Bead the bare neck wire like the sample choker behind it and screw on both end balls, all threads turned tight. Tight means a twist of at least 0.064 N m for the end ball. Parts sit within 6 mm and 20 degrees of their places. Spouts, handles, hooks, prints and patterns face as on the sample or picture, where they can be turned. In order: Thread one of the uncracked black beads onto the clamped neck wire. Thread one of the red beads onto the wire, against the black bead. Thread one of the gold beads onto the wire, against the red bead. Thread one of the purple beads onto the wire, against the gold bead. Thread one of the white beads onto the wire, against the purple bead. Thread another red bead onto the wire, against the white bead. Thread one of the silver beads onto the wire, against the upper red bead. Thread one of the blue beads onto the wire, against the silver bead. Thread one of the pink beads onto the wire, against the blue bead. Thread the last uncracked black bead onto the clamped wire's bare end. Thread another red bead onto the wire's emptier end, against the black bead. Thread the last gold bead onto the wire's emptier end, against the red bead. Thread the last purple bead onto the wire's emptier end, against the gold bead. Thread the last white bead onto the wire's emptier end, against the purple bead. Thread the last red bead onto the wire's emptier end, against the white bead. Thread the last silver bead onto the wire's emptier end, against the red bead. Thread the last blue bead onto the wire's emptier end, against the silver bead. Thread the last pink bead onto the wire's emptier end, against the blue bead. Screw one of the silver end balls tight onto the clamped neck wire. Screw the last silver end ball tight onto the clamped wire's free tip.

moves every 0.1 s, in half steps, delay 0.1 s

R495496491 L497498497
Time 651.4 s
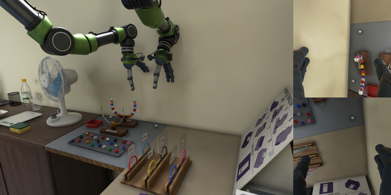C516 R516551490500600500557500582126t500425646i512574647m488574647e493465430 L488551519536588531452546425126t500575645i512426647m488426647e412500455

hold
hold
L499498499
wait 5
R498496491 L497498497t500499500i500501500m500501500
R502500490501502499500 L492500494503502497500t500491500i500509500m500509500
R509504489504502499500e507516493 L486502491506506498500t500488500i500512500m500512500
R522514486507506496500e510540481 L481506485509514498500t500489500i500511500m500511500
R538526482512508495500e512560465 L476508479513520499500t500489500i500511500m500511500
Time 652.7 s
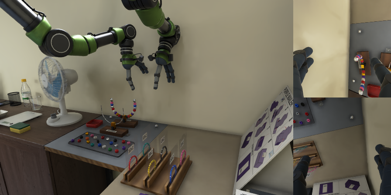C516 R517552490500600500557500582126t500425646i512574647m488574647e493465430 L487551519537587532452547426117t500568646i512434647m488434647e411502454

R558538472516512491500e513582448 L472512474516530499500t500489500i500511500m500511500
R573548462522516489500e515596433 L471514470520536501500t500489500i500511500m500511500
R588552446526520485500e512612411 L468516467520544504500t500489500i500511500m500511500
R595550429529522482500 L468516464519548507500t500489498i500511497m500511497
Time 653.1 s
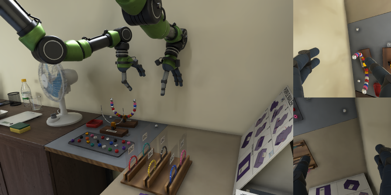C516 R527559487505599509562489577126t500425646i512574647m488574647e495478422 L483553515543584533441554440088t500553646i512448647m488448647e406507449

R596542412531524481500 L468516461519552510500t500489494i500511493m500511493
R591532400531526478500 L468518459519554512500t500488488i500512487m500512487
R583516389531526478500 L467520454519556515500t500488485i500512486m500512486
R575502380531526475500 L465522448516556518500t500489489i500511490m500511490
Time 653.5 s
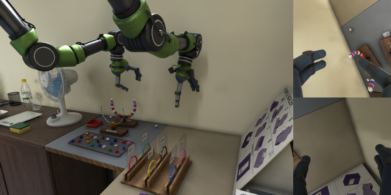C516 R543566474517595524570471565126t500425646i512574647m488574647e495498404 L478556509547583529424555466058t500539638i512464638m488464638e401512443

R564486373528526475500 L462524443514554519500t500489494i500511495m500511495
R554472371527526473500 L461526435511554522500t500490498i500510499m500510499
R546458371526526475500 L461526433509554522500t500488500i500511500m500511500
R537450370524526473500 L460526431507554523500t500495498i500504499m500504499
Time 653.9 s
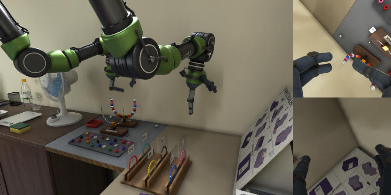C516 R554564454534587535573452549126t500425646i512574647m488574647e489513383 L473560499546586521412548495032t500526630i512476631m488476631e396517436

R529440373523526474500 L460526431508554525500t500498500i500503500m500503500
R523434375520526474500 L459528430507554526500t500496498i500503499m500503499
R518426379520524474500 L459526430506554527500t500489495i500508497m500508497
R515422382517524474500 L460526431504552529500t500498500i500501500m500501500
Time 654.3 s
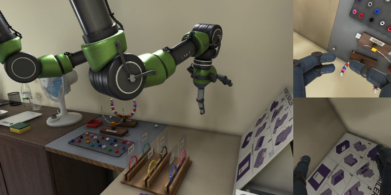C516 R559554434551577540571437531126t500425646i512574647m488574647e479520367 L467565488539591512410535524021t500520628i512481630m488481630e391520429

R510416384517524474500 L460524434504552529500t500493497i500506498m500506498
R504414387517524474500 L458522435503552530500t500504503i500498502m500498502
R499410388514524474500 L458518441503550530500
R495410392514524474500 L459518442501550531500t500504503
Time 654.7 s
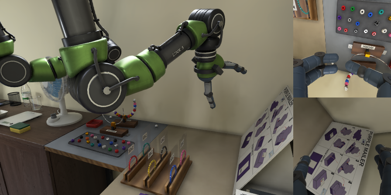C516 R562541416565565539564425516126t500425646i512574647m488574647e469524357 L460569477526596504416521550013t500515627i512485629m488485629e386522424

R490412399513522475500 L462514448503546530500
R488418409511520477500 L464512454501542528500
R487428423508518479500 L468508461501536526500
R488440438507514483500 L473506470500532521500
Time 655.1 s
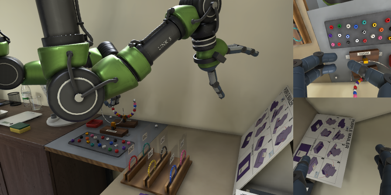C516 R561529402576554536556417504126t500425646i512574647m488574647e459525351 L455571470512599501427508568018t500518629i512483631m488483631e383523420

R490456455503510489500 L480506478502524517500
R492470470503508492500 L485504484501516513500
R493482483 L491502490501510507500
hold
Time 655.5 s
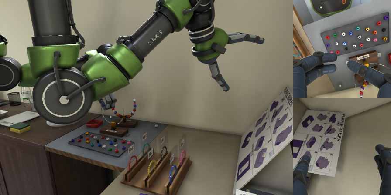C516 R560520393583546532550413498126t500425646i512574647m488574647e455525349 L451572466501600500438500578018t500518629i512483631m488483631e382523419

R496496496
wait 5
R496496498 L496498498
hold
hold
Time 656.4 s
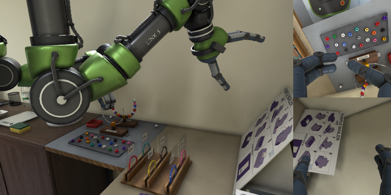C516 R560519392583546531549413497126t500425646i512574647m488574647e454524348 L451572465500600500439500579018t500518629i512483631m488483631e381523418

hold
B501500500
B508501500
B520503500
B529504500
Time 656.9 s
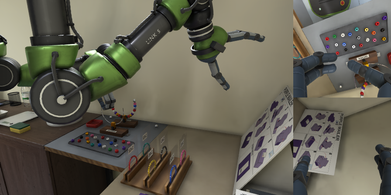C516 R560519393583546531549413497126t500425646i512574647m488574647e454524350 L451572466500600501439500579018t500518629i512483631m488483631e382523419

B530504500
B521503500
hold
hold
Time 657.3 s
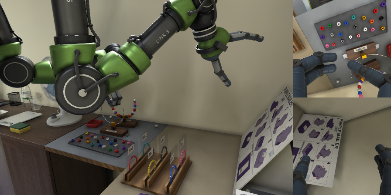C516 R566520405583546531549413498126t500425646i512574647m488574647e460524360 L457573478500600500439500579018t500518629i512483631m488483631e387523430

L487488479501500499500
L492494488
R501502504
hold
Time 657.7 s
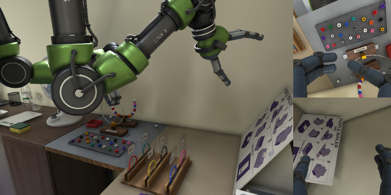C516 R564518402583545532549413497126t500425646i512574647m488574647e459524360 L455571475501600501439500579018t500518629i512483631m488483631e386523429

hold
hold
hold
hold
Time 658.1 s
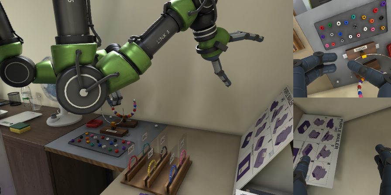C516 R566520405583546531549413497126t500425646i512574647m488574647e460525360 L456572477500600500439500579018t500518629i512483631m488483631e387523430

hold
hold
hold
hold
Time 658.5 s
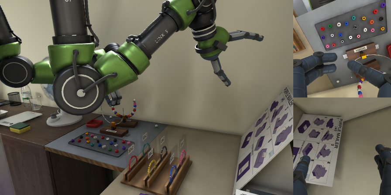C516 R565519403583546531549413497126t500425646i512574647m488574647e459524360 L456572476500600500439500579018t500518629i512483631m488483631e387523430

L499504501499496499500
L496520501499494499500
L494540502497490497500
L496566504497490497500
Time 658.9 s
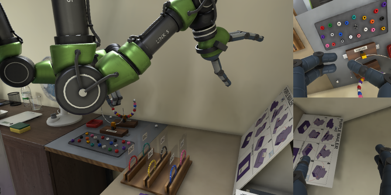C516 R565519404583546531549413497126t500425646i512574647m488574647e459524360 L456573477501600500438501578018t500518629i512483631m488483631e387523430

L497588505496488496500
L500608506496488496500
L500618506496488496500
L498618504497490497500
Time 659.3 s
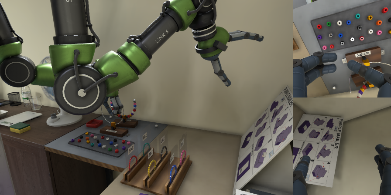C516 R565519404583546531549413497126t500425646i512574647m488574647e459524360 L456586478502600498433503575018t500518629i512483631m488483631e388523431

L496612501
L494596500499496499500
L497578500
L497558500
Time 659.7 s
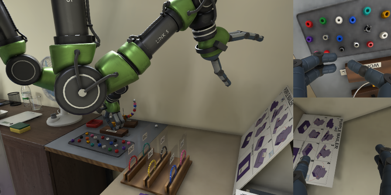C516 R565519404583546531549413497126t500425646i512574647m488574647e459524360 L456604478503600496430505572018t500518629i512483631m488483631e391522433

L499538499
L499522499
hold
hold
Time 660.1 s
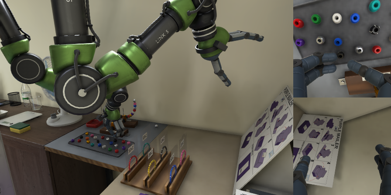C516 R565519404583546531549413497126t500425646i512574647m488574647e459524360 L456612478504600496430505571018t500518629i512483631m488483631e394521434

hold
hold
L496508498
L493518498
L495524497
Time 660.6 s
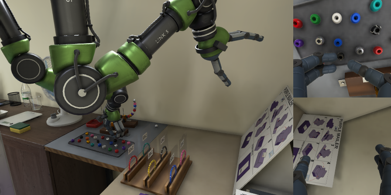C516 R565519404583546531549413497126t500425646i512574647m488574647e459524360 L456613478504600496430505571018t500518629i512483631m488483631e394521434

L496526498
L499524499
L499520499
L499514499
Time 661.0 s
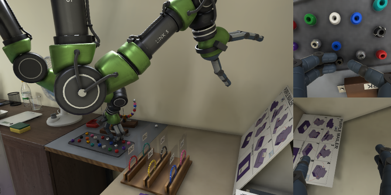C516 R565519404583546531549413497126t500425646i512574647m488574647e459524360 L455617478504600496430505571018t500518629i512483631m488483631e396521435

hold
hold
hold
hold
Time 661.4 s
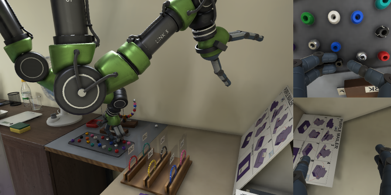C516 R565519404583546531549413497126t500425646i512574647m488574647e459524360 L455618478504600496430505571017t500517628i512483631m488483631e397520435

Lt500497501i500505500m500505500
hold
Lt500497501i500505500m500505500
Lt500497501i500505500m500505500
Lt500497502i500505500m500505500
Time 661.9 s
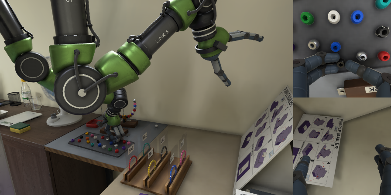C516 R565519404583546531549413497126t500425646i512574647m488574647e459524360 L456618478504600496430505571009t500514628i512487631m488487631e397520435

Lt500501501i500501499m500501499
Lt500500499i500501498m500501498
hold
L499498499t500499500i500501499m500501499
L497488500
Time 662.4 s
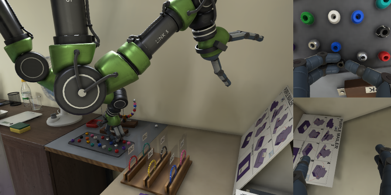C516 R565519404583546531549413497126t500425646i512574647m488574647e459525360 L456618478504600496430505571007t500513628i512489630m488489630e397520435

L497470500
L500448503
L502422509t500498499
L507398517
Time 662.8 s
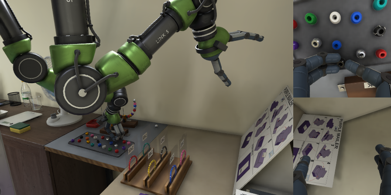C516 R565519404583546531549413497126t500425646i512574647m488574647e459525360 L456615478504600496430505571007t500513629i512489630m488489630e395521434

L514380528
L520370541
L527368551
L531374558
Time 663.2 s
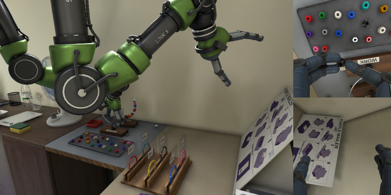C516 R565519404583546531549413497126t500425646i512574647m488574647e459524360 L458597482504600496430505571007t500513628i512489630m488489630e392522434

L531390558
L529412557
L524440548
L519466537
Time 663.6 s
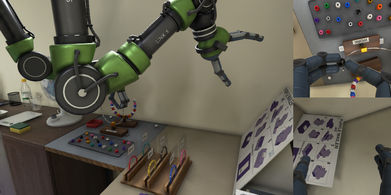C516 R565519404583546531549413497126t500425646i512574647m488574647e459524360 L463579491504600496430506571007t500513628i512489630m488489630e398520438

L511486522
hold
hold
hold
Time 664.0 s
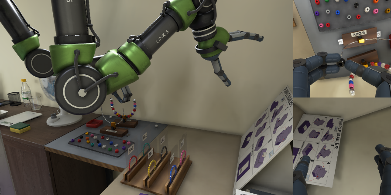C516 R565519404583546531549413497126t500425646i512574647m488574647e459524360 L466575496504600496430505571007t500513628i512489630m488489630e402518441

hold
L499508501
L500516500
L500526500
L499530499
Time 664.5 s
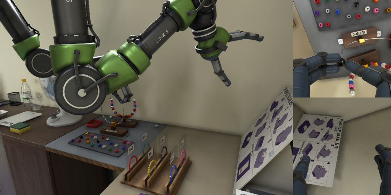C516 R565519404583546531549413497126t500425646i512574647m488574647e459524360 L466576496504600496430505571007t500513628i512489630m488489630e402518442

L497532500
L497528500
L497526500
L499524499
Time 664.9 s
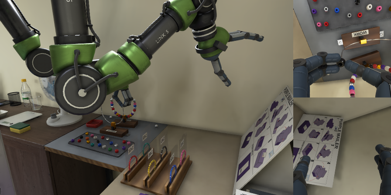C516 R565519404583546531549413497126t500425646i512574647m488574647e459524360 L466581496504600496430505571007t500513628i512489630m488489630e402518442

L499524499i500501500m500501500
L499522499t500498499
hold
L497508500
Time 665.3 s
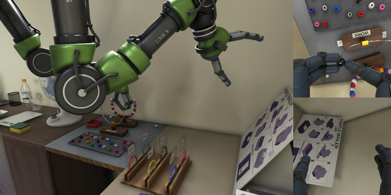C516 R565519404583546531549413497126t500425646i512574647m488574647e459524360 L466585496504600496430505571007t500513628i512488630m488489630e403517442

Li500502500
hold
hold
Li500501499
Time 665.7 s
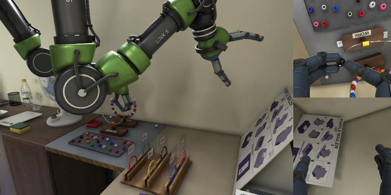C516 R565519404583546531549413497126t500425646i512574647m488574647e459524360 L466586496504600496430505571007t500512628i512488631m488489631e403517442

L499502499t500499500m500501500
Lt500501500i500499500m500499500
L499502499t500503500i500498500m500498500
L498498494t500504500i500496500m500496500
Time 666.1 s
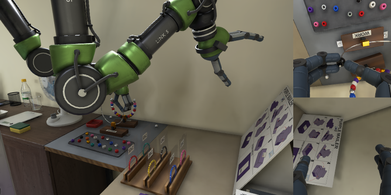C516 R565519404583546531549413497126t500425646i512574647m488574647e459524360 L466587496504600496430505571007t500512628i512488631m488488631e403517442

L495494486t500504500i500495500m500495500
L493494468500502500500t500503501
L492500449500504500500
L489508427500508500500
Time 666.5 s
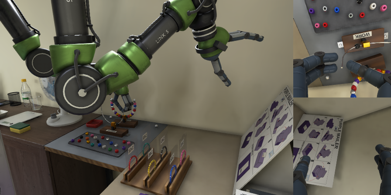C516 R565519404583546531549413497126t500425646i512574647m488574647e459524360 L466586494504600496430505571015t500516628i512484631m488484631e402518441

L486518406500510500500t500501501
L484532389499512499500
L484542380499514499500
L483554379499514499500
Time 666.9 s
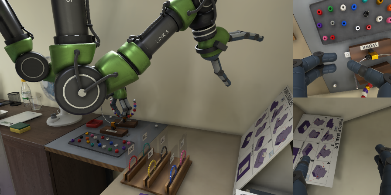C516 R565519404583546531549413497126t500425646i512574647m488574647e459524360 L464589481503600496434505575017t500517629i512483631m488483631e396521435

L483562381500514500500
L483570394500512500500
L485574408500512500500i500500499
L488574430
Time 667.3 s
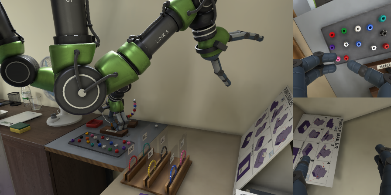C516 R565519404583546531549413497126t500425646i512574647m488574647e459524360 L462598462503600496440505580018t500518629i512483631m488483631e390523428

L491568451
L495554470499502499500
L497538484
hold
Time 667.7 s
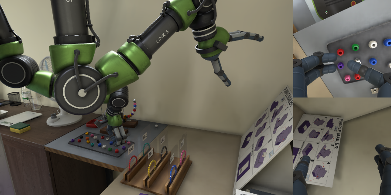C516 R565519404583546531549413497126t500425646i512574647m488574647e459524360 L461609453503600496442505582018t500518629i512483630m488483631e390523427

R496498498
L497502500
hold
L497500500
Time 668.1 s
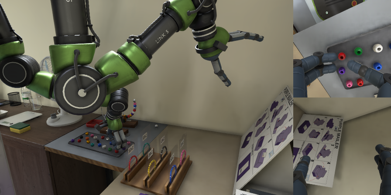C516 R565519404583546531549413497126t500425646i512574647m488574647e459524360 L461612452503600496443506582018t500518629i512483630m488483631e390523427

hold
L497500500
L497508500
L497516500
L497524500
L497524500
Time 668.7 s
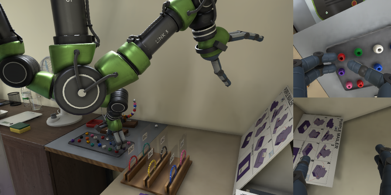C516 R565519404583546531549413497126t500425646i512574647m488574647e459524360 L461613452503600496443506582018t500518629i512483630m488483631e391523427

L499524499
L499518499
L499512499
hold
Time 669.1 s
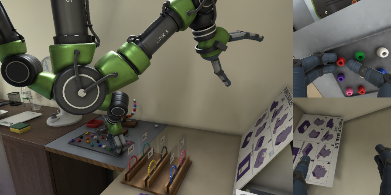C516 R565519404583546531549413497126t500425646i512574647m488574647e459524360 L461617452503600496443506582018t500518629i512483630m488483631e393522427

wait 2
Lt500497501i500504501m500504500
Lt500496501m500505500
Lt500496501i500505500m500505500
Lt500496501i500506500m500505500
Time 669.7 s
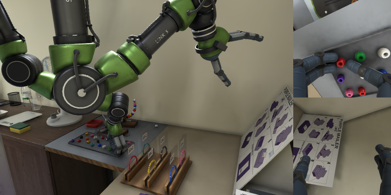C516 R565519404583546531549413497126t500425646i512574647m488574647e459524360 L461618452503600496443505582013t500515629i512485631m488485631e393522427

Lt500496501i500506500m500505500
Lt500500501i500501499m500501499
Lt500499498i500501498m500501498
Lt500498498m500501498
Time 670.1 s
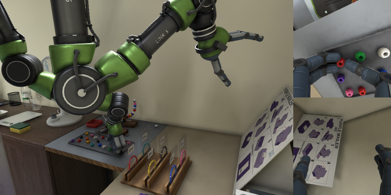C516 R565519404583546531549413497126t500425646i512574647m488574647e459524360 L461618452503600496443505582006t500512630i512489632m488489631e393522427

Lt500497498i500503498m500503499
L497492500i500503499
L497480500
L498460507
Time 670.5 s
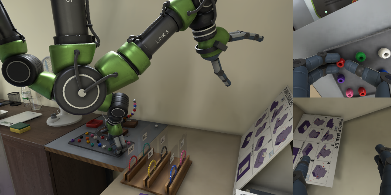C516 R565519404583546531549413497126t500425646i512574647m488574647e459525360 L461618452503600496443506582006t500512628i512488630m488489631e393522427

L498440515
L501418534
L505404554
L508398576
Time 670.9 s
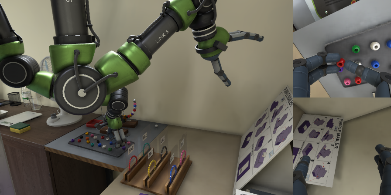C516 R565519404583546531549413497126t500425646i512574647m488574647e459524360 L461611454504600496443506582006t500512629i512488631m488489631e390523427

L510398593
L512402607500502500500
L510410617
L511422621
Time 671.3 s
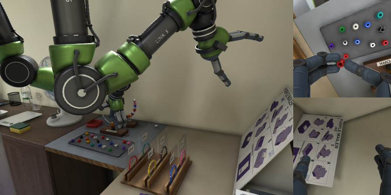C516 R565519404583546531549413497126t500425646i512574647m488574647e459524360 L463596466504600495443506582006t500512629i512488631m488489631e390523430

L513432620
L511450608
L507464593
L505482568
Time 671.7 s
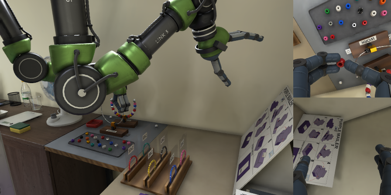C516 R565519404583546531549413497126t500425646i512574647m488574647e459524360 L465583487504600495443506582006t500512629i512488631m488489631e396520436

L502494544
L500500524
hold
hold
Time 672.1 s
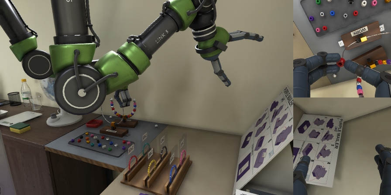C516 R565519404583546531549413497126t500425646i512574647m488574647e459524360 L466581496503600495443506582006t500512629i512488631m488489631e400519440

hold
hold
L497506497
L497512497
L497518497
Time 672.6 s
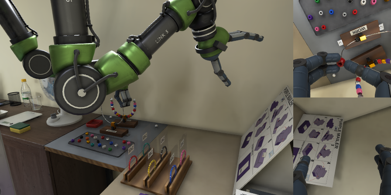C516 R565519404583546531549413497126t500425646i512574647m488574647e459524360 L466581496503600495443506582006t500512629i512488631m488489631e400519440

L499520499
L499522499
L499522499
hold
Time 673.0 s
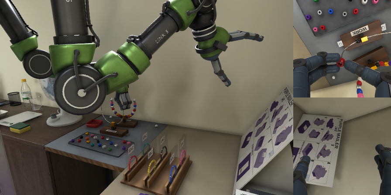C516 R565519404583546531549413497126t500425646i512574647m488574647e459524360 L466585496503600495443506582006t500512628i512488631m488489631e400519440

hold
hold
L497500500
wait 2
L497500500t500499500i500501499m500501499
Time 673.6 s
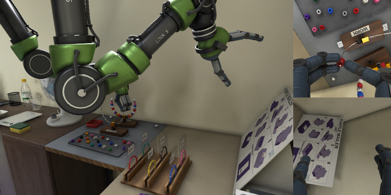C516 R565519404583546531549413497126t500425646i512574647m488574647e459524360 L466586496503600495443506582006t500512628i512488631m488489631e400519440

L497502500t500499500i500501500m500501500
Lt500502500i500498500m500498500
L499502499t500503500i500497500m500497500
L499494499t500504500i500496500m500495500
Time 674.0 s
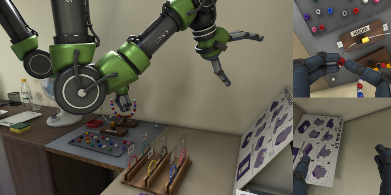C516 R565519404583546531549413497126t500425646i512574647m488574647e459524360 L466587496503600495443506582007t500512629i512488631m488489631e400519441

L499484499t500504500i500496500m500495500
L497470500
L496462498
L483464493
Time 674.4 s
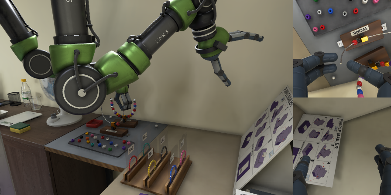C516 R565519404583546531549413497126t500425646i512574647m488574647e459524360 L466584496503600495443506582016t500517629i512484631m488483631e400519440

L468474485t500501501
L447488477500496500500
L428500468500492500500
L407516459500488500500
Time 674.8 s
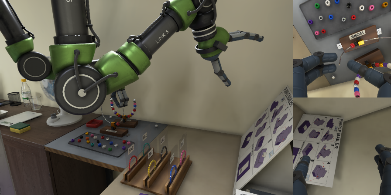C516 R565519404583546531549413497126t500425646i512574647m488574647e459524360 L461580494504600496443506582018t500518630i512483631m488483631e396520438

L392530451500486500500
L385542449500482500500
L384554448500480500500
L388566450499480501500
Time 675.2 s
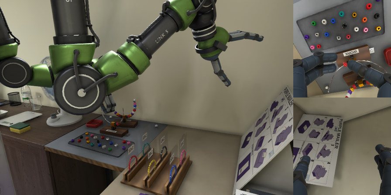C516 R565519404583546531549413497126t500425646i512574647m488574647e459524360 L447584488504600496437506578018t500518630i512483631m488483631e383524430

L396578453499482501500
L412588458500484500500
L427594466500486500500
L449590476
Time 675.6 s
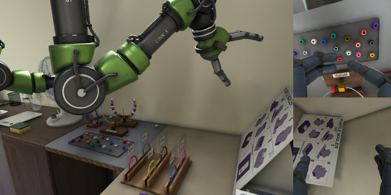C516 R565519404583546531549413497126t500425646i512574647m488574647e459524360 L429598480504600496429506570018t500518630i512483631m488483631e370525423

L467580484500494500500
L481560490
L489542494
L495524497
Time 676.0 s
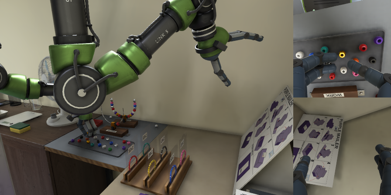C516 R565519404583546531549413497126t500425646i512574647m488574647e459524360 L424610477504600496426506567018t500518630i512483631m488483631e368524421

hold
hold
hold
hold
L500508500
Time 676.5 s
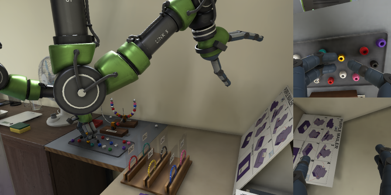C516 R565519404583546531549413497126t500425646i512574647m488574647e459524360 L424612477504600496426506567018t500518630i512483631m488483631e368524421

L500516500
L500522500
L500524500
L500522500
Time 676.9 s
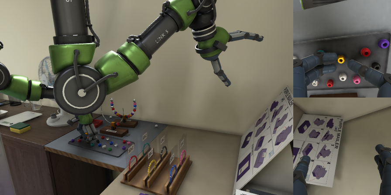C516 R565519404583546531549413497126t500425646i512574647m488574647e459524360 L424615477504600496426506567018t500518630i512483631m488483631e369524422

L499520499
hold
hold
hold
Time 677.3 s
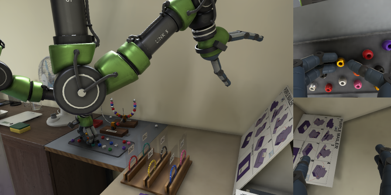C516 R565519404583546531549413497126t500425646i512574647m488574647e459524360 L424618477504600496426506567018t500518629i512483631m488483631e370525423

hold
Lt500496501i500505500m500505500
hold
Lt500496501i500506500m500506500
Lt500495500i500506499m500506499
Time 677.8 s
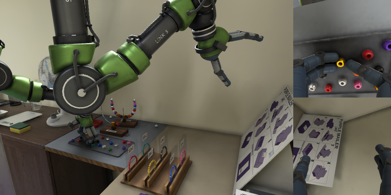C516 R565519404583546531549413497126t500425646i512574647m488574647e459524360 L424618477504600496426506567012t500515629i512486631m488486631e370525423

Lt500498500i500506499m500506499
Li500501499m500501499
Lt500498498i500502498m500502498
hold
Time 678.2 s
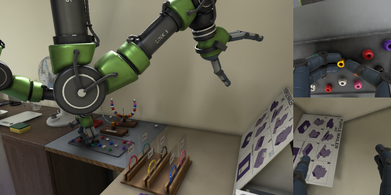C516 R565519404583546531549413497126t500425646i512574647m488574647e459524360 L424618477504600496426506567006t500513629i512490631m488489631e370525423

Lt500498499i500502499m500502499
L499494499
L499484499
L503468500
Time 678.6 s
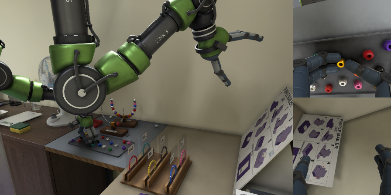C516 R565519404583546531549413497126t500425646i512574647m488574647e459524360 L424618477504600496426506567007t500513629i512489631m488489631e370525423

L508450503
L522432510
L536418516
L555408526
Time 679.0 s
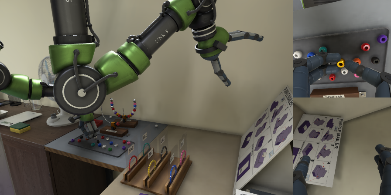C516 R565519404583546531549413497126t500425646i512574647m488574647e459524360 L426610478504600496426506567007t500513629i512489631m488489631e369525422

L570404531500498500500
L583408536
L591414539
L598420544
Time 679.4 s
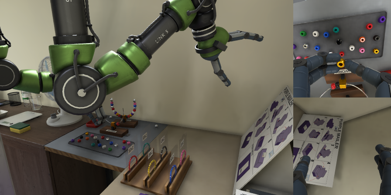C516 R565519404583546531549413497126t500425646i512574647m488574647e459524360 L437595483504600496426506567007t500513629i512489631m488489631e375524426

L602428546
L601438544
L597448542500498500500
L584462537
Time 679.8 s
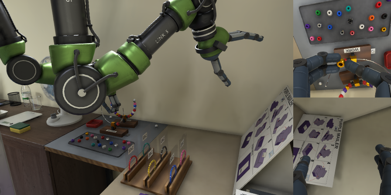C516 R565519404583546531549413497126t500425646i512574647m488574647e459524360 L451585490504600496426506567007t500513629i512489631m488489631e389522434

L570474531
L550488523
L532496515
hold
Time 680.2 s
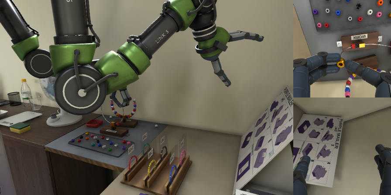C516 R565519404583546531549413497126t500425646i512574647m488574647e459524360 L464581496504600496425505566007t500513629i512489631m488489631e401518441

hold
L500500500
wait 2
L499506499
L497512497
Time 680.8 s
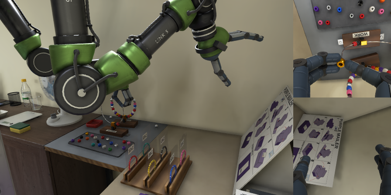C516 R565519404583546531549413497126t500425646i512574647m488574647e459524360 L466581496504600496425506566007t500513629i512489631m488489631e403517442

L497518497
L496522498
L497522500
L497522500
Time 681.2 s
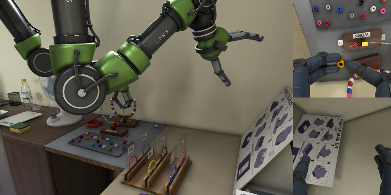C516 R565519404583546531549413497126t500425646i512574647m488574647e459524360 L466583496504600496425506566007t500513629i512489631m488489631e403517442

hold
hold
hold
hold
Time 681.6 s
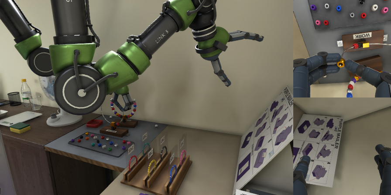C516 R565519404583546531549413497126t500425646i512574647m488574647e459524360 L466586496504600496425506566007t500513629i512489631m488489631e403517442

L499502499i500501499m500501499
Lt500499500i500501500m500501500
L499504499t500501500i500499500m500499500
Lt500502500i500498500m500498500
L499494499t500504500i500496500m500496500
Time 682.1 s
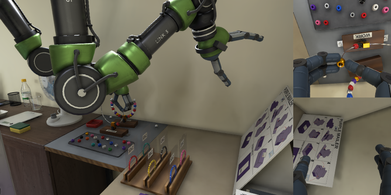C516 R565519404583546531549413497126t500425646i512574647m488574647e459524360 L466587496504600496425506566007t500513629i512489631m488489631e403517443

L499484496500502500500t500504500i500496500m500496500
L498470486500512500500i500496500m500496500
L499464472500526500500
L500466457500546500500
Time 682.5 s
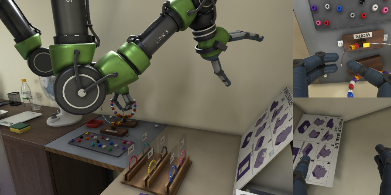C516 R565519404583546531549413497126t500425646i512574647m488574647e459524360 L466586496504600496426506567015t500517629i512485631m488485631e403517442

L499474448499560501500
L501484441497572500500
L501494438497578500500
L501502438499582499500
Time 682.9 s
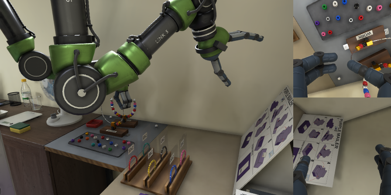C516 R565519404583546531549413497126t500425646i512574647m488574647e459524360 L467581489503600495444506583017t500518629i512483631m488483631e397520437

L501510438499584499500
L501516438499584499500
L501524438499584499500
L502530436499584499500
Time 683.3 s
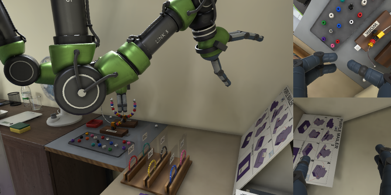C516 R565519404583546531549413497126t500425646i512574647m488574647e459524360 L467582478500600493492507599017t500518629i512483631m488483631e389523431

L502540436499584499500
L502552436499584499500
L501566438499582499500
L502584442499576499500
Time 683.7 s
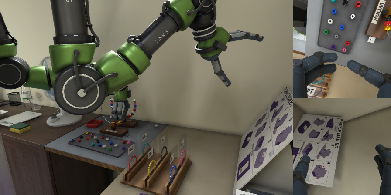C516 R565519404583546531549413497126t500425646i512574647m488574647e459524360 L468588468496600493537508592017t500518629i512483631m488483631e382524427

L502598448499568499500
L499600460499550499500
L499590474499532499500
L498568486
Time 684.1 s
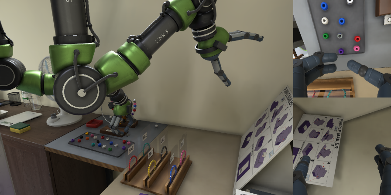C516 R565519404583546531549413497126t500425646i512574647m488574647e459524360 L468602460493600494570509571017t500518629i512483631m488483631e379524426

L499546493
L499526496
L497514497
hold
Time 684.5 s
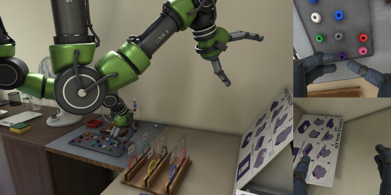C516 R565519404583546531549413497126t500425646i512574647m488574647e459524360 L468611458493600494574509566017t500518629i512483631m488483631e381524426

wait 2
L497498500
L497500500
L497506500
L499516501
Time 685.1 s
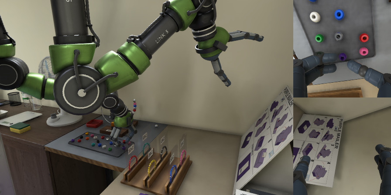C516 R565519404583546531549413497126t500425646i512574647m488574647e459524360 L468612458494600494574509566017t500518629i512483631m488483631e381524426

L499522501
L497524500
L497522497
L497518497
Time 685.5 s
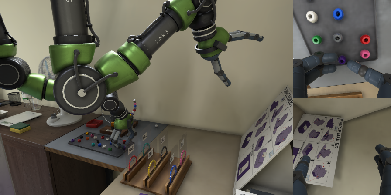C516 R565519404583546531549413497126t500425646i512574647m488574647e459524360 L468615458493600494574509566017t500518629i512483631m488483631e383524427

L499512499
hold
L497502500
hold
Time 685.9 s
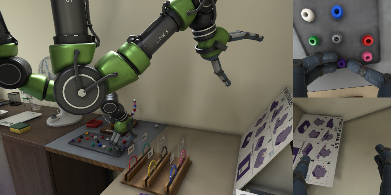C516 R565519404583546531549413497126t500425646i512574647m488574647e459524360 L468618458494600494574509566017t500517629i512483631m488483631e384524427

Lt500501501
hold
Lt500497501i500505500m500505500
Lt500496501
Lt500495501i500505500m500505500
Lt500495500i500506499m500506499
Lt500495500i500505500m500506500
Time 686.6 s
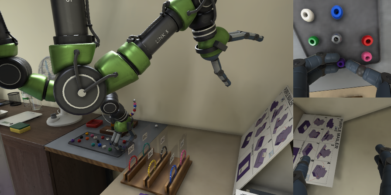C516 R565519404583546531549413497126t500425646i512574647m488574647e459524360 L468618458494600494574508566009t500514629i512488631m488487631e384524427

Lt500499499i500501499m500501499
Lt500498498i500501498m500502498
hold
hold
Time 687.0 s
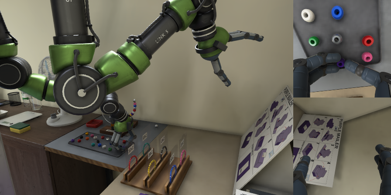C516 R565519404583546531549413497126t500425646i512574647m488574647e459524360 L468618458494600494574509566006t500512629i512489631m488488631e384524427

L499496499
L499492499
L499486499
L499478501
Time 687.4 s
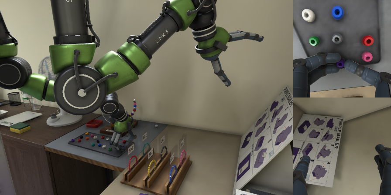C516 R565519404583546531549413497126t500425646i512574647m488574647e459524360 L468617458493600494574509566006t500512629i512489630m488488631e383524427

L498462504
L498444513
L497424527500498500500
L496410544500496500500
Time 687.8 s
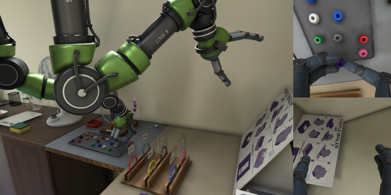C516 R565519404583546531549413497126t500425646i512574647m488574647e459524360 L468611459494600494574508567006t500512629i512489630m488488631e381524427

L495400563500494500500
L495398579500492500500
L495402593500492500500
L494408604500492500500
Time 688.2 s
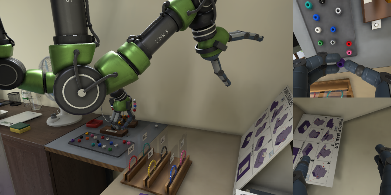C516 R565519404583546531549413497126t500425646i512574647m488574647e459524360 L468596469494600494572508569006t500512629i512489630m488488631e380524427

L494420607499490501500
L492432606500490500500
L494448596500490500500
L492464582
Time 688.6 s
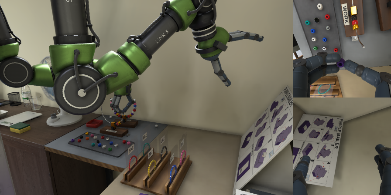C516 R565519404583546531549413497126t500425646i512574647m488574647e459524360 L467583486495600493568509573006t500512629i512489630m488488631e384523431

L494482559501496501500
L496494538
L496502520501498501500
hold
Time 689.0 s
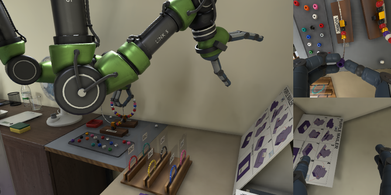C516 R565519404583546531549413497126t500425646i512574647m488574647e459524360 L466581496494600493566509574006t500512629i512489630m488488631e388522435

hold
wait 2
L500504500
L501510499
L500516497
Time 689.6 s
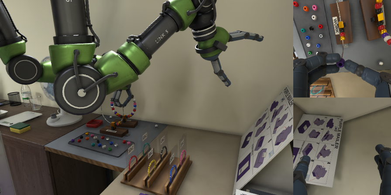C516 R565519404583546531549413497126t500425646i512574647m488574647e459524360 L466581496494600493566509575006t500512629i512489630m488488631e388522436

L499522499
L497524497
L497522500
hold
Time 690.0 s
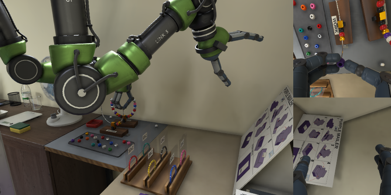C516 R565519404583546531549413497126t500425646i512574647m488574647e459524360 L467584496494600493566509575006t500512629i512489630m488488631e389522436

hold
L499502499
hold
hold
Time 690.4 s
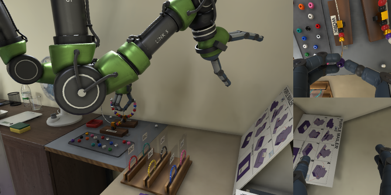C516 R565519404583546531549413497126t500425646i512574647m488574647e459524360 L467586496494600493566509575006t500512629i512489630m488488631e389522436

hold
Lt500499500i500501500m500501499
L497502500t500501500i500501500m500501500
L497504500t500502500i500498500m500498500
Lt500503500i500497500m500497500
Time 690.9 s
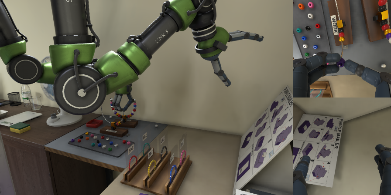C516 R565519404583546531549413497126t500425646i512574647m488574647e459524360 L467586496494600493566509575007t500513629i512489631m488488631e389522436

L499494499t500504500i500495500m500495500
L499482499
L497470497
L493462493
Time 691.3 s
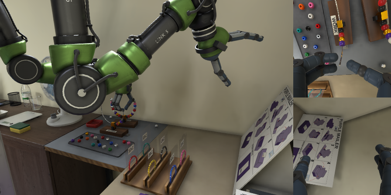C516 R565519404583546531549413497126t500425646i512574647m488574647e459524360 L467585496494600493566509575016t500517629i512484631m488484631e389522436

L484464479500498500500t500501500i500499500
L474470462501494499500
L460484437501486499500
L445500415501478499500
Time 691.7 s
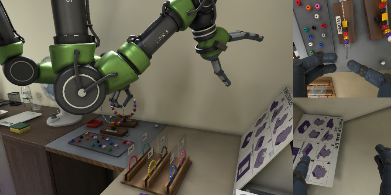C516 R565519404583546531549413497126t500425646i512574647m488574647e459524360 L464580493494600494565508576017t500518629i512483631m488483631e386523434

L435520400501470499500
L430540391501466499500
L432564394501464499500
L438586403503464497500
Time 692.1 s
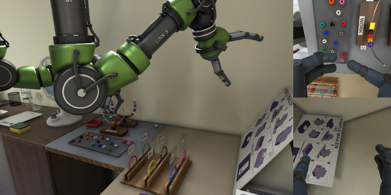C516 R565519403583546531549413497126t500425646i512574647m488574647e459524360 L455584477496600494552507585018t500518629i512483631m488483631e374525425

L449604422501470499500
L460612440501476499500
L473606460501484499500
L483592475
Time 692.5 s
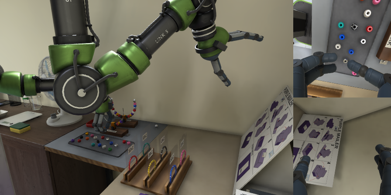C516 R565519404583546531549413497126t500425646i512574647m488574647e459524360 L447600465498600495537506593018t500518629i512483631m488483631e364524420

L491570487
L495548494
L496526496500498500500
L497512497
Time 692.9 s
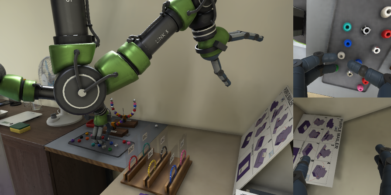C516 R565519404583546531549413497126t500425646i512574647m488574647e459524360 L446611463498600495535505594018t500518629i512483631m488483631e365524421

hold
hold
hold
L500508500
L500516500
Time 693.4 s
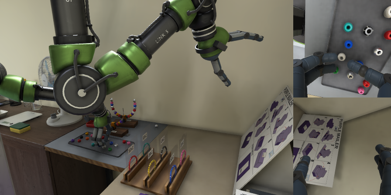C516 R565519404583546531549413497126t500425646i512574647m488574647e459524360 L446612462498600495534506594018t500518629i512483631m488483631e365524421

L500524500
L499526499
L499522499
L496520498
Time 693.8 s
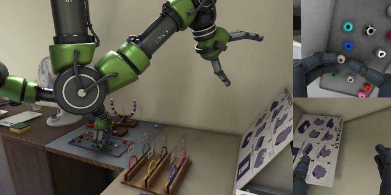C516 R565519404583546531549413497126t500425646i512574647m488574647e459524360 L446615463498600495534506594018t500518629i512483631m488483631e367524422

hold
hold
L499502499
hold
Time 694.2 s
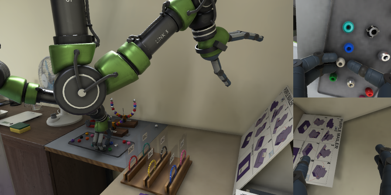C516 R565519404583546531549413497126t500425646i512574647m488574647e459524360 L446618463498600495534505594017t500517629i512483631m488483631e367524422

Lt500501501
hold
Lt500497501i500504500m500505500
Lt500496501i500505500
Li500505500m500505500
Lt500496501i500505500m500506500
Lt500496501i500505500m500506500
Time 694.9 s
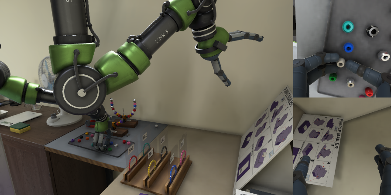C516 R565519404583546531549413497126t500425646i512574647m488574647e459524360 L446618463498600495534505594011t500514629i512486631m488487631e368524422

Lt500501500i500501500m500501499
Lt500499498i500502498m500501498
Lt500498498
L497500500
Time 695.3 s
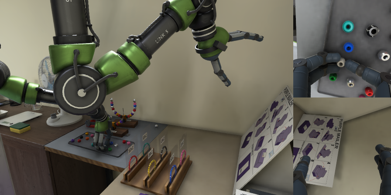C516 R565519404583546531549413497126t500425646i512574647m488574647e459524360 L446618463498600495534505594007t500513629i512489631m488489631e368524422

L497492500i500501499
L499482501
L501462504
L505444509
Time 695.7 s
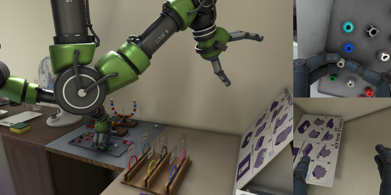C516 R565519404583546531549413497126t500425646i512574647m488574647e459525360 L446617463498600495534506594007t500513629i512488630m488489630e367524422

L514422522
L522406537
L534398556
L541396570
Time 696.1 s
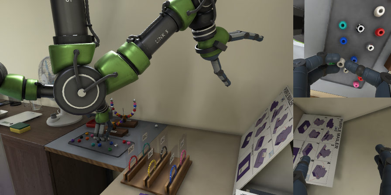C516 R565519404583546531549413497126t500425646i512574647m488574647e459524360 L448606466498600495534505594007t500513628i512488630m488489630e366524421

L549400582
L554406591
L556418592500498500500
L556430592
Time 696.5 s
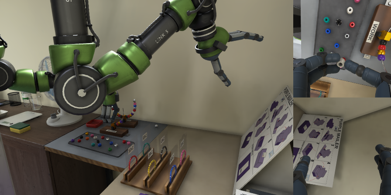C516 R565519404583546531549413497126t500425646i512574647m488574647e459524360 L454593476498600495534506594007t500513628i512488630m488489630e374525425

L549446585
L541462573
L528480553
L519494534
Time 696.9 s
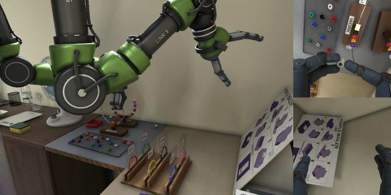C516 R565519404583546531549413497126t500425646i512574647m488574647e459524360 L464581492498600494533506594007t500513628i512488630m488489630e386523432

L510500518
hold
hold
hold
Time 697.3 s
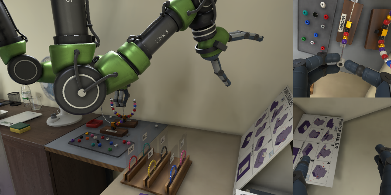C516 R565519404583546531549413497126t500425646i512574647m488574647e459524360 L467581496498600495533506594007t500513628i512488630m488489630e389522435

hold
L497506497
L497512497
L497520497
L496522498
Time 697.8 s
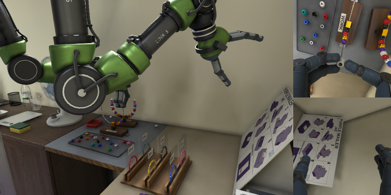C516 R565519404583546531549413497126t500425646i512574647m488574647e459524360 L467582496498600495533506594007t500513628i512488630m488489630e389522435

L497522500
L497520500
L497514500
hold
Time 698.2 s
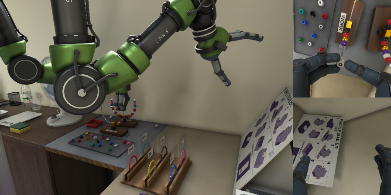C516 R565519404583546531549413497126t500425646i512574647m488574647e459524360 L466586496498600495533506594007t500513628i512488630m488489630e389522435

L499502499
hold
hold
L499502499t500499500m500501500
Lt500501500i500501500m500501500
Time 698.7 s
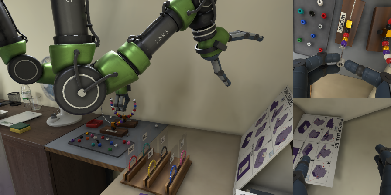C516 R565519404583546531549413497126t500425646i512574647m488574647e459524360 L467586496498600495533506594007t500513629i512488630m488489630e389522435

L497504500t500502500i500498500m500498500
Lt500503500i500497500m500497500
L492498497t500504500i500495500m500495500
L485494495t500503500m500495500
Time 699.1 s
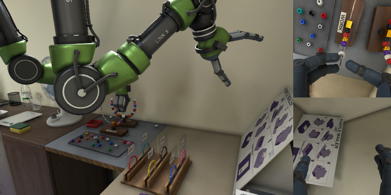C516 R565519404583546531549413497126t500425646i512574647m488574647e459524360 L467587496498600495533506594010t500514629i512487630m488488631e390522435

L468494491
L450496486
L428504479t500501501
L407512473
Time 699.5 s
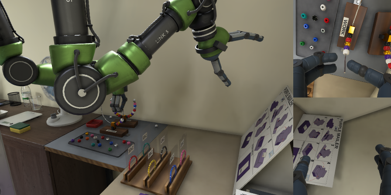C516 R565519404583546531549413497126t500425646i512574647m488574647e459524360 L461586495498600495533506594017t500517629i512483631m488483631e386523433

L390520467500498500500
L380528465
L375536464
L375544464
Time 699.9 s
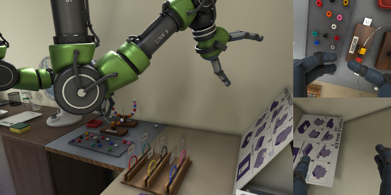C516 R565519404583546531549413497126t500425646i512574647m488574647e459524360 L445590490499600495533505594018t500518630i512483631m488483631e373525425

L376550463
L382556463500498500500
L390562467
L404568470
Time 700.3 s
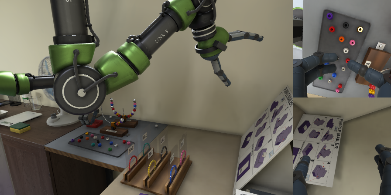C516 R565519404583546531549413497126t500425646i512574647m488574647e459524360 L425598485499600495532506595018t500518630i512483631m488483631e361523413

L425568476
L447564483
L468552491
L483538493
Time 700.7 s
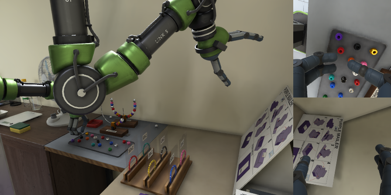C516 R565519404583546531549413497126t500425646i512574647m488574647e459524360 L414609481499600494532506595018t500518630i512483631m488483631e357522406

hold
hold
hold
hold
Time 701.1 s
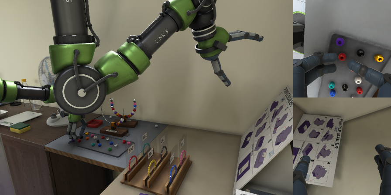C516 R565519404583546531549413497126t500425646i512574647m488574647e459524360 L413612481499600495532506595018t500518630i512483631m488483631e357522406

hold
L499508501
L500518503
L500524503
L500526500
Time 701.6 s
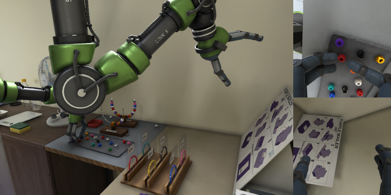C516 R565519404583546531549413497126t500425646i512574647m488574647e459524360 L413614481499600495532506595018t500518630i512483631m488483631e357522406

L499524499
L499520499
hold
hold
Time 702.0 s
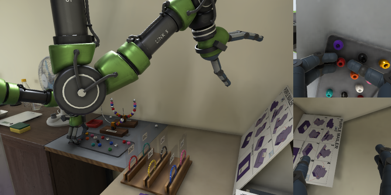C516 R565519404583546531549413497126t500425646i512574647m488574647e459524360 L413618481499600495532505595017t500518629i512483631m488483631e359522408

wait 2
Lt500496500i500505500m500505500
hold
Lt500496501i500505500m500505500
Lt500496501i500505500m500505500
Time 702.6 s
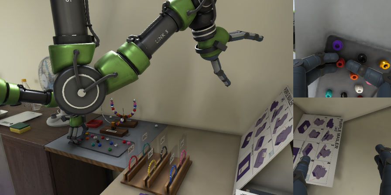C516 R565519404583546531549413497126t500425646i512574647m488574647e459524360 L413618481499600495532505595011t500515629i512486631m488486631e359522408

Lt500501501i500505500m500505500
Lt500500499i500501499m500501499
Lt500498498i500501498m500501498
Li500500499
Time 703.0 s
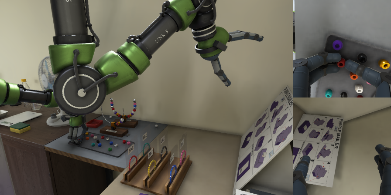C516 R565519404583546531549413497126t500425646i512574647m488574647e459524360 L413618481499600495532505595007t500514629i512490631m488489631e359522408

L499498499
L499488499t500498500i500501500m500502500
L503472500
L510452502
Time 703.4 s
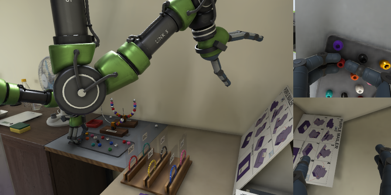C516 R565519404583546531549413497126t500425646i512574647m488574647e459525360 L413618481499600495532506595007t500513628i512489630m488488630e359522408

L525434507
L546416513
L567408518
L586404525
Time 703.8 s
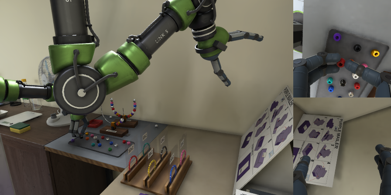C516 R565519404583546531549413497126t500425646i512574647m488574647e459524360 L415610482498600495532505595007t500513629i512489631m488489631e357522408

L600410528
L611416532500502500500
L619422531
L623430533
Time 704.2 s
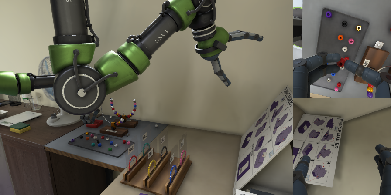C516 R565519404583546531549413497126t500425646i512574647m488574647e459524360 L431594486498600495532505595007t500513629i512489631m488489631e363524416

L624438531
L623446533
L613456531499502499500
L598468525
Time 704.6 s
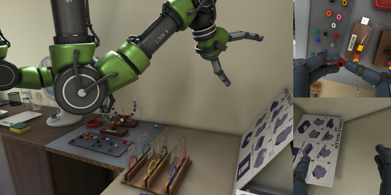C516 R565519404583546531549413497126t500425646i512574647m488574647e459524360 L451584492498600495533505594007t500513629i512489631m488489631e376524427

L575480521
L552494513500500500500
L531500507
hold
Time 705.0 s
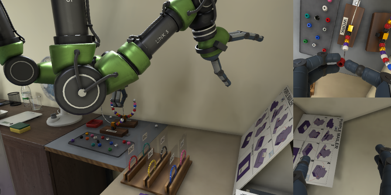C516 R565519404583546531549413497126t500425646i512574647m488574647e459524360 L465581496498600494533506594007t500513629i512489631m488489631e388523434

hold
hold
hold
L497506500
L497512500
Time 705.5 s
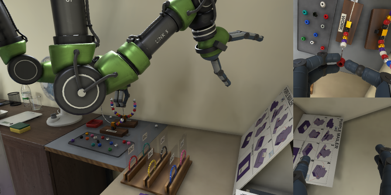C516 R565519404583546531549413497126t500425646i512574647m488574647e459524360 L467581496498600495533506594007t500513629i512489631m488489631e389522435

L497518500
L497520500
L497522500
L499520499
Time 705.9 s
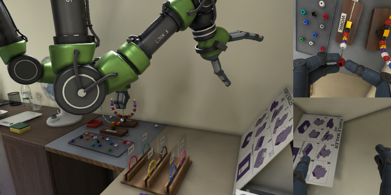C516 R565519404583546531549413497126t500425646i512574647m488574647e459524360 L466583496498600494533506594007t500512629i512489631m488489631e389522435

L499514499
L499508499
hold
hold
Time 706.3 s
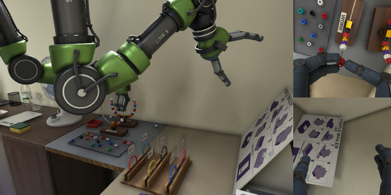C516 R565519404583546531549413497126t500425646i512574647m488574647e459524360 L467586496498600494533506594007t500512629i512489631m488489631e390522435

hold
L497500500
L497502500t500499500i500501500m500501500
Lt500501500i500499500m500499500
L497502500t500502500i500498500m500498500
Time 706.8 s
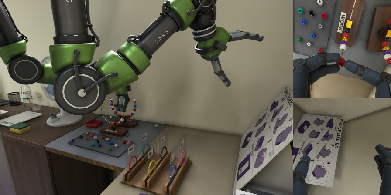C516 R565519404583546531549413497126t500425646i512574647m488574647e459524360 L466587496498600495533506594007t500512629i512489631m488489631e390522435

L499494499t500504500i500496500m500496500
L499486499t500504500i500495500m500495500
L497472497
L498464494
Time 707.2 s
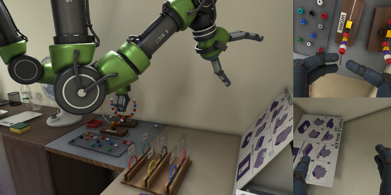C516 R565519404583546531549413497126t500425646i512574647m488574647e459524360 L466586496498600495533506594013t500516629i512485631m488485631e390522435

L494462481500498500500t500501500
L489470464500494500500m500500499
L482484438500484500500
L478500418500472500500
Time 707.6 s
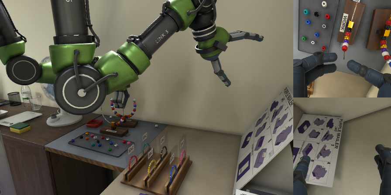C516 R565519404583546531549413497126t500425646i512574647m488574647e459524360 L466581494498600495532506595017t500518629i512483631m488483631e388523434

L472524399500460500500
L471546392500452500500
L473572398500452500500
L476590409500456500500
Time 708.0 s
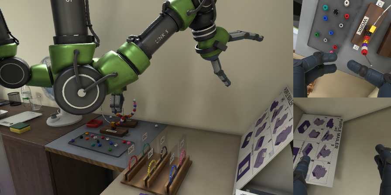C516 R565519404583546531549413497126t500425646i512574647m488574647e459524360 L462583480500600495514506599017t500518629i512483631m488483630e382524428

L480604429500464500500
L486610448500472500500
L491600465500482500500
L493586480500490500500
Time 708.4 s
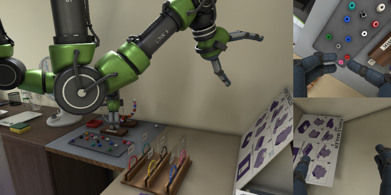C516 R565519404583546531549413497126t500425646i512574647m488574647e459524360 L459599467500600495492505600017t500518629i512483631m488483630e380524426

L495564488
L498544494
hold
L497510500
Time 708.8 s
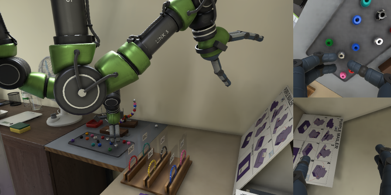C516 R565519404583546531549413497126t500425646i512574647m488574647e459524360 L459611465500600495488505599017t500518629i512483631m488483630e383524427

hold
hold
hold
L496508498
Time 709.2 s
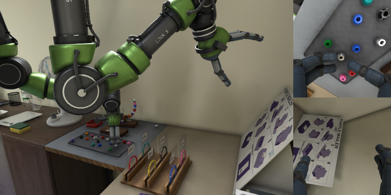C516 R565519404583546531549413497126t500425646i512574647m488574647e459524360 L459612465501600495488505599017t500518629i512483631m488483630e384524427

L496516498
L497524497
L499526499
L499524499
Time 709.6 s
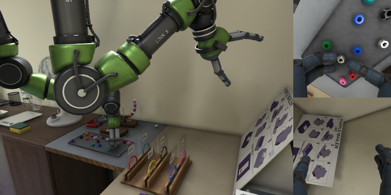C516 R565519404583546531549413497126t500425646i512574647m488574647e459524360 L459615465500600495488505599017t500518629i512483631m488483630e384524427

L499518499
L499512499
hold
hold
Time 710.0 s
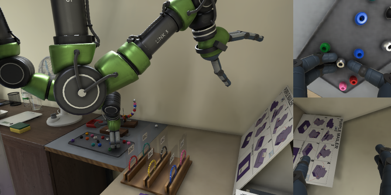C516 R565519404583546531549413497126t500425646i512574647m488574647e459524360 L459618465500600495488505599017t500518629i512483631m488483630e386523428

Lt500501501
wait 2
Lt500496501i500506499m500505500
hold
Lt500496501
Lt500496501i500505500m500505500
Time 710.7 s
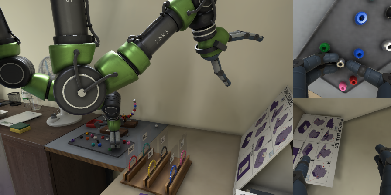C516 R565519404583546531549413497126t500425646i512574647m488574647e459524360 L459618465501600495488505599011t500515629i512487630m488486630e386523428

Lt500501500i500505500m500500501
Lt500500499i500501500m500501500
Lt500499499i500500499m500501499
Lt500498499m500502498
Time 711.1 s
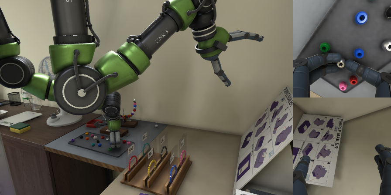C516 R565519404583546531549413497126t500425646i512574647m488574647e459524360 L459618465501600495488505599007t500513629i512490631m488488631e386523428

L497496500t500497499i500501499
L497490500
L499476501
L500458506
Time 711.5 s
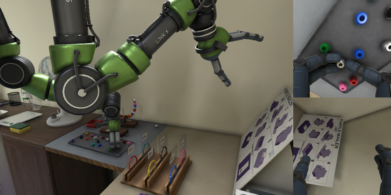C516 R565519404583546531549413497126t500425646i512574647m488574647e459525360 L459618465501600495488505599007t500513628i512489630m488488630e386523428

L501438513
L504418523
L506404540
L511396557
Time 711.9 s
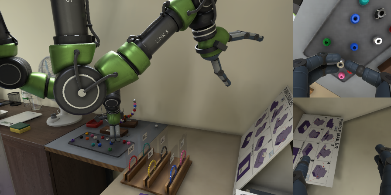C516 R565519404583546531549413497126t500425646i512574647m488574647e459524360 L459611466501600495488505599007t500512628i512489630m488488630e383524427

L516396572
L519398585
L519408590
L520420592
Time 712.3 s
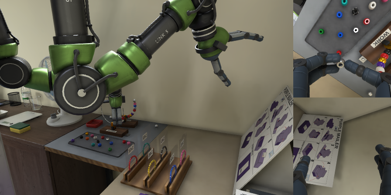C516 R565519404583546531549413497126t500425646i512574647m488574647e459524360 L462593477501600495488506599007t500512628i512489630m488488630e385524429

L518436586
L515452577
L511472560500502500500
L508488542
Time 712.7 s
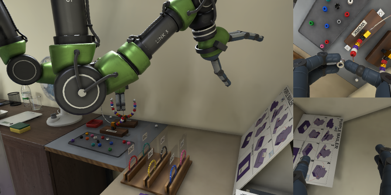C516 R565519404583546531549413497126t500425646i512574647m488574647e459524360 L465582491501600494488506599007t500512628i512489630m488488630e391522434

L504498526
hold
Lt500499500m500503499
hold
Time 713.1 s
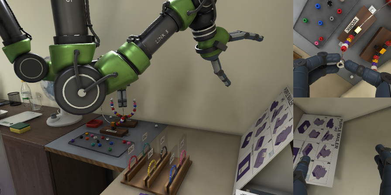C516 R565519404583546531549413497126t500425646i512574647m488574647e459524360 L466581496501600494489506599007t500512628i512489630m488488630e394521437

hold
L499504499
L499510499t500499500m500501499
L499518499
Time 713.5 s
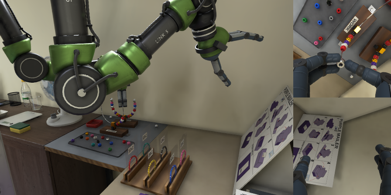C516 R565519404583546531549413497126t500425646i512574647m488574647e459524360 L466581496501600494489506599007t500513629i512489630m488489631e394521437

L499522499
L497522497m500502499
L497520497
L499514499
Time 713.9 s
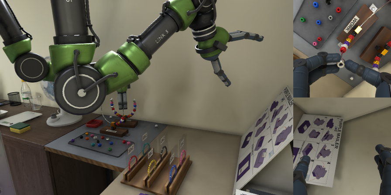C516 R565519404583546531549413497126t500425646i512574647m488574647e459524360 L466584496500600494489506599007t500513629i512489630m488488630e394521437

hold
hold
hold
hold
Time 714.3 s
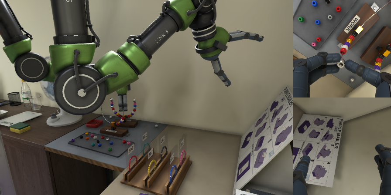C516 R565519404583546531549413497126t500425646i512574647m488574647e459524360 L466586496501600494489506599007t500513629i512489630m488488630e394521437

L497500500i500501500m500501500
L497502500t500499500i500501500
L497504500t500501500i500499500m500499500
Lt500503500i500498500m500498500
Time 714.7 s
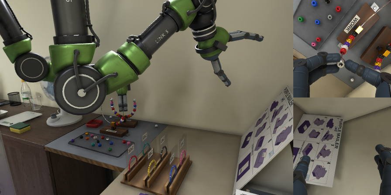C516 R565519404583546531549413497126t500425646i512574647m488574647e459524360 L466586496501600494489506599007t500513629i512489630m488488631e394521437

L499496499t500504500i500496500m500496500
L499484499t500504500i500496500m500496500
L499470499i500496500
L497462497i500497500
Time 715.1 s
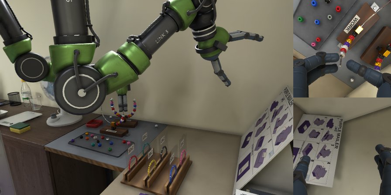C516 R565519404583546531549413497126t500425646i512574647m488574647e459524360 L466586496501600494489506599014t500517629i512486630m488485631e394521437

L492464488m500499500
L484474476
L474492459
L465510443500498500500
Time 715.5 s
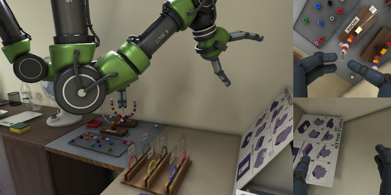C516 R565519404583546531549413497126t500425646i512574647m488574647e459524360 L466581495501600494489506599018t500518630i512483630m488483631e393521436

L458532425
L452552417
L451574415
L454590421500498500500
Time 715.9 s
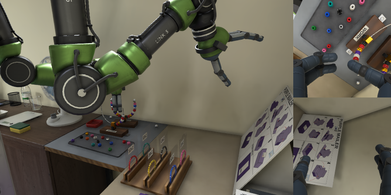C516 R565519404583546531549413497126t500425646i512574647m488574647e459524360 L461583486501600495488506599018t500518630i512483630m488483631e385523430

L460600434
L470602449
L481594466
L487582479
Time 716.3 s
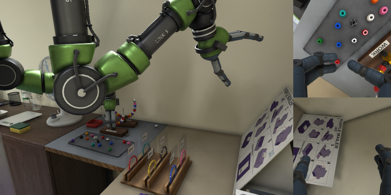C516 R565519404583546531549413497126t500425646i512574647m488574647e459524360 L454600473501600495487505599018t500518630i512483630m488483631e378524426

L492560488
L495540494
L497522497
hold
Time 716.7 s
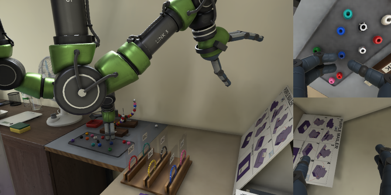C516 R565519404583546531549413497126t500425646i512574647m488574647e459524360 L452611471501600494487506599018t500518630i512483630m488483631e379524427

hold
hold
hold
L497508500
L499516501
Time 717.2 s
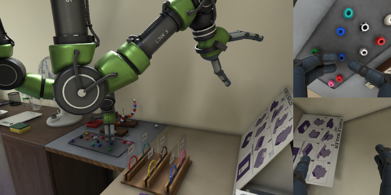C516 R565519404583546531549413497126t500425646i512574647m488574647e459524360 L452612471501600494487506599018t500518630i512483630m488483631e379524427

L497524500
L499526499
L499524499
L499520499
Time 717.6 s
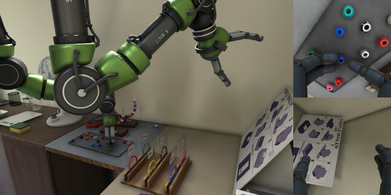C516 R565519404583546531549413497126t500425646i512574647m488574647e459524360 L452615471501600494487506599018t500518630i512483630m488483631e381524427

hold
hold
hold
hold
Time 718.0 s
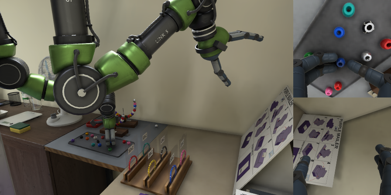C516 R565519404583546531549413497126t500425646i512574647m488574647e459524360 L453618471501600495487505599017t500518629i512483630m488483631e382524428

Lt500497501i500504500m500505500
Lt500496501i500505500
Lt500496501m500505500
Lt500496501i500505500m500505500
Lt500496501i500505500m500505500
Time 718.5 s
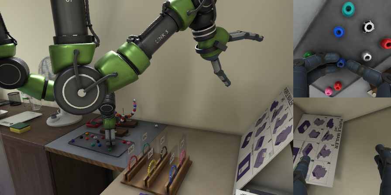C516 R565519404583546531549413497126t500425646i512574647m488574647e459524360 L453618471501600495487505599010t500514629i512487631m488487631e382524428

Lt500500501i500501500m500501499
Lt500499498i500501498m500501498
Lt500498498m500501498
hold
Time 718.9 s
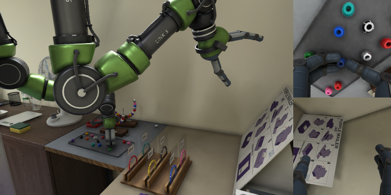C516 R565519404583546531549413497126t500425646i512574647m488574647e459524360 L453618471501600495487505599007t500513629i512488631m488489631e382524428

L497492500
L497480500
L500458503
L505436509
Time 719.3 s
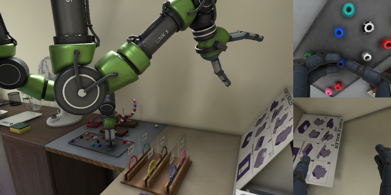C516 R565519404583546531549413497126t500425646i512574647m488574647e459525360 L452617471501600494487506599007t500512629i512488630m488489630e382524427

L511412522
L519394537
L527384554
L534382569500502500500
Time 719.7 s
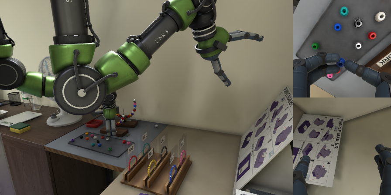C516 R565519404583546531549413497126t500425646i512574647m488574647e459524360 L454605474501600495487505599007t500512629i512488630m488489630e380524427

L541390579
L545402583
L541422579
L536442570
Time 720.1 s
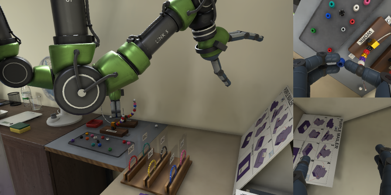C516 R565519404583546531549413497126t500425646i512574647m488574647e459524360 L460588486501600494488506599007t500512629i512488630m488489630e386523431

L525468552
L518486535
L509498519
hold
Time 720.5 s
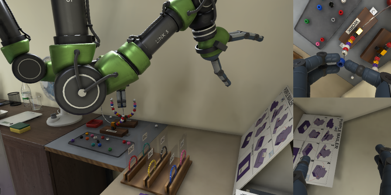C516 R565519404583546531549413497126t500425646i512574647m488574647e459524360 L465581495501600494488506599007t500512629i512488630m488489630e393521436

hold
hold
hold
L499504499
L499510499
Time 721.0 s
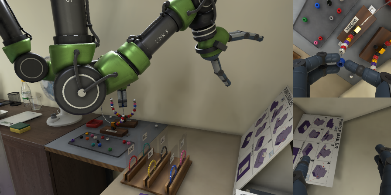C516 R565519404583546531549413497126t500425646i512574647m488574647e459524360 L466581496501600494488506599007t500512629i512488630m488489630e394521437

L499518499
L499522499
L499522499
L497520500500502500500
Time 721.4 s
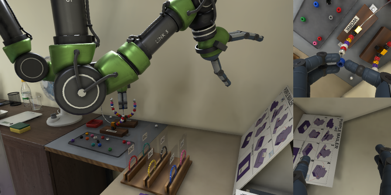C516 R565519404583546531549413497126t500425646i512574647m488574647e459524360 L466584496501600494488506599007t500512629i512488630m488489630e394521437

L497514500
hold
hold
hold
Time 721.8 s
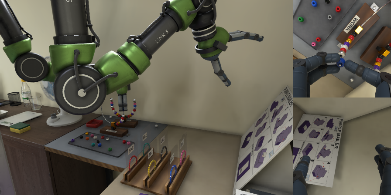C516 R565519404583546531549413497126t500425646i512574647m488574647e459524360 L466586496500600494489506599007t500512629i512488630m488489630e394521437

hold
L499500499m500501500
L499502499t500499500i500501500
L499504499t500501500i500499500m500499500
Lt500502500i500498500m500498500
L497494500t500504500i500496500m500496500
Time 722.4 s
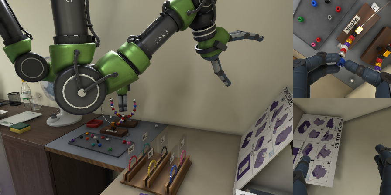C516 R565519404583546531549413497126t500425646i512574647m488574647e459524360 L466587496500600494489506599007t500513629i512488630m488489631e394521437

L497484500t500504500m500495500
L497468500i500497500
L496456498
L482452498t500501500
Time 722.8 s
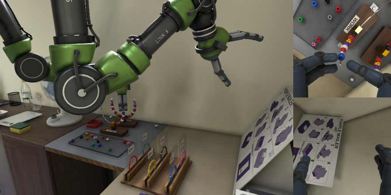C516 R565519404583546531549413497126t500425646i512574647m488574647e459524360 L466585496501600495489505599015t500517629i512484630m488484631e394521437

L468456497500504500500
L439464495500514500500
L413476492500526500500
L390494491500542500500
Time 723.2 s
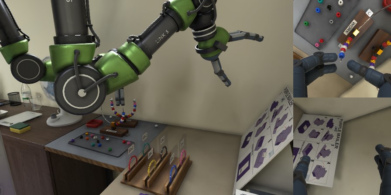C516 R565519404583546531549413497126t500425646i512574647m488574647e459524360 L462578496500600495491506599017t500518629i512483630m488484631e390522435

L375514488500554500500
L373538490501560499500
L380560489501562499500
L396584491501556499500
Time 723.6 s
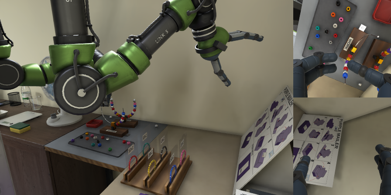C516 R565519404583546531549413497126t500425646i512574647m488574647e459524360 L444579495499600494517506598017t500518629i512483630m488483631e375524426

L413602492501548499500
L434612495501536499500
L452614494501526499500
L468604494501516501500
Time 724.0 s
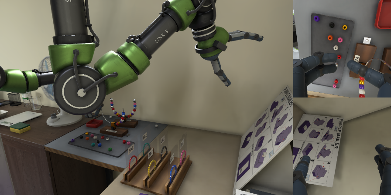C516 R565519404583546531549413497126t500425646i512574647m488574647e459524360 L429594494498600495544506590017t500518629i512483630m488483631e366524417

L480588496501510501500
L490564498
L496544498
L497524497
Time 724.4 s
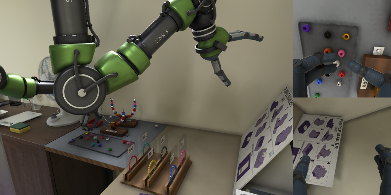C516 R565519404583546531549413497126t500425646i512574647m488574647e459524360 L426609493497600495550506586017t500518629i512483630m488483631e367524417

hold
hold
hold
hold
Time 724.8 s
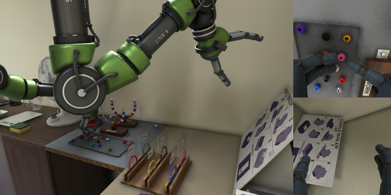C516 R565519404583546531549413497126t500425646i512574647m488574647e459524360 L425612493497600495551505586017t500518629i512483630m488483631e367524418

L500508500
L500516500
L500524500
L499526499
L499524499
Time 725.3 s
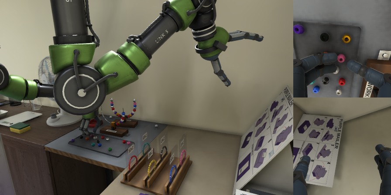C516 R565519404583546531549413497126t500425646i512574647m488574647e459524360 L425614493497600495551506586017t500518629i512483630m488483631e368524419

L499520499
L499512499
hold
hold
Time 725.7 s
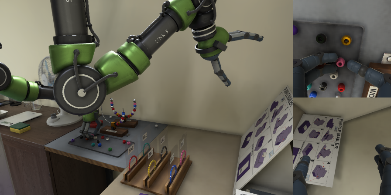C516 R565519404583546531549413497126t500425646i512574647m488574647e459524360 L426618493497600495551505586017t500518629i512483630m488484630e369524420

Lt500501501
Li500499501m500499500
hold
Lt500497501i500503501m500504501
Lt500496500i500505500m500504500
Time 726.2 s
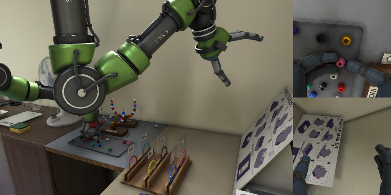C516 R565519404583546531549413497126t500425646i512574647m488574647e459524360 L426618493497600495551506586017t500517629i512483630m488483630e369524420

Lt500496500m500505500
Lt500495500i500505500m500505500
Lt500495500i500505500m500505500
Lt500500501i500505500m500505500
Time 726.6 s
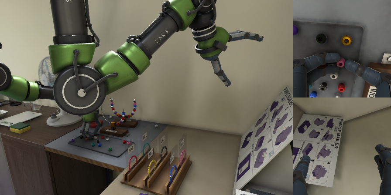C516 R565519404583546531549413497126t500425646i512574647m488574647e459524360 L426618493497600495551506586009t500513629i512487630m488488630e369524420

Lt500499499i500500499m500500499
Lt500498498i500501498m500501498
hold
L497494497t500498499
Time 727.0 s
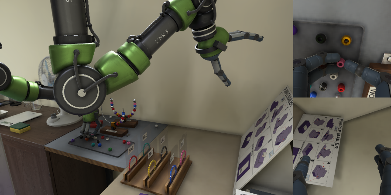C516 R565519404583546531549413497126t500425646i512574647m488574647e459524360 L426618493497600495551505586007t500512629i512488631m488488631e369524420

L499482499t500499500
L504462499
L511442501
L528420502
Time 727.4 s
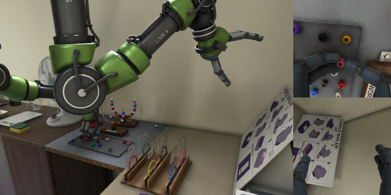C516 R565519404583546531549413497126t500425646i512574647m488574647e459525360 L426615493497600495551505586007t500512629i512488630m488488630e368524419

L547404504
L568396504
L586396506500502500500
L600400507
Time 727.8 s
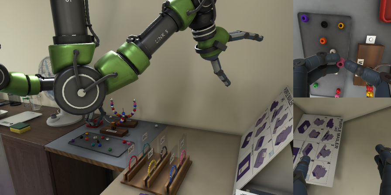C516 R565519404583546531549413497126t500425646i512574647m488574647e459524360 L432602494497600496551505586007t500512629i512488630m488488630e368524419

L609408508
L613418507
L612430505499502499500
L600448504
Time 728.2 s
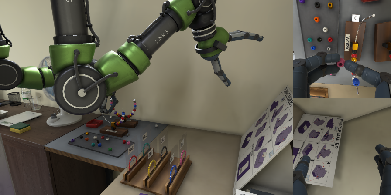C516 R565519404583546531549413497126t500425646i512574647m488574647e459524360 L451586495497600496551505586007t500512629i512488630m488488630e375524427

L586464504
L564480502
L542494502
hold
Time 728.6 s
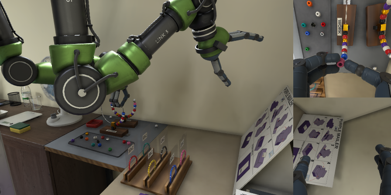C516 R565519404583546531549413497126t500425646i512574647m488574647e459524360 L465581496497600495552505585007t500512629i512488630m488488630e385523433

hold
hold
hold
L499506499
L499512499
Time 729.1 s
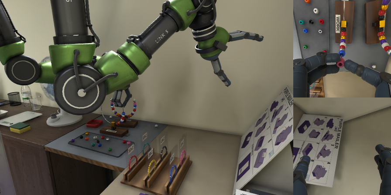C516 R565519404583546531549413497126t500425646i512574647m488574647e459524360 L466581496497600495552505585007t500512629i512488630m488488630e388523435

L499518499
L499520499
L499522499
L499522499
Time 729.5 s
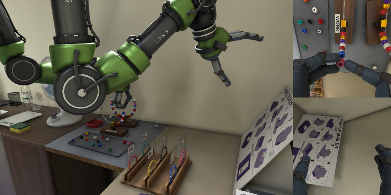C516 R565519404583546531549413497126t500425646i512574647m488574647e459524360 L467583496498600495552505585007t500512629i512488630m488488630e388523435

hold
hold
hold
L497500500
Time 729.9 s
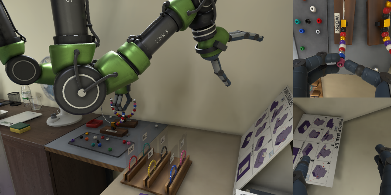C516 R565519404583546531549413497126t500425646i512574647m488574647e459524360 L467586496498600495552505585007t500512629i512488630m488488630e388522435

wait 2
L499500499t500499500m500501500
L499502499t500499500i500501500m500501500
L499504499t500502500i500498500m500498500
L497502500t500503500i500497500m500497500
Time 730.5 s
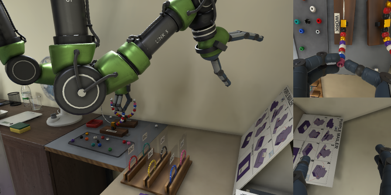C516 R565519404583546531549413497126t500425646i512574647m488574647e459524360 L467586496498600495552505585007t500512629i512488630m488488631e388522435

L493498498t500504500i500495500m500496500
L485492498500498500500t500504500i500497500
L468490497500496500500i500498500m500497500
L447490494500492500500
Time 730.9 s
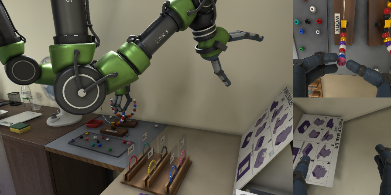C516 R565519404583546531549413497126t500425646i512574647m488574647e459524360 L466586496498600495552505585015t500516629i512484630m488485631e387523434

L421496493500486500500t500501500
L400502490500480500500
L382512487500476500500
L372520486500472500500
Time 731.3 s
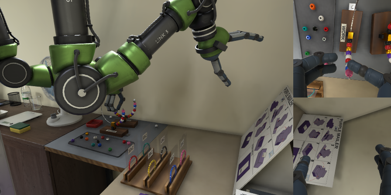C516 R565519404583546531549413497126t500425646i512574647m488574647e459524360 L456586495498600495546505588017t500518629i512484630m488483631e380524430

L369530485500472500500
L369538485501472501500
L372550486501472501500
L378562486501474501500
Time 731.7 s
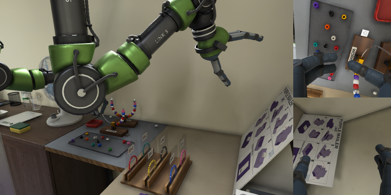C516 R565519404583546531549413497126t500425646i512574647m488574647e459524360 L436590493499600495533505594018t500518629i512484630m488483631e368524420

L392574487500476500500
L409580488500480500500
L434578492
L456572493501492501500
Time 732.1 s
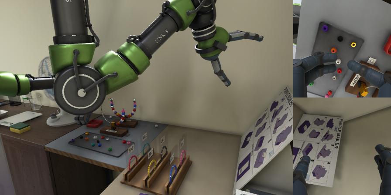C516 R565519404583546531549413497126t500425646i512574647m488574647e459524360 L420599492500600495521505598018t500518629i512484630m488483631e362523412

L475556496
L487540498
L494522500
hold
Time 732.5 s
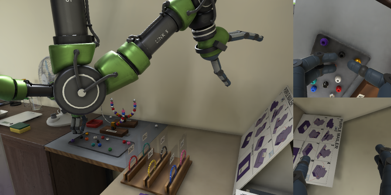C516 R565519404583546531549413497126t500425646i512574647m488574647e459524360 L412611491499600495516505599018t500518629i512484630m488483631e363523411

hold
hold
hold
L499508499
L499518499
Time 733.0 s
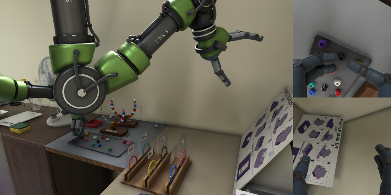C516 R565519404583546531549413497126t500425646i512574647m488574647e459524360 L412612491499600495516505599018t500518629i512484630m488483631e363523411

L499524499
L499526499
L499524499
L499520499
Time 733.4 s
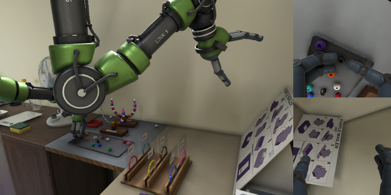C516 R565519404583546531549413497126t500425646i512574647m488574647e459524360 L412616491499600495516505599018t500518629i512484630m488483631e364524412

hold
hold
hold
Lt500501501
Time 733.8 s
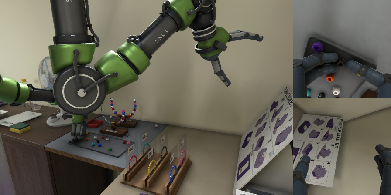C516 R565519404583546531549413497126t500425646i512574647m488574647e459524360 L412618491499600495516505599017t500517629i512484630m488483631e364524413

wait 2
Lt500496501i500505500m500505500
hold
Lt500496501i500505500m500505500
Lt500496501i500505500m500505500
Lt500500501i500505500m500505500
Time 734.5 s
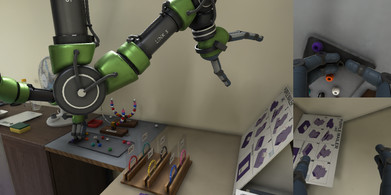C516 R565519404583546531549413497126t500425646i512574647m488574647e459524360 L412618491499600495516505599009t500514629i512488631m488487631e364524413

Lt500500499i500500499m500501500
Lt500498498i500501498m500502498
Li500500499m500501498
L499498499t500497499i500501500
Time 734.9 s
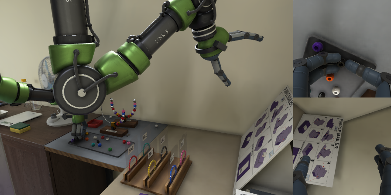C516 R565519404583546531549413497126t500425646i512574647m488574647e459524360 L412618491499600495516505599007t500513629i512489630m488489631e364524413

L499490499m500502499
L500474500
L504454502
L509430508
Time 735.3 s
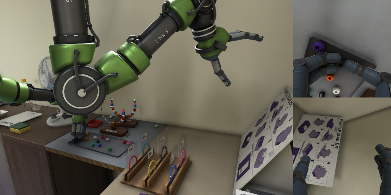C516 R565519404583546531549413497126t500425646i512574647m488574647e459525360 L412617491499600495516505599007t500512628i512489630m488488631e364524413

L516410515
L527394524
L539386535
L551384545
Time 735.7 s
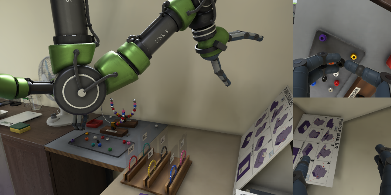C516 R565519404583546531549413497126t500425646i512574647m488574647e459524360 L415604493499600495516505599007t500512629i512489631m488488631e363523412

L559386552
L566394559
L569406559
L566422556
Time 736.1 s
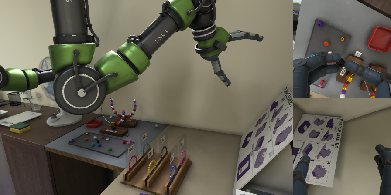C516 R565519404583546531549413497126t500425646i512574647m488574647e459524360 L424586501499600495516505599007t500512629i512489631m488488631e368524419

L559440552
L547460541
L534480529
L519494518
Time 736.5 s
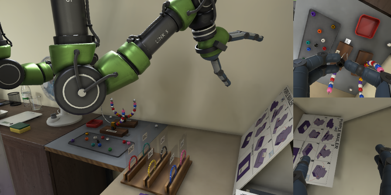C516 R565519404583546531549413497126t500425646i512574647m488574647e459524360 L434576510499600495516505599007t500512629i512489631m488488631e376524429

hold
hold
hold
hold
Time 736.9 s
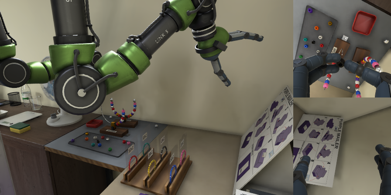C516 R565519404583546531549413497126t500425646i512574647m488574647e459524360 L436575512499600495516505599007t500512629i512489631m488488631e378524431

L499508499
L501516499
L500526497
L499530499t500498500i500502499
L499530499
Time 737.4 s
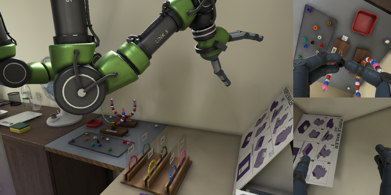C516 R565519404583546531549413497126t500425646i512574647m488574647e459524360 L436577512499600495516505599007t500512629i512489631m488488631e378524431

L499528499
L499526499
L499526499
L499524499
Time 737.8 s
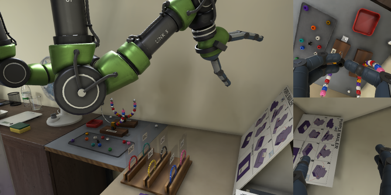C516 R565519404583546531549413497126t500425646i512574647m488574647e459524360 L436582512499600495516505599006t500512629i512489630m488488631e378524431

L499522499
hold
L499508499
hold
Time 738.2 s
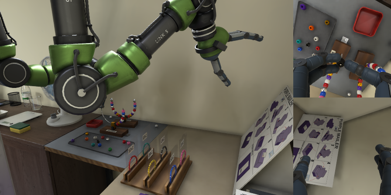C516 R565519404583546531549413497126t500425646i512574647m488574647e459524360 L436586512499600495516505599006t500512629i512489630m488488631e378524431

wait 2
L499500499t500499499
L499502499i500501500m500501500
L499504499t500501500i500499500m500499500
Lt500502500i500497500m500497500
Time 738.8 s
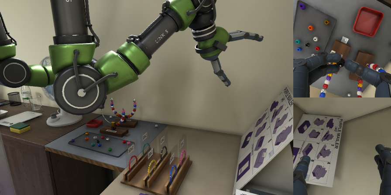C516 R565519404583546531549413497126t500425646i512574647m488574647e459524360 L436586512499600495516505599007t500512629i512489630m488488631e378524431

L499494499t500504500i500496500m500496500
L497482497t500505500i500495500m500495500
L498462491500494500500m500497500
L501448483500486500500
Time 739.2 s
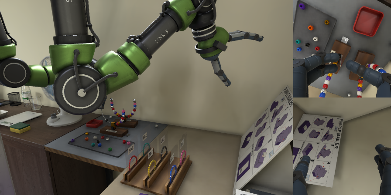C516 R565519404583546531549413497126t500425646i512574647m488574647e459524360 L436586512499600495516505599014t500516629i512486631m488485631e378524431

L502446469500470500500
L504456456500454500500
L505478445500438500500
L505500437499428501500
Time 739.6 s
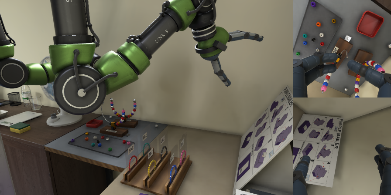C516 R565519404583546531549413497126t500425646i512574647m488574647e459524360 L437579508500600495503505600018t500518629i512483631m488483631e378524430

L507524432499420501500
L507546432500418500500
L507574432500418500500
L505596437500422500500
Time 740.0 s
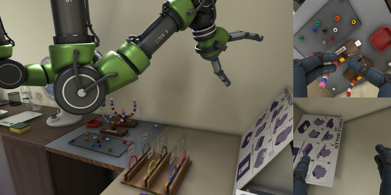C516 R565519404583546531549413497126t500425646i512574647m488574647e459524360 L438581498502600495462506592018t500518629i512483631m488483631e378524429

L505612445500432500500
L504618456500446500500
L502610469500464500500
L498596480500480500500
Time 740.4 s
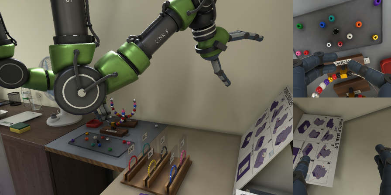C516 R565519404583546531549413497126t500425646i512574647m488574647e459524360 L439597489504600496430506571018t500518629i512483631m488483631e380524430

L498570489
L498548494
L497526497
L499512499
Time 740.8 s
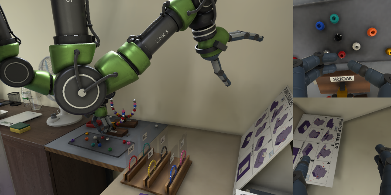C516 R565519404583546531549413497126t500425646i512574647m488574647e459524360 L440611486504600496424505565018t500518629i512483631m488483631e384523432

hold
hold
hold
L496502501
L494506502
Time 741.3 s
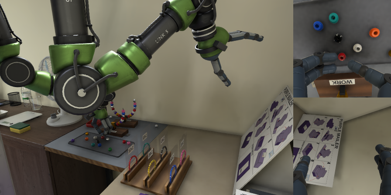C516 R565519404583546531549413497126t500425646i512574647m488574647e459524360 L440612486504600496424505565018t500518629i512483631m488483631e384523432

L494512502
L496514501
L497520500
L497522497
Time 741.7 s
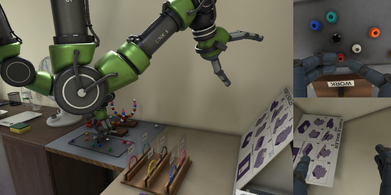C516 R565519404583546531549413497126t500425646i512574647m488574647e459524360 L439614487504600496424506565018t500518629i512483631m488483631e385523432

L499522499
L499518499
L499512499
L499506499
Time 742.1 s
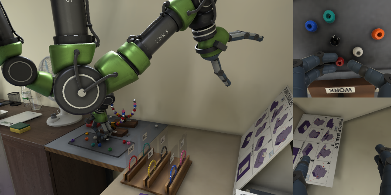C516 R565519404583546531549413497126t500425646i512574647m488574647e459524360 L439617487504600496424505565018t500518629i512483631m488483631e386523433

hold
hold
hold
hold
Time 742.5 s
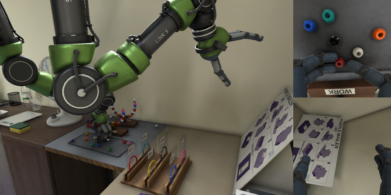C516 R565519404583546531549413497126t500425646i512574647m488574647e459524360 L439618487504600497424505565017t500518629i512483631m488483631e386523433

Lt500497501i500504500m500504500
Lt500496501i500505500m500505500
Li500505500m500505500
Lt500496501i500505500m500505500
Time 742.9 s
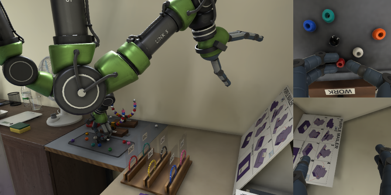C516 R565519404583546531549413497126t500425646i512574647m488574647e459524360 L439618487504600497424505565011t500515629i512487631m488486631e386523434

Lt500496501i500505500m500505500
Lt500501501i500501500m500501500
Lt500499499i500501498m500502498
hold
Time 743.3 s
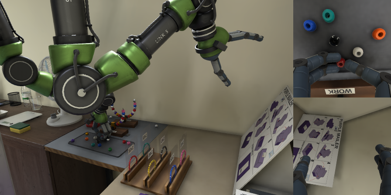C516 R565519404583546531549413497126t500425646i512574647m488574647e459524360 L439618487504600497424505565007t500513629i512489631m488489632e386523433

hold
L499494499m500501499
L499482499
L497460503
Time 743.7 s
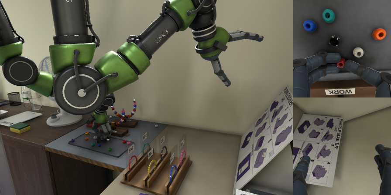C516 R565519404583546531549413497126t500425646i512574647m488574647e459524360 L439618487504600496424505565007t500513629i512489630m488489630e386523433

L497438508
L495414521
L494396535
L493384552
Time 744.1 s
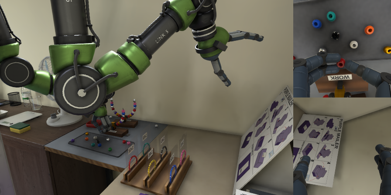C516 R565519404583546531549413497126t500425646i512574647m488574647e459524360 L439608489504600496424506565007t500513629i512489630m488489630e383523432

L490380567
L487388579
L487400584
L488422580500502500500
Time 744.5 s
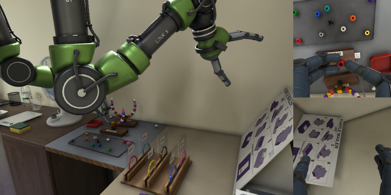C516 R565519404583546531549413497126t500425646i512574647m488574647e459524360 L438592498504600496424506565007t500513629i512489630m488489630e383523433

L489442572
L491468553
L492486536
hold
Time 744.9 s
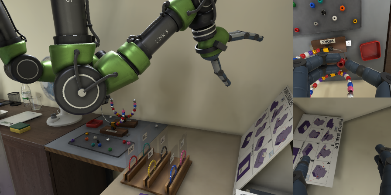C516 R565519404583546531549413497126t500425646i512574647m488574647e459524360 L436581510505600496425506566007t500513629i512489630m488489630e386522439

L497500508
hold
hold
hold
L499504499
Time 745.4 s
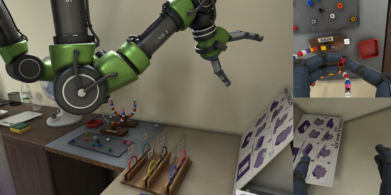C516 R565519404583546531549413497126t500425646i512574647m488574647e459524360 L436581512504600496425506566007t500513629i512489630m488489630e387522440

L499510499
L499518499
L499522499
L499524499
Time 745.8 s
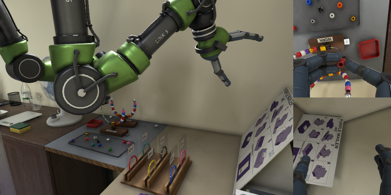C516 R565519404583546531549413497126t500425646i512574647m488574647e459524360 L436583512504600496425506566007t500513629i512489630m488489630e387522440

L499520499
L499514499
hold
hold
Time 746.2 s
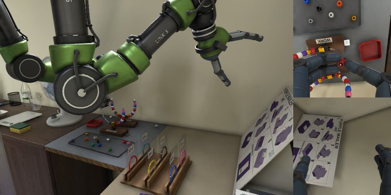C516 R565519404583546531549413497126t500425646i512574647m488574647e459524360 L436586512504600496425506566007t500513629i512489630m488489630e387522440

hold
Lt500498499i500501501
hold
Li500501500m500501500
L499502499t500499500i500500499
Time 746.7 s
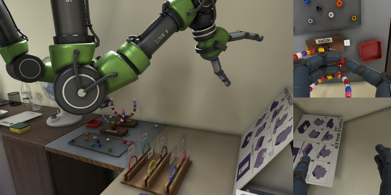C516 R565519404583546531549413497126t500425646i512574647m488574647e459524360 L436586512504600496425506566007t500513629i512489631m488489630e387522440

Lt500501500i500499499m500499500
L499504499t500503500i500498499m500498500
Lt500504500i500497499m500496500
L497496500i500496500m500495500
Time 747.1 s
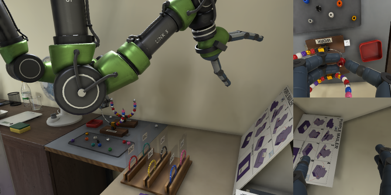C516 R565519404583546531549413497126t500425646i512574647m488574647e459524360 L436587512504600496425506566009t500514629i512488630m488488631e387522440

L497486500t500503501
L497470500
L497462497
L489464491500502500500i500499500
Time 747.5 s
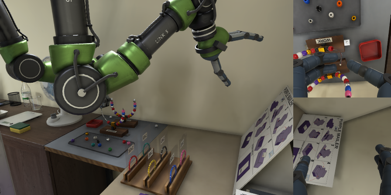C516 R565519404583546531549413497126t500425646i512574647m488574647e459524360 L436585512504600496425506566016t500517629i512484630m488484631e387522440

L480474486500506500500
L466492477500518500500
L455510470500532500500
L445530463500548500500
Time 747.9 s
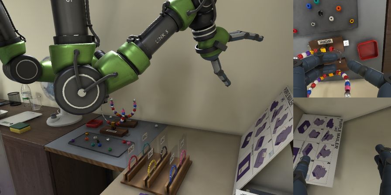C516 R565519404583546531549413497126t500425646i512574647m488574647e459524360 L434581511504600496427506568017t500518629i512483630m488483631e385523438

L440550460500560500500
L437572457500566500500
L440590460501568499500
L450602465501560499500
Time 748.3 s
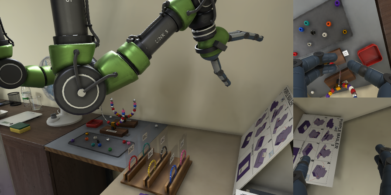C516 R565519404583546531549413497126t500425646i512574647m488574647e459524360 L425588505503600495450506586017t500518629i512483630m488483631e375524428

L461604471501548499500
L474596480501532499500
L482582486501518499500
L491560492
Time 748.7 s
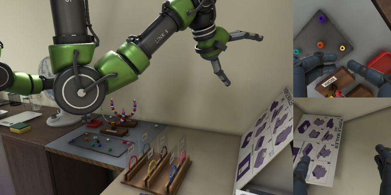C516 R565519404583546531549413497126t500425646i512574647m488574647e459524360 L418602500501600494475506597017t500518629i512483630m488483631e369524421

L495540497501504499500
L497522497
hold
hold
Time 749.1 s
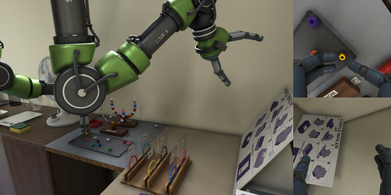C516 R565519404583546531549413497126t500425646i512574647m488574647e459524360 L417612499502600495481506598017t500518629i512483630m488483631e370525421

hold
hold
L499508501
L498516504
L498522504
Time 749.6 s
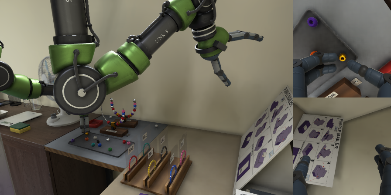C516 R565519404583546531549413497126t500425646i512574647m488574647e459524360 L417613499502600495481505598017t500518629i512483630m488483631e370525421

L499526501
L499524499
L499520499
hold
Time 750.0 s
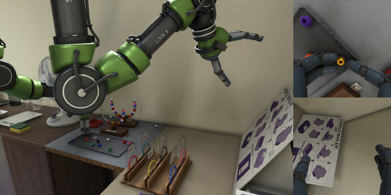C516 R565519404583546531549413497126t500425646i512574647m488574647e459524360 L417617500502600495481506598017t500518629i512483630m488483631e371525423

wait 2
Lt500501501
hold
L499502499499500501500t500502501
hold
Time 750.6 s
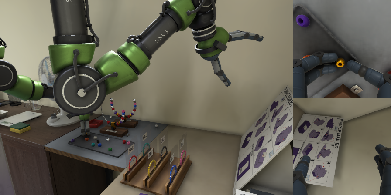C516 R565519404583546531549413497126t500425646i512574647m488574647e459524360 L417618500502600495481505598017t500517629i512483630m488483631e372525423

hold
Lt500497501i500504500m500504500
Lt500496501i500505500m500505500
Lm500505500
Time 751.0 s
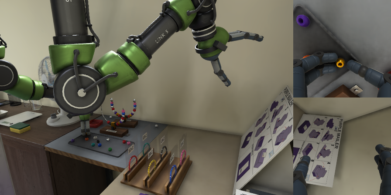C516 R565519404583546531549413497126t500425646i512574647m488574647e459524360 L417618500501600495481505598017t500517629i512483630m488483631e372525424

Lt500496501i500505500m500505500
Lt500496501i500505500m500505500
Lt500501500i500500501m500501499
Lt500499499i500501499m500501499
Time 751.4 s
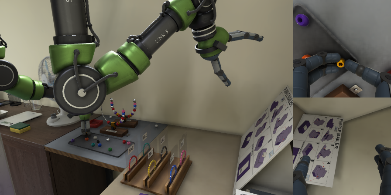C516 R565519404583546531549413497126t500425646i512574647m488574647e459524360 L417618500501600495481505598007t500512629i512489631m488489631e372525424

Lt500498498m500502498
Lt500497499i500502499
L497494497i500502499
L499484496
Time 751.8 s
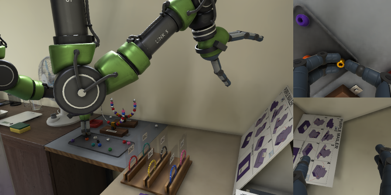C516 R565519404583546531549413497126t500425646i512574647m488574647e459524360 L417618500501600495481506598007t500513629i512489631m488489631e372525424

L501462499
L505440503
L515416511
L525398516
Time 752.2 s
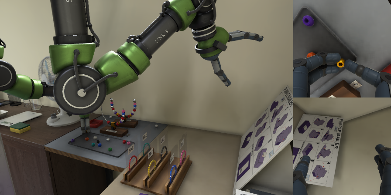C516 R565519404583546531549413497126t500425646i512574647m488574647e459524360 L417613500501600495481506598006t500512629i512489631m488489631e371525422

L537386523
L549380531
L559386539
L564398542500502500500
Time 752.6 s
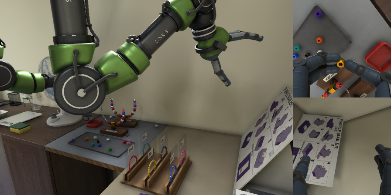C516 R565519404583546531549413497126t500425646i512574647m488574647e459524360 L422597503501600495481505598006t500512629i512489631m488489631e371525423

L560418537
L553440533
L540464526
L527486519
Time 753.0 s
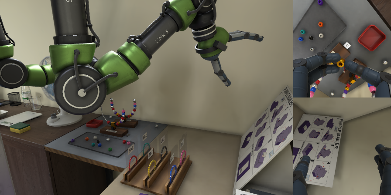C516 R565519404583546531549413497126t500425646i512574647m488574647e459524360 L432583510501600495481505598006t500512629i512489631m488489631e378524431

hold
L505500503
hold
hold
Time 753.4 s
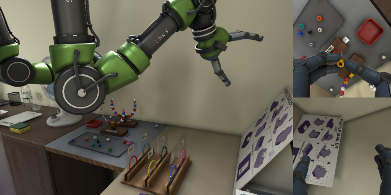C516 R565519404583546531549413497126t500425646i512574647m488574647e459524360 L436581512501600494481506598006t500512629i512489631m488489631e381524434

hold
L500504500
L500512500
L500518500
L499522499
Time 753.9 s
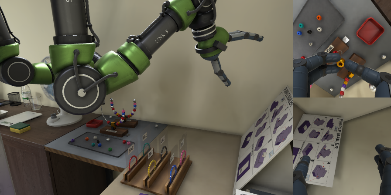C516 R565519404583546531549413497126t500425646i512574647m488574647e459524360 L436582512501600495481506598006t500512629i512489631m488489631e381524434

L499522499
L499520499
L499514499
hold
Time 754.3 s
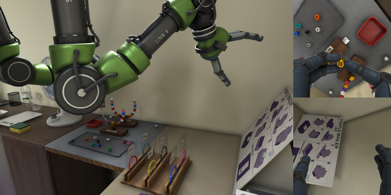C516 R565519404583546531549413497126t500425646i512574647m488574647e459524360 L436586512501600495481506598006t500512629i512489631m488489631e381524434

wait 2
L499500499
hold
Lt500498499m500501500
L499500499t500499500i500501500
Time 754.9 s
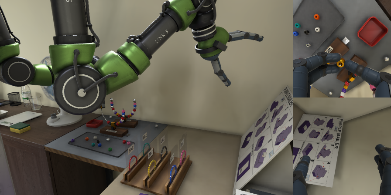C516 R565519404583546531549413497126t500425646i512574647m488574647e459524360 L436586512501600495481506598006t500512629i512489631m488489631e381524434

L499502499t500501500i500499500m500499500
L499504499t500502500i500498500m500498500
Lt500504500i500496500m500496500
L493498495500498500500t500504500i500496500m500495500
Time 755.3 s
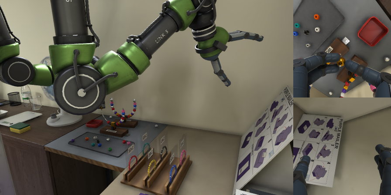C516 R565519404583546531549413497126t500425646i512574647m488574647e459524360 L436587512501600495481506598009t500513629i512487631m488487631e381524434

L488494489500496500500t500504500i500496500
L474494477500488500500
L460500464500476500500
L442510447500462500500
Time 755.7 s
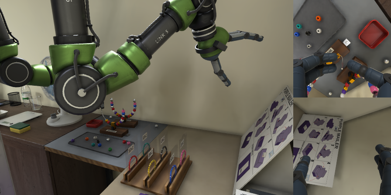C516 R565519404583546531549413497126t500425646i512574647m488574647e459524360 L434586510501600495478506597017t500518629i512483631m488483631e380524433

L429520435500450500500
L418532423500442500500
L411542418500436500500
L409552415500432500500
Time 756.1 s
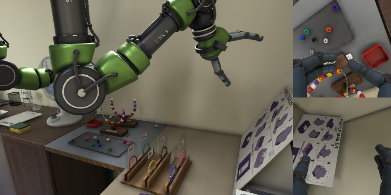C516 R565519404583546531549413497126t500425646i512574647m488574647e459524360 L423590500503600495453506588018t500518629i512483631m488483631e373525425

L410562420500432500500
L418570426501438501500
L429576435500448503500
L445574450499462501500
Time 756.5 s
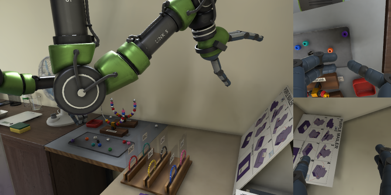C516 R565519404583546531549413497126t500425646i512574647m488574647e459524360 L411598489505600496427506568018t500518629i512483631m488483631e365524416

L461568465499474501500
L477554480500486500500
L488538489
L495522494
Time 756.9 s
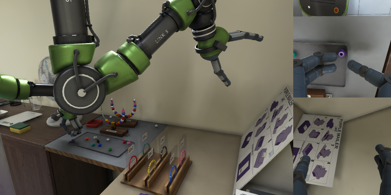C516 R565519404583546531549413497126t500425646i512574647m488574647e459524360 L404610482505600497416506554018t500518629i512483631m488483631e363524413

hold
hold
hold
hold
L499508499
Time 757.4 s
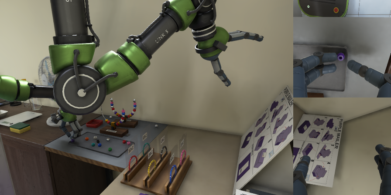C516 R565519404583546531549413497126t500425646i512574647m488574647e459524360 L404612482505600497416505554018t500518629i512483631m488483631e363524414

L497516500
L497522500
L499522499
L499518501
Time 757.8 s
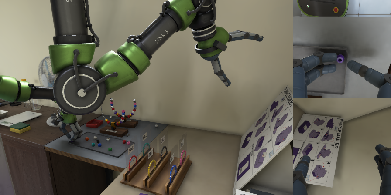C516 R565519404583546531549413497126t500425646i512574647m488574647e459524360 L403615482505600497416505554018t500518629i512483631m488483631e364524414

L497512503
L496506504
L494504505
L494506505
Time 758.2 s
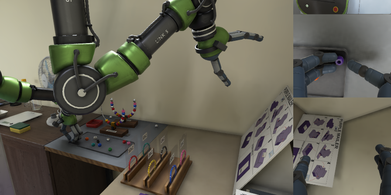C516 R565519404583546531549413497126t500425646i512574647m488574647e459524360 L403617483505600497416505554018t500518629i512483631m488483631e364524415

L494508505
hold
hold
hold
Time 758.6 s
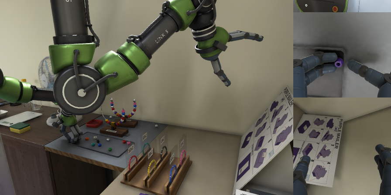C516 R565519404583546531549413497126t500425646i512574647m488574647e459524360 L403618483505600497416505554018t500518629i512483631m488483631e365524416

hold
Lt500495501i500506500m500505500
hold
Lt500495500i500500499m500501499
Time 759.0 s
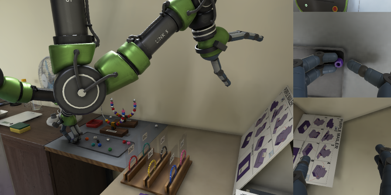C516 R565519404583546531549413497126t500425646i512574647m488574647e459524360 L403618483505600497416505554014t500516630i512485631m488484631e365524416

Lt500494499
Lt500498498i500502499m500502499
L499500499t500498498i500504499m500504499
Li500505499m500505499
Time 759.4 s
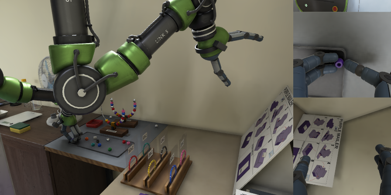C516 R565519404583546531549413497126t500425646i512574647m488574647e459524360 L403618483505600497416505554010t500512629i512484630m488485630e365524416

hold
L499496499
L497488500m500502500
L501472501
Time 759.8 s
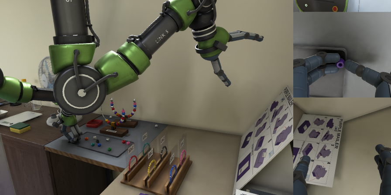C516 R565519404583546531549413497126t500425646i512574647m488574647e459524360 L403618483504600497416505554007t500512629i512488630m488488630e365524416

L507450507i500501500
L519430515i500502500
L531410526
L547398541
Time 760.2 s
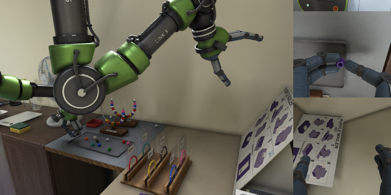C516 R565519404583546531549413497126t500425646i512574647m488574647e459524360 L404610485505600497416505554007t500512629i512488630m488488631e364524415

L562394555
L576400564
L585406572
L591416575500502500500
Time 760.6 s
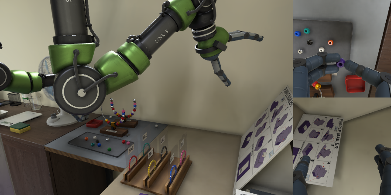C516 R565519404583546531549413497126t500425646i512574647m488574647e459524360 L414594494505600497416505554007t500512629i512488631m488488631e369524420

L592426576
L585440572
L576454564
L559472552
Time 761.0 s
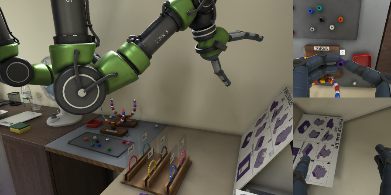C516 R565519404583546531549413497126t500425646i512574647m488574647e459524360 L429583506504600497416505554007t500512629i512488631m488488631e381524433

L542488535
L524498521
hold
Lt500499500i500502498m500502499
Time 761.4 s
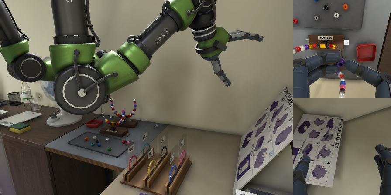C516 R565519404583546531549413497126t500425646i512574647m488574647e459524360 L436581512504600497416505554007t500512629i512488631m488488631e388522441

hold
hold
L499506499
L499512499
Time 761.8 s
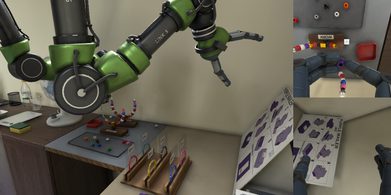C516 R565519404583546531549413497126t500425646i512574647m488574647e459524360 L436581512505600497416505554007t500513629i512489630m488488630e389521441

L499518499
L499520499
L499522499
L499520499
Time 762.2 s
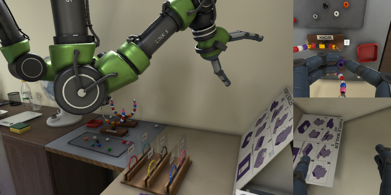C516 R565519404583546531549413497126t500425646i512574647m488574647e459524360 L436584512504600497416505554007t500513629i512489630m488488630e389521441

L499514499
hold
hold
hold
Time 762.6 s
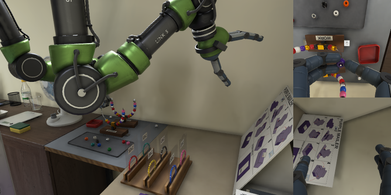C516 R565519404583546531549413497126t500425646i512574647m488574647e459524360 L436586512504600497416505554007t500513629i512489630m488488630e389521442

hold
L499502499t500499500i500501500m500501500
Lt500501500i500501500m500501500
L497504500t500502500i500498500m500498500
Lt500503500i500497500m500497500
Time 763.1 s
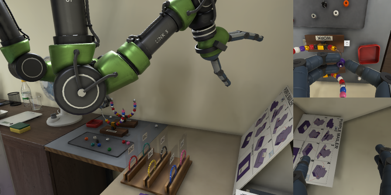C516 R565519404583546531549413497126t500425646i512574647m488574647e459524360 L436586512505600497416505554008t500513629i512489630m488488631e389521442

L496498496500502500500t500504500i500495500m500495500
L495494488500504500500
L493496474500510500500
L490504458500516500500
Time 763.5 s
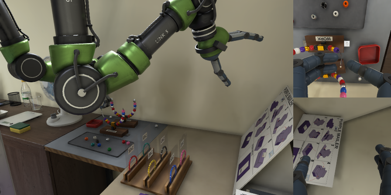C516 R565519404583546531549413497126t500425646i512574647m488574647e459524360 L436586511504600497417505556016t500517629i512484630m488484631e388521441

L485520438500526500500i500499501
L482536425500534500500
L478556415500540500500
L478572412500542500500
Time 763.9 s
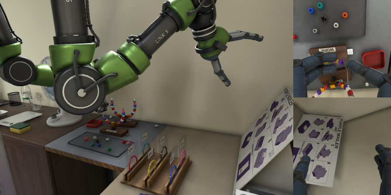C516 R565519404583546531549413497126t500425646i512574647m488574647e459524360 L434590502504600497426505567017t500518629i512483631m488483631e383523434

L480584421499538499500
L483588432499530499500
L487582453499522499500
L491570468
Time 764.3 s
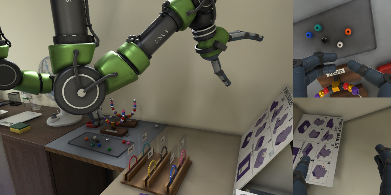C516 R565519404583546531549413497126t500425646i512574647m488574647e459524360 L431603490503600495440505580018t500518629i512483631m488483631e375524426

L494552481
L496536490501504499500
L499520496
hold
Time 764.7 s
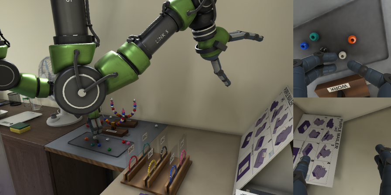C516 R565519404583546531549413497126t500425646i512574647m488574647e459524360 L430611487503600495444506583018t500518629i512483631m488483631e374525425

L499502499500500500500
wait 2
L496502501
L494506502
L494512502
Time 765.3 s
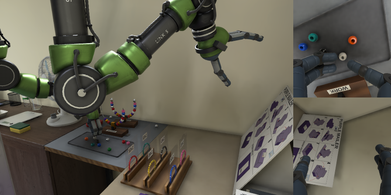C516 R565519404583546531549413497126t500425646i512574647m488574647e459524360 L430612487503600495444505583018t500518629i512483631m488483631e374524426

L496516501
L497520500
L499522499
L499522499
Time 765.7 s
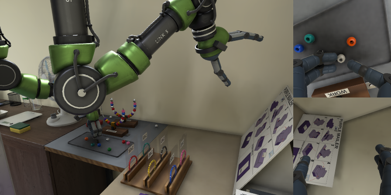C516 R565519404583546531549413497126t500425646i512574647m488574647e459524360 L430615487503600495444506583018t500518629i512483631m488483631e375524426

L499518499
L499512499
hold
hold
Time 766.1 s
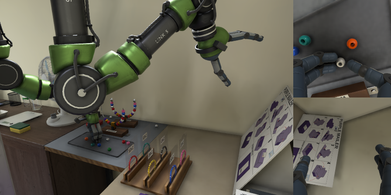C516 R565519404583546531549413497126t500425646i512574647m488574647e459524360 L430618487503600495444505583017t500517629i512483631m488483631e376524427

Lt500501501
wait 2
Lt500496501i500505500m500505500
hold
Lt500496501i500505500m500505500
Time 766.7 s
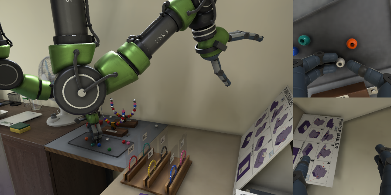C516 R565519404583546531549413497126t500425646i512574647m488574647e459524360 L430618487503600496444505583016t500517629i512484631m488484631e376524427

Lt500496501i500505500m500505500
Lt500501501i500505500m500505500
Lt500499500i500501499m500501499
Lt500499499i500501498m500501498
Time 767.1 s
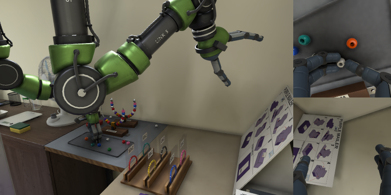C516 R565519404583546531549413497126t500425646i512574647m488574647e459524360 L430618487503600496444505583007t500513629i512489632m488489631e376524427

hold
L499498499t500497499i500502499m500502499
L499488499
L500472500
L501450504
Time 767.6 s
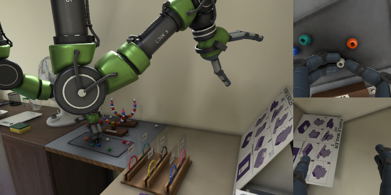C516 R565519404583546531549413497126t500425646i512574647m488574647e459525360 L430617487503600495444505583007t500512629i512488631m488489631e376524427

L502426514
L504404526
L508388542
L512380559500498500500
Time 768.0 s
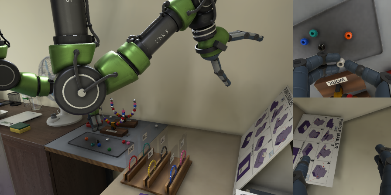C516 R565519404583546531549413497126t500425646i512574647m488574647e459524360 L430608489503600496444505583006t500512629i512488631m488489631e374525426

L517384573
L519394582
L519410582
L517430576
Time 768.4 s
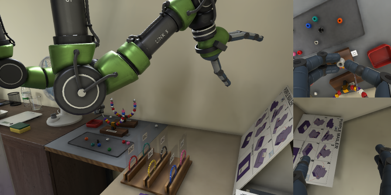C516 R565519404583546531549413497126t500425646i512574647m488574647e459524360 L433588501503600496444506582006t500512629i512488631m488489631e378524429

L515454562
L509478543500498500500
L504494526
hold
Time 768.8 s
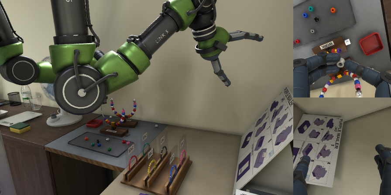C516 R565519404583546531549413497126t500425646i512574647m488574647e459524360 L436581511503600495443506582006t500512629i512488631m488489631e384523436

L501500504
hold
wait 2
L499504499
L497510500
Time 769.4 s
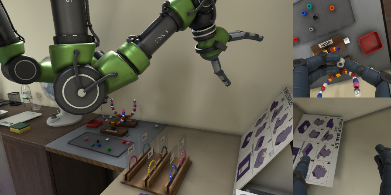C516 R565519404583546531549413497126t500425646i512574647m488574647e459524360 L436581512503600495443506582006t500512629i512488631m488489631e385523437

L497518500
L499522499
L499522499
L499520499
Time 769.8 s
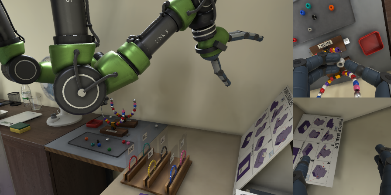C516 R565519404583546531549413497126t500425646i512574647m488574647e459524360 L436583512503600495443506582006t500512629i512488631m488489631e385523438

L499514499
hold
hold
hold
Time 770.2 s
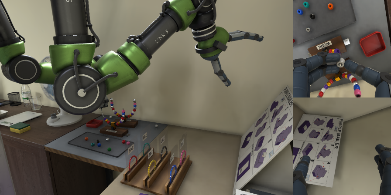C516 R565519404583546531549413497126t500425646i512574647m488574647e459524360 L436586512503600495443506582006t500512629i512488631m488489631e385523438

hold
L499502499t500499499i500501499m500501499
Lt500500501i500501500m500501500
L497504500t500502500i500498500m500498500
Lt500503500i500497500m500497500
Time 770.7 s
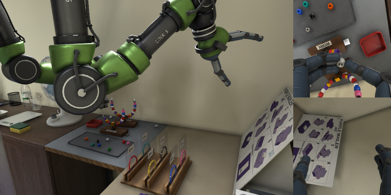C516 R565519404583546531549413497126t500425646i512574647m488574647e459524360 L436587512503600495443506582007t500513629i512488631m488488631e385523438

L499494499t500504499i500495500m500495500
L500482497
L506462489500504500500t500503500
L511448479500510500500
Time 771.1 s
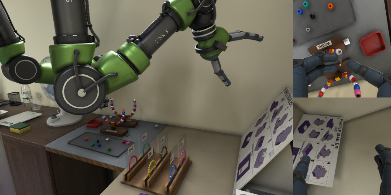C516 R565519404583546531549413497126t500425646i512574647m488574647e459524360 L436585512503600495443506582015t500517629i512484631m488484631e385523438

L526438460500522500500
L540436443500536500500
L558448421500552500500
L571466405500564500500
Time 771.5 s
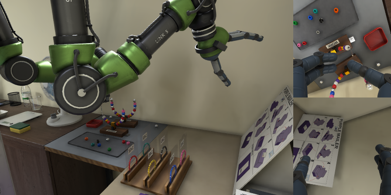C516 R565519404583546531549413497126t500425646i512574647m488574647e459524360 L440577507503600495451505587017t500518629i512483631m488483631e384523435

L578494393500574500500
L581518390500578500500
L578546395499576499500
L571570402499570499500
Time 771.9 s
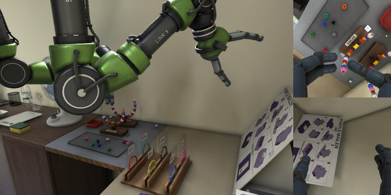C516 R565519404583546531549413497126t500425646i512574647m488574647e459524360 L454575490500600495492505600017t500518629i512483631m488483631e382524430

L562594416499560499500
L551612428499548499500
L537622445499536499500
L526624460500526497500
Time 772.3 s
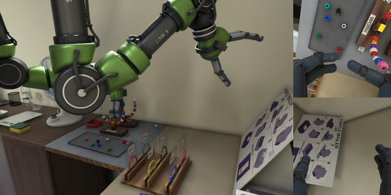C516 R565519404583546531549413497126t500425646i512574647m488574647e459524360 L464590477498600495524505597017t500518629i512483631m488483631e381524428

L516612475500516497500
L508596485
L503570492
L499548496
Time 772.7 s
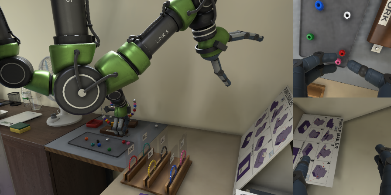C516 R565519404583546531549413497126t500425646i512574647m488574647e459524360 L467608473498600495533505594017t500518629i512483631m488483631e385523429

L499526499
hold
hold
L497500500
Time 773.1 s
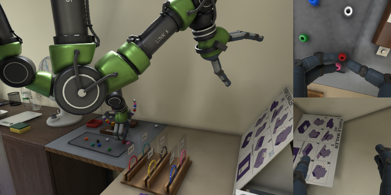C516 R565519404583546531549413497126t500425646i512574647m488574647e459524360 L467612472498600495533505594017t500518629i512483631m488483631e387523430

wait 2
L497508500
L497516500
L499522499
L497522497
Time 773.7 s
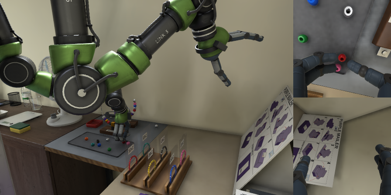C516 R565519404583546531549413497126t500425646i512574647m488574647e459524360 L467613472498600495533505594017t500518629i512483631m488483631e387523430

L498518494
L496510493
L495506491
L495504491
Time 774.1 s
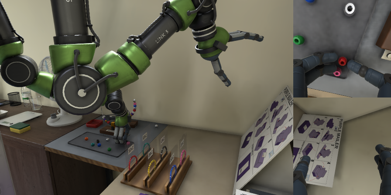C516 R565519404583546531549413497126t500425646i512574647m488574647e459524360 L467616472498600495533505594017t500518629i512483631m488483631e389523430

L495506491
L496508493
hold
hold
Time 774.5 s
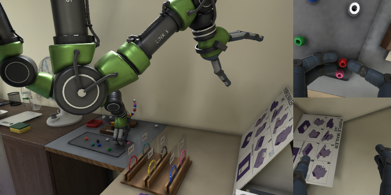C516 R565519404583546531549413497126t500425646i512574647m488574647e459524360 L466618471498600495533505594017t500518629i512483631m488483631e388523430

L497502497
Lt500501501
hold
hold
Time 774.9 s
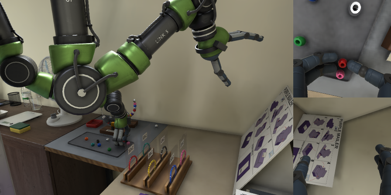C516 R565519404583546531549413497126t500425646i512574647m488574647e459524360 L466618471499600495533505594017t500518629i512483631m488483631e388523430

Lt500496501i500506500m500505500
hold
Lt500496501m500505500
Lt500496500i500506499m500506499
Lt500501500i500506499
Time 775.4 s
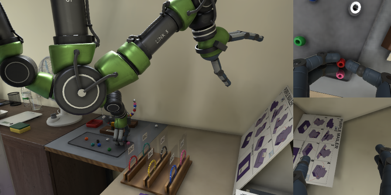C516 R565519404583546531549413497126t500425646i512574647m488574647e459524360 L466618471499600496533505594009t500514629i512488631m488488631e388523430

Lt500499500i500501499m500501499
Lt500498499i500501499m500501499
hold
L497498500
L497490500
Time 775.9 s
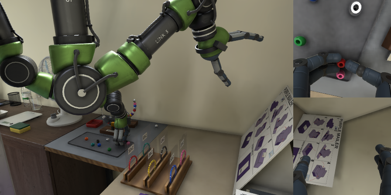C516 R565519404583546531549413497126t500425646i512574647m488574647e459524360 L466618470498600495533505594007t500513629i512490631m488489631e388523430

L497472500
L499452499
L497430500
L497414500
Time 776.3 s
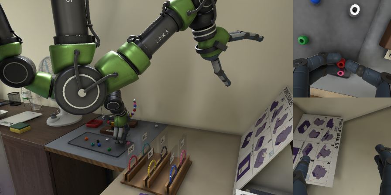C516 R565519404583546531549413497126t500425646i512574647m488574647e459524360 L466615471498600495533505594007t500513629i512490631m488489631e387523429

L493404507
L486404518
L472408535
L457412557
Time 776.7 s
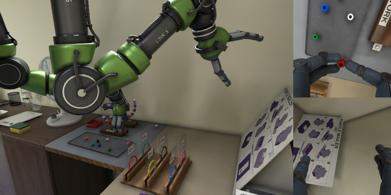C516 R565519404583546531549413497126t500425646i512574647m488574647e459524360 L465601471499600495533505594007t500513629i512490631m488489631e382524427

L440418577
L431426594
L425438602
L422448607
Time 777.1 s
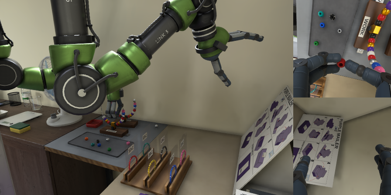C516 R565519404583546531549413497126t500425646i512574647m488574647e459524360 L459589480499600495533505594007t500513629i512490631m488489631e377524427

L420458609500500500500
L422468607
L429480598
L437492583
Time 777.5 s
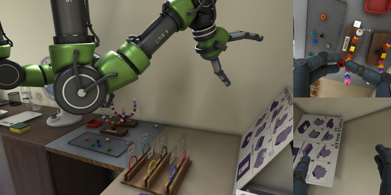C516 R565519404583546531549413497126t500425646i512574647m488574647e459524360 L447581497499600494533506594007t500513629i512490631m488489631e376524428

L451502562
L466510541
L482510522
L492508509
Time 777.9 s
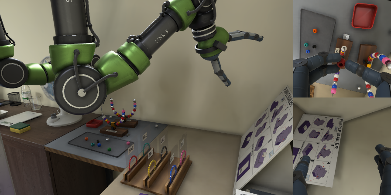C516 R565519404583546531549413497126t500425646i512574647m488574647e459524360 L437580511499600494533506594007t500513629i512490631m488489631e377524430

hold
hold
hold
hold
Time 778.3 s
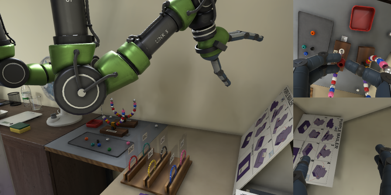C516 R565519404583546531549413497126t500425646i512574647m488574647e459524360 L436581512499600495533505594007t500513629i512490631m488489631e377524431

L499504499
L497510497
L497516497
L497520497
L499522499
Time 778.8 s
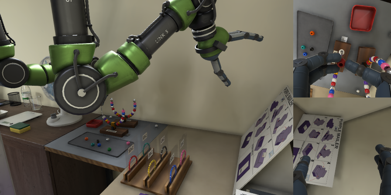C516 R565519404583546531549413497126t500425646i512574647m488574647e459524360 L436583512499600495533505594007t500513629i512490631m488489631e377524431

L499522499
hold
hold
L499502499
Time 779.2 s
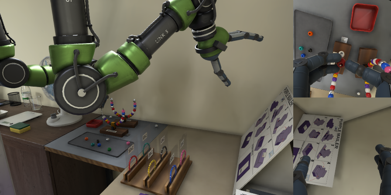C516 R565519404583546531549413497126t500425646i512574647m488574647e459524360 L436586512499600495533505594007t500513629i512490631m488489631e377524431

hold
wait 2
L499500499t500499500i500501500
L499502499t500501500i500501500m500501500
L499504499t500502500i500498500m500498500
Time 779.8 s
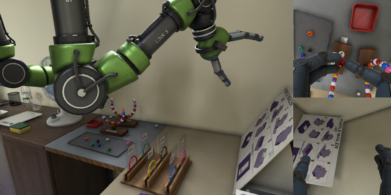C516 R565519404583546531549413497126t500425646i512574647m488574647e459524360 L436586512499600495533505594007t500513629i512490631m488489631e377524431

Lt500503500i500497500m500497500
L499494499t500504500i500495500m500495500
L499484499t500502500i500494500m500495500
L499470499
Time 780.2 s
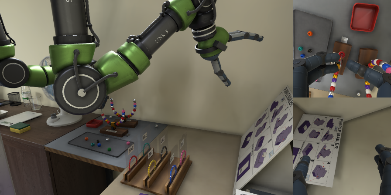C516 R565519404583546531549413497126t500425646i512574647m488574647e459524360 L436586512499600495533505594014t500517629i512486631m488486631e377524431

L499462496t500501500
L504464486
L507474472
L514492450500498500500
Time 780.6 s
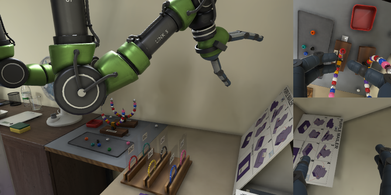C516 R565519404583546531549413497126t500425646i512574647m488574647e459524360 L437582512499600495533505594018t500518629i512483631m488483631e377524430

L520510429500496500500
L526530409
L531550397500494500500
L533570396500494500500
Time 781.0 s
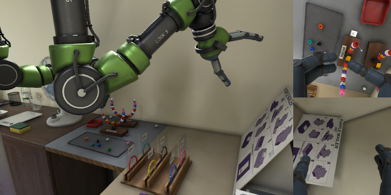C516 R565519404583546531549413497126t500425646i512574647m488574647e459524360 L440583500499600495531505595018t500518629i512483631m488483631e374524426

L530586401500494500500
L525598416
L519604435499496499500
L513596454
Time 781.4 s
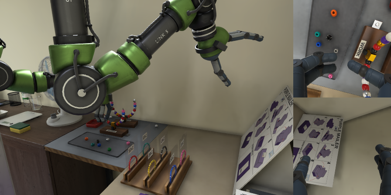C516 R565519404583546531549413497126t500425646i512574647m488574647e459524360 L445595486498600495529505596018t500518629i512483631m488483631e371525423

L506584471
L502562485
L499544493
L499524496
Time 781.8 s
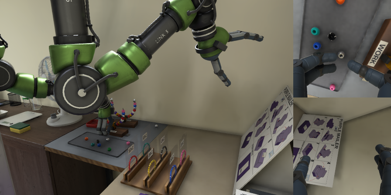C516 R565519404583546531549413497126t500425646i512574647m488574647e459524360 L447610481499600495528506596018t500518629i512483631m488483631e373525424

hold
hold
hold
hold
L500508500
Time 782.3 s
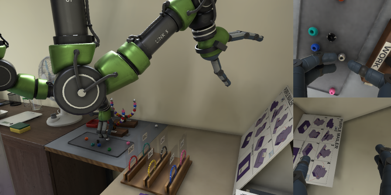C516 R565519404583546531549413497126t500425646i512574647m488574647e459524360 L447612480499600494528506596018t500518629i512483631m488483631e373525425

L500516500
L500524500
L499526499
L499524499
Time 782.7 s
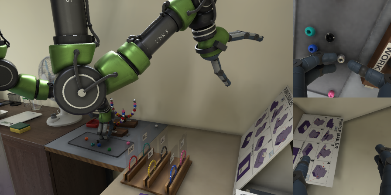C516 R565519404583546531549413497126t500425646i512574647m488574647e459524360 L447615480499600495528506596018t500518629i512483631m488483631e374525425

L497520497
hold
hold
hold
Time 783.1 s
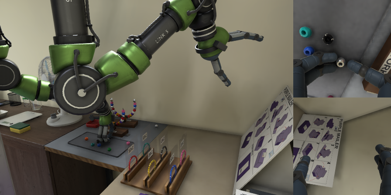C516 R565519404583546531549413497126t500425646i512574647m488574647e459524360 L447618480499600495528505596018t500518629i512483631m488483631e376524426

Lt500500501
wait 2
Lt500496501i500506500m500505500
hold
Lt500496501m500505500
Lt500495500i500506499m500505499
Lt500495500i500506499m500505499
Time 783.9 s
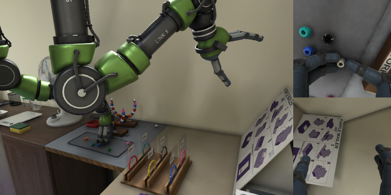C516 R565519404583546531549413497126t500425646i512574647m488574647e459524360 L447618480499600495528505596010t500514629i512487631m488487631e376524426

Lt500499500i500501500m500501500
Lt500498499i500501499m500502499
L496504498t500498498i500501498m500502498
L497500500
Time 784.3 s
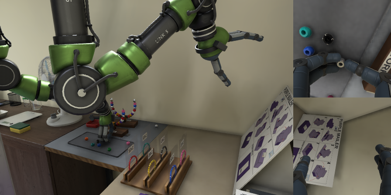C516 R565519404583546531549413497126t500425646i512574647m488574647e459524360 L447618480499600495528505596007t500512630i512489631m488488631e376524426

L497492500
L496476501
L496456504
L492436512
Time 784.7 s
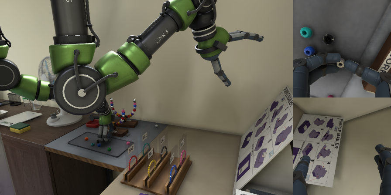C516 R565519404583546531549413497126t500425646i512574647m488574647e459525360 L447617480499600495528506596006t500512629i512489630m488488631e375524426

L490418525
L486404542
L481396557
L475396571501498501500
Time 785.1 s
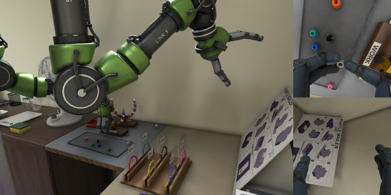C516 R565519404583546531549413497126t500425646i512574647m488574647e459524360 L446605484499600495528505596006t500512629i512489630m488488631e372525424

L471400582
L468408590
L466420592
L468436587
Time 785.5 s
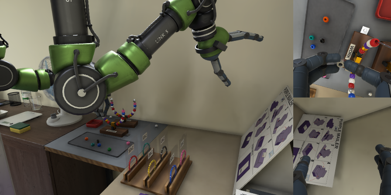C516 R565519404583546531549413497126t500425646i512574647m488574647e459524360 L442589496499600495527505596006t500512629i512489630m488488631e373525425

L473452578
L478472560500498500500
L485488540
L489498523
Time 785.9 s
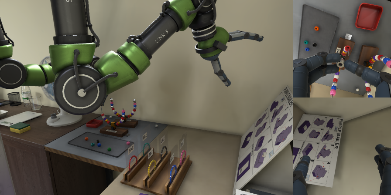C516 R565519404583546531549413497126t500425646i512574647m488574647e459524360 L437581509499600495526505596006t500512629i512489630m488488631e377524430

hold
hold
hold
hold
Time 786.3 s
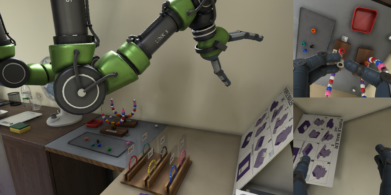C516 R565519404583546531549413497126t500425646i512574647m488574647e459524360 L436581512499600495526505596006t500512629i512489630m488488631e378524431

L500506500
L500512500
L499518499
L499522499
L499522499
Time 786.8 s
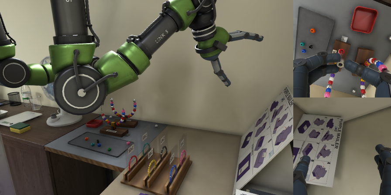C516 R565519404583546531549413497126t500425646i512574647m488574647e459524360 L436582512499600495526505596006t500512629i512489630m488488631e378524431

L499522499
L499514499
hold
hold
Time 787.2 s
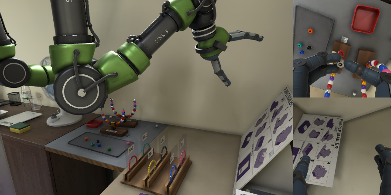C516 R565519404583546531549413497126t500425646i512574647m488574647e459524360 L436586512499600495526505596006t500512629i512489630m488488631e378524431

hold
hold
L499500499t500499500i500501500m500501499
L499502499t500501500i500501500m500501500
L499504499t500502500i500498500m500498500
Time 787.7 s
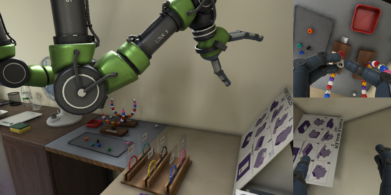C516 R565519404583546531549413497126t500425646i512574647m488574647e459524360 L436586512499600495526505596007t500512629i512489630m488488631e378524431

Lt500503500i500497500m500497500
L499494499t500504500i500495500m500495500
L499482496i500495500
L499464487
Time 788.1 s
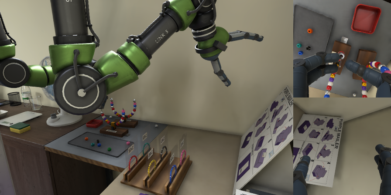C516 R565519404583546531549413497126t500425646i512574647m488574647e459524360 L436587512499600495526505596011t500515629i512487631m488486631e378524431

L500450473
L500448452t500501500
L503456431
L503478404
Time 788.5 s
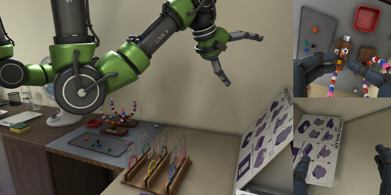C516 R565519404583546531549413497126t500425646i512574647m488574647e459524360 L437580509499600495526505596017t500517629i512483631m488483631e376524429

L505500383
L506530371
L506554371
L504578378
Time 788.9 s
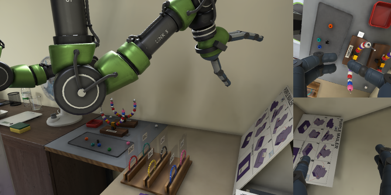C516 R565519404583546531549413497126t500425646i512574647m488574647e459524360 L438578495499600495526505597018t500518629i512483631m488483631e369524421

L504596390
L502608409
L501614429
L500608452
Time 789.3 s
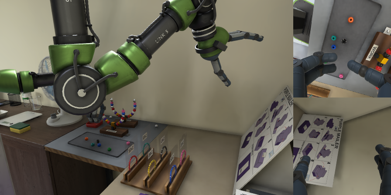C516 R565519404583546531549413497126t500425646i512574647m488574647e459524360 L439593474498600495526505597018t500518629i512483631m488483631e361524418

L499594469
L500570482
L499548490
L498528494
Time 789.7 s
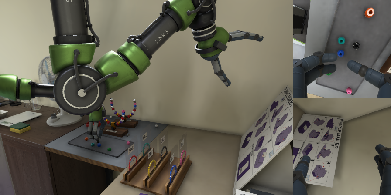C516 R565519404583546531549413497126t500425646i512574647m488574647e459524360 L439607469499600495526505596018t500518629i512483631m488483631e362524419

hold
hold
hold
hold
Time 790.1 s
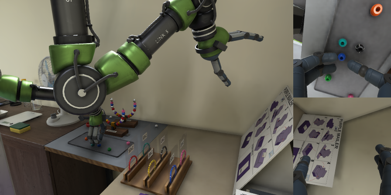C516 R565519404583546531549413497126t500425646i512574647m488574647e459524360 L439612468499600495526505596018t500518629i512483631m488483631e363524419

L499506501
L499516501
L499522501
L499526499
L499522499
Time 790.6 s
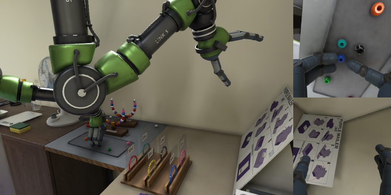C516 R565519404583546531549413497126t500425646i512574647m488574647e459524360 L439614468499600495526505596018t500518629i512483631m488483631e363524420

L499520499
hold
hold
hold
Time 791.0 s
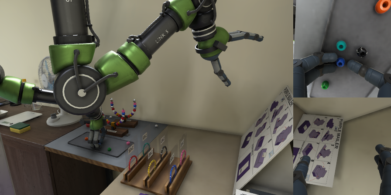C516 R565519404583546531549413497126t500425646i512574647m488574647e459524360 L439618468499600495526505596018t500518629i512483631m488483631e365524420

hold
Lt500497501i500504500m500504500
Lt500496501i500505500m500505500
L497502497t500496501i500505500m500505500
Lt500496501i500505500m500505500
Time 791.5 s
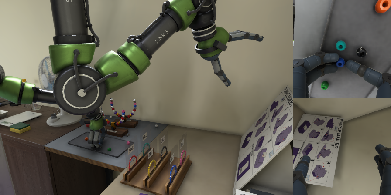C516 R565519404583546531549413497126t500425646i512574647m488574647e459524360 L439618468499600495526505596011t500515629i512486631m488486631e365524420

Lt500496501i500505500m500505500
Lt500500501i500501500m500501500
Lt500499499i500501499m500501499
Lt500498498i500501498m500502498
Lt500497498i500503498m500503498
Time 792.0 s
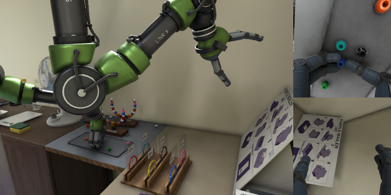C516 R565519404583546531549413497126t500425646i512574647m488574647e459524360 L439618468499600495526505596007t500513630i512489631m488488631e365524420

L497494500
L499482501
L498460507
L498438515
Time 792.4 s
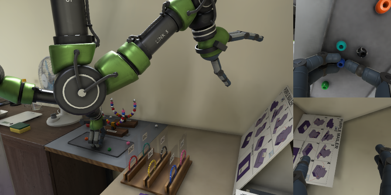C516 R565519404583546531549413497126t500425646i512574647m488574647e459525360 L439617468499600495526505596006t500512629i512489630m488489631e364524420

L495418534
L494402553
L493396576
L492396593
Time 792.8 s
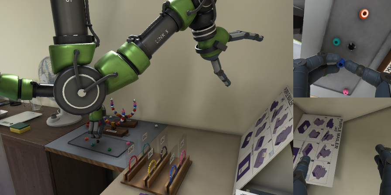C516 R565519404583546531549413497126t500425646i512574647m488574647e459524360 L439608471499600495526505596006t500512629i512489630m488489631e363524419

L492402609
L492410617
L490422621
L492434620
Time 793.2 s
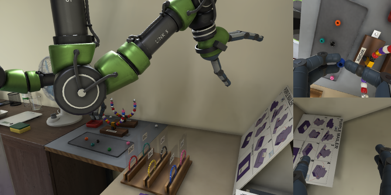C516 R565519404583546531549413497126t500425646i512574647m488574647e459524360 L438590488499600494526506596006t500512629i512489630m488489631e368524420

L492448609
L492464593
L493480568
L495494545
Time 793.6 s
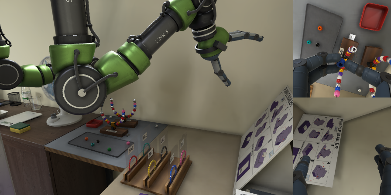C516 R565519404583546531549413497126t500425646i512574647m488574647e459524360 L437582505499600494526506596006t500512629i512489630m488489631e375524428

L496500522
hold
hold
hold
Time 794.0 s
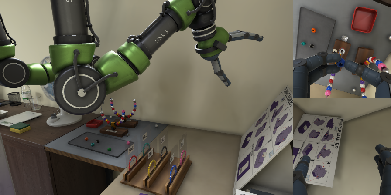C516 R565519404583546531549413497126t500425646i512574647m488574647e459524360 L436581512499600495526506596006t500512629i512489630m488489631e378524431

L499506499
L499512499
L499518499
L499522499
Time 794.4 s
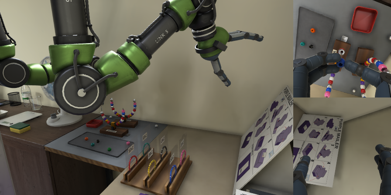C516 R565519404583546531549413497126t500425646i512574647m488574647e459524360 L436582512499600495526505596006t500512629i512489630m488489631e378524431

L499524499
L499522499
hold
hold
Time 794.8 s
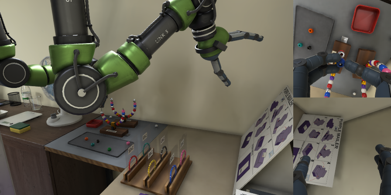C516 R565519404583546531549413497126t500425646i512574647m488574647e459524360 L436586512499600495526505596006t500512629i512489630m488489631e378524431

L497502500
hold
hold
L499502499t500499500i500501500m500502500
Lt500499500i500501500m500501500
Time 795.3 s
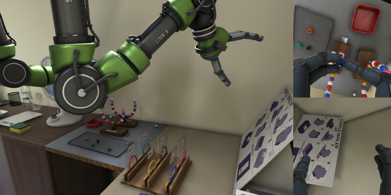C516 R565519404583546531549413497126t500425646i512574647m488574647e459524360 L436586512499600495526505596006t500512629i512489630m488489631e378524431

L499504499t500502500i500498500m500498500
Lt500503500i500497500m500497500
L502496493500502500500t500504500i500496500m500495500
L508488488t500503500i500496500
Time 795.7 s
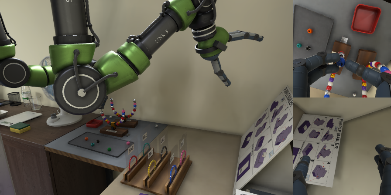C516 R565519404583546531549413497126t500425646i512574647m488574647e459524360 L436587512499600495526505596009t500514629i512488631m488487631e378524431

L520480471500506500500t500502500i500497500
L534478454501510499500m500498499
L552478429504518499500t500501500
L568480410506524498500i500499500
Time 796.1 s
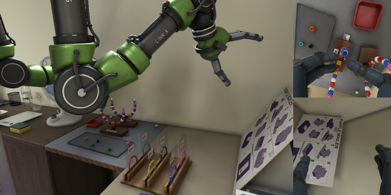C516 R565519404583546531549413497126t500425646i512574647m488574647e459524360 L439585509499600495528505596016t500517629i512484631m488484631e377524430

L580488397506528498500
L586500389504530496500
L589516386504532496500
L587532385504532496500
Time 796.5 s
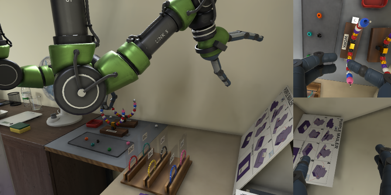C516 R565519404583546531549413497126t500425646i512574647m488574647e459524360 L451583494499600499542502591018t500518629i512483631m488483630e375524426

L580554391504530496500
L574572402504528496500
L561590419502522496500
L548602436502516496500
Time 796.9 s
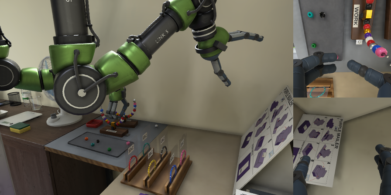C516 R565519404583546531549413497126t500425646i512574647m488574647e459524360 L465590477501600502556498583018t500518629i512483631m488483630e376524426

L531600456500510497500
L517590471500506497500
L508568485
L500550492
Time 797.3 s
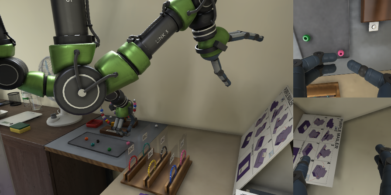C516 R565519404583546531549413497126t500425646i512574647m488574647e459524360 L472606469502600502562497578018t500518629i512483631m488483630e382524427

hold
hold
hold
hold
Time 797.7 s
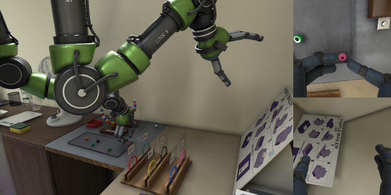C516 R565519404583546531549413497126t500425646i512574647m488574647e459524360 L472612468502600502562497578018t500518629i512483631m488483630e384524428

hold
L499510501500508500500
L501518501500516500500
L501524501
L501524501
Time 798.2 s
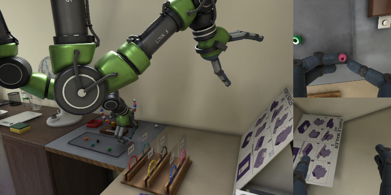C516 R565519404583546531549413497126t500425646i512574647m488574647e459524360 L472613468502600502565497576018t500518629i512483631m488483630e384524428

L499522501500504500500
L499518501
L499512499
L499506499
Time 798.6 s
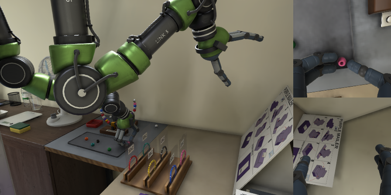C516 R565519404583546531549413497126t500425646i512574647m488574647e459524360 L472617468502600502568497573018t500518629i512483631m488483630e386523429

hold
Lt500501501
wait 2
Lt500496501i500505500m500505501
hold
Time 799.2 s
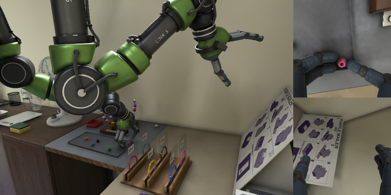C516 R565519404583546531549413497126t500425646i512574647m488574647e459524360 L472618468502600502568497573017t500517629i512483631m488483630e386523429

Lt500495500i500505500m500505500
Lt500495500i500505500m500506500
Lt500499500i500505500m500506500
Lt500499499i500501499m500501499
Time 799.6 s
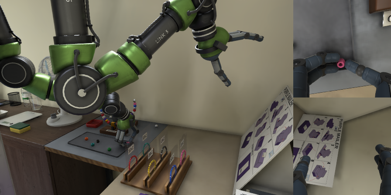C516 R565519404583546531549413497126t500425646i512574647m488574647e459524360 L473618468502600502568497573008t500513630i512488631m488488631e386523429

Lt500498498i500501498m500501498
Lt500497498
hold
L497494500
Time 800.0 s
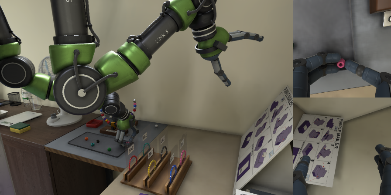C516 R565519404583546531549413497126t500425646i512574647m488574647e459524360 L472618468502600502568497573007t500513629i512489630m488488631e386523429

L497488500
L497480500
L496466501
L494448505
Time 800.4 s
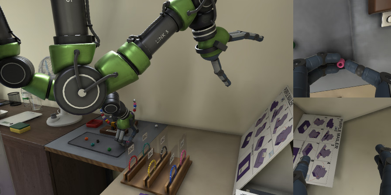C516 R565519404583546531549413497126t500425646i512574647m488574647e459524360 L472617468502600502568497573007t500512629i512488630m488488630e386523428

L486426515500498500500
L476406530500496500500
L461394546500492500500
L447392563500490500500
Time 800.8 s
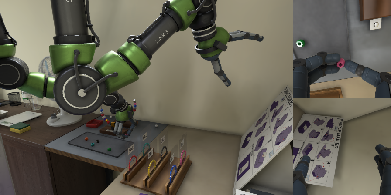C516 R565519404583546531549413497126t500425646i512574647m488574647e459524360 L471609470502600502568497574007t500512629i512488630m488488630e381524427

L433400578500486500500
L423410590500484500500
L416424599501482501500
L413436604501480501500
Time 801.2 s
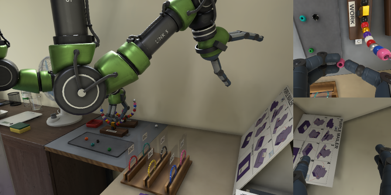C516 R565519404583546531549413497126t500425646i512574647m488574647e459524360 L462590482503600502562497578007t500512629i512488630m488488630e374525425

L410448607501480501500
L410460607501480501500
L416472599501480501500
L428484585501484501500
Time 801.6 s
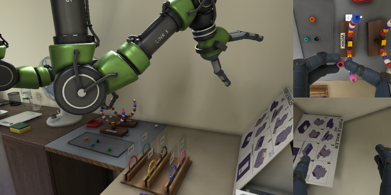C516 R565519404583546531549413497126t500425646i512574647m488574647e459524360 L448581499502600502553497584007t500512629i512488630m488488630e373525425

L444496566501488501500
L461504546500492500500
L476508527
hold
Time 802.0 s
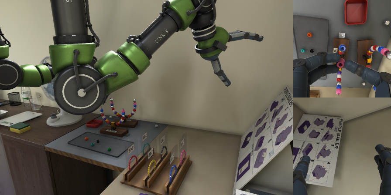C516 R565519404583546531549413497126t500425646i512574647m488574647e459524360 L438580511502600502547497588007t500512629i512488630m488488630e374524427

hold
hold
hold
L497504497
L497510497
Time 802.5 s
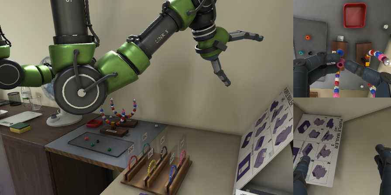C516 R565519404583546531549413497126t500425646i512574647m488574647e459524360 L437581512502600502546497589007t500512629i512488630m488488630e374524427

L497518497
L499522499
L499522499
L499520499
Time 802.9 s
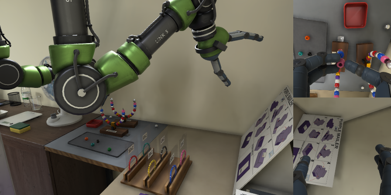C516 R565519404583546531549413497126t500425646i512574647m488574647e459524360 L436583512502600502546497589007t500512629i512488630m488488630e374524427

L499514499
hold
hold
hold
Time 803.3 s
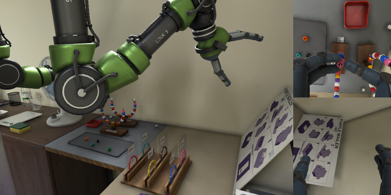C516 R565519404583546531549413497126t500425646i512574647m488574647e459524360 L436586512502600502546497589007t500512629i512488630m488488630e374524427

hold
L499502499t500499500i500501500
Lt500499500i500501500m500501500
L499504499t500502500i500498500m500498500
Lt500503500i500497500m500497500
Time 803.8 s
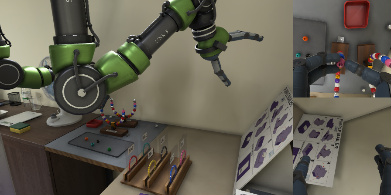C516 R565519404583546531549413497126t500425646i512574647m488574647e459524360 L437586512502600502546497589007t500513629i512488631m488488631e374524427

L497494500t500504500i500495500m500495500
L498482504501498499500t500505500i500495500m500495500
L499466514500490500500
L500452530500480500500
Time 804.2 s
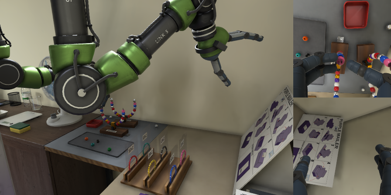C516 R565519404583546531549413497126t500425646i512574647m488574647e459524360 L436586512502600503546497589015t500517629i512484630m488484631e375524427

L503448551500462500500
L503452570500444500500
L504462582499430501500
L503472591499422501500
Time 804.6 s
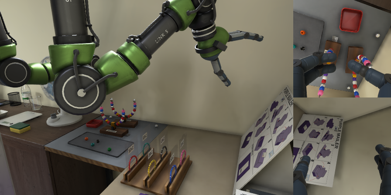C516 R565519404583546531549413497126t500425646i512574647m488574647e459524360 L437578521501600502525497597020t500519629i512482630m488482631e378524432

L503482594499418501500
L503488594500416500500
L503496594500416500500
L503502594500416500500
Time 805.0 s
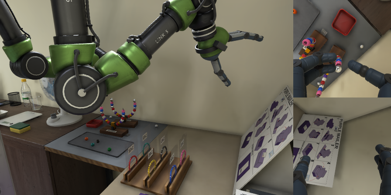C516 R565519404583546531549413497126t500425646i512574647m488574647e459524360 L438576534500600501487499599020t500519629i512482630m488482631e388520446

L503508591499418499500
L505514587499422499500
L503520575500432500500
L501524564500444500500
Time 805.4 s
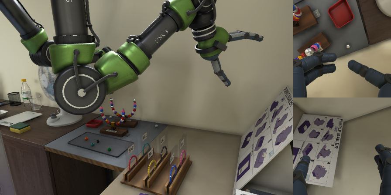C516 R565519404583546531549413497126t500425646i512574647m488574647e459524360 L439578550501600500440500580020t500519629i512482630m488482631e399511463

L499526544501462501500
L499522525500478500500
L498514510
L497506503500496500500
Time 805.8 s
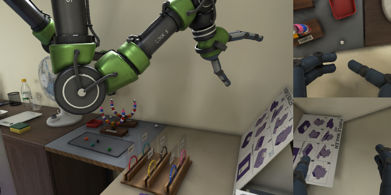C516 R565519404583546531549413497126t500425646i512574647m488574647e459524360 L439581557500600500426500567020t500519629i512482630m488482631e406501476

hold
hold
hold
hold
R499502499 L499502499
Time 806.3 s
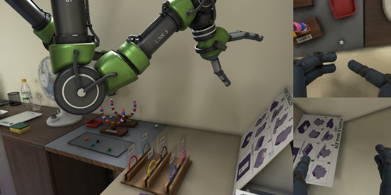C516 R565519404583546531549413497126t500425646i512574647m488574647e459524360 L439582558500600500424500565020t500519629i512482630m488482631e407499478

R499512499e503514500 L499512499e504508504
R499528499e503530500 L499528499e504524504
R499546499e501546501 L497544497e504540504
R499560499e497552500 L499560499e505544509
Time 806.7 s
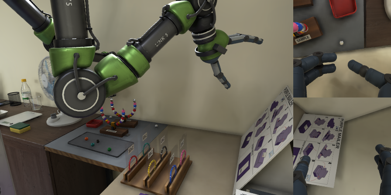C516 R565522404583546531549413497126t500425646i512574647m488574647e459526360 L439585558500600500424500565020t500519629i512482630m488482631e407500478

R499564499e496556498 L499564499e505546509
R499560499e499556499 L499560499e505548506
R497556497e500556500 L497556497e503552503
R497554497e503556500 L497552497e503552503
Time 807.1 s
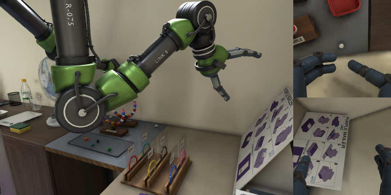C516 R565531404583546531549413497126t500425646i512574647m488574647e458534359 L439594558500600500424500566020t500519629i512482630m488482631e408508479

R497556497e501556501 L497554497e503552503
R499556499e503556500 L499554499e504550504
R499554499e503556500 L499554499e503552503
R499554499e504556502 L499552499e503552503
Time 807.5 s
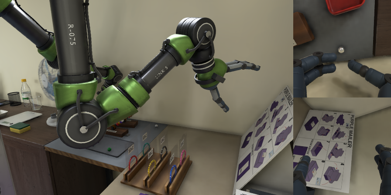C516 R565541404583546531549413497126t500425646i512574647m488574647e458543359 L439604558500600500424500565020t500519629i512482630m488482631e408517478

R499550499e504556502 L499550499e501554501
R499540499e511556503 L497540497e497560497
R499526499e511542503 L497526497e497544497
hold
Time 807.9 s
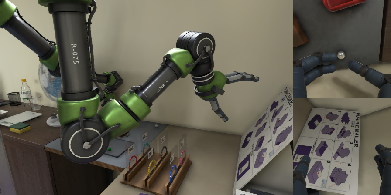C516 R565549404583546531549413497126t500425646i512574647m488574647e458552359 L439612558500600500424500566020t500519629i512482630m488482631e407526478

hold
hold
hold
L500508497
L499516496
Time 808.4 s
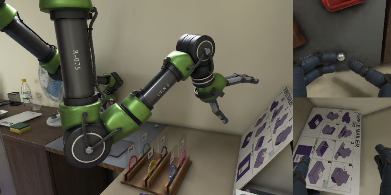C516 R565550404583546531549413497126t500425646i512574647m488574647e459555360 L439613558500600500424500565020t500519629i512482630m488482631e407530478

L499524496
L499528496
L500524497
L499518499
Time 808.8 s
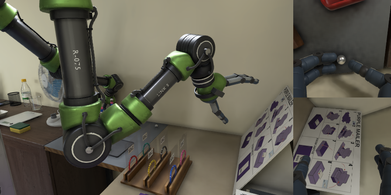C516 R565550404583546531549413497126t500425646i512574647m488574647e459555360 L439616558500600500424500565020t500519629i512482630m488482631e408528479

hold
L497504497
hold
Lt500501501
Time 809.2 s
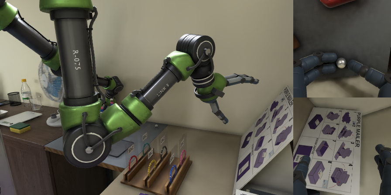C516 R565550404583546531549413497126t500425646i512574647m488574647e459555360 L439619558500600500424500565019t500519629i512482630m488482631e409526481

hold
R499498499
Lt500497501i500504500m500504500
Lt500496500i500505500m500505500
Lt500495500m500505500
Lt500495500i500505500m500505500
Lt500495500i500505500m500505500
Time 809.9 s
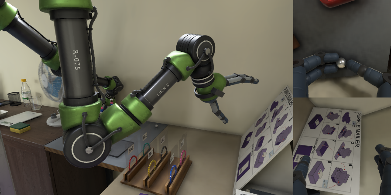C516 R565550404583546531549413497126t500425646i512574647m488574647e459555360 L439619558500600500424500565013t500516629i512486631m488486631e409526481

Lt500501500i500499500m500505500
Lt500499499i500501499m500501499
Lt500497498i500503498m500501498
Lt500494497i500505498m500502498
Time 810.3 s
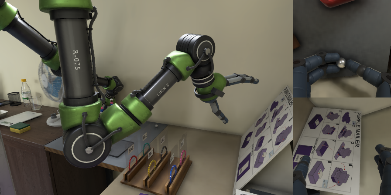C516 R565550404583546531549413497126t500425646i512574647m488574647e459555360 L439619558500600500424500566010t500515629i512487631m488489631e409526481

Lm500503498
hold
L497494497
L497488497i500504498
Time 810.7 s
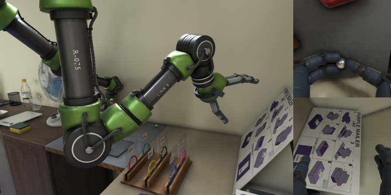C516 R565550404583546531549413497126t500425646i512574647m488574647e459555360 L439619558500600500424500566008t500513628i512488630m488489630e409526481

hold
L499490499
hold
hold
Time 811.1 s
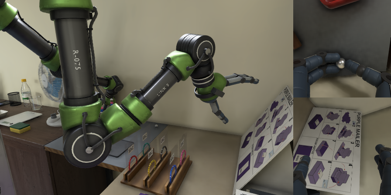C516 R565550404583546531549413497126t500425646i512574647m488574647e459555360 L439618558500600500424500565008t500513628i512488630m488489630e408527480

hold
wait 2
R499492499e501494501 L497490497e503488503
R499480499e501480501 L497478497e503476503
R499464499e501464501 L497462497e503460503
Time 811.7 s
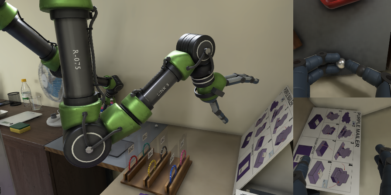C516 R565549404583546531549413497126t500425646i512574647m488574647e459555360 L439617558500600500424500566008t500513628i512488630m488489630e408527480

R497448497e503452500 L497448497e501450501
R497434497e508446503 L497432497e499448499
R497430497e508444503 L497430497e499446499
R499432499e508442503 L499430499e499444499
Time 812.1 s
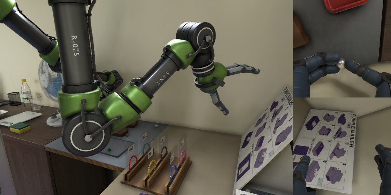C516 R565541404583546531549413497126t500425646i512574647m488574647e459548360 L439609557500600500424500566008t500513628i512488630m488489630e408521479

R499438499e504442502 L499436499e501440501
R499440499e503442500 L499438499e503438503
R499442499e501442501 L499442499e504436504
R499442499e503442500 L497440497e503438503
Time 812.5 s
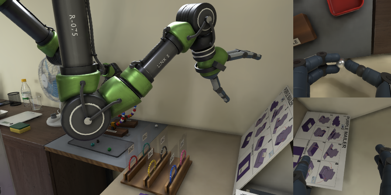C516 R565531404583546531549413497126t500425646i512574647m488574647e460539360 L439599558500600500424500565008t500513628i512488630m488489630e408513478

R499442499e503442500 L497440497e503438503
R499442499e501442501 L497440497e504436504
R499442499e501442501 L499440499e504436504
R499444499e500442500 L499442499e504436504
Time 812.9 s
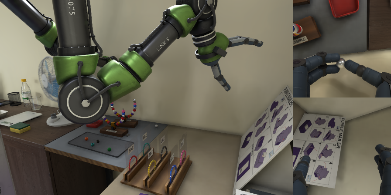C516 R565522404583546531549413497126t500425646i512574647m488574647e460530360 L439590557500600500424500565008t500513628i512488630m488489630e408503478

R497450497e496442498 L499450499e506432510
R497462497e493452498 L497462497e508436512
hold
R499490499
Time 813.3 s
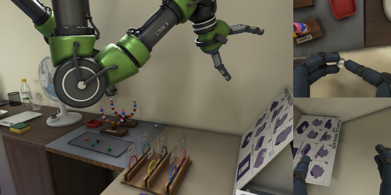C516 R565515404583546531549413497126t500425646i512574647m488574647e459521360 L439583558500600500424500566008t500513628i512488630m488489630e408494479

hold
L499496499
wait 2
L498490494500498500500
L497484487
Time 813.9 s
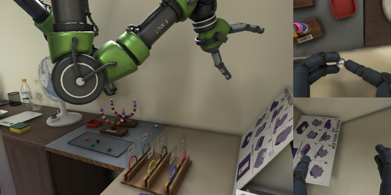C516 R565514404583546531549413497126t500425646i512574647m488574647e459519360 L439582558500600500424500566008t500513628i512488630m488489630e408491480

L496478469500492500500
L495474446500484500500
L492474416500474500500
L491476393500464500500
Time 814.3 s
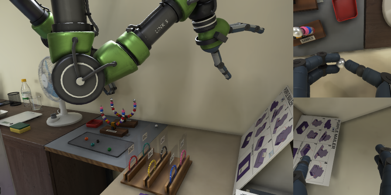C516 R565514404583546531549413497126t500425646i512574647m488574647e459519360 L438579554500600500422500563008t500513628i512488630m488489630e406496475

L490482375500456500500
L489486365500450500500
L490492362499448501500
L489498368497450500500
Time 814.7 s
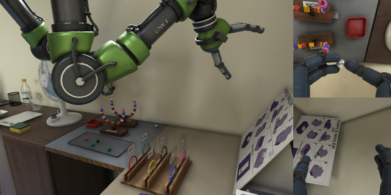C516 R565514404583546531549413497126t500425646i512574647m488574647e459519360 L437576536500600501410500544008t500513628i512488630m488489630e400507460

L488506385497458500500
L490510405497466500500
L493514432499476501500
L494514457499484501500
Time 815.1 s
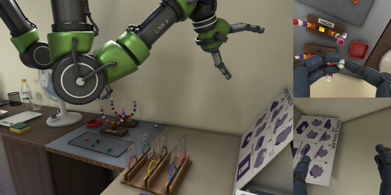C516 R565514404583546531549413497126t500425646i512574647m488574647e459519360 L436576519500600500403500523008t500513628i512488630m488489630e395512449

L496510477t500496499i500505497
L498506489
L499502496
hold
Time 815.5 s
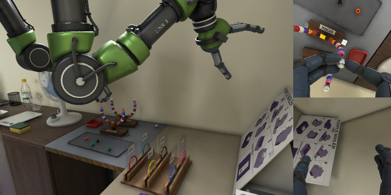C516 R565514404583546531549413497126t500425646i512574647m488574647e459519360 L436579512500600500401500514008t500513629i512488630m488489630e394513447

hold
L497506500500482500500
L497514500500468500500
L499520499500468500500
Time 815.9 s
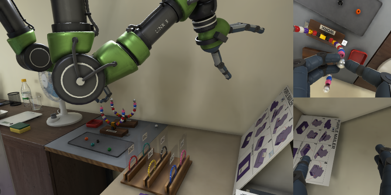C516 R565514404583546531549413497126t500425646i512574647m488574647e459519360 L436579512500600500401500514008t500514629i512488630m488489630e394513447

L499518499
L499514499
L499510499
L499508499501502499500
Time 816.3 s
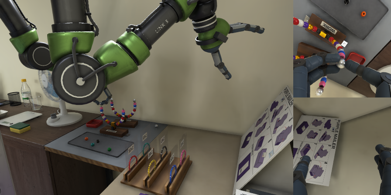C516 R565514404583546531549413497126t500425646i512574647m488574647e459519360 L436582512500600500400500499008t500514629i512488630m488489630e395512449

L499504499501506499500
L499502499501516499500
L499502499500528500500
L499502499500552500500
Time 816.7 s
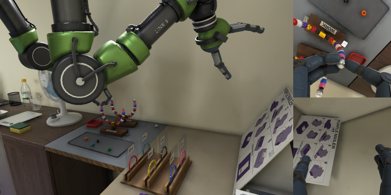C516 R565514404583546531549413497126t500425646i512574647m488574647e459519360 L436583512500600500400500502007t500513629i512488630m488489630e395513449

L500502500500576500500
L499500501500598500500t500495497i500503499
L499500501500610500500
L500500500500616500500
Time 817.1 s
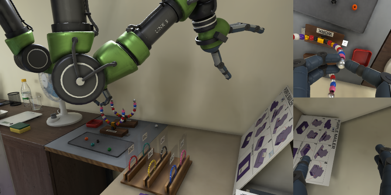C516 R565514404583546531549413497126t500425646i512574647m488574647e459519360 L436583512500600500407501536007t500513629i512488630m488489630e392514445

L500500500500618500500
L500500500503618500500
L500500500503620500500
L500500500503620500500
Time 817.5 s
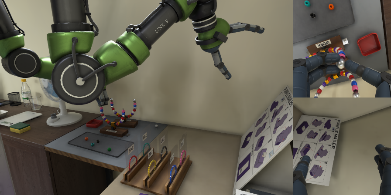C516 R565514404583546531549413497126t500425646i512574647m488574647e459519360 L436583512500600499439501579007t500513629i512488630m488489630e385517437

L500500500501618499500
L499500499503614497500
L499500499503608497500
L500500500503588497500
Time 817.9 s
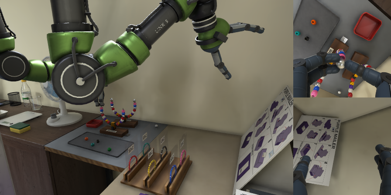C516 R565514404583546531549413497126t500425646i512574647m488574647e459519360 L436583512500600498507502600007t500513629i512488630m488489630e378519431

L500500500503564497500
L500500500503538497500
hold
hold
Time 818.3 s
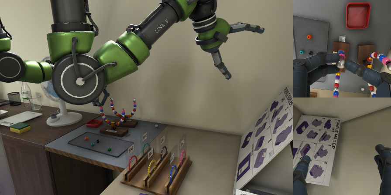C516 R565514404583546531549413497126t500425646i512574647m488574647e459519360 L437583512500600499546500589007t500513628i512488630m488489630e376519429

hold
L497500500500502500500
hold
hold
hold
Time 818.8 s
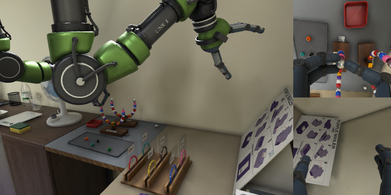C516 R565514404583546531549413497126t500425646i512574647m488574647e459519360 L437583512500600500549500587007t500513628i512488630m488489630e375519428

L497500497t500497499i500503499
L496500496500498500500t500499500i500501500m500501500
L497500497497488503500t500501500i500499500m500499500
L497502497493474504500t500502500i500498500m500498500
L497502500486448505500t500503500i500496500m500496500
L497502500478422506500t500504500i500496500m500495500
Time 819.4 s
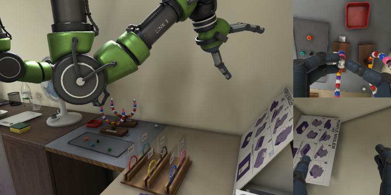C516 R565514404583546531549413497126t500425646i512574647m488574647e459519360 L436583512499600499544502590010t500514629i512487630m488488630e376519429

L497498500473394503500t500503499
L497498500470374500500i500498500m500497500
L499496501470362497500t500501500
L499496501472358493500i500499500
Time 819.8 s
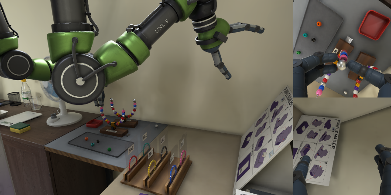C516 R565514404583546531549413497126t500425646i512574647m488574647e459519360 L436584511502599484495516599018t500518628i512483630m488484630e381518436

L499496501479356492500m500499500
L497498500486356491500t500500501
L496498498492354494500
L497498500497354497500
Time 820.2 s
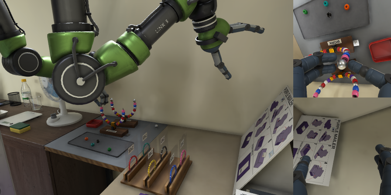C516 R565514404583546531549413497126t500425646i512574647m488574647e459519360 L437583511522596481429529564019t500519629i512482630m488482630e385516442

L497498500499356499500
L497500500500356500500
L496500498499356501500
L496500498499356501500
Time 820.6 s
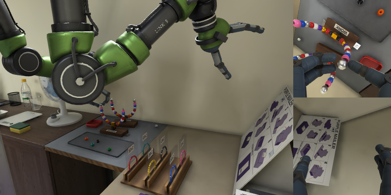C516 R565514404583546531549413497126t500425646i512574647m488574647e459519360 L437583512532595502405532494019t500519630i512482630m488482630e385516442

L497500497499356501500
L497498497499356501500
L497498497499354501500
L497498497499354501500
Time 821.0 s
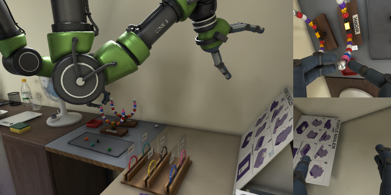C516 R565514404583546531549413497126t500425646i512574647m488574647e459519360 L437583512521595524438532429019t500519630i512482630m488482630e385516442

L497500497497354500500
L497500497497356500500
L497500497499356499500
L497498497499354499500
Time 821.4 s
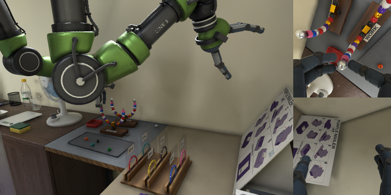C516 R565514404583546531549413497126t500425646i512574647m488574647e459519360 L436584512498595531508531405019t500519630i512482630m488482630e385516442

L499498496499354499500
L500498497499354499500
L500498497499356499500
L500500497499356499500
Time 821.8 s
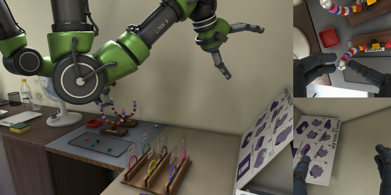C516 R565514404583546531549413497126t500425646i512574647m488574647e459519360 L436583512478595522567531432019t500519630i512482630m488482630e385516442

L499500499500356500500
L499500499500356500500
L500498500501366499500
L501498499501382499500
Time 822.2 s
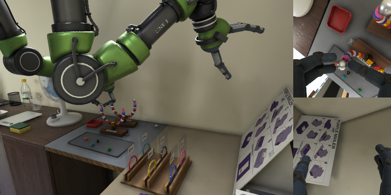C516 R565514404583546531549413497126t500425646i512574647m488574647e459519360 L435584512468595500595532500019t500519630i512482630m488482630e386516443

L503500500501408499500
L503500500501434499500
L500500500501460499500
hold
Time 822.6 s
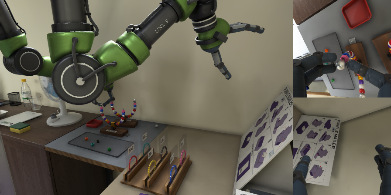C516 R565514404583546531549413497126t500425646i512574647m488574647e459519360 L436584512475595481577531555019t500519630i512482630m488482630e386516443

hold
L499498499
hold
hold
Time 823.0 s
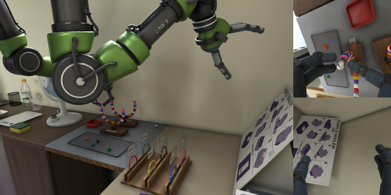C516 R565514404583546531549413497126t500425646i512574647m488574647e459519360 L436584512478595479570531565019t500519630i512482630m488482630e385516442

Lt500496500i500504500m500504500
L499498499500504500500t500495500i500505500
L499498499500512500500t500495500m500505500
L500498497500526500500t500495500i500505500m500505500
L500500497500552500500t500495500i500500501m500505500
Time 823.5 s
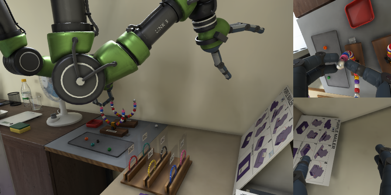C516 R565514404583546531549413497126t500425646i512574647m488574647e459519360 L436584512477595480572531562011t500514630i512486631m488486630e385516442

L500500497500578500500t500497498i500502499m500502499
L499500496500604500500t500494495i500505496m500504497
L499500496500624500500t500492493i500507495m500505496
L499498496499636499500t500494496i500505497m500503498
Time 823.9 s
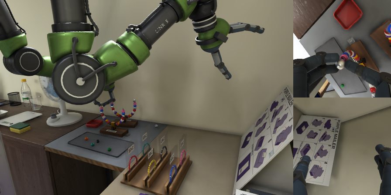C516 R565514404583546531549413497126t500425646i512574647m488574647e459519360 L436584512470595491591531527008t500513629i512487630m488488630e386516442

L499498496499640499500t500493496i500505498m500504498
L499498496499642499500t500493496i500506498
L497498497500644497500t500492495i500506497m500505497
L497498497499644499500
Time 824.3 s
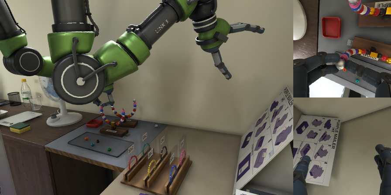C516 R565514404583546531549413497126t500425646i512574647m488574647e459519360 L436584512470595512588532464007t500512628i512488630m488488630e385516442

L497498497499644499500t500491495i500507496m500506497
L497498497499642499500i500507497
L496496498499642499500
L496496498499642499500
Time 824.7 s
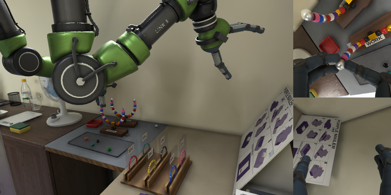C516 R565514404583546531549413497126t500425646i512574647m488574647e459519360 L436584512488595529537531412007t500512628i512488630m488488629e385516442

L496498498500644500500
L497498500499644501500
L497498500499644501500
L497496500499642501500
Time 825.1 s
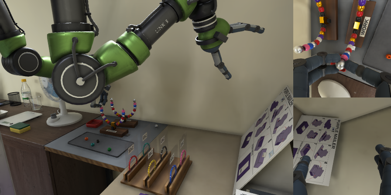C516 R565514404583546531549413497126t500425646i512574647m488574647e459519360 L436584512515595528456531416007t500512628i512489630m488488629e385516442

L497496500500642500500
L497498503501644501500
L499498501501644501500
L499498501501644501500
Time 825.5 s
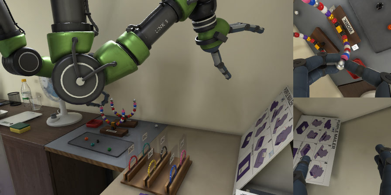C516 R565514404583546531549413497126t500425646i512574647m488574647e459519360 L436584512530595509410532471006t500512628i512489630m488488629e385516442

L499496501501644501500
L500496503501644501500
L501498501503644500500
L501498501503644500500
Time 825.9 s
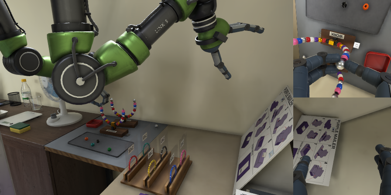C516 R565514404583546531549413497126t500425646i512574647m488574647e459519360 L436584512528595485416532544006t500512628i512489630m488488629e385516442

L501496501501644499500
L503498500501644499500
L503498500501642499500
L501498499503632497500
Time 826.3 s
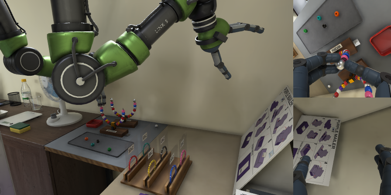C516 R565514404583546531549413497126t500425646i512574647m488574647e459519360 L436584511509595469472532590006t500512628i512489630m488488629e386516443

L501496499503618497500
L501496499503592497500
L501498499501566499500
L501498499501538499500
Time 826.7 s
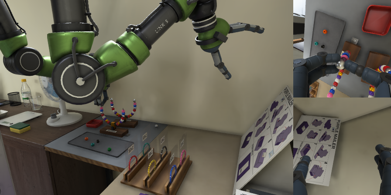C516 R565514404583546531549413497126t500425646i512574647m488574647e459519360 L436584511490595470530531590006t500512628i512489630m488488630e386516443

hold
Lt500492496i500507496
L499496499500502500500
hold
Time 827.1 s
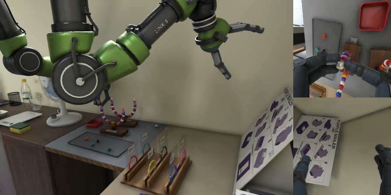C516 R565514404583546531549413497126t500425646i512574647m488574647e459519360 L436584512487595472540531586006t500512628i512489630m488488630e385516442

hold
Lt500494497i500505497m500505498
L499496496500498500500t500498499i500502499m500502499
L499496496500488500500t500501500i500499500m500499500
L497498497500474500500t500502500i500498500m500498500
L497498497500448500500t500503500i500496500m500496500
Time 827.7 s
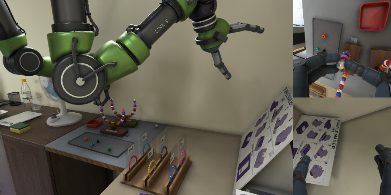C516 R565514404583546531549413497126t500425646i512574647m488574647e459519360 L436584511487595471539531587008t500513629i512488630m488488630e385516442

L497498497500422500500t500504500i500496500m500496500
L497498497500396500500t500503499i500496500
L497500500501378501500t500502499i500498500
L497500500501366501500
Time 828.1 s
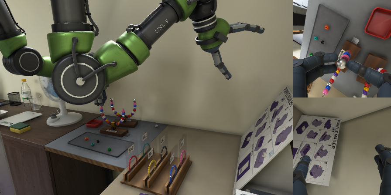C516 R565514404583546531549413497126t500425646i512574647m488574647e459519360 L436584511499595468506532595016t500517629i512484630m488483630e385516442

L497500500501360501500
L497498500501358501500i500499500
L497498500501356501500t500500501
L497498500501356501500t500501501
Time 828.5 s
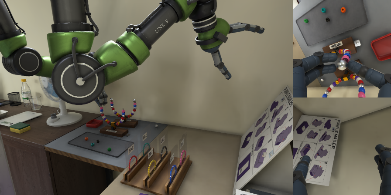C516 R565514404583546531549413497126t500425646i512574647m488574647e459519360 L437584511520595476440532573018t500518628i512483630m488483630e385516442

L497500500500356500500m500499500
L497500500500356500500
L497500500499358501500
L497498500499358501500
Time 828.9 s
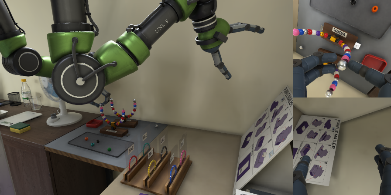C516 R565514404583546531549413497126t500425646i512574647m488574647e459519360 L437584511532595497406532509019t500519629i512482631m488482630e385516442

L497498500499358501500
L496498498499356501500
L497498497499356501500
L497498497499356501500
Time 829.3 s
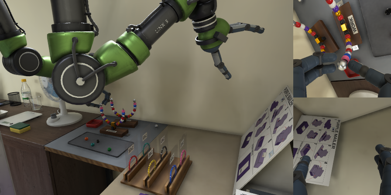C516 R565514404583546531549413497126t500425646i512574647m488574647e459519360 L437584512525595520427532440020t500519629i512482631m488482630e385516442

L497500497499358501500
L497500497497358500500
L497500497497356500500
L497498497499356499500
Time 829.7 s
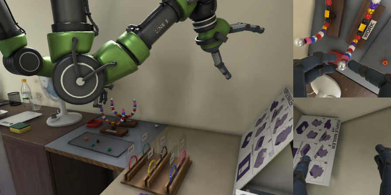C516 R565514404583546531549413497126t500425646i512574647m488574647e459519360 L437584512503595531491531406020t500519629i512482631m488482630e386516442

L497498497499356499500
L497498497500356500500
L500498497499356499500
L500498497499356499500
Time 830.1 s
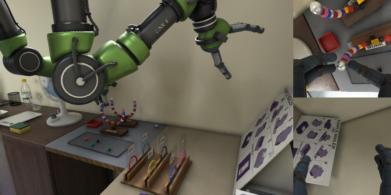C516 R565514404583546531549413497126t500425646i512574647m488574647e459519360 L436584512480595524561531427020t500519629i512482631m488482630e385516442

L500500497499358499500
L499500499500358500500
L499500499501360499500
L500498500501368499500
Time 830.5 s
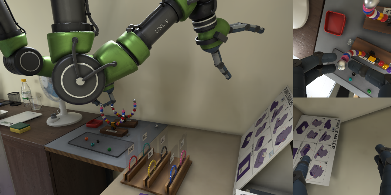C516 R565514404583546531549413497126t500425646i512574647m488574647e459519360 L436584512468595502594532491020t500519629i512482631m488482630e386516443

L501498499501382499500
L503498500501408499500
L503500500501434499500
L500500500501462499500
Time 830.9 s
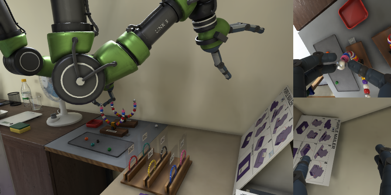C516 R565514404583546531549413497126t500425646i512574647m488574647e459519360 L436584512474595483580531552020t500519629i512482631m488482630e386516443

hold
hold
L499498499500498500500
hold
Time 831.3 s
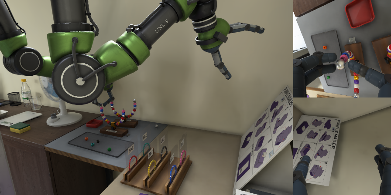C516 R565514404583546531549413497126t500425646i512574647m488574647e459519360 L436584512478595479570531564020t500519629i512482631m488482630e385516442

hold
Lt500496500i500504500m500504500
L499500499500502500500t500495500i500505500m500505500
L499500499500512500500i500505500
L499498499500526500500t500495500i500505500m500505500
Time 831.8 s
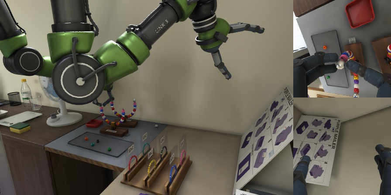C516 R565514404583546531549413497126t500425646i512574647m488574647e459519360 L436584512477595479570531564014t500516629i512485631m488484630e386516443

L500498497500552500500t500495500i500499500m500500501
L500498497500578500500t500499499i500501499m500501499
L499500496500604500500t500496496i500504497m500503497
L499500496500622500500t500492494i500509496m500507496
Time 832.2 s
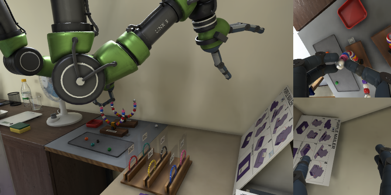C516 R565514404583546531549413497126t500425646i512574647m488574647e459519360 L436584512472595487586531540010t500513630i512486631m488487631e386516443

L499498496499634499500t500492495i500508496m500506497
L499498496499640499500
L499498496500644497500t500492495m500505498
L499498496500644497500t500491495i500507497
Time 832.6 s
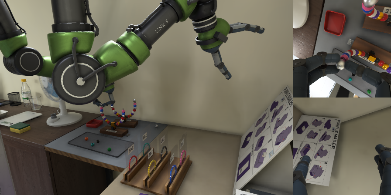C516 R565514404583546531549413497126t500425646i512574647m488574647e459519360 L436584512469595506593532482007t500513628i512488630m488489629e386516442

L499496496499644499500
L497496497499642499500m500505498
L497498497499642499500
L497498497499642499500
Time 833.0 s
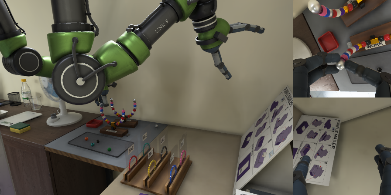C516 R565514404583546531549413497126t500425646i512574647m488574647e459519360 L436584512482595526553532421006t500512628i512488630m488489630e385516442

L496498498499644499500
L496496498499644501500
L497496500499644501500
L497498500499642501500
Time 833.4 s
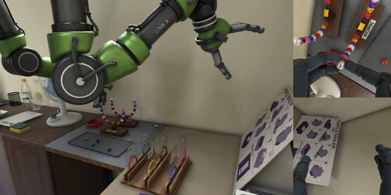C516 R565514404583546531549413497126t500425646i512574647m488574647e459519360 L436584512509595530473532409006t500512628i512488630m488489630e385516442

L497498500499642501500
L497498500500644500500
L497496500500644500500
L499496501500644500500
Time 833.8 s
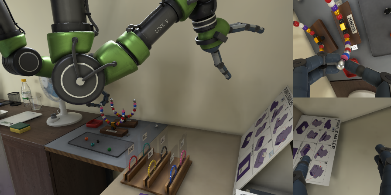C516 R565514404583546531549413497126t500425646i512574647m488574647e459519360 L436584512528595515417532455006t500512628i512488630m488489630e385516442

L499496501501644501500
L499498501501644501500
L500498500501644501500
L500496500501644501500
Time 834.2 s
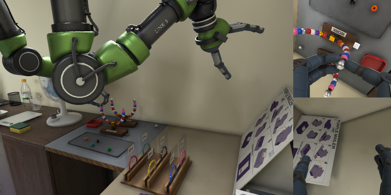C516 R565514404583546531549413497126t500425646i512574647m488574647e459519360 L436584512530595491409532527006t500512628i512488630m488489630e385516442

L500496500503644500500
L500498500503644500500
L501498499501644499500
L501498499501642499500t500492496i500507496
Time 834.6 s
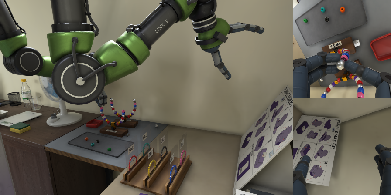C516 R565514404583546531549413497126t500425646i512574647m488574647e459519360 L436584511517595473447532579006t500512628i512488630m488489630e385516443

L501496499501632499500
L501496499501616499500
L501498499501592499500
L500498500501566499500
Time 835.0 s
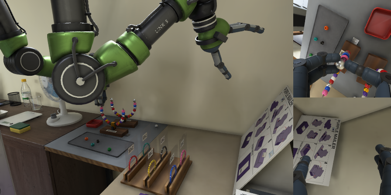C516 R565514404583546531549413497126t500425646i512574647m488574647e459519360 L436584511493595469520532593006t500512628i512488630m488489630e386516443

L500498500501538499500
hold
hold
hold
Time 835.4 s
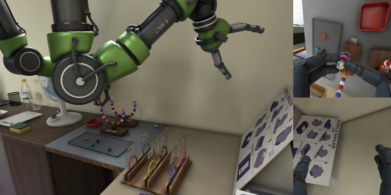C516 R565514404583546531549413497126t500425646i512574647m488574647e459519360 L436584511487595472540531586006t500512628i512488630m488489630e386516443

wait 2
L497496497t500496498i500504498m500503499
Lt500501500i500501500m500501500
L497496497500490500500t500501500i500499500m500499500
L497496497500474500500t500502500i500497500m500497500
L497498497500448500500t500503499i500496499m500496499
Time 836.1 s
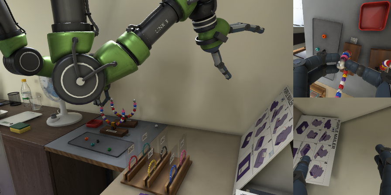C516 R565514404583546531549413497126t500425646i512574647m488574647e459519360 L436584511487595472540531586008t500513629i512488631m488488630e385516442

L497498497500422500500t500503499i500496499m500495499
L496500498500396500500t500503499i500497500
L497500500500376500500m500498500
L497500500501364501500t500501500i500498500
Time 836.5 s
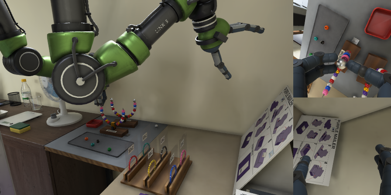C516 R565514404583546531549413497126t500425646i512574647m488574647e459519360 L436584511498595469506532595016t500517628i512484630m488484630e385516442

L497498500501360501500t500501501i500499500m500499501
L497498500501358501500
L497498500501358501500
L497500500501356501500
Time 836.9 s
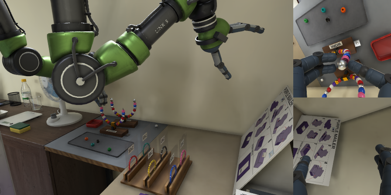C516 R565514404583546531549413497126t500425646i512574647m488574647e459519360 L436584511520595476440532573019t500519629i512482630m488483630e385516442

L497500500500356500500
L497500500500356500500
L497498500499358501500
L497498500499358501500
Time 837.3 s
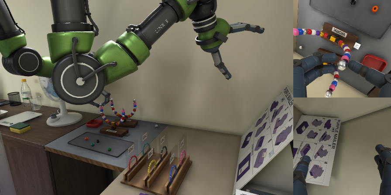C516 R565514404583546531549413497126t500425646i512574647m488574647e459519360 L437584511532595497406532509019t500519629i512482630m488482630e385516442

L499498499499358501500
L497498497499356501500
L497498497499356501500
L497498497499356501500
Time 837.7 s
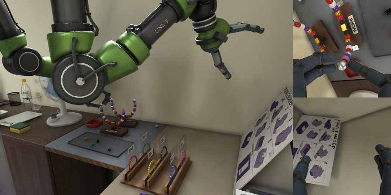C516 R565514404583546531549413497126t500425646i512574647m488574647e459519360 L437584512525595520427532439019t500519629i512482630m488482630e385516442

L497500497499358501500
L497500497499358501500
L497500497497356500500
L497498497499356499500
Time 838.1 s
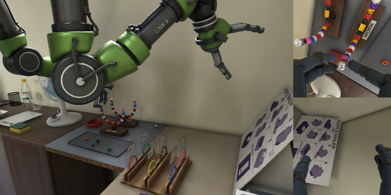C516 R565514404583546531549413497126t500425646i512574647m488574647e459519360 L437584512503595532491532406019t500519629i512482630m488482630e385516442

L497498497499356499500
L497498497499356499500
L499498499499356499500
L499498499499356499500
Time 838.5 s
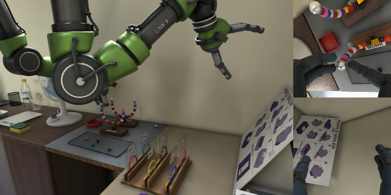C516 R565514404583546531549413497126t500425646i512574647m488574647e459519360 L436584512480595524561531427019t500519629i512482630m488482630e386516442

L500500497500358500500
L500500497500358500500
L500500497501360499500
L501498499501368499500
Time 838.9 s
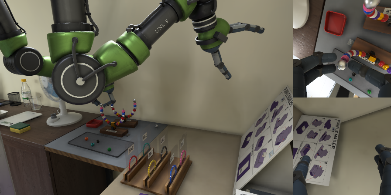C516 R565514404583546531549413497126t500425646i512574647m488574647e459519360 L436584512468595502594532491019t500519629i512482630m488482630e386516443

L501498499501382499500
L501498501501408499500
L501500501501434499500
L500500500501462499500
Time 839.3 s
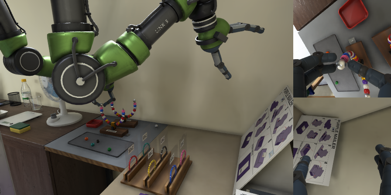C516 R565514404583546531549413497126t500425646i512574647m488574647e459519360 L436584511474595483580532552019t500519629i512482630m488482630e386516443

hold
hold
hold
hold
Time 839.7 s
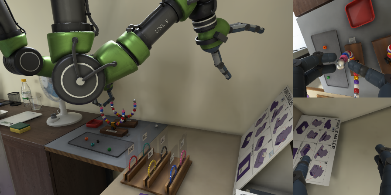C516 R565514404583546531549413497126t500425646i512574647m488574647e459519360 L436584512477595479570531564019t500519629i512482630m488482630e385516442

hold
Lt500496500i500505500m500505500
hold
Lt500496500i500505500m500505500
Lt500496500i500505500m500505500
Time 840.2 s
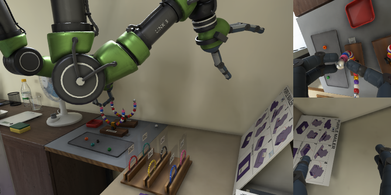C516 R565514404583546531549413497126t500425646i512574647m488574647e459519360 L436584512477595479570531564013t500516629i512486631m488486631e385516442

Lt500496501i500499500m500501500
Lt500501500i500501499
Lt500494496i500506497m500505497
Lt500487490i500512493m500512493
Lt500482486i500515491m500515491
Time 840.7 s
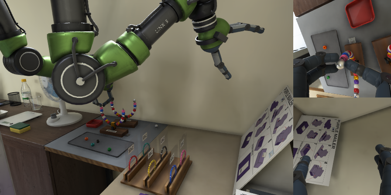C516 R565514404583546531549413497126t500425646i512574647m488574647e459519360 L436584512477595479570531564010t500514629i512487631m488487631e386516442

Lt500484488
L500496500500506500500t500484489i500514492
L499494499500516500500t500485490m500513493
L499494499500538500500
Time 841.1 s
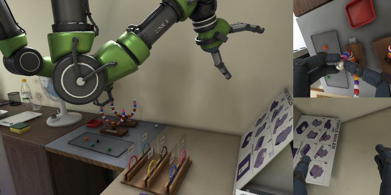C516 R565514404583546531549413497126t500425646i512574647m488574647e459519360 L436584511477595479570531564004t500511627i512489629m488490629e385516442

L499494499500564500500
L500496497500592500500
L500496497500616500500
L500496497499630499500
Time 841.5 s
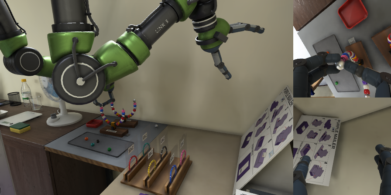C516 R565514404583546531549413497126t500425646i512574647m488574647e459519360 L436584511471595486586532541004t500511627i512489630m488490630e386516442

L499496496499638499500
L499496496500642497500
L499496496499644496500
L497496497497644497500
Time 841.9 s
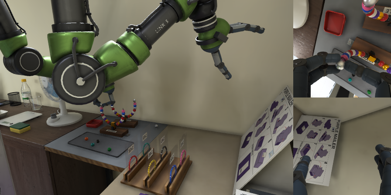C516 R565514404583546531549413497126t500425646i512574647m488574647e459519360 L436584512469595509591532473004t500511627i512489630m488490630e386516442

L497496497499644499500
L497496497499644499500
L497496497499642499500
L496496498499642501500
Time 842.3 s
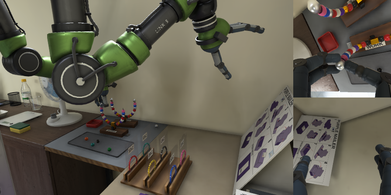C516 R565514404583546531549413497126t500425646i512574647m488574647e459519360 L436584512485595528545532417004t500511627i512489630m488490630e385516442

L496496498499642501500
L496496498499644501500
L497496500499644501500
L497496500499644501500
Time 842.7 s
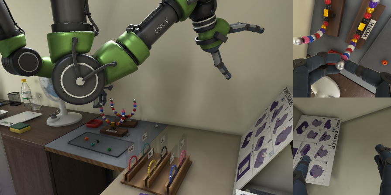C516 R565514404583546531549413497126t500425646i512574647m488574647e459519360 L436584512509595530473532409004t500511627i512489630m488490630e385516442

L497494500500644503500
L497494500501644501500
L499494501501644501500
L499496501501644501500
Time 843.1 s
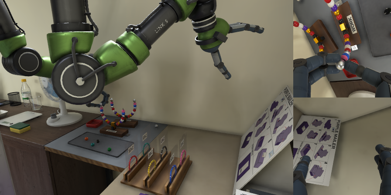C516 R565514404583546531549413497126t500425646i512574647m488574647e459519360 L436584512527595517422532447004t500511627i512489630m488490630e385516442

L499496501501644501500
L499494501501644501500
L499494501503644500500
L500496500503644500500
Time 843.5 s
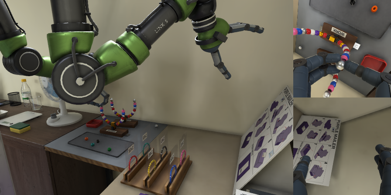C516 R565514404583546531549413497126t500425646i512574647m488574647e459519360 L436585512531595490409532527004t500511627i512489630m488491630e385516443

L500496500504644502500
L500496500504644499500
L501496499504644499500t500485491i500514491m500512492
L501496499504638499500
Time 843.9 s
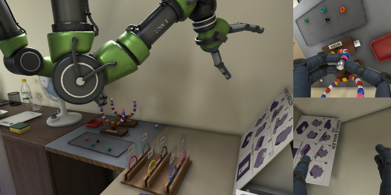C516 R565514404583546531549413497126t500425646i512574647m488574647e459519360 L436585511515595471455532583004t500511627i512489630m488491630e386516443

L501496499504626499500t500484489i500514492
L501496499503606497500
L500496500501580499500
L499496499501552499500m500509494
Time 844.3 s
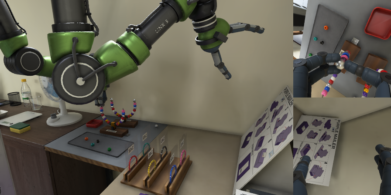C516 R565514404583546531549413497126t500425646i512574647m488574647e459519360 L436584511493595469520532593004t500511627i512488631m488493629e386516443

L497496500501528499500
Li500516489m500508495
hold
R496498498
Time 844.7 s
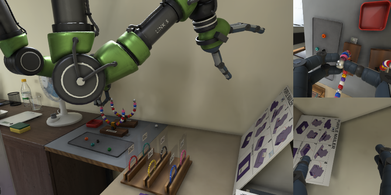C516 R565514404583546531549413497126t500425646i512574647m488574647e459519360 L437584511486595472540532586003t500510627i512487631m488494628e386516443

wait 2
L496496498t500492496i500510495m500504498
L495494497t500499500i500501500m500501500
Lt500501500i500499500m500499500
L496492498t500502499i500498499m500497499
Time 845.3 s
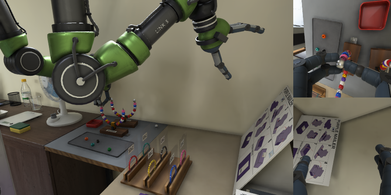C516 R565514404583546531549413497126t500425646i512574647m488574647e459519360 L437584511486595472540531586004t500511627i512486632m488494629e386516443

L496488498t500503499i500497499m500496499
L497478500t500505500i500496499m500490500
L507464499501498499500t500506501i500497499m500489501
L524450500501494499500
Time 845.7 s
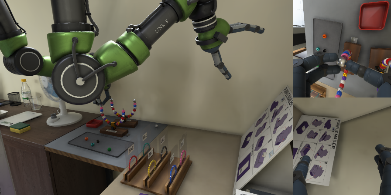C516 R565514404583546531549413497126t500425646i512574647m488574647e459519360 L436582511486595472540531586012t500515627i512483631m488490629e385516442

L551434503504488499500t500502501m500496501
L573426504507480499500t500500501
L596424503511472501500
L612428502516464499500
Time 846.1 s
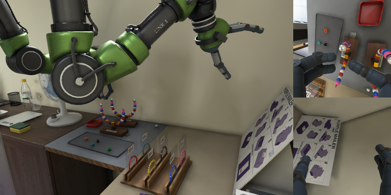C516 R565514404583546531549413497126t500425646i512574647m488574647e459519360 L443574512489596473536529589021t500520629i512482631m488482630e388515444

L623434503517460498500
L629440503517458498500
L632446503517456498500
L634450504518456500500
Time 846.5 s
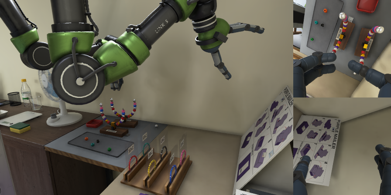C516 R565514404583546531549413497126t500425646i512574647m488574647e459519360 L459564513493597479520522595020t500519629i512481631m488482630e399512449

L636454505520454498500
L637458504520454498500
L633466505520454498500
L627472505519458497500
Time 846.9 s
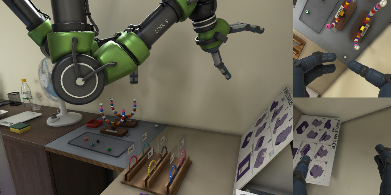C516 R565514404583546531549413497126t500425646i512574647m488574647e459519360 L481557514497599487496513599020t500519629i512481631m488482630e415503454

L610480504517464498500
L591486502513470499500
L564494499510478499500
L540500499
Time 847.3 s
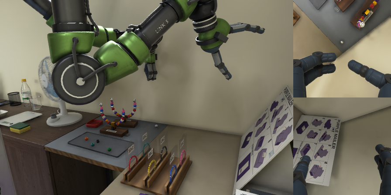C516 R565514404583546531549413497126t500425646i512574647m488574647e459519360 L503553515499600497472502596020t500519629i512481631m488482630e432488458

L518502500
hold
hold
hold
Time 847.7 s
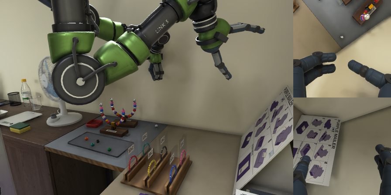C516 R565514404583546531549413497126t500425646i512574647m488574647e459519360 L508553516500600500466500594020t500519629i512481631m488482630e439481459

hold
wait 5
R497500500
R497506500e504510502 L496506498e501508501
R497518500e504520502 L496516498e501518501
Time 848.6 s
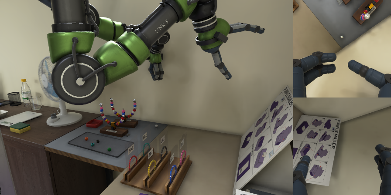C516 R565514404583546531549413497126t500425646i512574647m488574647e459519360 L508553516500600500466500594020t500519629i512481631m488482630e439481459

R496530498e504534502 L496530498e501532501
R497542500e503546500 L496542498e501542501
R497554500e500552500 L496554498e503546503
R497564500e496554498 L497564500e505546503
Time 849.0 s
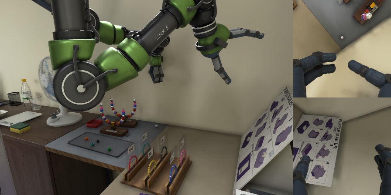C516 R565518404583546531549413497126t500425646i512574647m488574647e459523360 L508557515500600500466500594020t500519629i512481631m488482630e439485459

R496566498e496556498 L497566500e505546503
R496560498e499558499 L497560500e504550504
R496556498e501558501 L496556498e503554503
R496556498e503558500 L496556498e501554501
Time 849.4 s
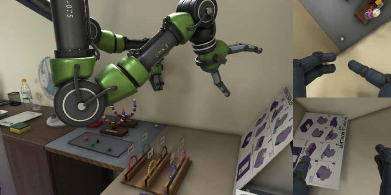C516 R565529404583546531549413497126t500425646i512574647m488574647e458532359 L508568516500600500466500594020t500519629i512481631m488482630e439493459

R497556500e503558500 L496556498e501554501
R497558500e501558501 L496558498e503552503
R497556500e503558500 L496554498e503554503
R497556500e503558500 L497556500e503552503
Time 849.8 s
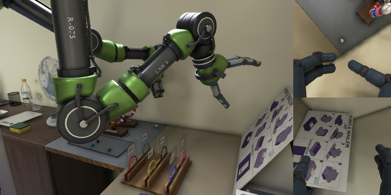C516 R565538404583546531549413497126t500425646i512574647m488574647e458541359 L508577515500600500466500594020t500519629i512481631m488482630e439503459

R496554498e504558502 L497552500e501554501
R496554498e504558502 L496554498e501554501
R497554500e503558500 L496556498e501554501
R497556500e503556500 L496558498e503552503
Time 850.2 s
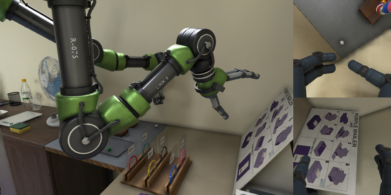C516 R565547403583546531549413497126t500425646i512574647m488574647e458551359 L508586516500600500466500594020t500519629i512481631m488482630e439512459

R497554500e504556502 L497554500e501554501
R497556500e503558500 L497554500e503554503
R497556500e503558500 L497556500e501554501
R497556500e503558500 L496556498e501554501
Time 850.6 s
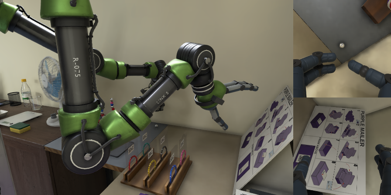C516 R565556404583546531549413497126t500425646i512574647m488574647e458560359 L508595515500600500466500594020t500519629i512481631m488482630e439521459

R497554500e503558500 L496554498e501554501
R496554498e503556500 L496554498e501554501
R496554498e503556500 L497554500e501554501
R496550498e505558503 L497548500e501556501
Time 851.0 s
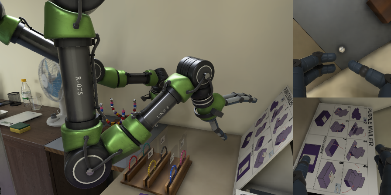C516 R565564404583546531549413497126t500425646i512574647m488574647e458569359 L508603515500600500466500594020t500519629i512481631m488482630e439530459

R497540500e511558503 L497540500e499558501
R497528500e511544503 L497528500e499544501
L497516500
hold
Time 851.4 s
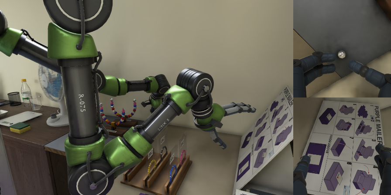C516 R565572403583546531549413497126t500425646i512574647m488574647e459578360 L508611515500600500466500594020t500519629i512481631m488482630e439539459

hold
L496500498
hold
hold
L494508500
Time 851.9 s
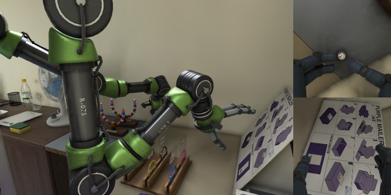C516 R565574404583546531549413497126t500425646i512574647m488574647e459579360 L508613515500600500466500594020t500519629i512481631m488482630e439541459

L493518498
L493526498
L493528498
L496524498
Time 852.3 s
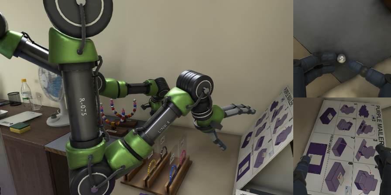C516 R565574404583546531549413497126t500425646i512574647m488574647e459579360 L508616515500600500466500594020t500519629i512481631m488482630e439540459

L496520498
hold
hold
hold
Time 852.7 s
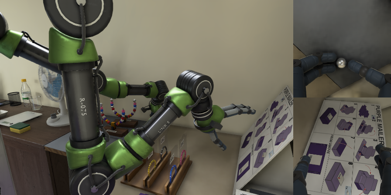C516 R565574404583546531549413497126t500425646i512574647m488574647e459579360 L507619515500600500466500594020t500519629i512481631m488482630e440539460

hold
Lt500496501i500504500m500504501
Li500505500
Lt500496500i500505500m500505500
Lt500495500i500505500m500505500
Lt500495500i500505500m500505500
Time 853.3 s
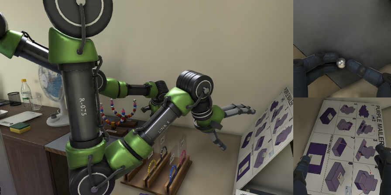C516 R565574404583546531549413497126t500425646i512574647m488574647e459579360 L507619515500600500466500594013t500516630i512485631m488485631e440539460

Lt500499500i500505500m500505500
Lt500499499i500501499m500501499
Lt500497497i500502498m500502498
Lt500494496i500503497m500503497
hold
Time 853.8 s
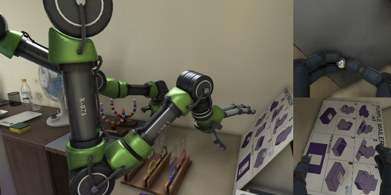C516 R565574403583546531549413497126t500425646i512574647m488574647e459579360 L507619515500600500466500594009t500514630i512488631m488488631e440539460

Li500504498
L497492500t500495498
L497486500
hold
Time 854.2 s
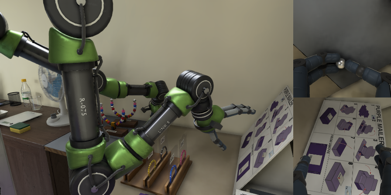C516 R565574404583546531549413497126t500425646i512574647m488574647e459579360 L507619515500600500466500594008t500513629i512488630m488488630e440539460

hold
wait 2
L496496498
R499494499 L496492498e501492501
R499484499e503486500 L496484498e501482501
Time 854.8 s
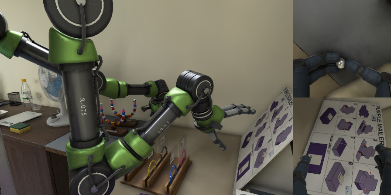C516 R565574404583546531549413497126t500425646i512574647m488574647e459579360 L507617515500600500466500594008t500513629i512488630m488488630e439540459

R497472500e503474500 L497472500e503470503
R497460500e503462500 L497460500e503456503
R497448500e504452502 L497448500e501450501
R497436500e507446502 L496436498e499448501
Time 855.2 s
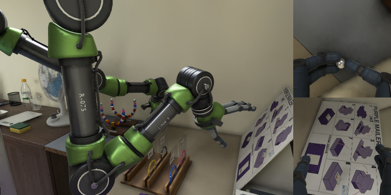C516 R565570404583546531549413497126t500425646i512574647m488574647e459576360 L507614515500600500466500594008t500513629i512488630m488488630e439537459

R497432500e508444503 L496432498e497446500
R497432500e508444503 L496432498e499444501
R497438500e504444502 L497436500e501442501
R497444500e501444501 L497442500e503440503
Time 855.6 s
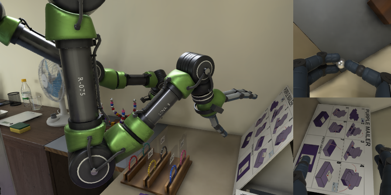C516 R565560404583546531549413497126t500425646i512574647m488574647e460567360 L507604515500600500466500594008t500513629i512488630m488488630e439529459

R497444500e501444501 L497442500e503440503
R496446498e500444500 L497444500e503440503
R496442498e503444500 L496442498e501442501
R496444498e500444500 L496444498e501440501
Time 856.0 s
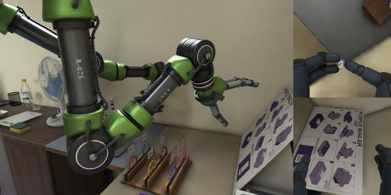C516 R565551404583546531549413497126t500425646i512574647m488574647e460558360 L507595515500600500466500594008t500513629i512488630m488488630e439520459

R497440500e503444500 L496442498e501440501
R497442500e501444501 L496442498e503438503
R497442500e503444500 L497440500e503438503
R497444500e501444501 L497442500e503438503
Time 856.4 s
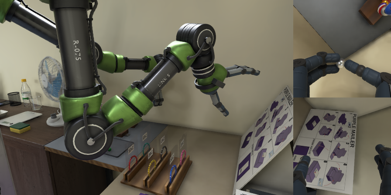C516 R565542404583546531549413497126t500425646i512574647m488574647e460549360 L507586515500600500466500594008t500513629i512488630m488488630e439511459

R497444500e501444501 L497442500e503440503
R497442500e503444500 L496442498e501440501
R496442498e501444501 L496442498e503440503
R496444498e501444501 L496444498e503440503
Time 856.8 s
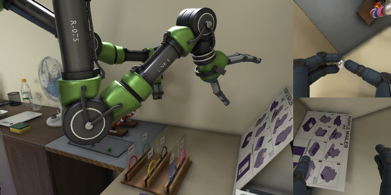C516 R565534404583546531549413497126t500425646i512574647m488574647e460540360 L508577515500600500466500594008t500513629i512488630m488488630e439502459

R496444498e501444501 L496444498e503440503
R499444499e501444501 L496444498e503438503
R499442499e503442500 L496442498e503438503
R497442500e503442500 L496442498e503436503
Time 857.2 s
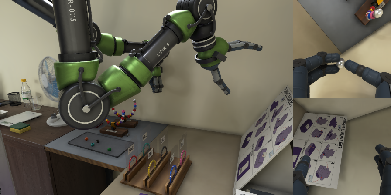C516 R565526404583546531549413497126t500425646i512574647m488574647e460532360 L507570515500600500466500594008t500513629i512488630m488488630e439493459

R497444500e500442500 L497444500e504434504
R496454498e495444497 L497454500e507432505
R496466498e496456498 L497464500e507446505
R496478498e497474500 Le505466503
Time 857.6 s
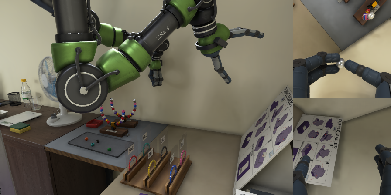C516 R565516404583546531549413497126t500425646i512574647m488574647e460522360 L508560515500600500466500594008t500513629i512488630m488488630e439484459

R497488500e501488501
hold
hold
hold
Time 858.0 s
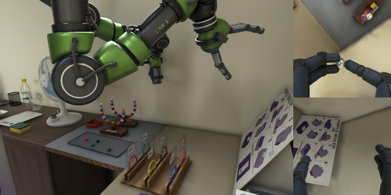C516 R565514403583546531549413497126t500425646i512574647m488574647e459519360 L508558515500600500466500594008t500513629i512488630m488488630e439480460

hold
L490492495500498500500
L483490493500494500500
L467490487500486500500
L450494477500476500500
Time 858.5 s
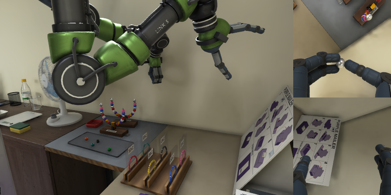C516 R565514404583546531549413497126t500425646i512574647m488574647e459519360 L507557515500600500465500594008t500513629i512488630m488488630e439481459

L428502468500460500500
L410510459500446500500
L396522453500436500500
L387532448500430500500
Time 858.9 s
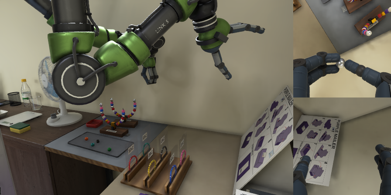C516 R565514404583546531549413497126t500425646i512574647m488574647e459519360 L500557512500600500452500588008t500513629i512488630m488488630e431491455

L384542448500426500500
L384550448499424501500
L392558451499430501500
L405562456499438501500
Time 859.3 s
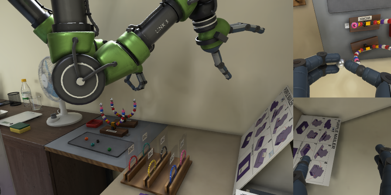C516 R565514404583546531549413497126t500425646i512574647m488574647e459519360 L483563504501600500423500563008t500513629i512488630m488488630e419502450

L427564466499454501500
L446560476499468501500
L468548485500482500500
L482536492
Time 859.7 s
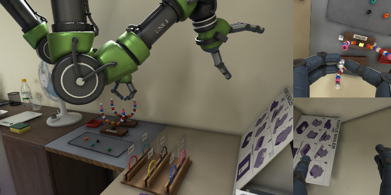C516 R565514404583546531549413497126t500425646i512574647m488574647e459519360 L468574497500600500406500534008t500513629i512488630m488488630e410508447

L492522497500496500500
L495510497
hold
hold
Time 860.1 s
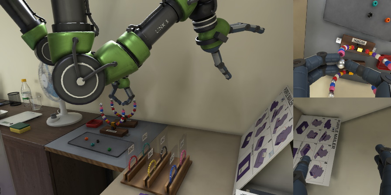C516 R565514404583546531549413497126t500425646i512574647m488574647e459519360 L466579496500600500405500530008t500513629i512488630m488488630e409508446

L499504499500490500500
L499508499500478500500
L499510499500468500500
L497510500500466500500
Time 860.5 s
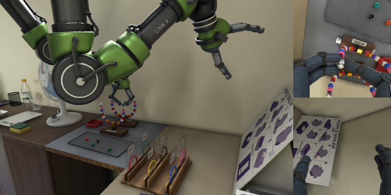C516 R565514404583546531549413497126t500425646i512574647m488574647e459519360 L466580496500600500403500523008t500513629i512488630m488488630e410508447

L497512500500474500500
L496514498
L499512499
L499510499
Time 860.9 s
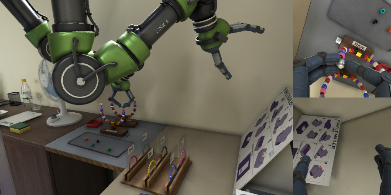C516 R565514404583546531549413497126t500425646i512574647m488574647e459519360 L466582496500600500401500510008t500513629i512488630m488488630e412506449

L499506499
L497504500500504500500
L499502499500514500500
L499502499500528500500
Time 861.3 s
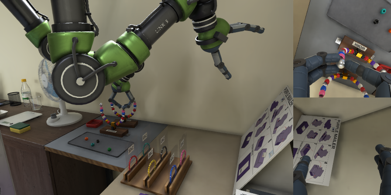C516 R565514404583546531549413497126t500425646i512574647m488574647e459519360 L466583496500600500401500511008t500513629i512488630m488488630e412506449

L497500500500550500500
L499500501500572500500
L499500501501592499500
L499500501501602499500
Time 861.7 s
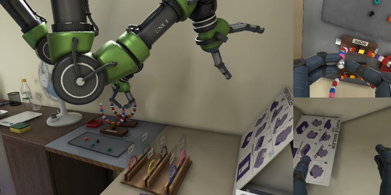C516 R565514404583546531549413497126t500425646i512574647m488574647e459519360 L466583496500600499407500538007t500513629i512488630m488488630e410508447

L500500500501608499500
L500500500500610500500
L500500500500612500500
L500500500503612500500
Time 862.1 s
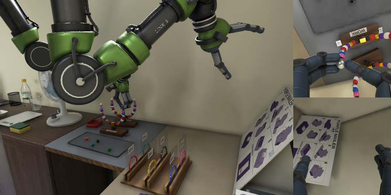C516 R565514404583546531549413497126t500425646i512574647m488574647e459519360 L466583496500600499443501582007t500513629i512488630m488488630e403512441

L500500500503612500500
L500500500501612499500
L499500499501612499500
L499500499501612499500
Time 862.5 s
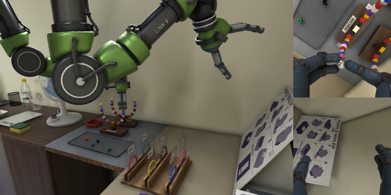C516 R565514404583546531549413497126t500425646i512574647m488574647e459519360 L466583496500600498500502600007t500513629i512488630m488488630e394516436

L499500499503608497500
L499500499503602497500
L500500500503582497500
L500500500503560497500
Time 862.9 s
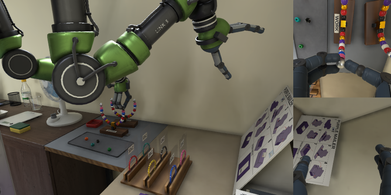C516 R565514404583546531549413497126t500425646i512574647m488574647e459519360 L467583496499600499555501583007t500513629i512488630m488488630e387517434

L499500499501536499500
L497500500
hold
hold
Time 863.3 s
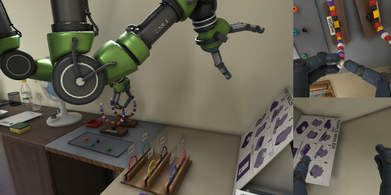C516 R565514404583546531549413497126t500425646i512574647m488574647e459519360 L467583496500600500570500571007t500513629i512488630m488488630e385518433

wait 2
L496500498t500497498i500503498m500502499
Lt500499500i500501500m500501500
L496500498499488501500t500501500i500499500m500499500
L496502498494474502500t500502500i500498500m500498500
L497502500490446506500t500503500i500496500m500496500
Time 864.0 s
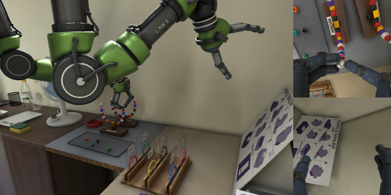C516 R565514404583546531549413497126t500425646i512574647m488574647e459519360 L467583496500600500570500571009t500514629i512488630m488488630e385518433

L497502500485420508500t500504500i500495500m500495500
L499498501481394509500
L497498500478374509500m500498500
L499496501477362504500m500499500
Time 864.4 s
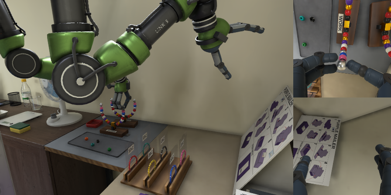C516 R565514404583546531549413497126t500425646i512574647m488574647e459519360 L466584496497600491539509591017t500518629i512484630m488484630e390517436

L499496501479356500500
L499496501483354496500t500501500
L499498501489354497500
L497498500495354497500
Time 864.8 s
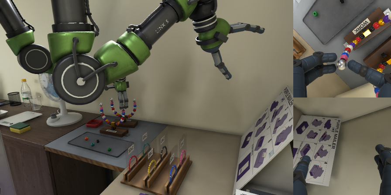C516 R565514404583546531549413497126t500425646i512574647m488574647e459519360 L466584495506598480475521595019t500518629i512483630m488483630e397514441

L497498500497354500500
L494498500499356501500
L497498500499356501500
L497498500500356503500
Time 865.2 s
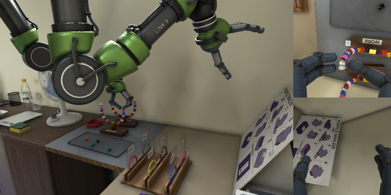C516 R565514404583546531549413497126t500425646i512574647m488574647e459519360 L467584495522597488415525547020t500519629i512483630m488483630e400512444

L496500498500354503500
L496498498500354503500
L496498498499354501500
L496498498499354501500
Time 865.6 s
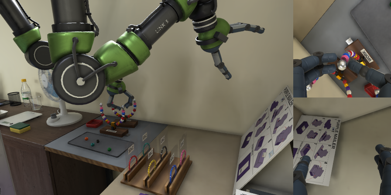C516 R565514404583546531549413497126t500425646i512574647m488574647e459519360 L467584496523597509410525463020t500519629i512483630m488483630e401512446

L496498498499354501500
L496498498499354501500
L496500498499354501500
L497500497499354499500
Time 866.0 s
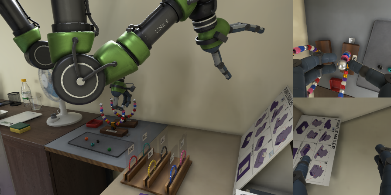C516 R565514404583546531549413497126t500425646i512574647m488574647e459519360 L467583496509597523464525410020t500519629i512483630m488483630e401512446

L497498497499354499500
L497498497499354499500
L497498497499354499500
L499498499499354499500
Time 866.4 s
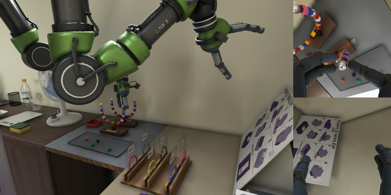C516 R565514404583546531549413497126t500425646i512574647m488574647e459519360 L466584496490597523539525411020t500519629i512483630m488483630e398513445

L499498499499354499500
L499500499499354499500
L500500497499356499500
L500498497500366497500
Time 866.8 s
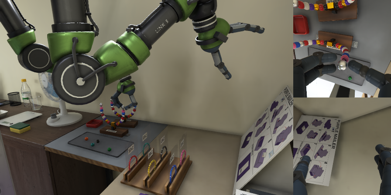C516 R565514404583546531549413497126t500425646i512574647m488574647e459519360 L466583496477597508591525467020t500519629i512483630m488483630e396514443

L501498499501382499500
L501498499501408499500
L501500499501434499500
L501500499501460499500
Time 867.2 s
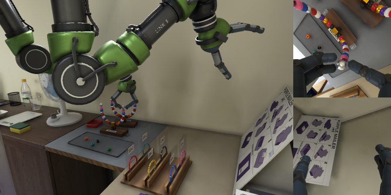C516 R565514404583546531549413497126t500425646i512574647m488574647e459519360 L466583496476597493593525526020t500519629i512483630m488483630e395514442

hold
hold
L497500500500498500500
hold
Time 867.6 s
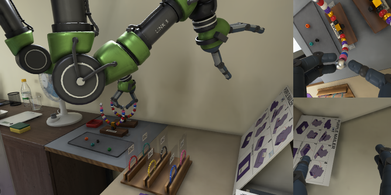C516 R565514404583546531549413497126t500425646i512574647m488574647e459519360 L466584496479597489585524547020t500519629i512483630m488483630e395514442

hold
Lt500496500i500504500m500504500
L497498497500502500500i500505500
L497498497500512500500t500495500m500504500
L497498497500528500500t500495500i500505500m500504500
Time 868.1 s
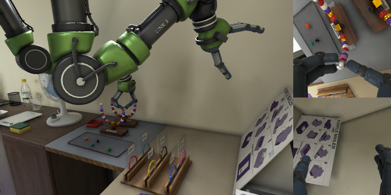C516 R565514404583546531549413497126t500425646i512574647m488574647e459519360 L466584496479597489585524546014t500516629i512486630m488485630e395514442

L497498497500554500500t500496500i500500501m500505500
L497498497500580500500t500501500i500501500m500500501
L499498496500606500500t500497498i500503498m500502499
L499500496499624499500t500493495i500506496m500503497
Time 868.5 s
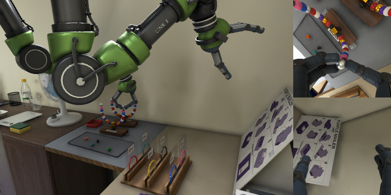C516 R565514404583546531549413497126t500425646i512574647m488574647e459519360 L466584496476597494594524525010t500514630i512487631m488488631e395514442

L499498496499636499500t500492495m500504497
L497498497499642499500t500492495
L497496497499644499500t500492495i500506497m500504498
L497496497499646499500
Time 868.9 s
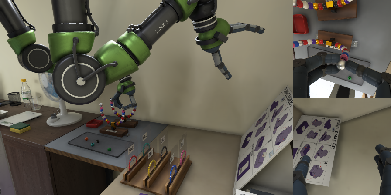C516 R565514404583546531549413497126t500425646i512574647m488574647e459519360 L466584496478597513583525449007t500513628i512488630m488489629e396514443

L497496497499646499500t500491495i500507497m500505498
L497496497499646499500
L496496498499644499500
L496496498497644500500
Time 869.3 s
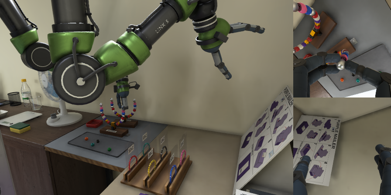C516 R565514404583546531549413497126t500425646i512574647m488574647e459519360 L466584496492597524530525408006t500512628i512489630m488489629e398513445

L496496498497644500500
L496496498497644500500
L494496500499644501500
L496496501499644501500
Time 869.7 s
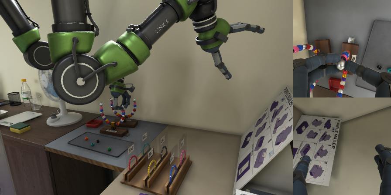C516 R565514404583546531549413497126t500425646i512574647m488574647e459519360 L466584496514597521448525418006t500512628i512489630m488489629e400512446

L496496501499644501500
L496496501499646501500
L496496501500646500500
L497496500500646500500
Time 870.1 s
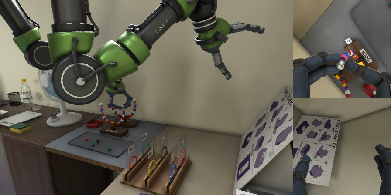C516 R565514404583546531549413497126t500425646i512574647m488574647e459519360 L466584496524597505405525480006t500512628i512489630m488489629e401512446

L499496501501646501500
L499496501501646501500
L499496501501646501500
L499496501501644501500
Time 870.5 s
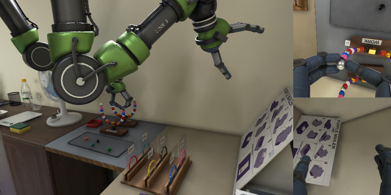C516 R565514404583546531549413497126t500425646i512574647m488574647e459519360 L466584496521597486420525554006t500512628i512489630m488489630e400512444

L499496501503644500500
L500496500501644499500
L500496500501644499500
L500496500501644499500
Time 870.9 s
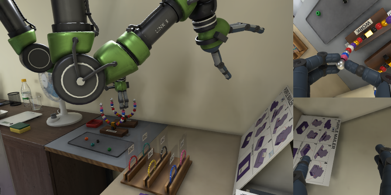C516 R565514404583546531549413497126t500425646i512574647m488574647e459519360 L466584496505597475482526595006t500512628i512489630m488489630e398513442

L500496500503634500500
L499496499503618497500
L499496499503592497500
L499496499501566499500
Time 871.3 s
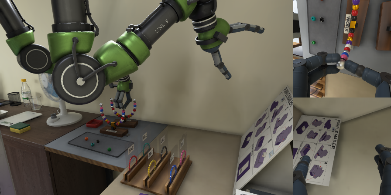C516 R565514404583546531549413497126t500425646i512574647m488574647e459519360 L466584496488597478549525584006t500512628i512489630m488489630e396514442

L497496500501540499500
hold
hold
hold
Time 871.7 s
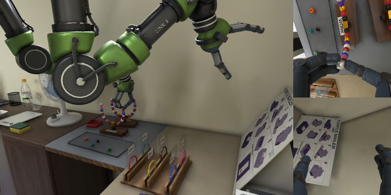C516 R565514404583546531549413497126t500425646i512574647m488574647e459519360 L466584496483597482567524570006t500512628i512489630m488489630e395514441

hold
Lt500495498i500505497m500503498
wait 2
Lt500497498i500503498m500502499
L496496498500498500500t500500499i500501500m500501500
L496496498500488500500t500501499i500499500m500499500
L496496498500474500500t500502500i500497500m500497500
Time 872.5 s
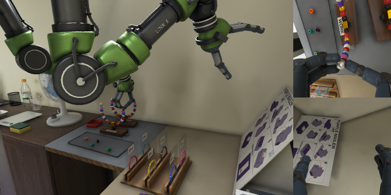C516 R565514404583546531549413497126t500425646i512574647m488574647e459519360 L466584496484597482567524570008t500513629i512488630m488489630e395514441

L497496500500448500500t500503499i500496499m500496499
L497496500500420500500t500503500i500496500m500496500
L497498500500394500500t500503499i500497500m500497500
L497500500500374500500t500501500i500497500m500497500
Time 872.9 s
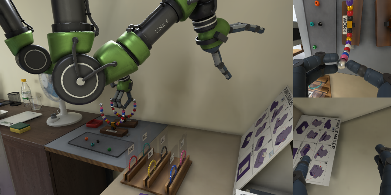C516 R565514404583546531549413497126t500425646i512574647m488574647e459519360 L466583496488597479548524584014t500517628i512485630m488485630e395514441

L497500500500364500500t500501500i500498500m500498500
L497500500501358501500t500501501
L499498501501356501500m500499501
L499498501501354501500
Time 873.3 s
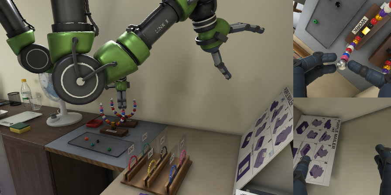C516 R565514404583546531549413497126t500425646i512574647m488574647e459519360 L466584495505597475482525595019t500518629i512482630m488483630e397514442

L497498500501354501500
L497498500501356501500
L497498500501356501500
L496498501500356503500
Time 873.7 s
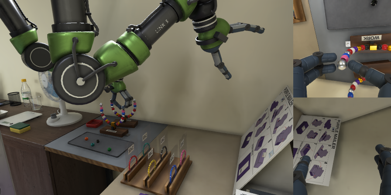C516 R565514404583546531549413497126t500425646i512574647m488574647e459519360 L467584495520597484425525561020t500519629i512482630m488482631e399513444

L496498501500356503500
L496500498499356501500
L496498498499356501500
L496498498499356501500
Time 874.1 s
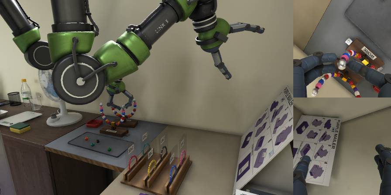C516 R565514404583546531549413497126t500425646i512574647m488574647e459519360 L467584496524597505405525480020t500519629i512482630m488482631e401512445

L496498498499354501500
L496498498499354501500
L496498498499354501500
L497498497499356501500
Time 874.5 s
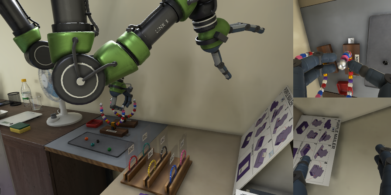C516 R565514404583546531549413497126t500425646i512574647m488574647e459519360 L467584496514597521448525418020t500519629i512482630m488482631e401512446

L497498497499356501500
L497498497497354500500
L497500497499354499500
L497500497499354499500
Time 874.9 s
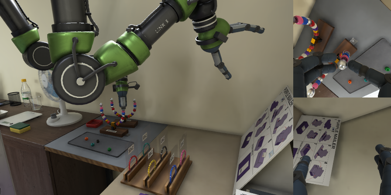C516 R565514404583546531549413497126t500425646i512574647m488574647e459519360 L466583496494597524522525406020t500519629i512482630m488482631e399512446

L499498499499356499500
L499498499499356499500
L499498499500356500500
L499498499501358499500
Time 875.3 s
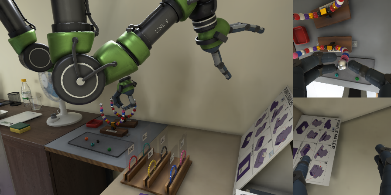C516 R565514404583546531549413497126t500425646i512574647m488574647e459519360 L466583496480597515577525442020t500519629i512482630m488482631e397513444

L500498497501366499500
L501500499500380497500
L501500499500408497500
L501500499500434497500
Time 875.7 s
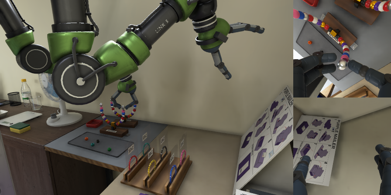C516 R565514404583546531549413497126t500425646i512574647m488574647e459519360 L466583496475597495595525519020t500519629i512482630m488482631e395514442

L501500499501462499500
hold
hold
hold
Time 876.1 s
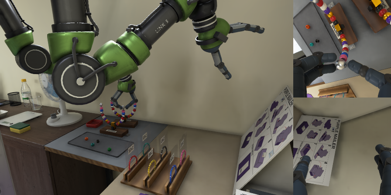C516 R565514404583546531549413497126t500425646i512574647m488574647e459519360 L466584496479597489586524545020t500519629i512482630m488482631e395514442

hold
hold
Lt500495500i500505500m500505500
L496498498
Lm500505499
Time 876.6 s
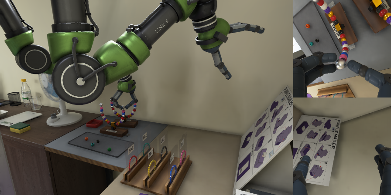C516 R565514404583546531549413497126t500425646i512574647m488574647e459519360 L466584496479597489586524546016t500517629i512484630m488484631e395514442

Lt500495500i500505500m500505500
Lt500500501i500505500m500505500
Lt500499500i500501500m500501500
Lt500496497i500502498m500502498
Lt500492494i500504496m500505496
Lt500490493i500507496m500507496
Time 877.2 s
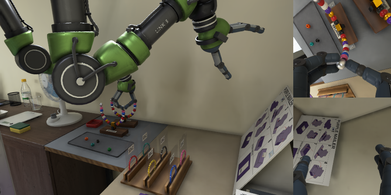C516 R565514404583546531549413497126t500425646i512574647m488574647e459519360 L466584496479597489586524546009t500515630i512488631m488488631e395515441

Li500506497
L497496500500506500500t500491495i500506497
L497496500500516500500
L499496499500538500500
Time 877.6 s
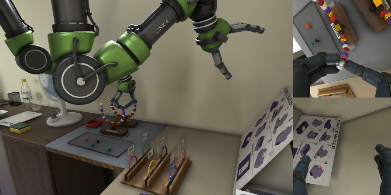C516 R565514404583546531549413497126t500425646i512574647m488574647e459519360 L466584496479597489586524545007t500512628i512488630m488489630e395515441

L499496499500566500500i500506497
L497496497500594500500
L497496497499616499500
L497496497499632499500
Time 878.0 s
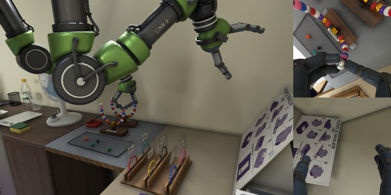C516 R565514404583546531549413497126t500425646i512574647m488574647e459519360 L466584496475597495595525518006t500512628i512489630m488489630e395514442

L496496496499640499500
L496496496499644499500
L496496496497644497500
L495496497497646497500
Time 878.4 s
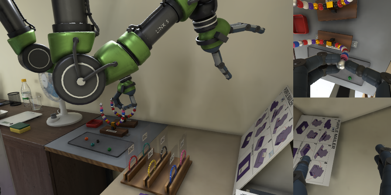C516 R566514404583546531549413497126t500425646i512574647m488574647e459519360 L466584496477597511587525458006t500512628i512489630m488489630e397514443

L495496497497646497500
L495496497497646500500
L493496498497646500500
L494496500499644501500
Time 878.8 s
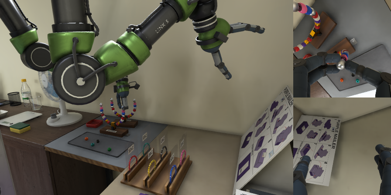C516 R565514404583546531549413497126t500425646i512574647m488574647e459519360 L466584496492597524531525408006t500512628i512489630m488490630e398513445

L494496500499644501500
L494496500499644501500
L494496500499644501500
L496496501499644501500
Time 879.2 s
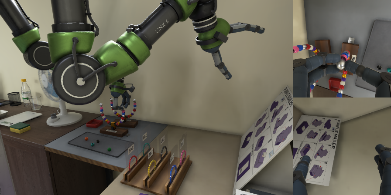C516 R565514404583546531549413497126t500425646i512574647m488574647e459519360 L466584496514597521448525418006t500512628i512489630m488490630e400512446

L496496501499646501500
L496496501500646500500
L496496501500646500500
L496496501501646501500
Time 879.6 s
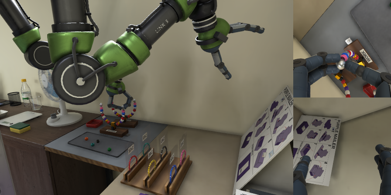C516 R565514404583546531549413497126t500425646i512574647m488574647e459519360 L466584496524597507408525471006t500512628i512489630m488490630e401512445

L497496503501646501500
L499496501501644501500
L499496501501644501500
L499496501503644500500
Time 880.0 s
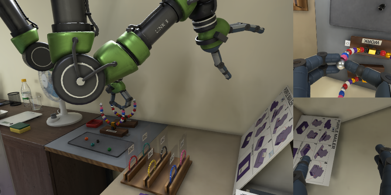C516 R565514404583546531549413497126t500425646i512574647m488574647e459519360 L466584496521597486420525554006t500512628i512489630m488489630e400513444

L499496501503646500500t500492496m500506496
L500496500501646499500
L499496499501646499500
L499496499501638499500
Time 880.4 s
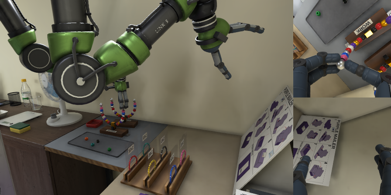C516 R565514404583546531549413497126t500425646i512574647m488574647e459519360 L466584496504597475482525595006t500512628i512489630m488490630e397514442

L499496499501626499500
L499496499501606499500
L499496499501580499500
L497496500501552499500
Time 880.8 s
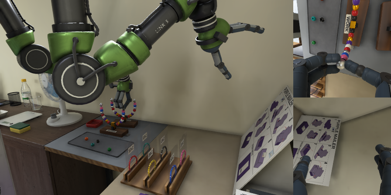C516 R565514404583546531549413497126t500425646i512574647m488574647e459519360 L466584496487597478549525584006t500512628i512489630m488490630e396514442

L497496500501528499500
hold
hold
hold
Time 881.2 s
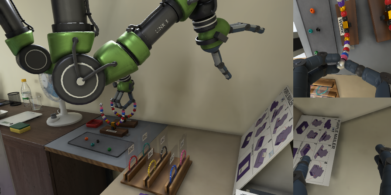C516 R565514404583546531549413497126t500425646i512574647m488574647e459519360 L466584496483597482566525571006t500512628i512489630m488489630e395514441

hold
L496496498t500494497i500505498m500505497
L496496498500498500500t500498499i500502499m500502499
L496496498500488500500t500501500i500499500m500499500
L496496498500474500500t500502500i500498500m500498500
L496496498500448500500t500503500i500496500m500497500
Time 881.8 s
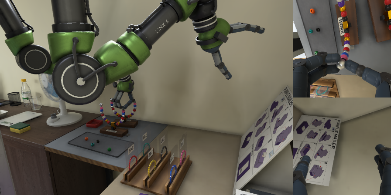C516 R565514404583546531549413497126t500425646i512574647m488574647e459519360 L466584496483597482566524571008t500514629i512488630m488489630e395514441

L496498498500422500500t500504499i500495499m500496499
L497498500500394500500i500496500m500496500
L497500500500374500500m500497500
L497498500500362500500m500497500
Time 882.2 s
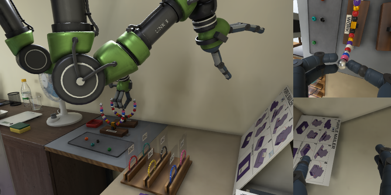C516 R565514404583546531549413497126t500425646i512574647m488574647e459519360 L466584495489597478542525587015t500517629i512485630m488486630e396514441

L499498501503358500500t500500501m500498500
L499498501503356500500t500500501
L499498501501356501500i500499501
L496498501501354501500t500501500
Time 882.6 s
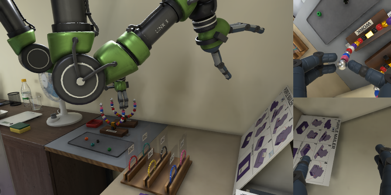C516 R565514404583546531549413497126t500425646i512574647m488574647e459519360 L466584495510597477464525590019t500518629i512483630m488482630e398514442

L496498501501354501500
L496500501500356503500
L497498500500356503500
L497498500500356503500
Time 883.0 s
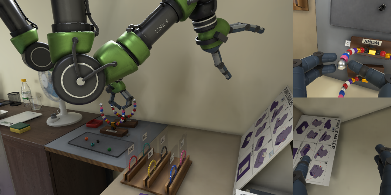C516 R565514404583546531549413497126t500425646i512574647m488574647e459519360 L466584495522597488414525545020t500519629i512482631m488482630e400512444

L496498498500356503500
L496498498499356501500
L496498498499356501500
L496498498499354501500
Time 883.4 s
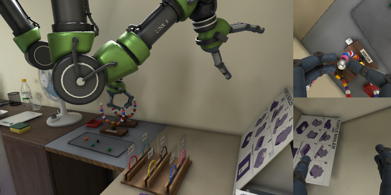C516 R565514404583546531549413497126t500425646i512574647m488574647e459519360 L467584496523597510411525462020t500519629i512482631m488482630e401512446

L496498498499354501500
L496498498499354501500
L497500497499356501500
L497498497499356501500
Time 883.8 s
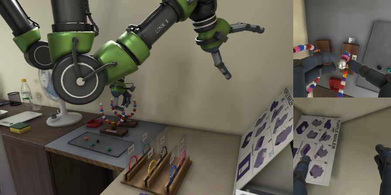C516 R565514404583546531549413497126t500425646i512574647m488574647e459519360 L466584496509597523465525410020t500519629i512482631m488482630e400512446

L497498497500354500500
L497498497499354499500
L497500497499354499500
L499498499499356499500
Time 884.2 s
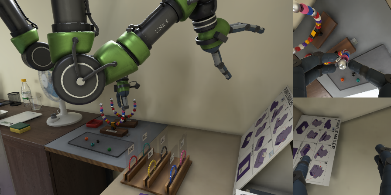C516 R565514404583546531549413497126t500425646i512574647m488574647e459519360 L466584496489597523540525412020t500519629i512482631m488482630e398513445

L499500499499356499500
L499500499499356499500
L499498499501358499500
L500498497501366499500
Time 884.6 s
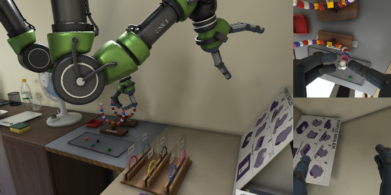C516 R565514404583546531549413497126t500425646i512574647m488574647e459519360 L466584496476597508591525467020t500519629i512482631m488482630e396514443

L501498499501382499500
L501500499500408497500
L501500499500434497500
L501500499501460499500
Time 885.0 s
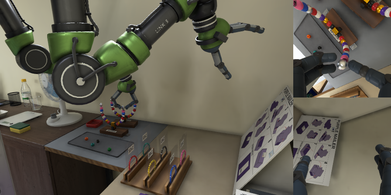C516 R565514404583546531549413497126t500425646i512574647m488574647e459519360 L466584496477597492592525531020t500519629i512482631m488482630e395514442

hold
hold
L499498499500498500500
hold
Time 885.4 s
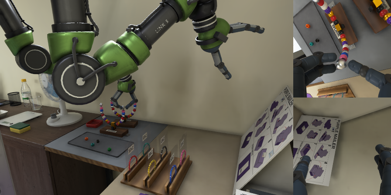C516 R565514404583546531549413497126t500425646i512574647m488574647e459519360 L466584496479597488585524546020t500519629i512482631m488482630e395514442

L497498500
Lt500496501i500504500m500504501
L497500500i500505500
Lt500495500i500505500m500505500
Lt500495500i500505500m500506500
Lt500495500i500505500m500506500
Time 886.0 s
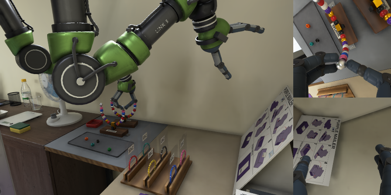C516 R565514404583546531549413497126t500425646i512574647m488574647e459519360 L466584496479597488585524546014t500516630i512486631m488485631e395514442

Lt500499499i500501499m500501499
Lt500493495i500505496m500505496
Lt500486489i500510493m500511492
L499498499500502500500t500482485i500514491m500515490
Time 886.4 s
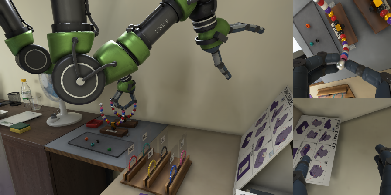C516 R565514404583546531549413497126t500425646i512574647m488574647e459519360 L466584496479597488585524546008t500513629i512489630m488488631e395514442

L499496499500512500500t500483487
L499496499500526500500t500484489i500514492m500514492
L497494497500552500500i500513493m500513493
L497494497500578500500
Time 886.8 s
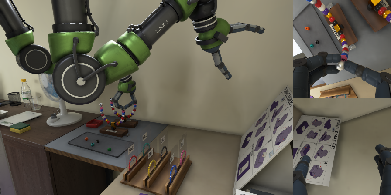C516 R565514404583546531549413497126t500425646i512574647m488574647e459519360 L466584496477597490589525539004t500511627i512490629m488489629e395514442

L497494497499606499500
L497496497499626499500
L496496496500638497500
L496496496500644497500
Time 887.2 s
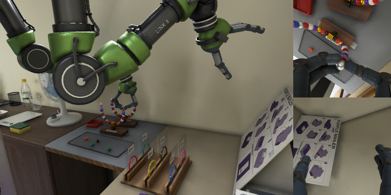C516 R566514404583546531549413497126t500425646i512574647m488574647e459519360 L466584496475597504596526485004t500512627i512490630m488490630e396514443

L496496496497646497500
L495496497497646497500
L495494497496646498500
L495494497497646500500
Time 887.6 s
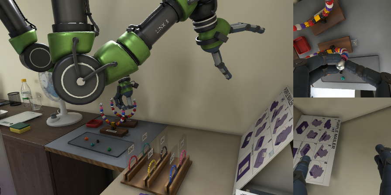C516 R565514404583546531549413497126t500425646i512574647m488574647e459519360 L466584496485597520557525421004t500512627i512490630m488490630e397513444

L493494498497646500500
L494494500497644500500
L494494500497644500500
L493494501499644501500
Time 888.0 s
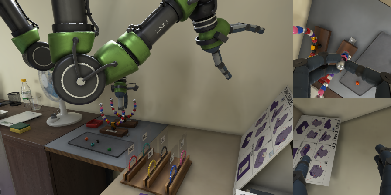C516 R565514404583546531549413497126t500425646i512574647m488574647e459519360 L466584496504597524484525405004t500512627i512490630m488490630e399512446

L493494501499646501500
L494494502499646501500
L494494502499646501500
L494494502500644500500
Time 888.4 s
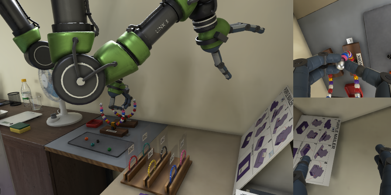C516 R565514404583546531549413497126t500425646i512574647m488574647e459519360 L466584496521597514420525445004t500511627i512490630m488490630e401512446

L494494502501644501500
L497494503501646501500
L497494503501646501500t500484490i500513491m500513492
L497494503501646501500
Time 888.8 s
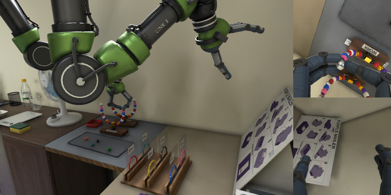C516 R565514404583546531549413497126t500425646i512574647m488574647e459519360 L466584496525597495405525518004t500511627i512490630m488490630e400512445

L499494501503646500500
L499494501503646500500
L499494501503646500500
L500494500503644500500
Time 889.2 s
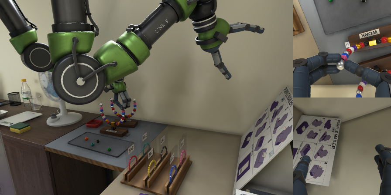C516 R565514404583546531549413497126t500425646i512574647m488574647e459519360 L466584496514597479447525581004t500512628i512490630m488490630e399513443

L500494500503644500500
L500494500501642499500
L500494500501634499500
L499494499501620499500t500483488i500514492m500511493
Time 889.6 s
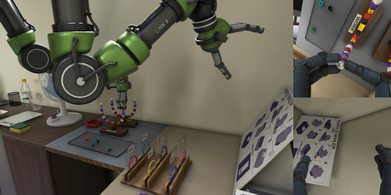C516 R565514404583546531549413497126t500425646i512574647m488574647e459519360 L466584496495597475519525595004t500511628i512489630m488492629e397514442

L497494500501594499500
L496496498501566499500t500484488i500517490m500507495
L494496500500540497500i500518488
hold
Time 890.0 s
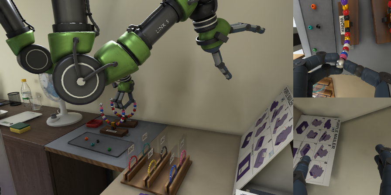C516 R566514404583546531549413497126t500425646i512574647m488574647e459519360 L467584496484597481560525576002t500510627i512487632m488495628e396514441

Lt500484490i500520487m500505498
hold
Lt500484489m500503500
hold
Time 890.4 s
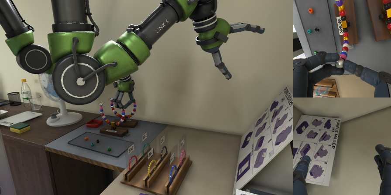C516 R565514404583546531549413497126t500425646i512574647m488574647e459519360 L467584496484597483567524570000t500509628i512487632m488497626e395514441

Lt500488491i500516490m500502500
L492496497t500496497i500506497m500501500
Lt500501500i500499500m500499500
Lt500502500i500498500m500498500
L490494498t500503500i500498499m500496500
L490488498t500503500i500497499m500494501
L490478498t500513500i500490498m500483502
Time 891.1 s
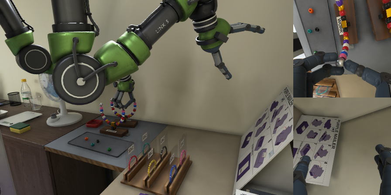C516 R566514404583546531549413497126t500425646i512574647m488574647e459519360 L467583496484597483567524570005t500513628i512484633m488497626e395514441

L490460498t500521501i500482499m500468503
L492438497t500526513i500477511m500459514
L493412493t500523516i500475515m500470517
L491392484t500526514i500474513m500472515
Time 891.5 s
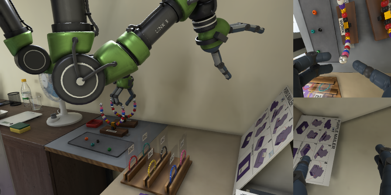C516 R565514404583546531549413497126t500425646i512574647m488574647e459519360 L466578496484597483567524570045t500532632i512469634m488470632e394515441

L483388469t500526507i500473506m500481508
L476396455t500526503i500475502m500475503
L469418444t500516501
L468438440t500511499i500491499
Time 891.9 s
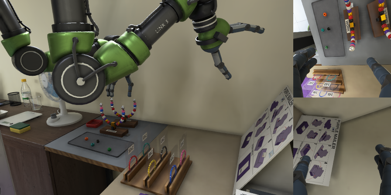C516 R565514404583546531549413497126t500425646i512574647m488574647e459519360 L464561492484597483567524570110t500564646i512435647m488437647e392516439

L472462447
L478478460
L486490475t500502500
hold
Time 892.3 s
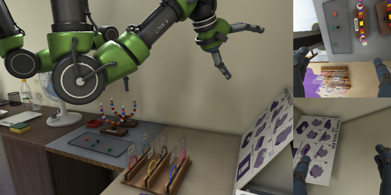C516 R565514404583546531549413497126t500425646i512574647m488574647e459519360 L460554484484597483567524570126t500574646i512426646m488426647e388517434

hold
hold
hold
hold
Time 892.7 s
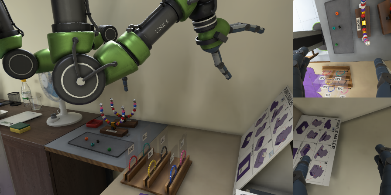C516 R565514404583546531549413497126t500425646i512574647m488574647e459519360 L459553482484597482567524570126t500575646i512426646m488426647e387517434

hold
hold
hold
hold
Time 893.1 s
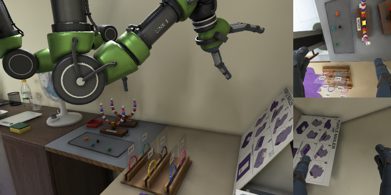C516 R565514404583546531549413497126t500425646i512574647m488574647e459519360 L459553482484597482567524570126t500575646i512426646m488426647e387517434

hold
hold
hold
hold
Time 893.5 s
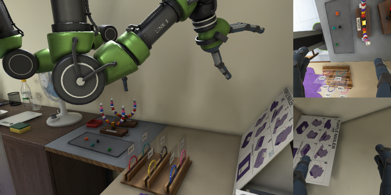C516 R565514404583546531549413497126t500425646i512574647m488574647e459519360 L459553482484597482567524570126t500575646i512426646m488426647e387517434

done
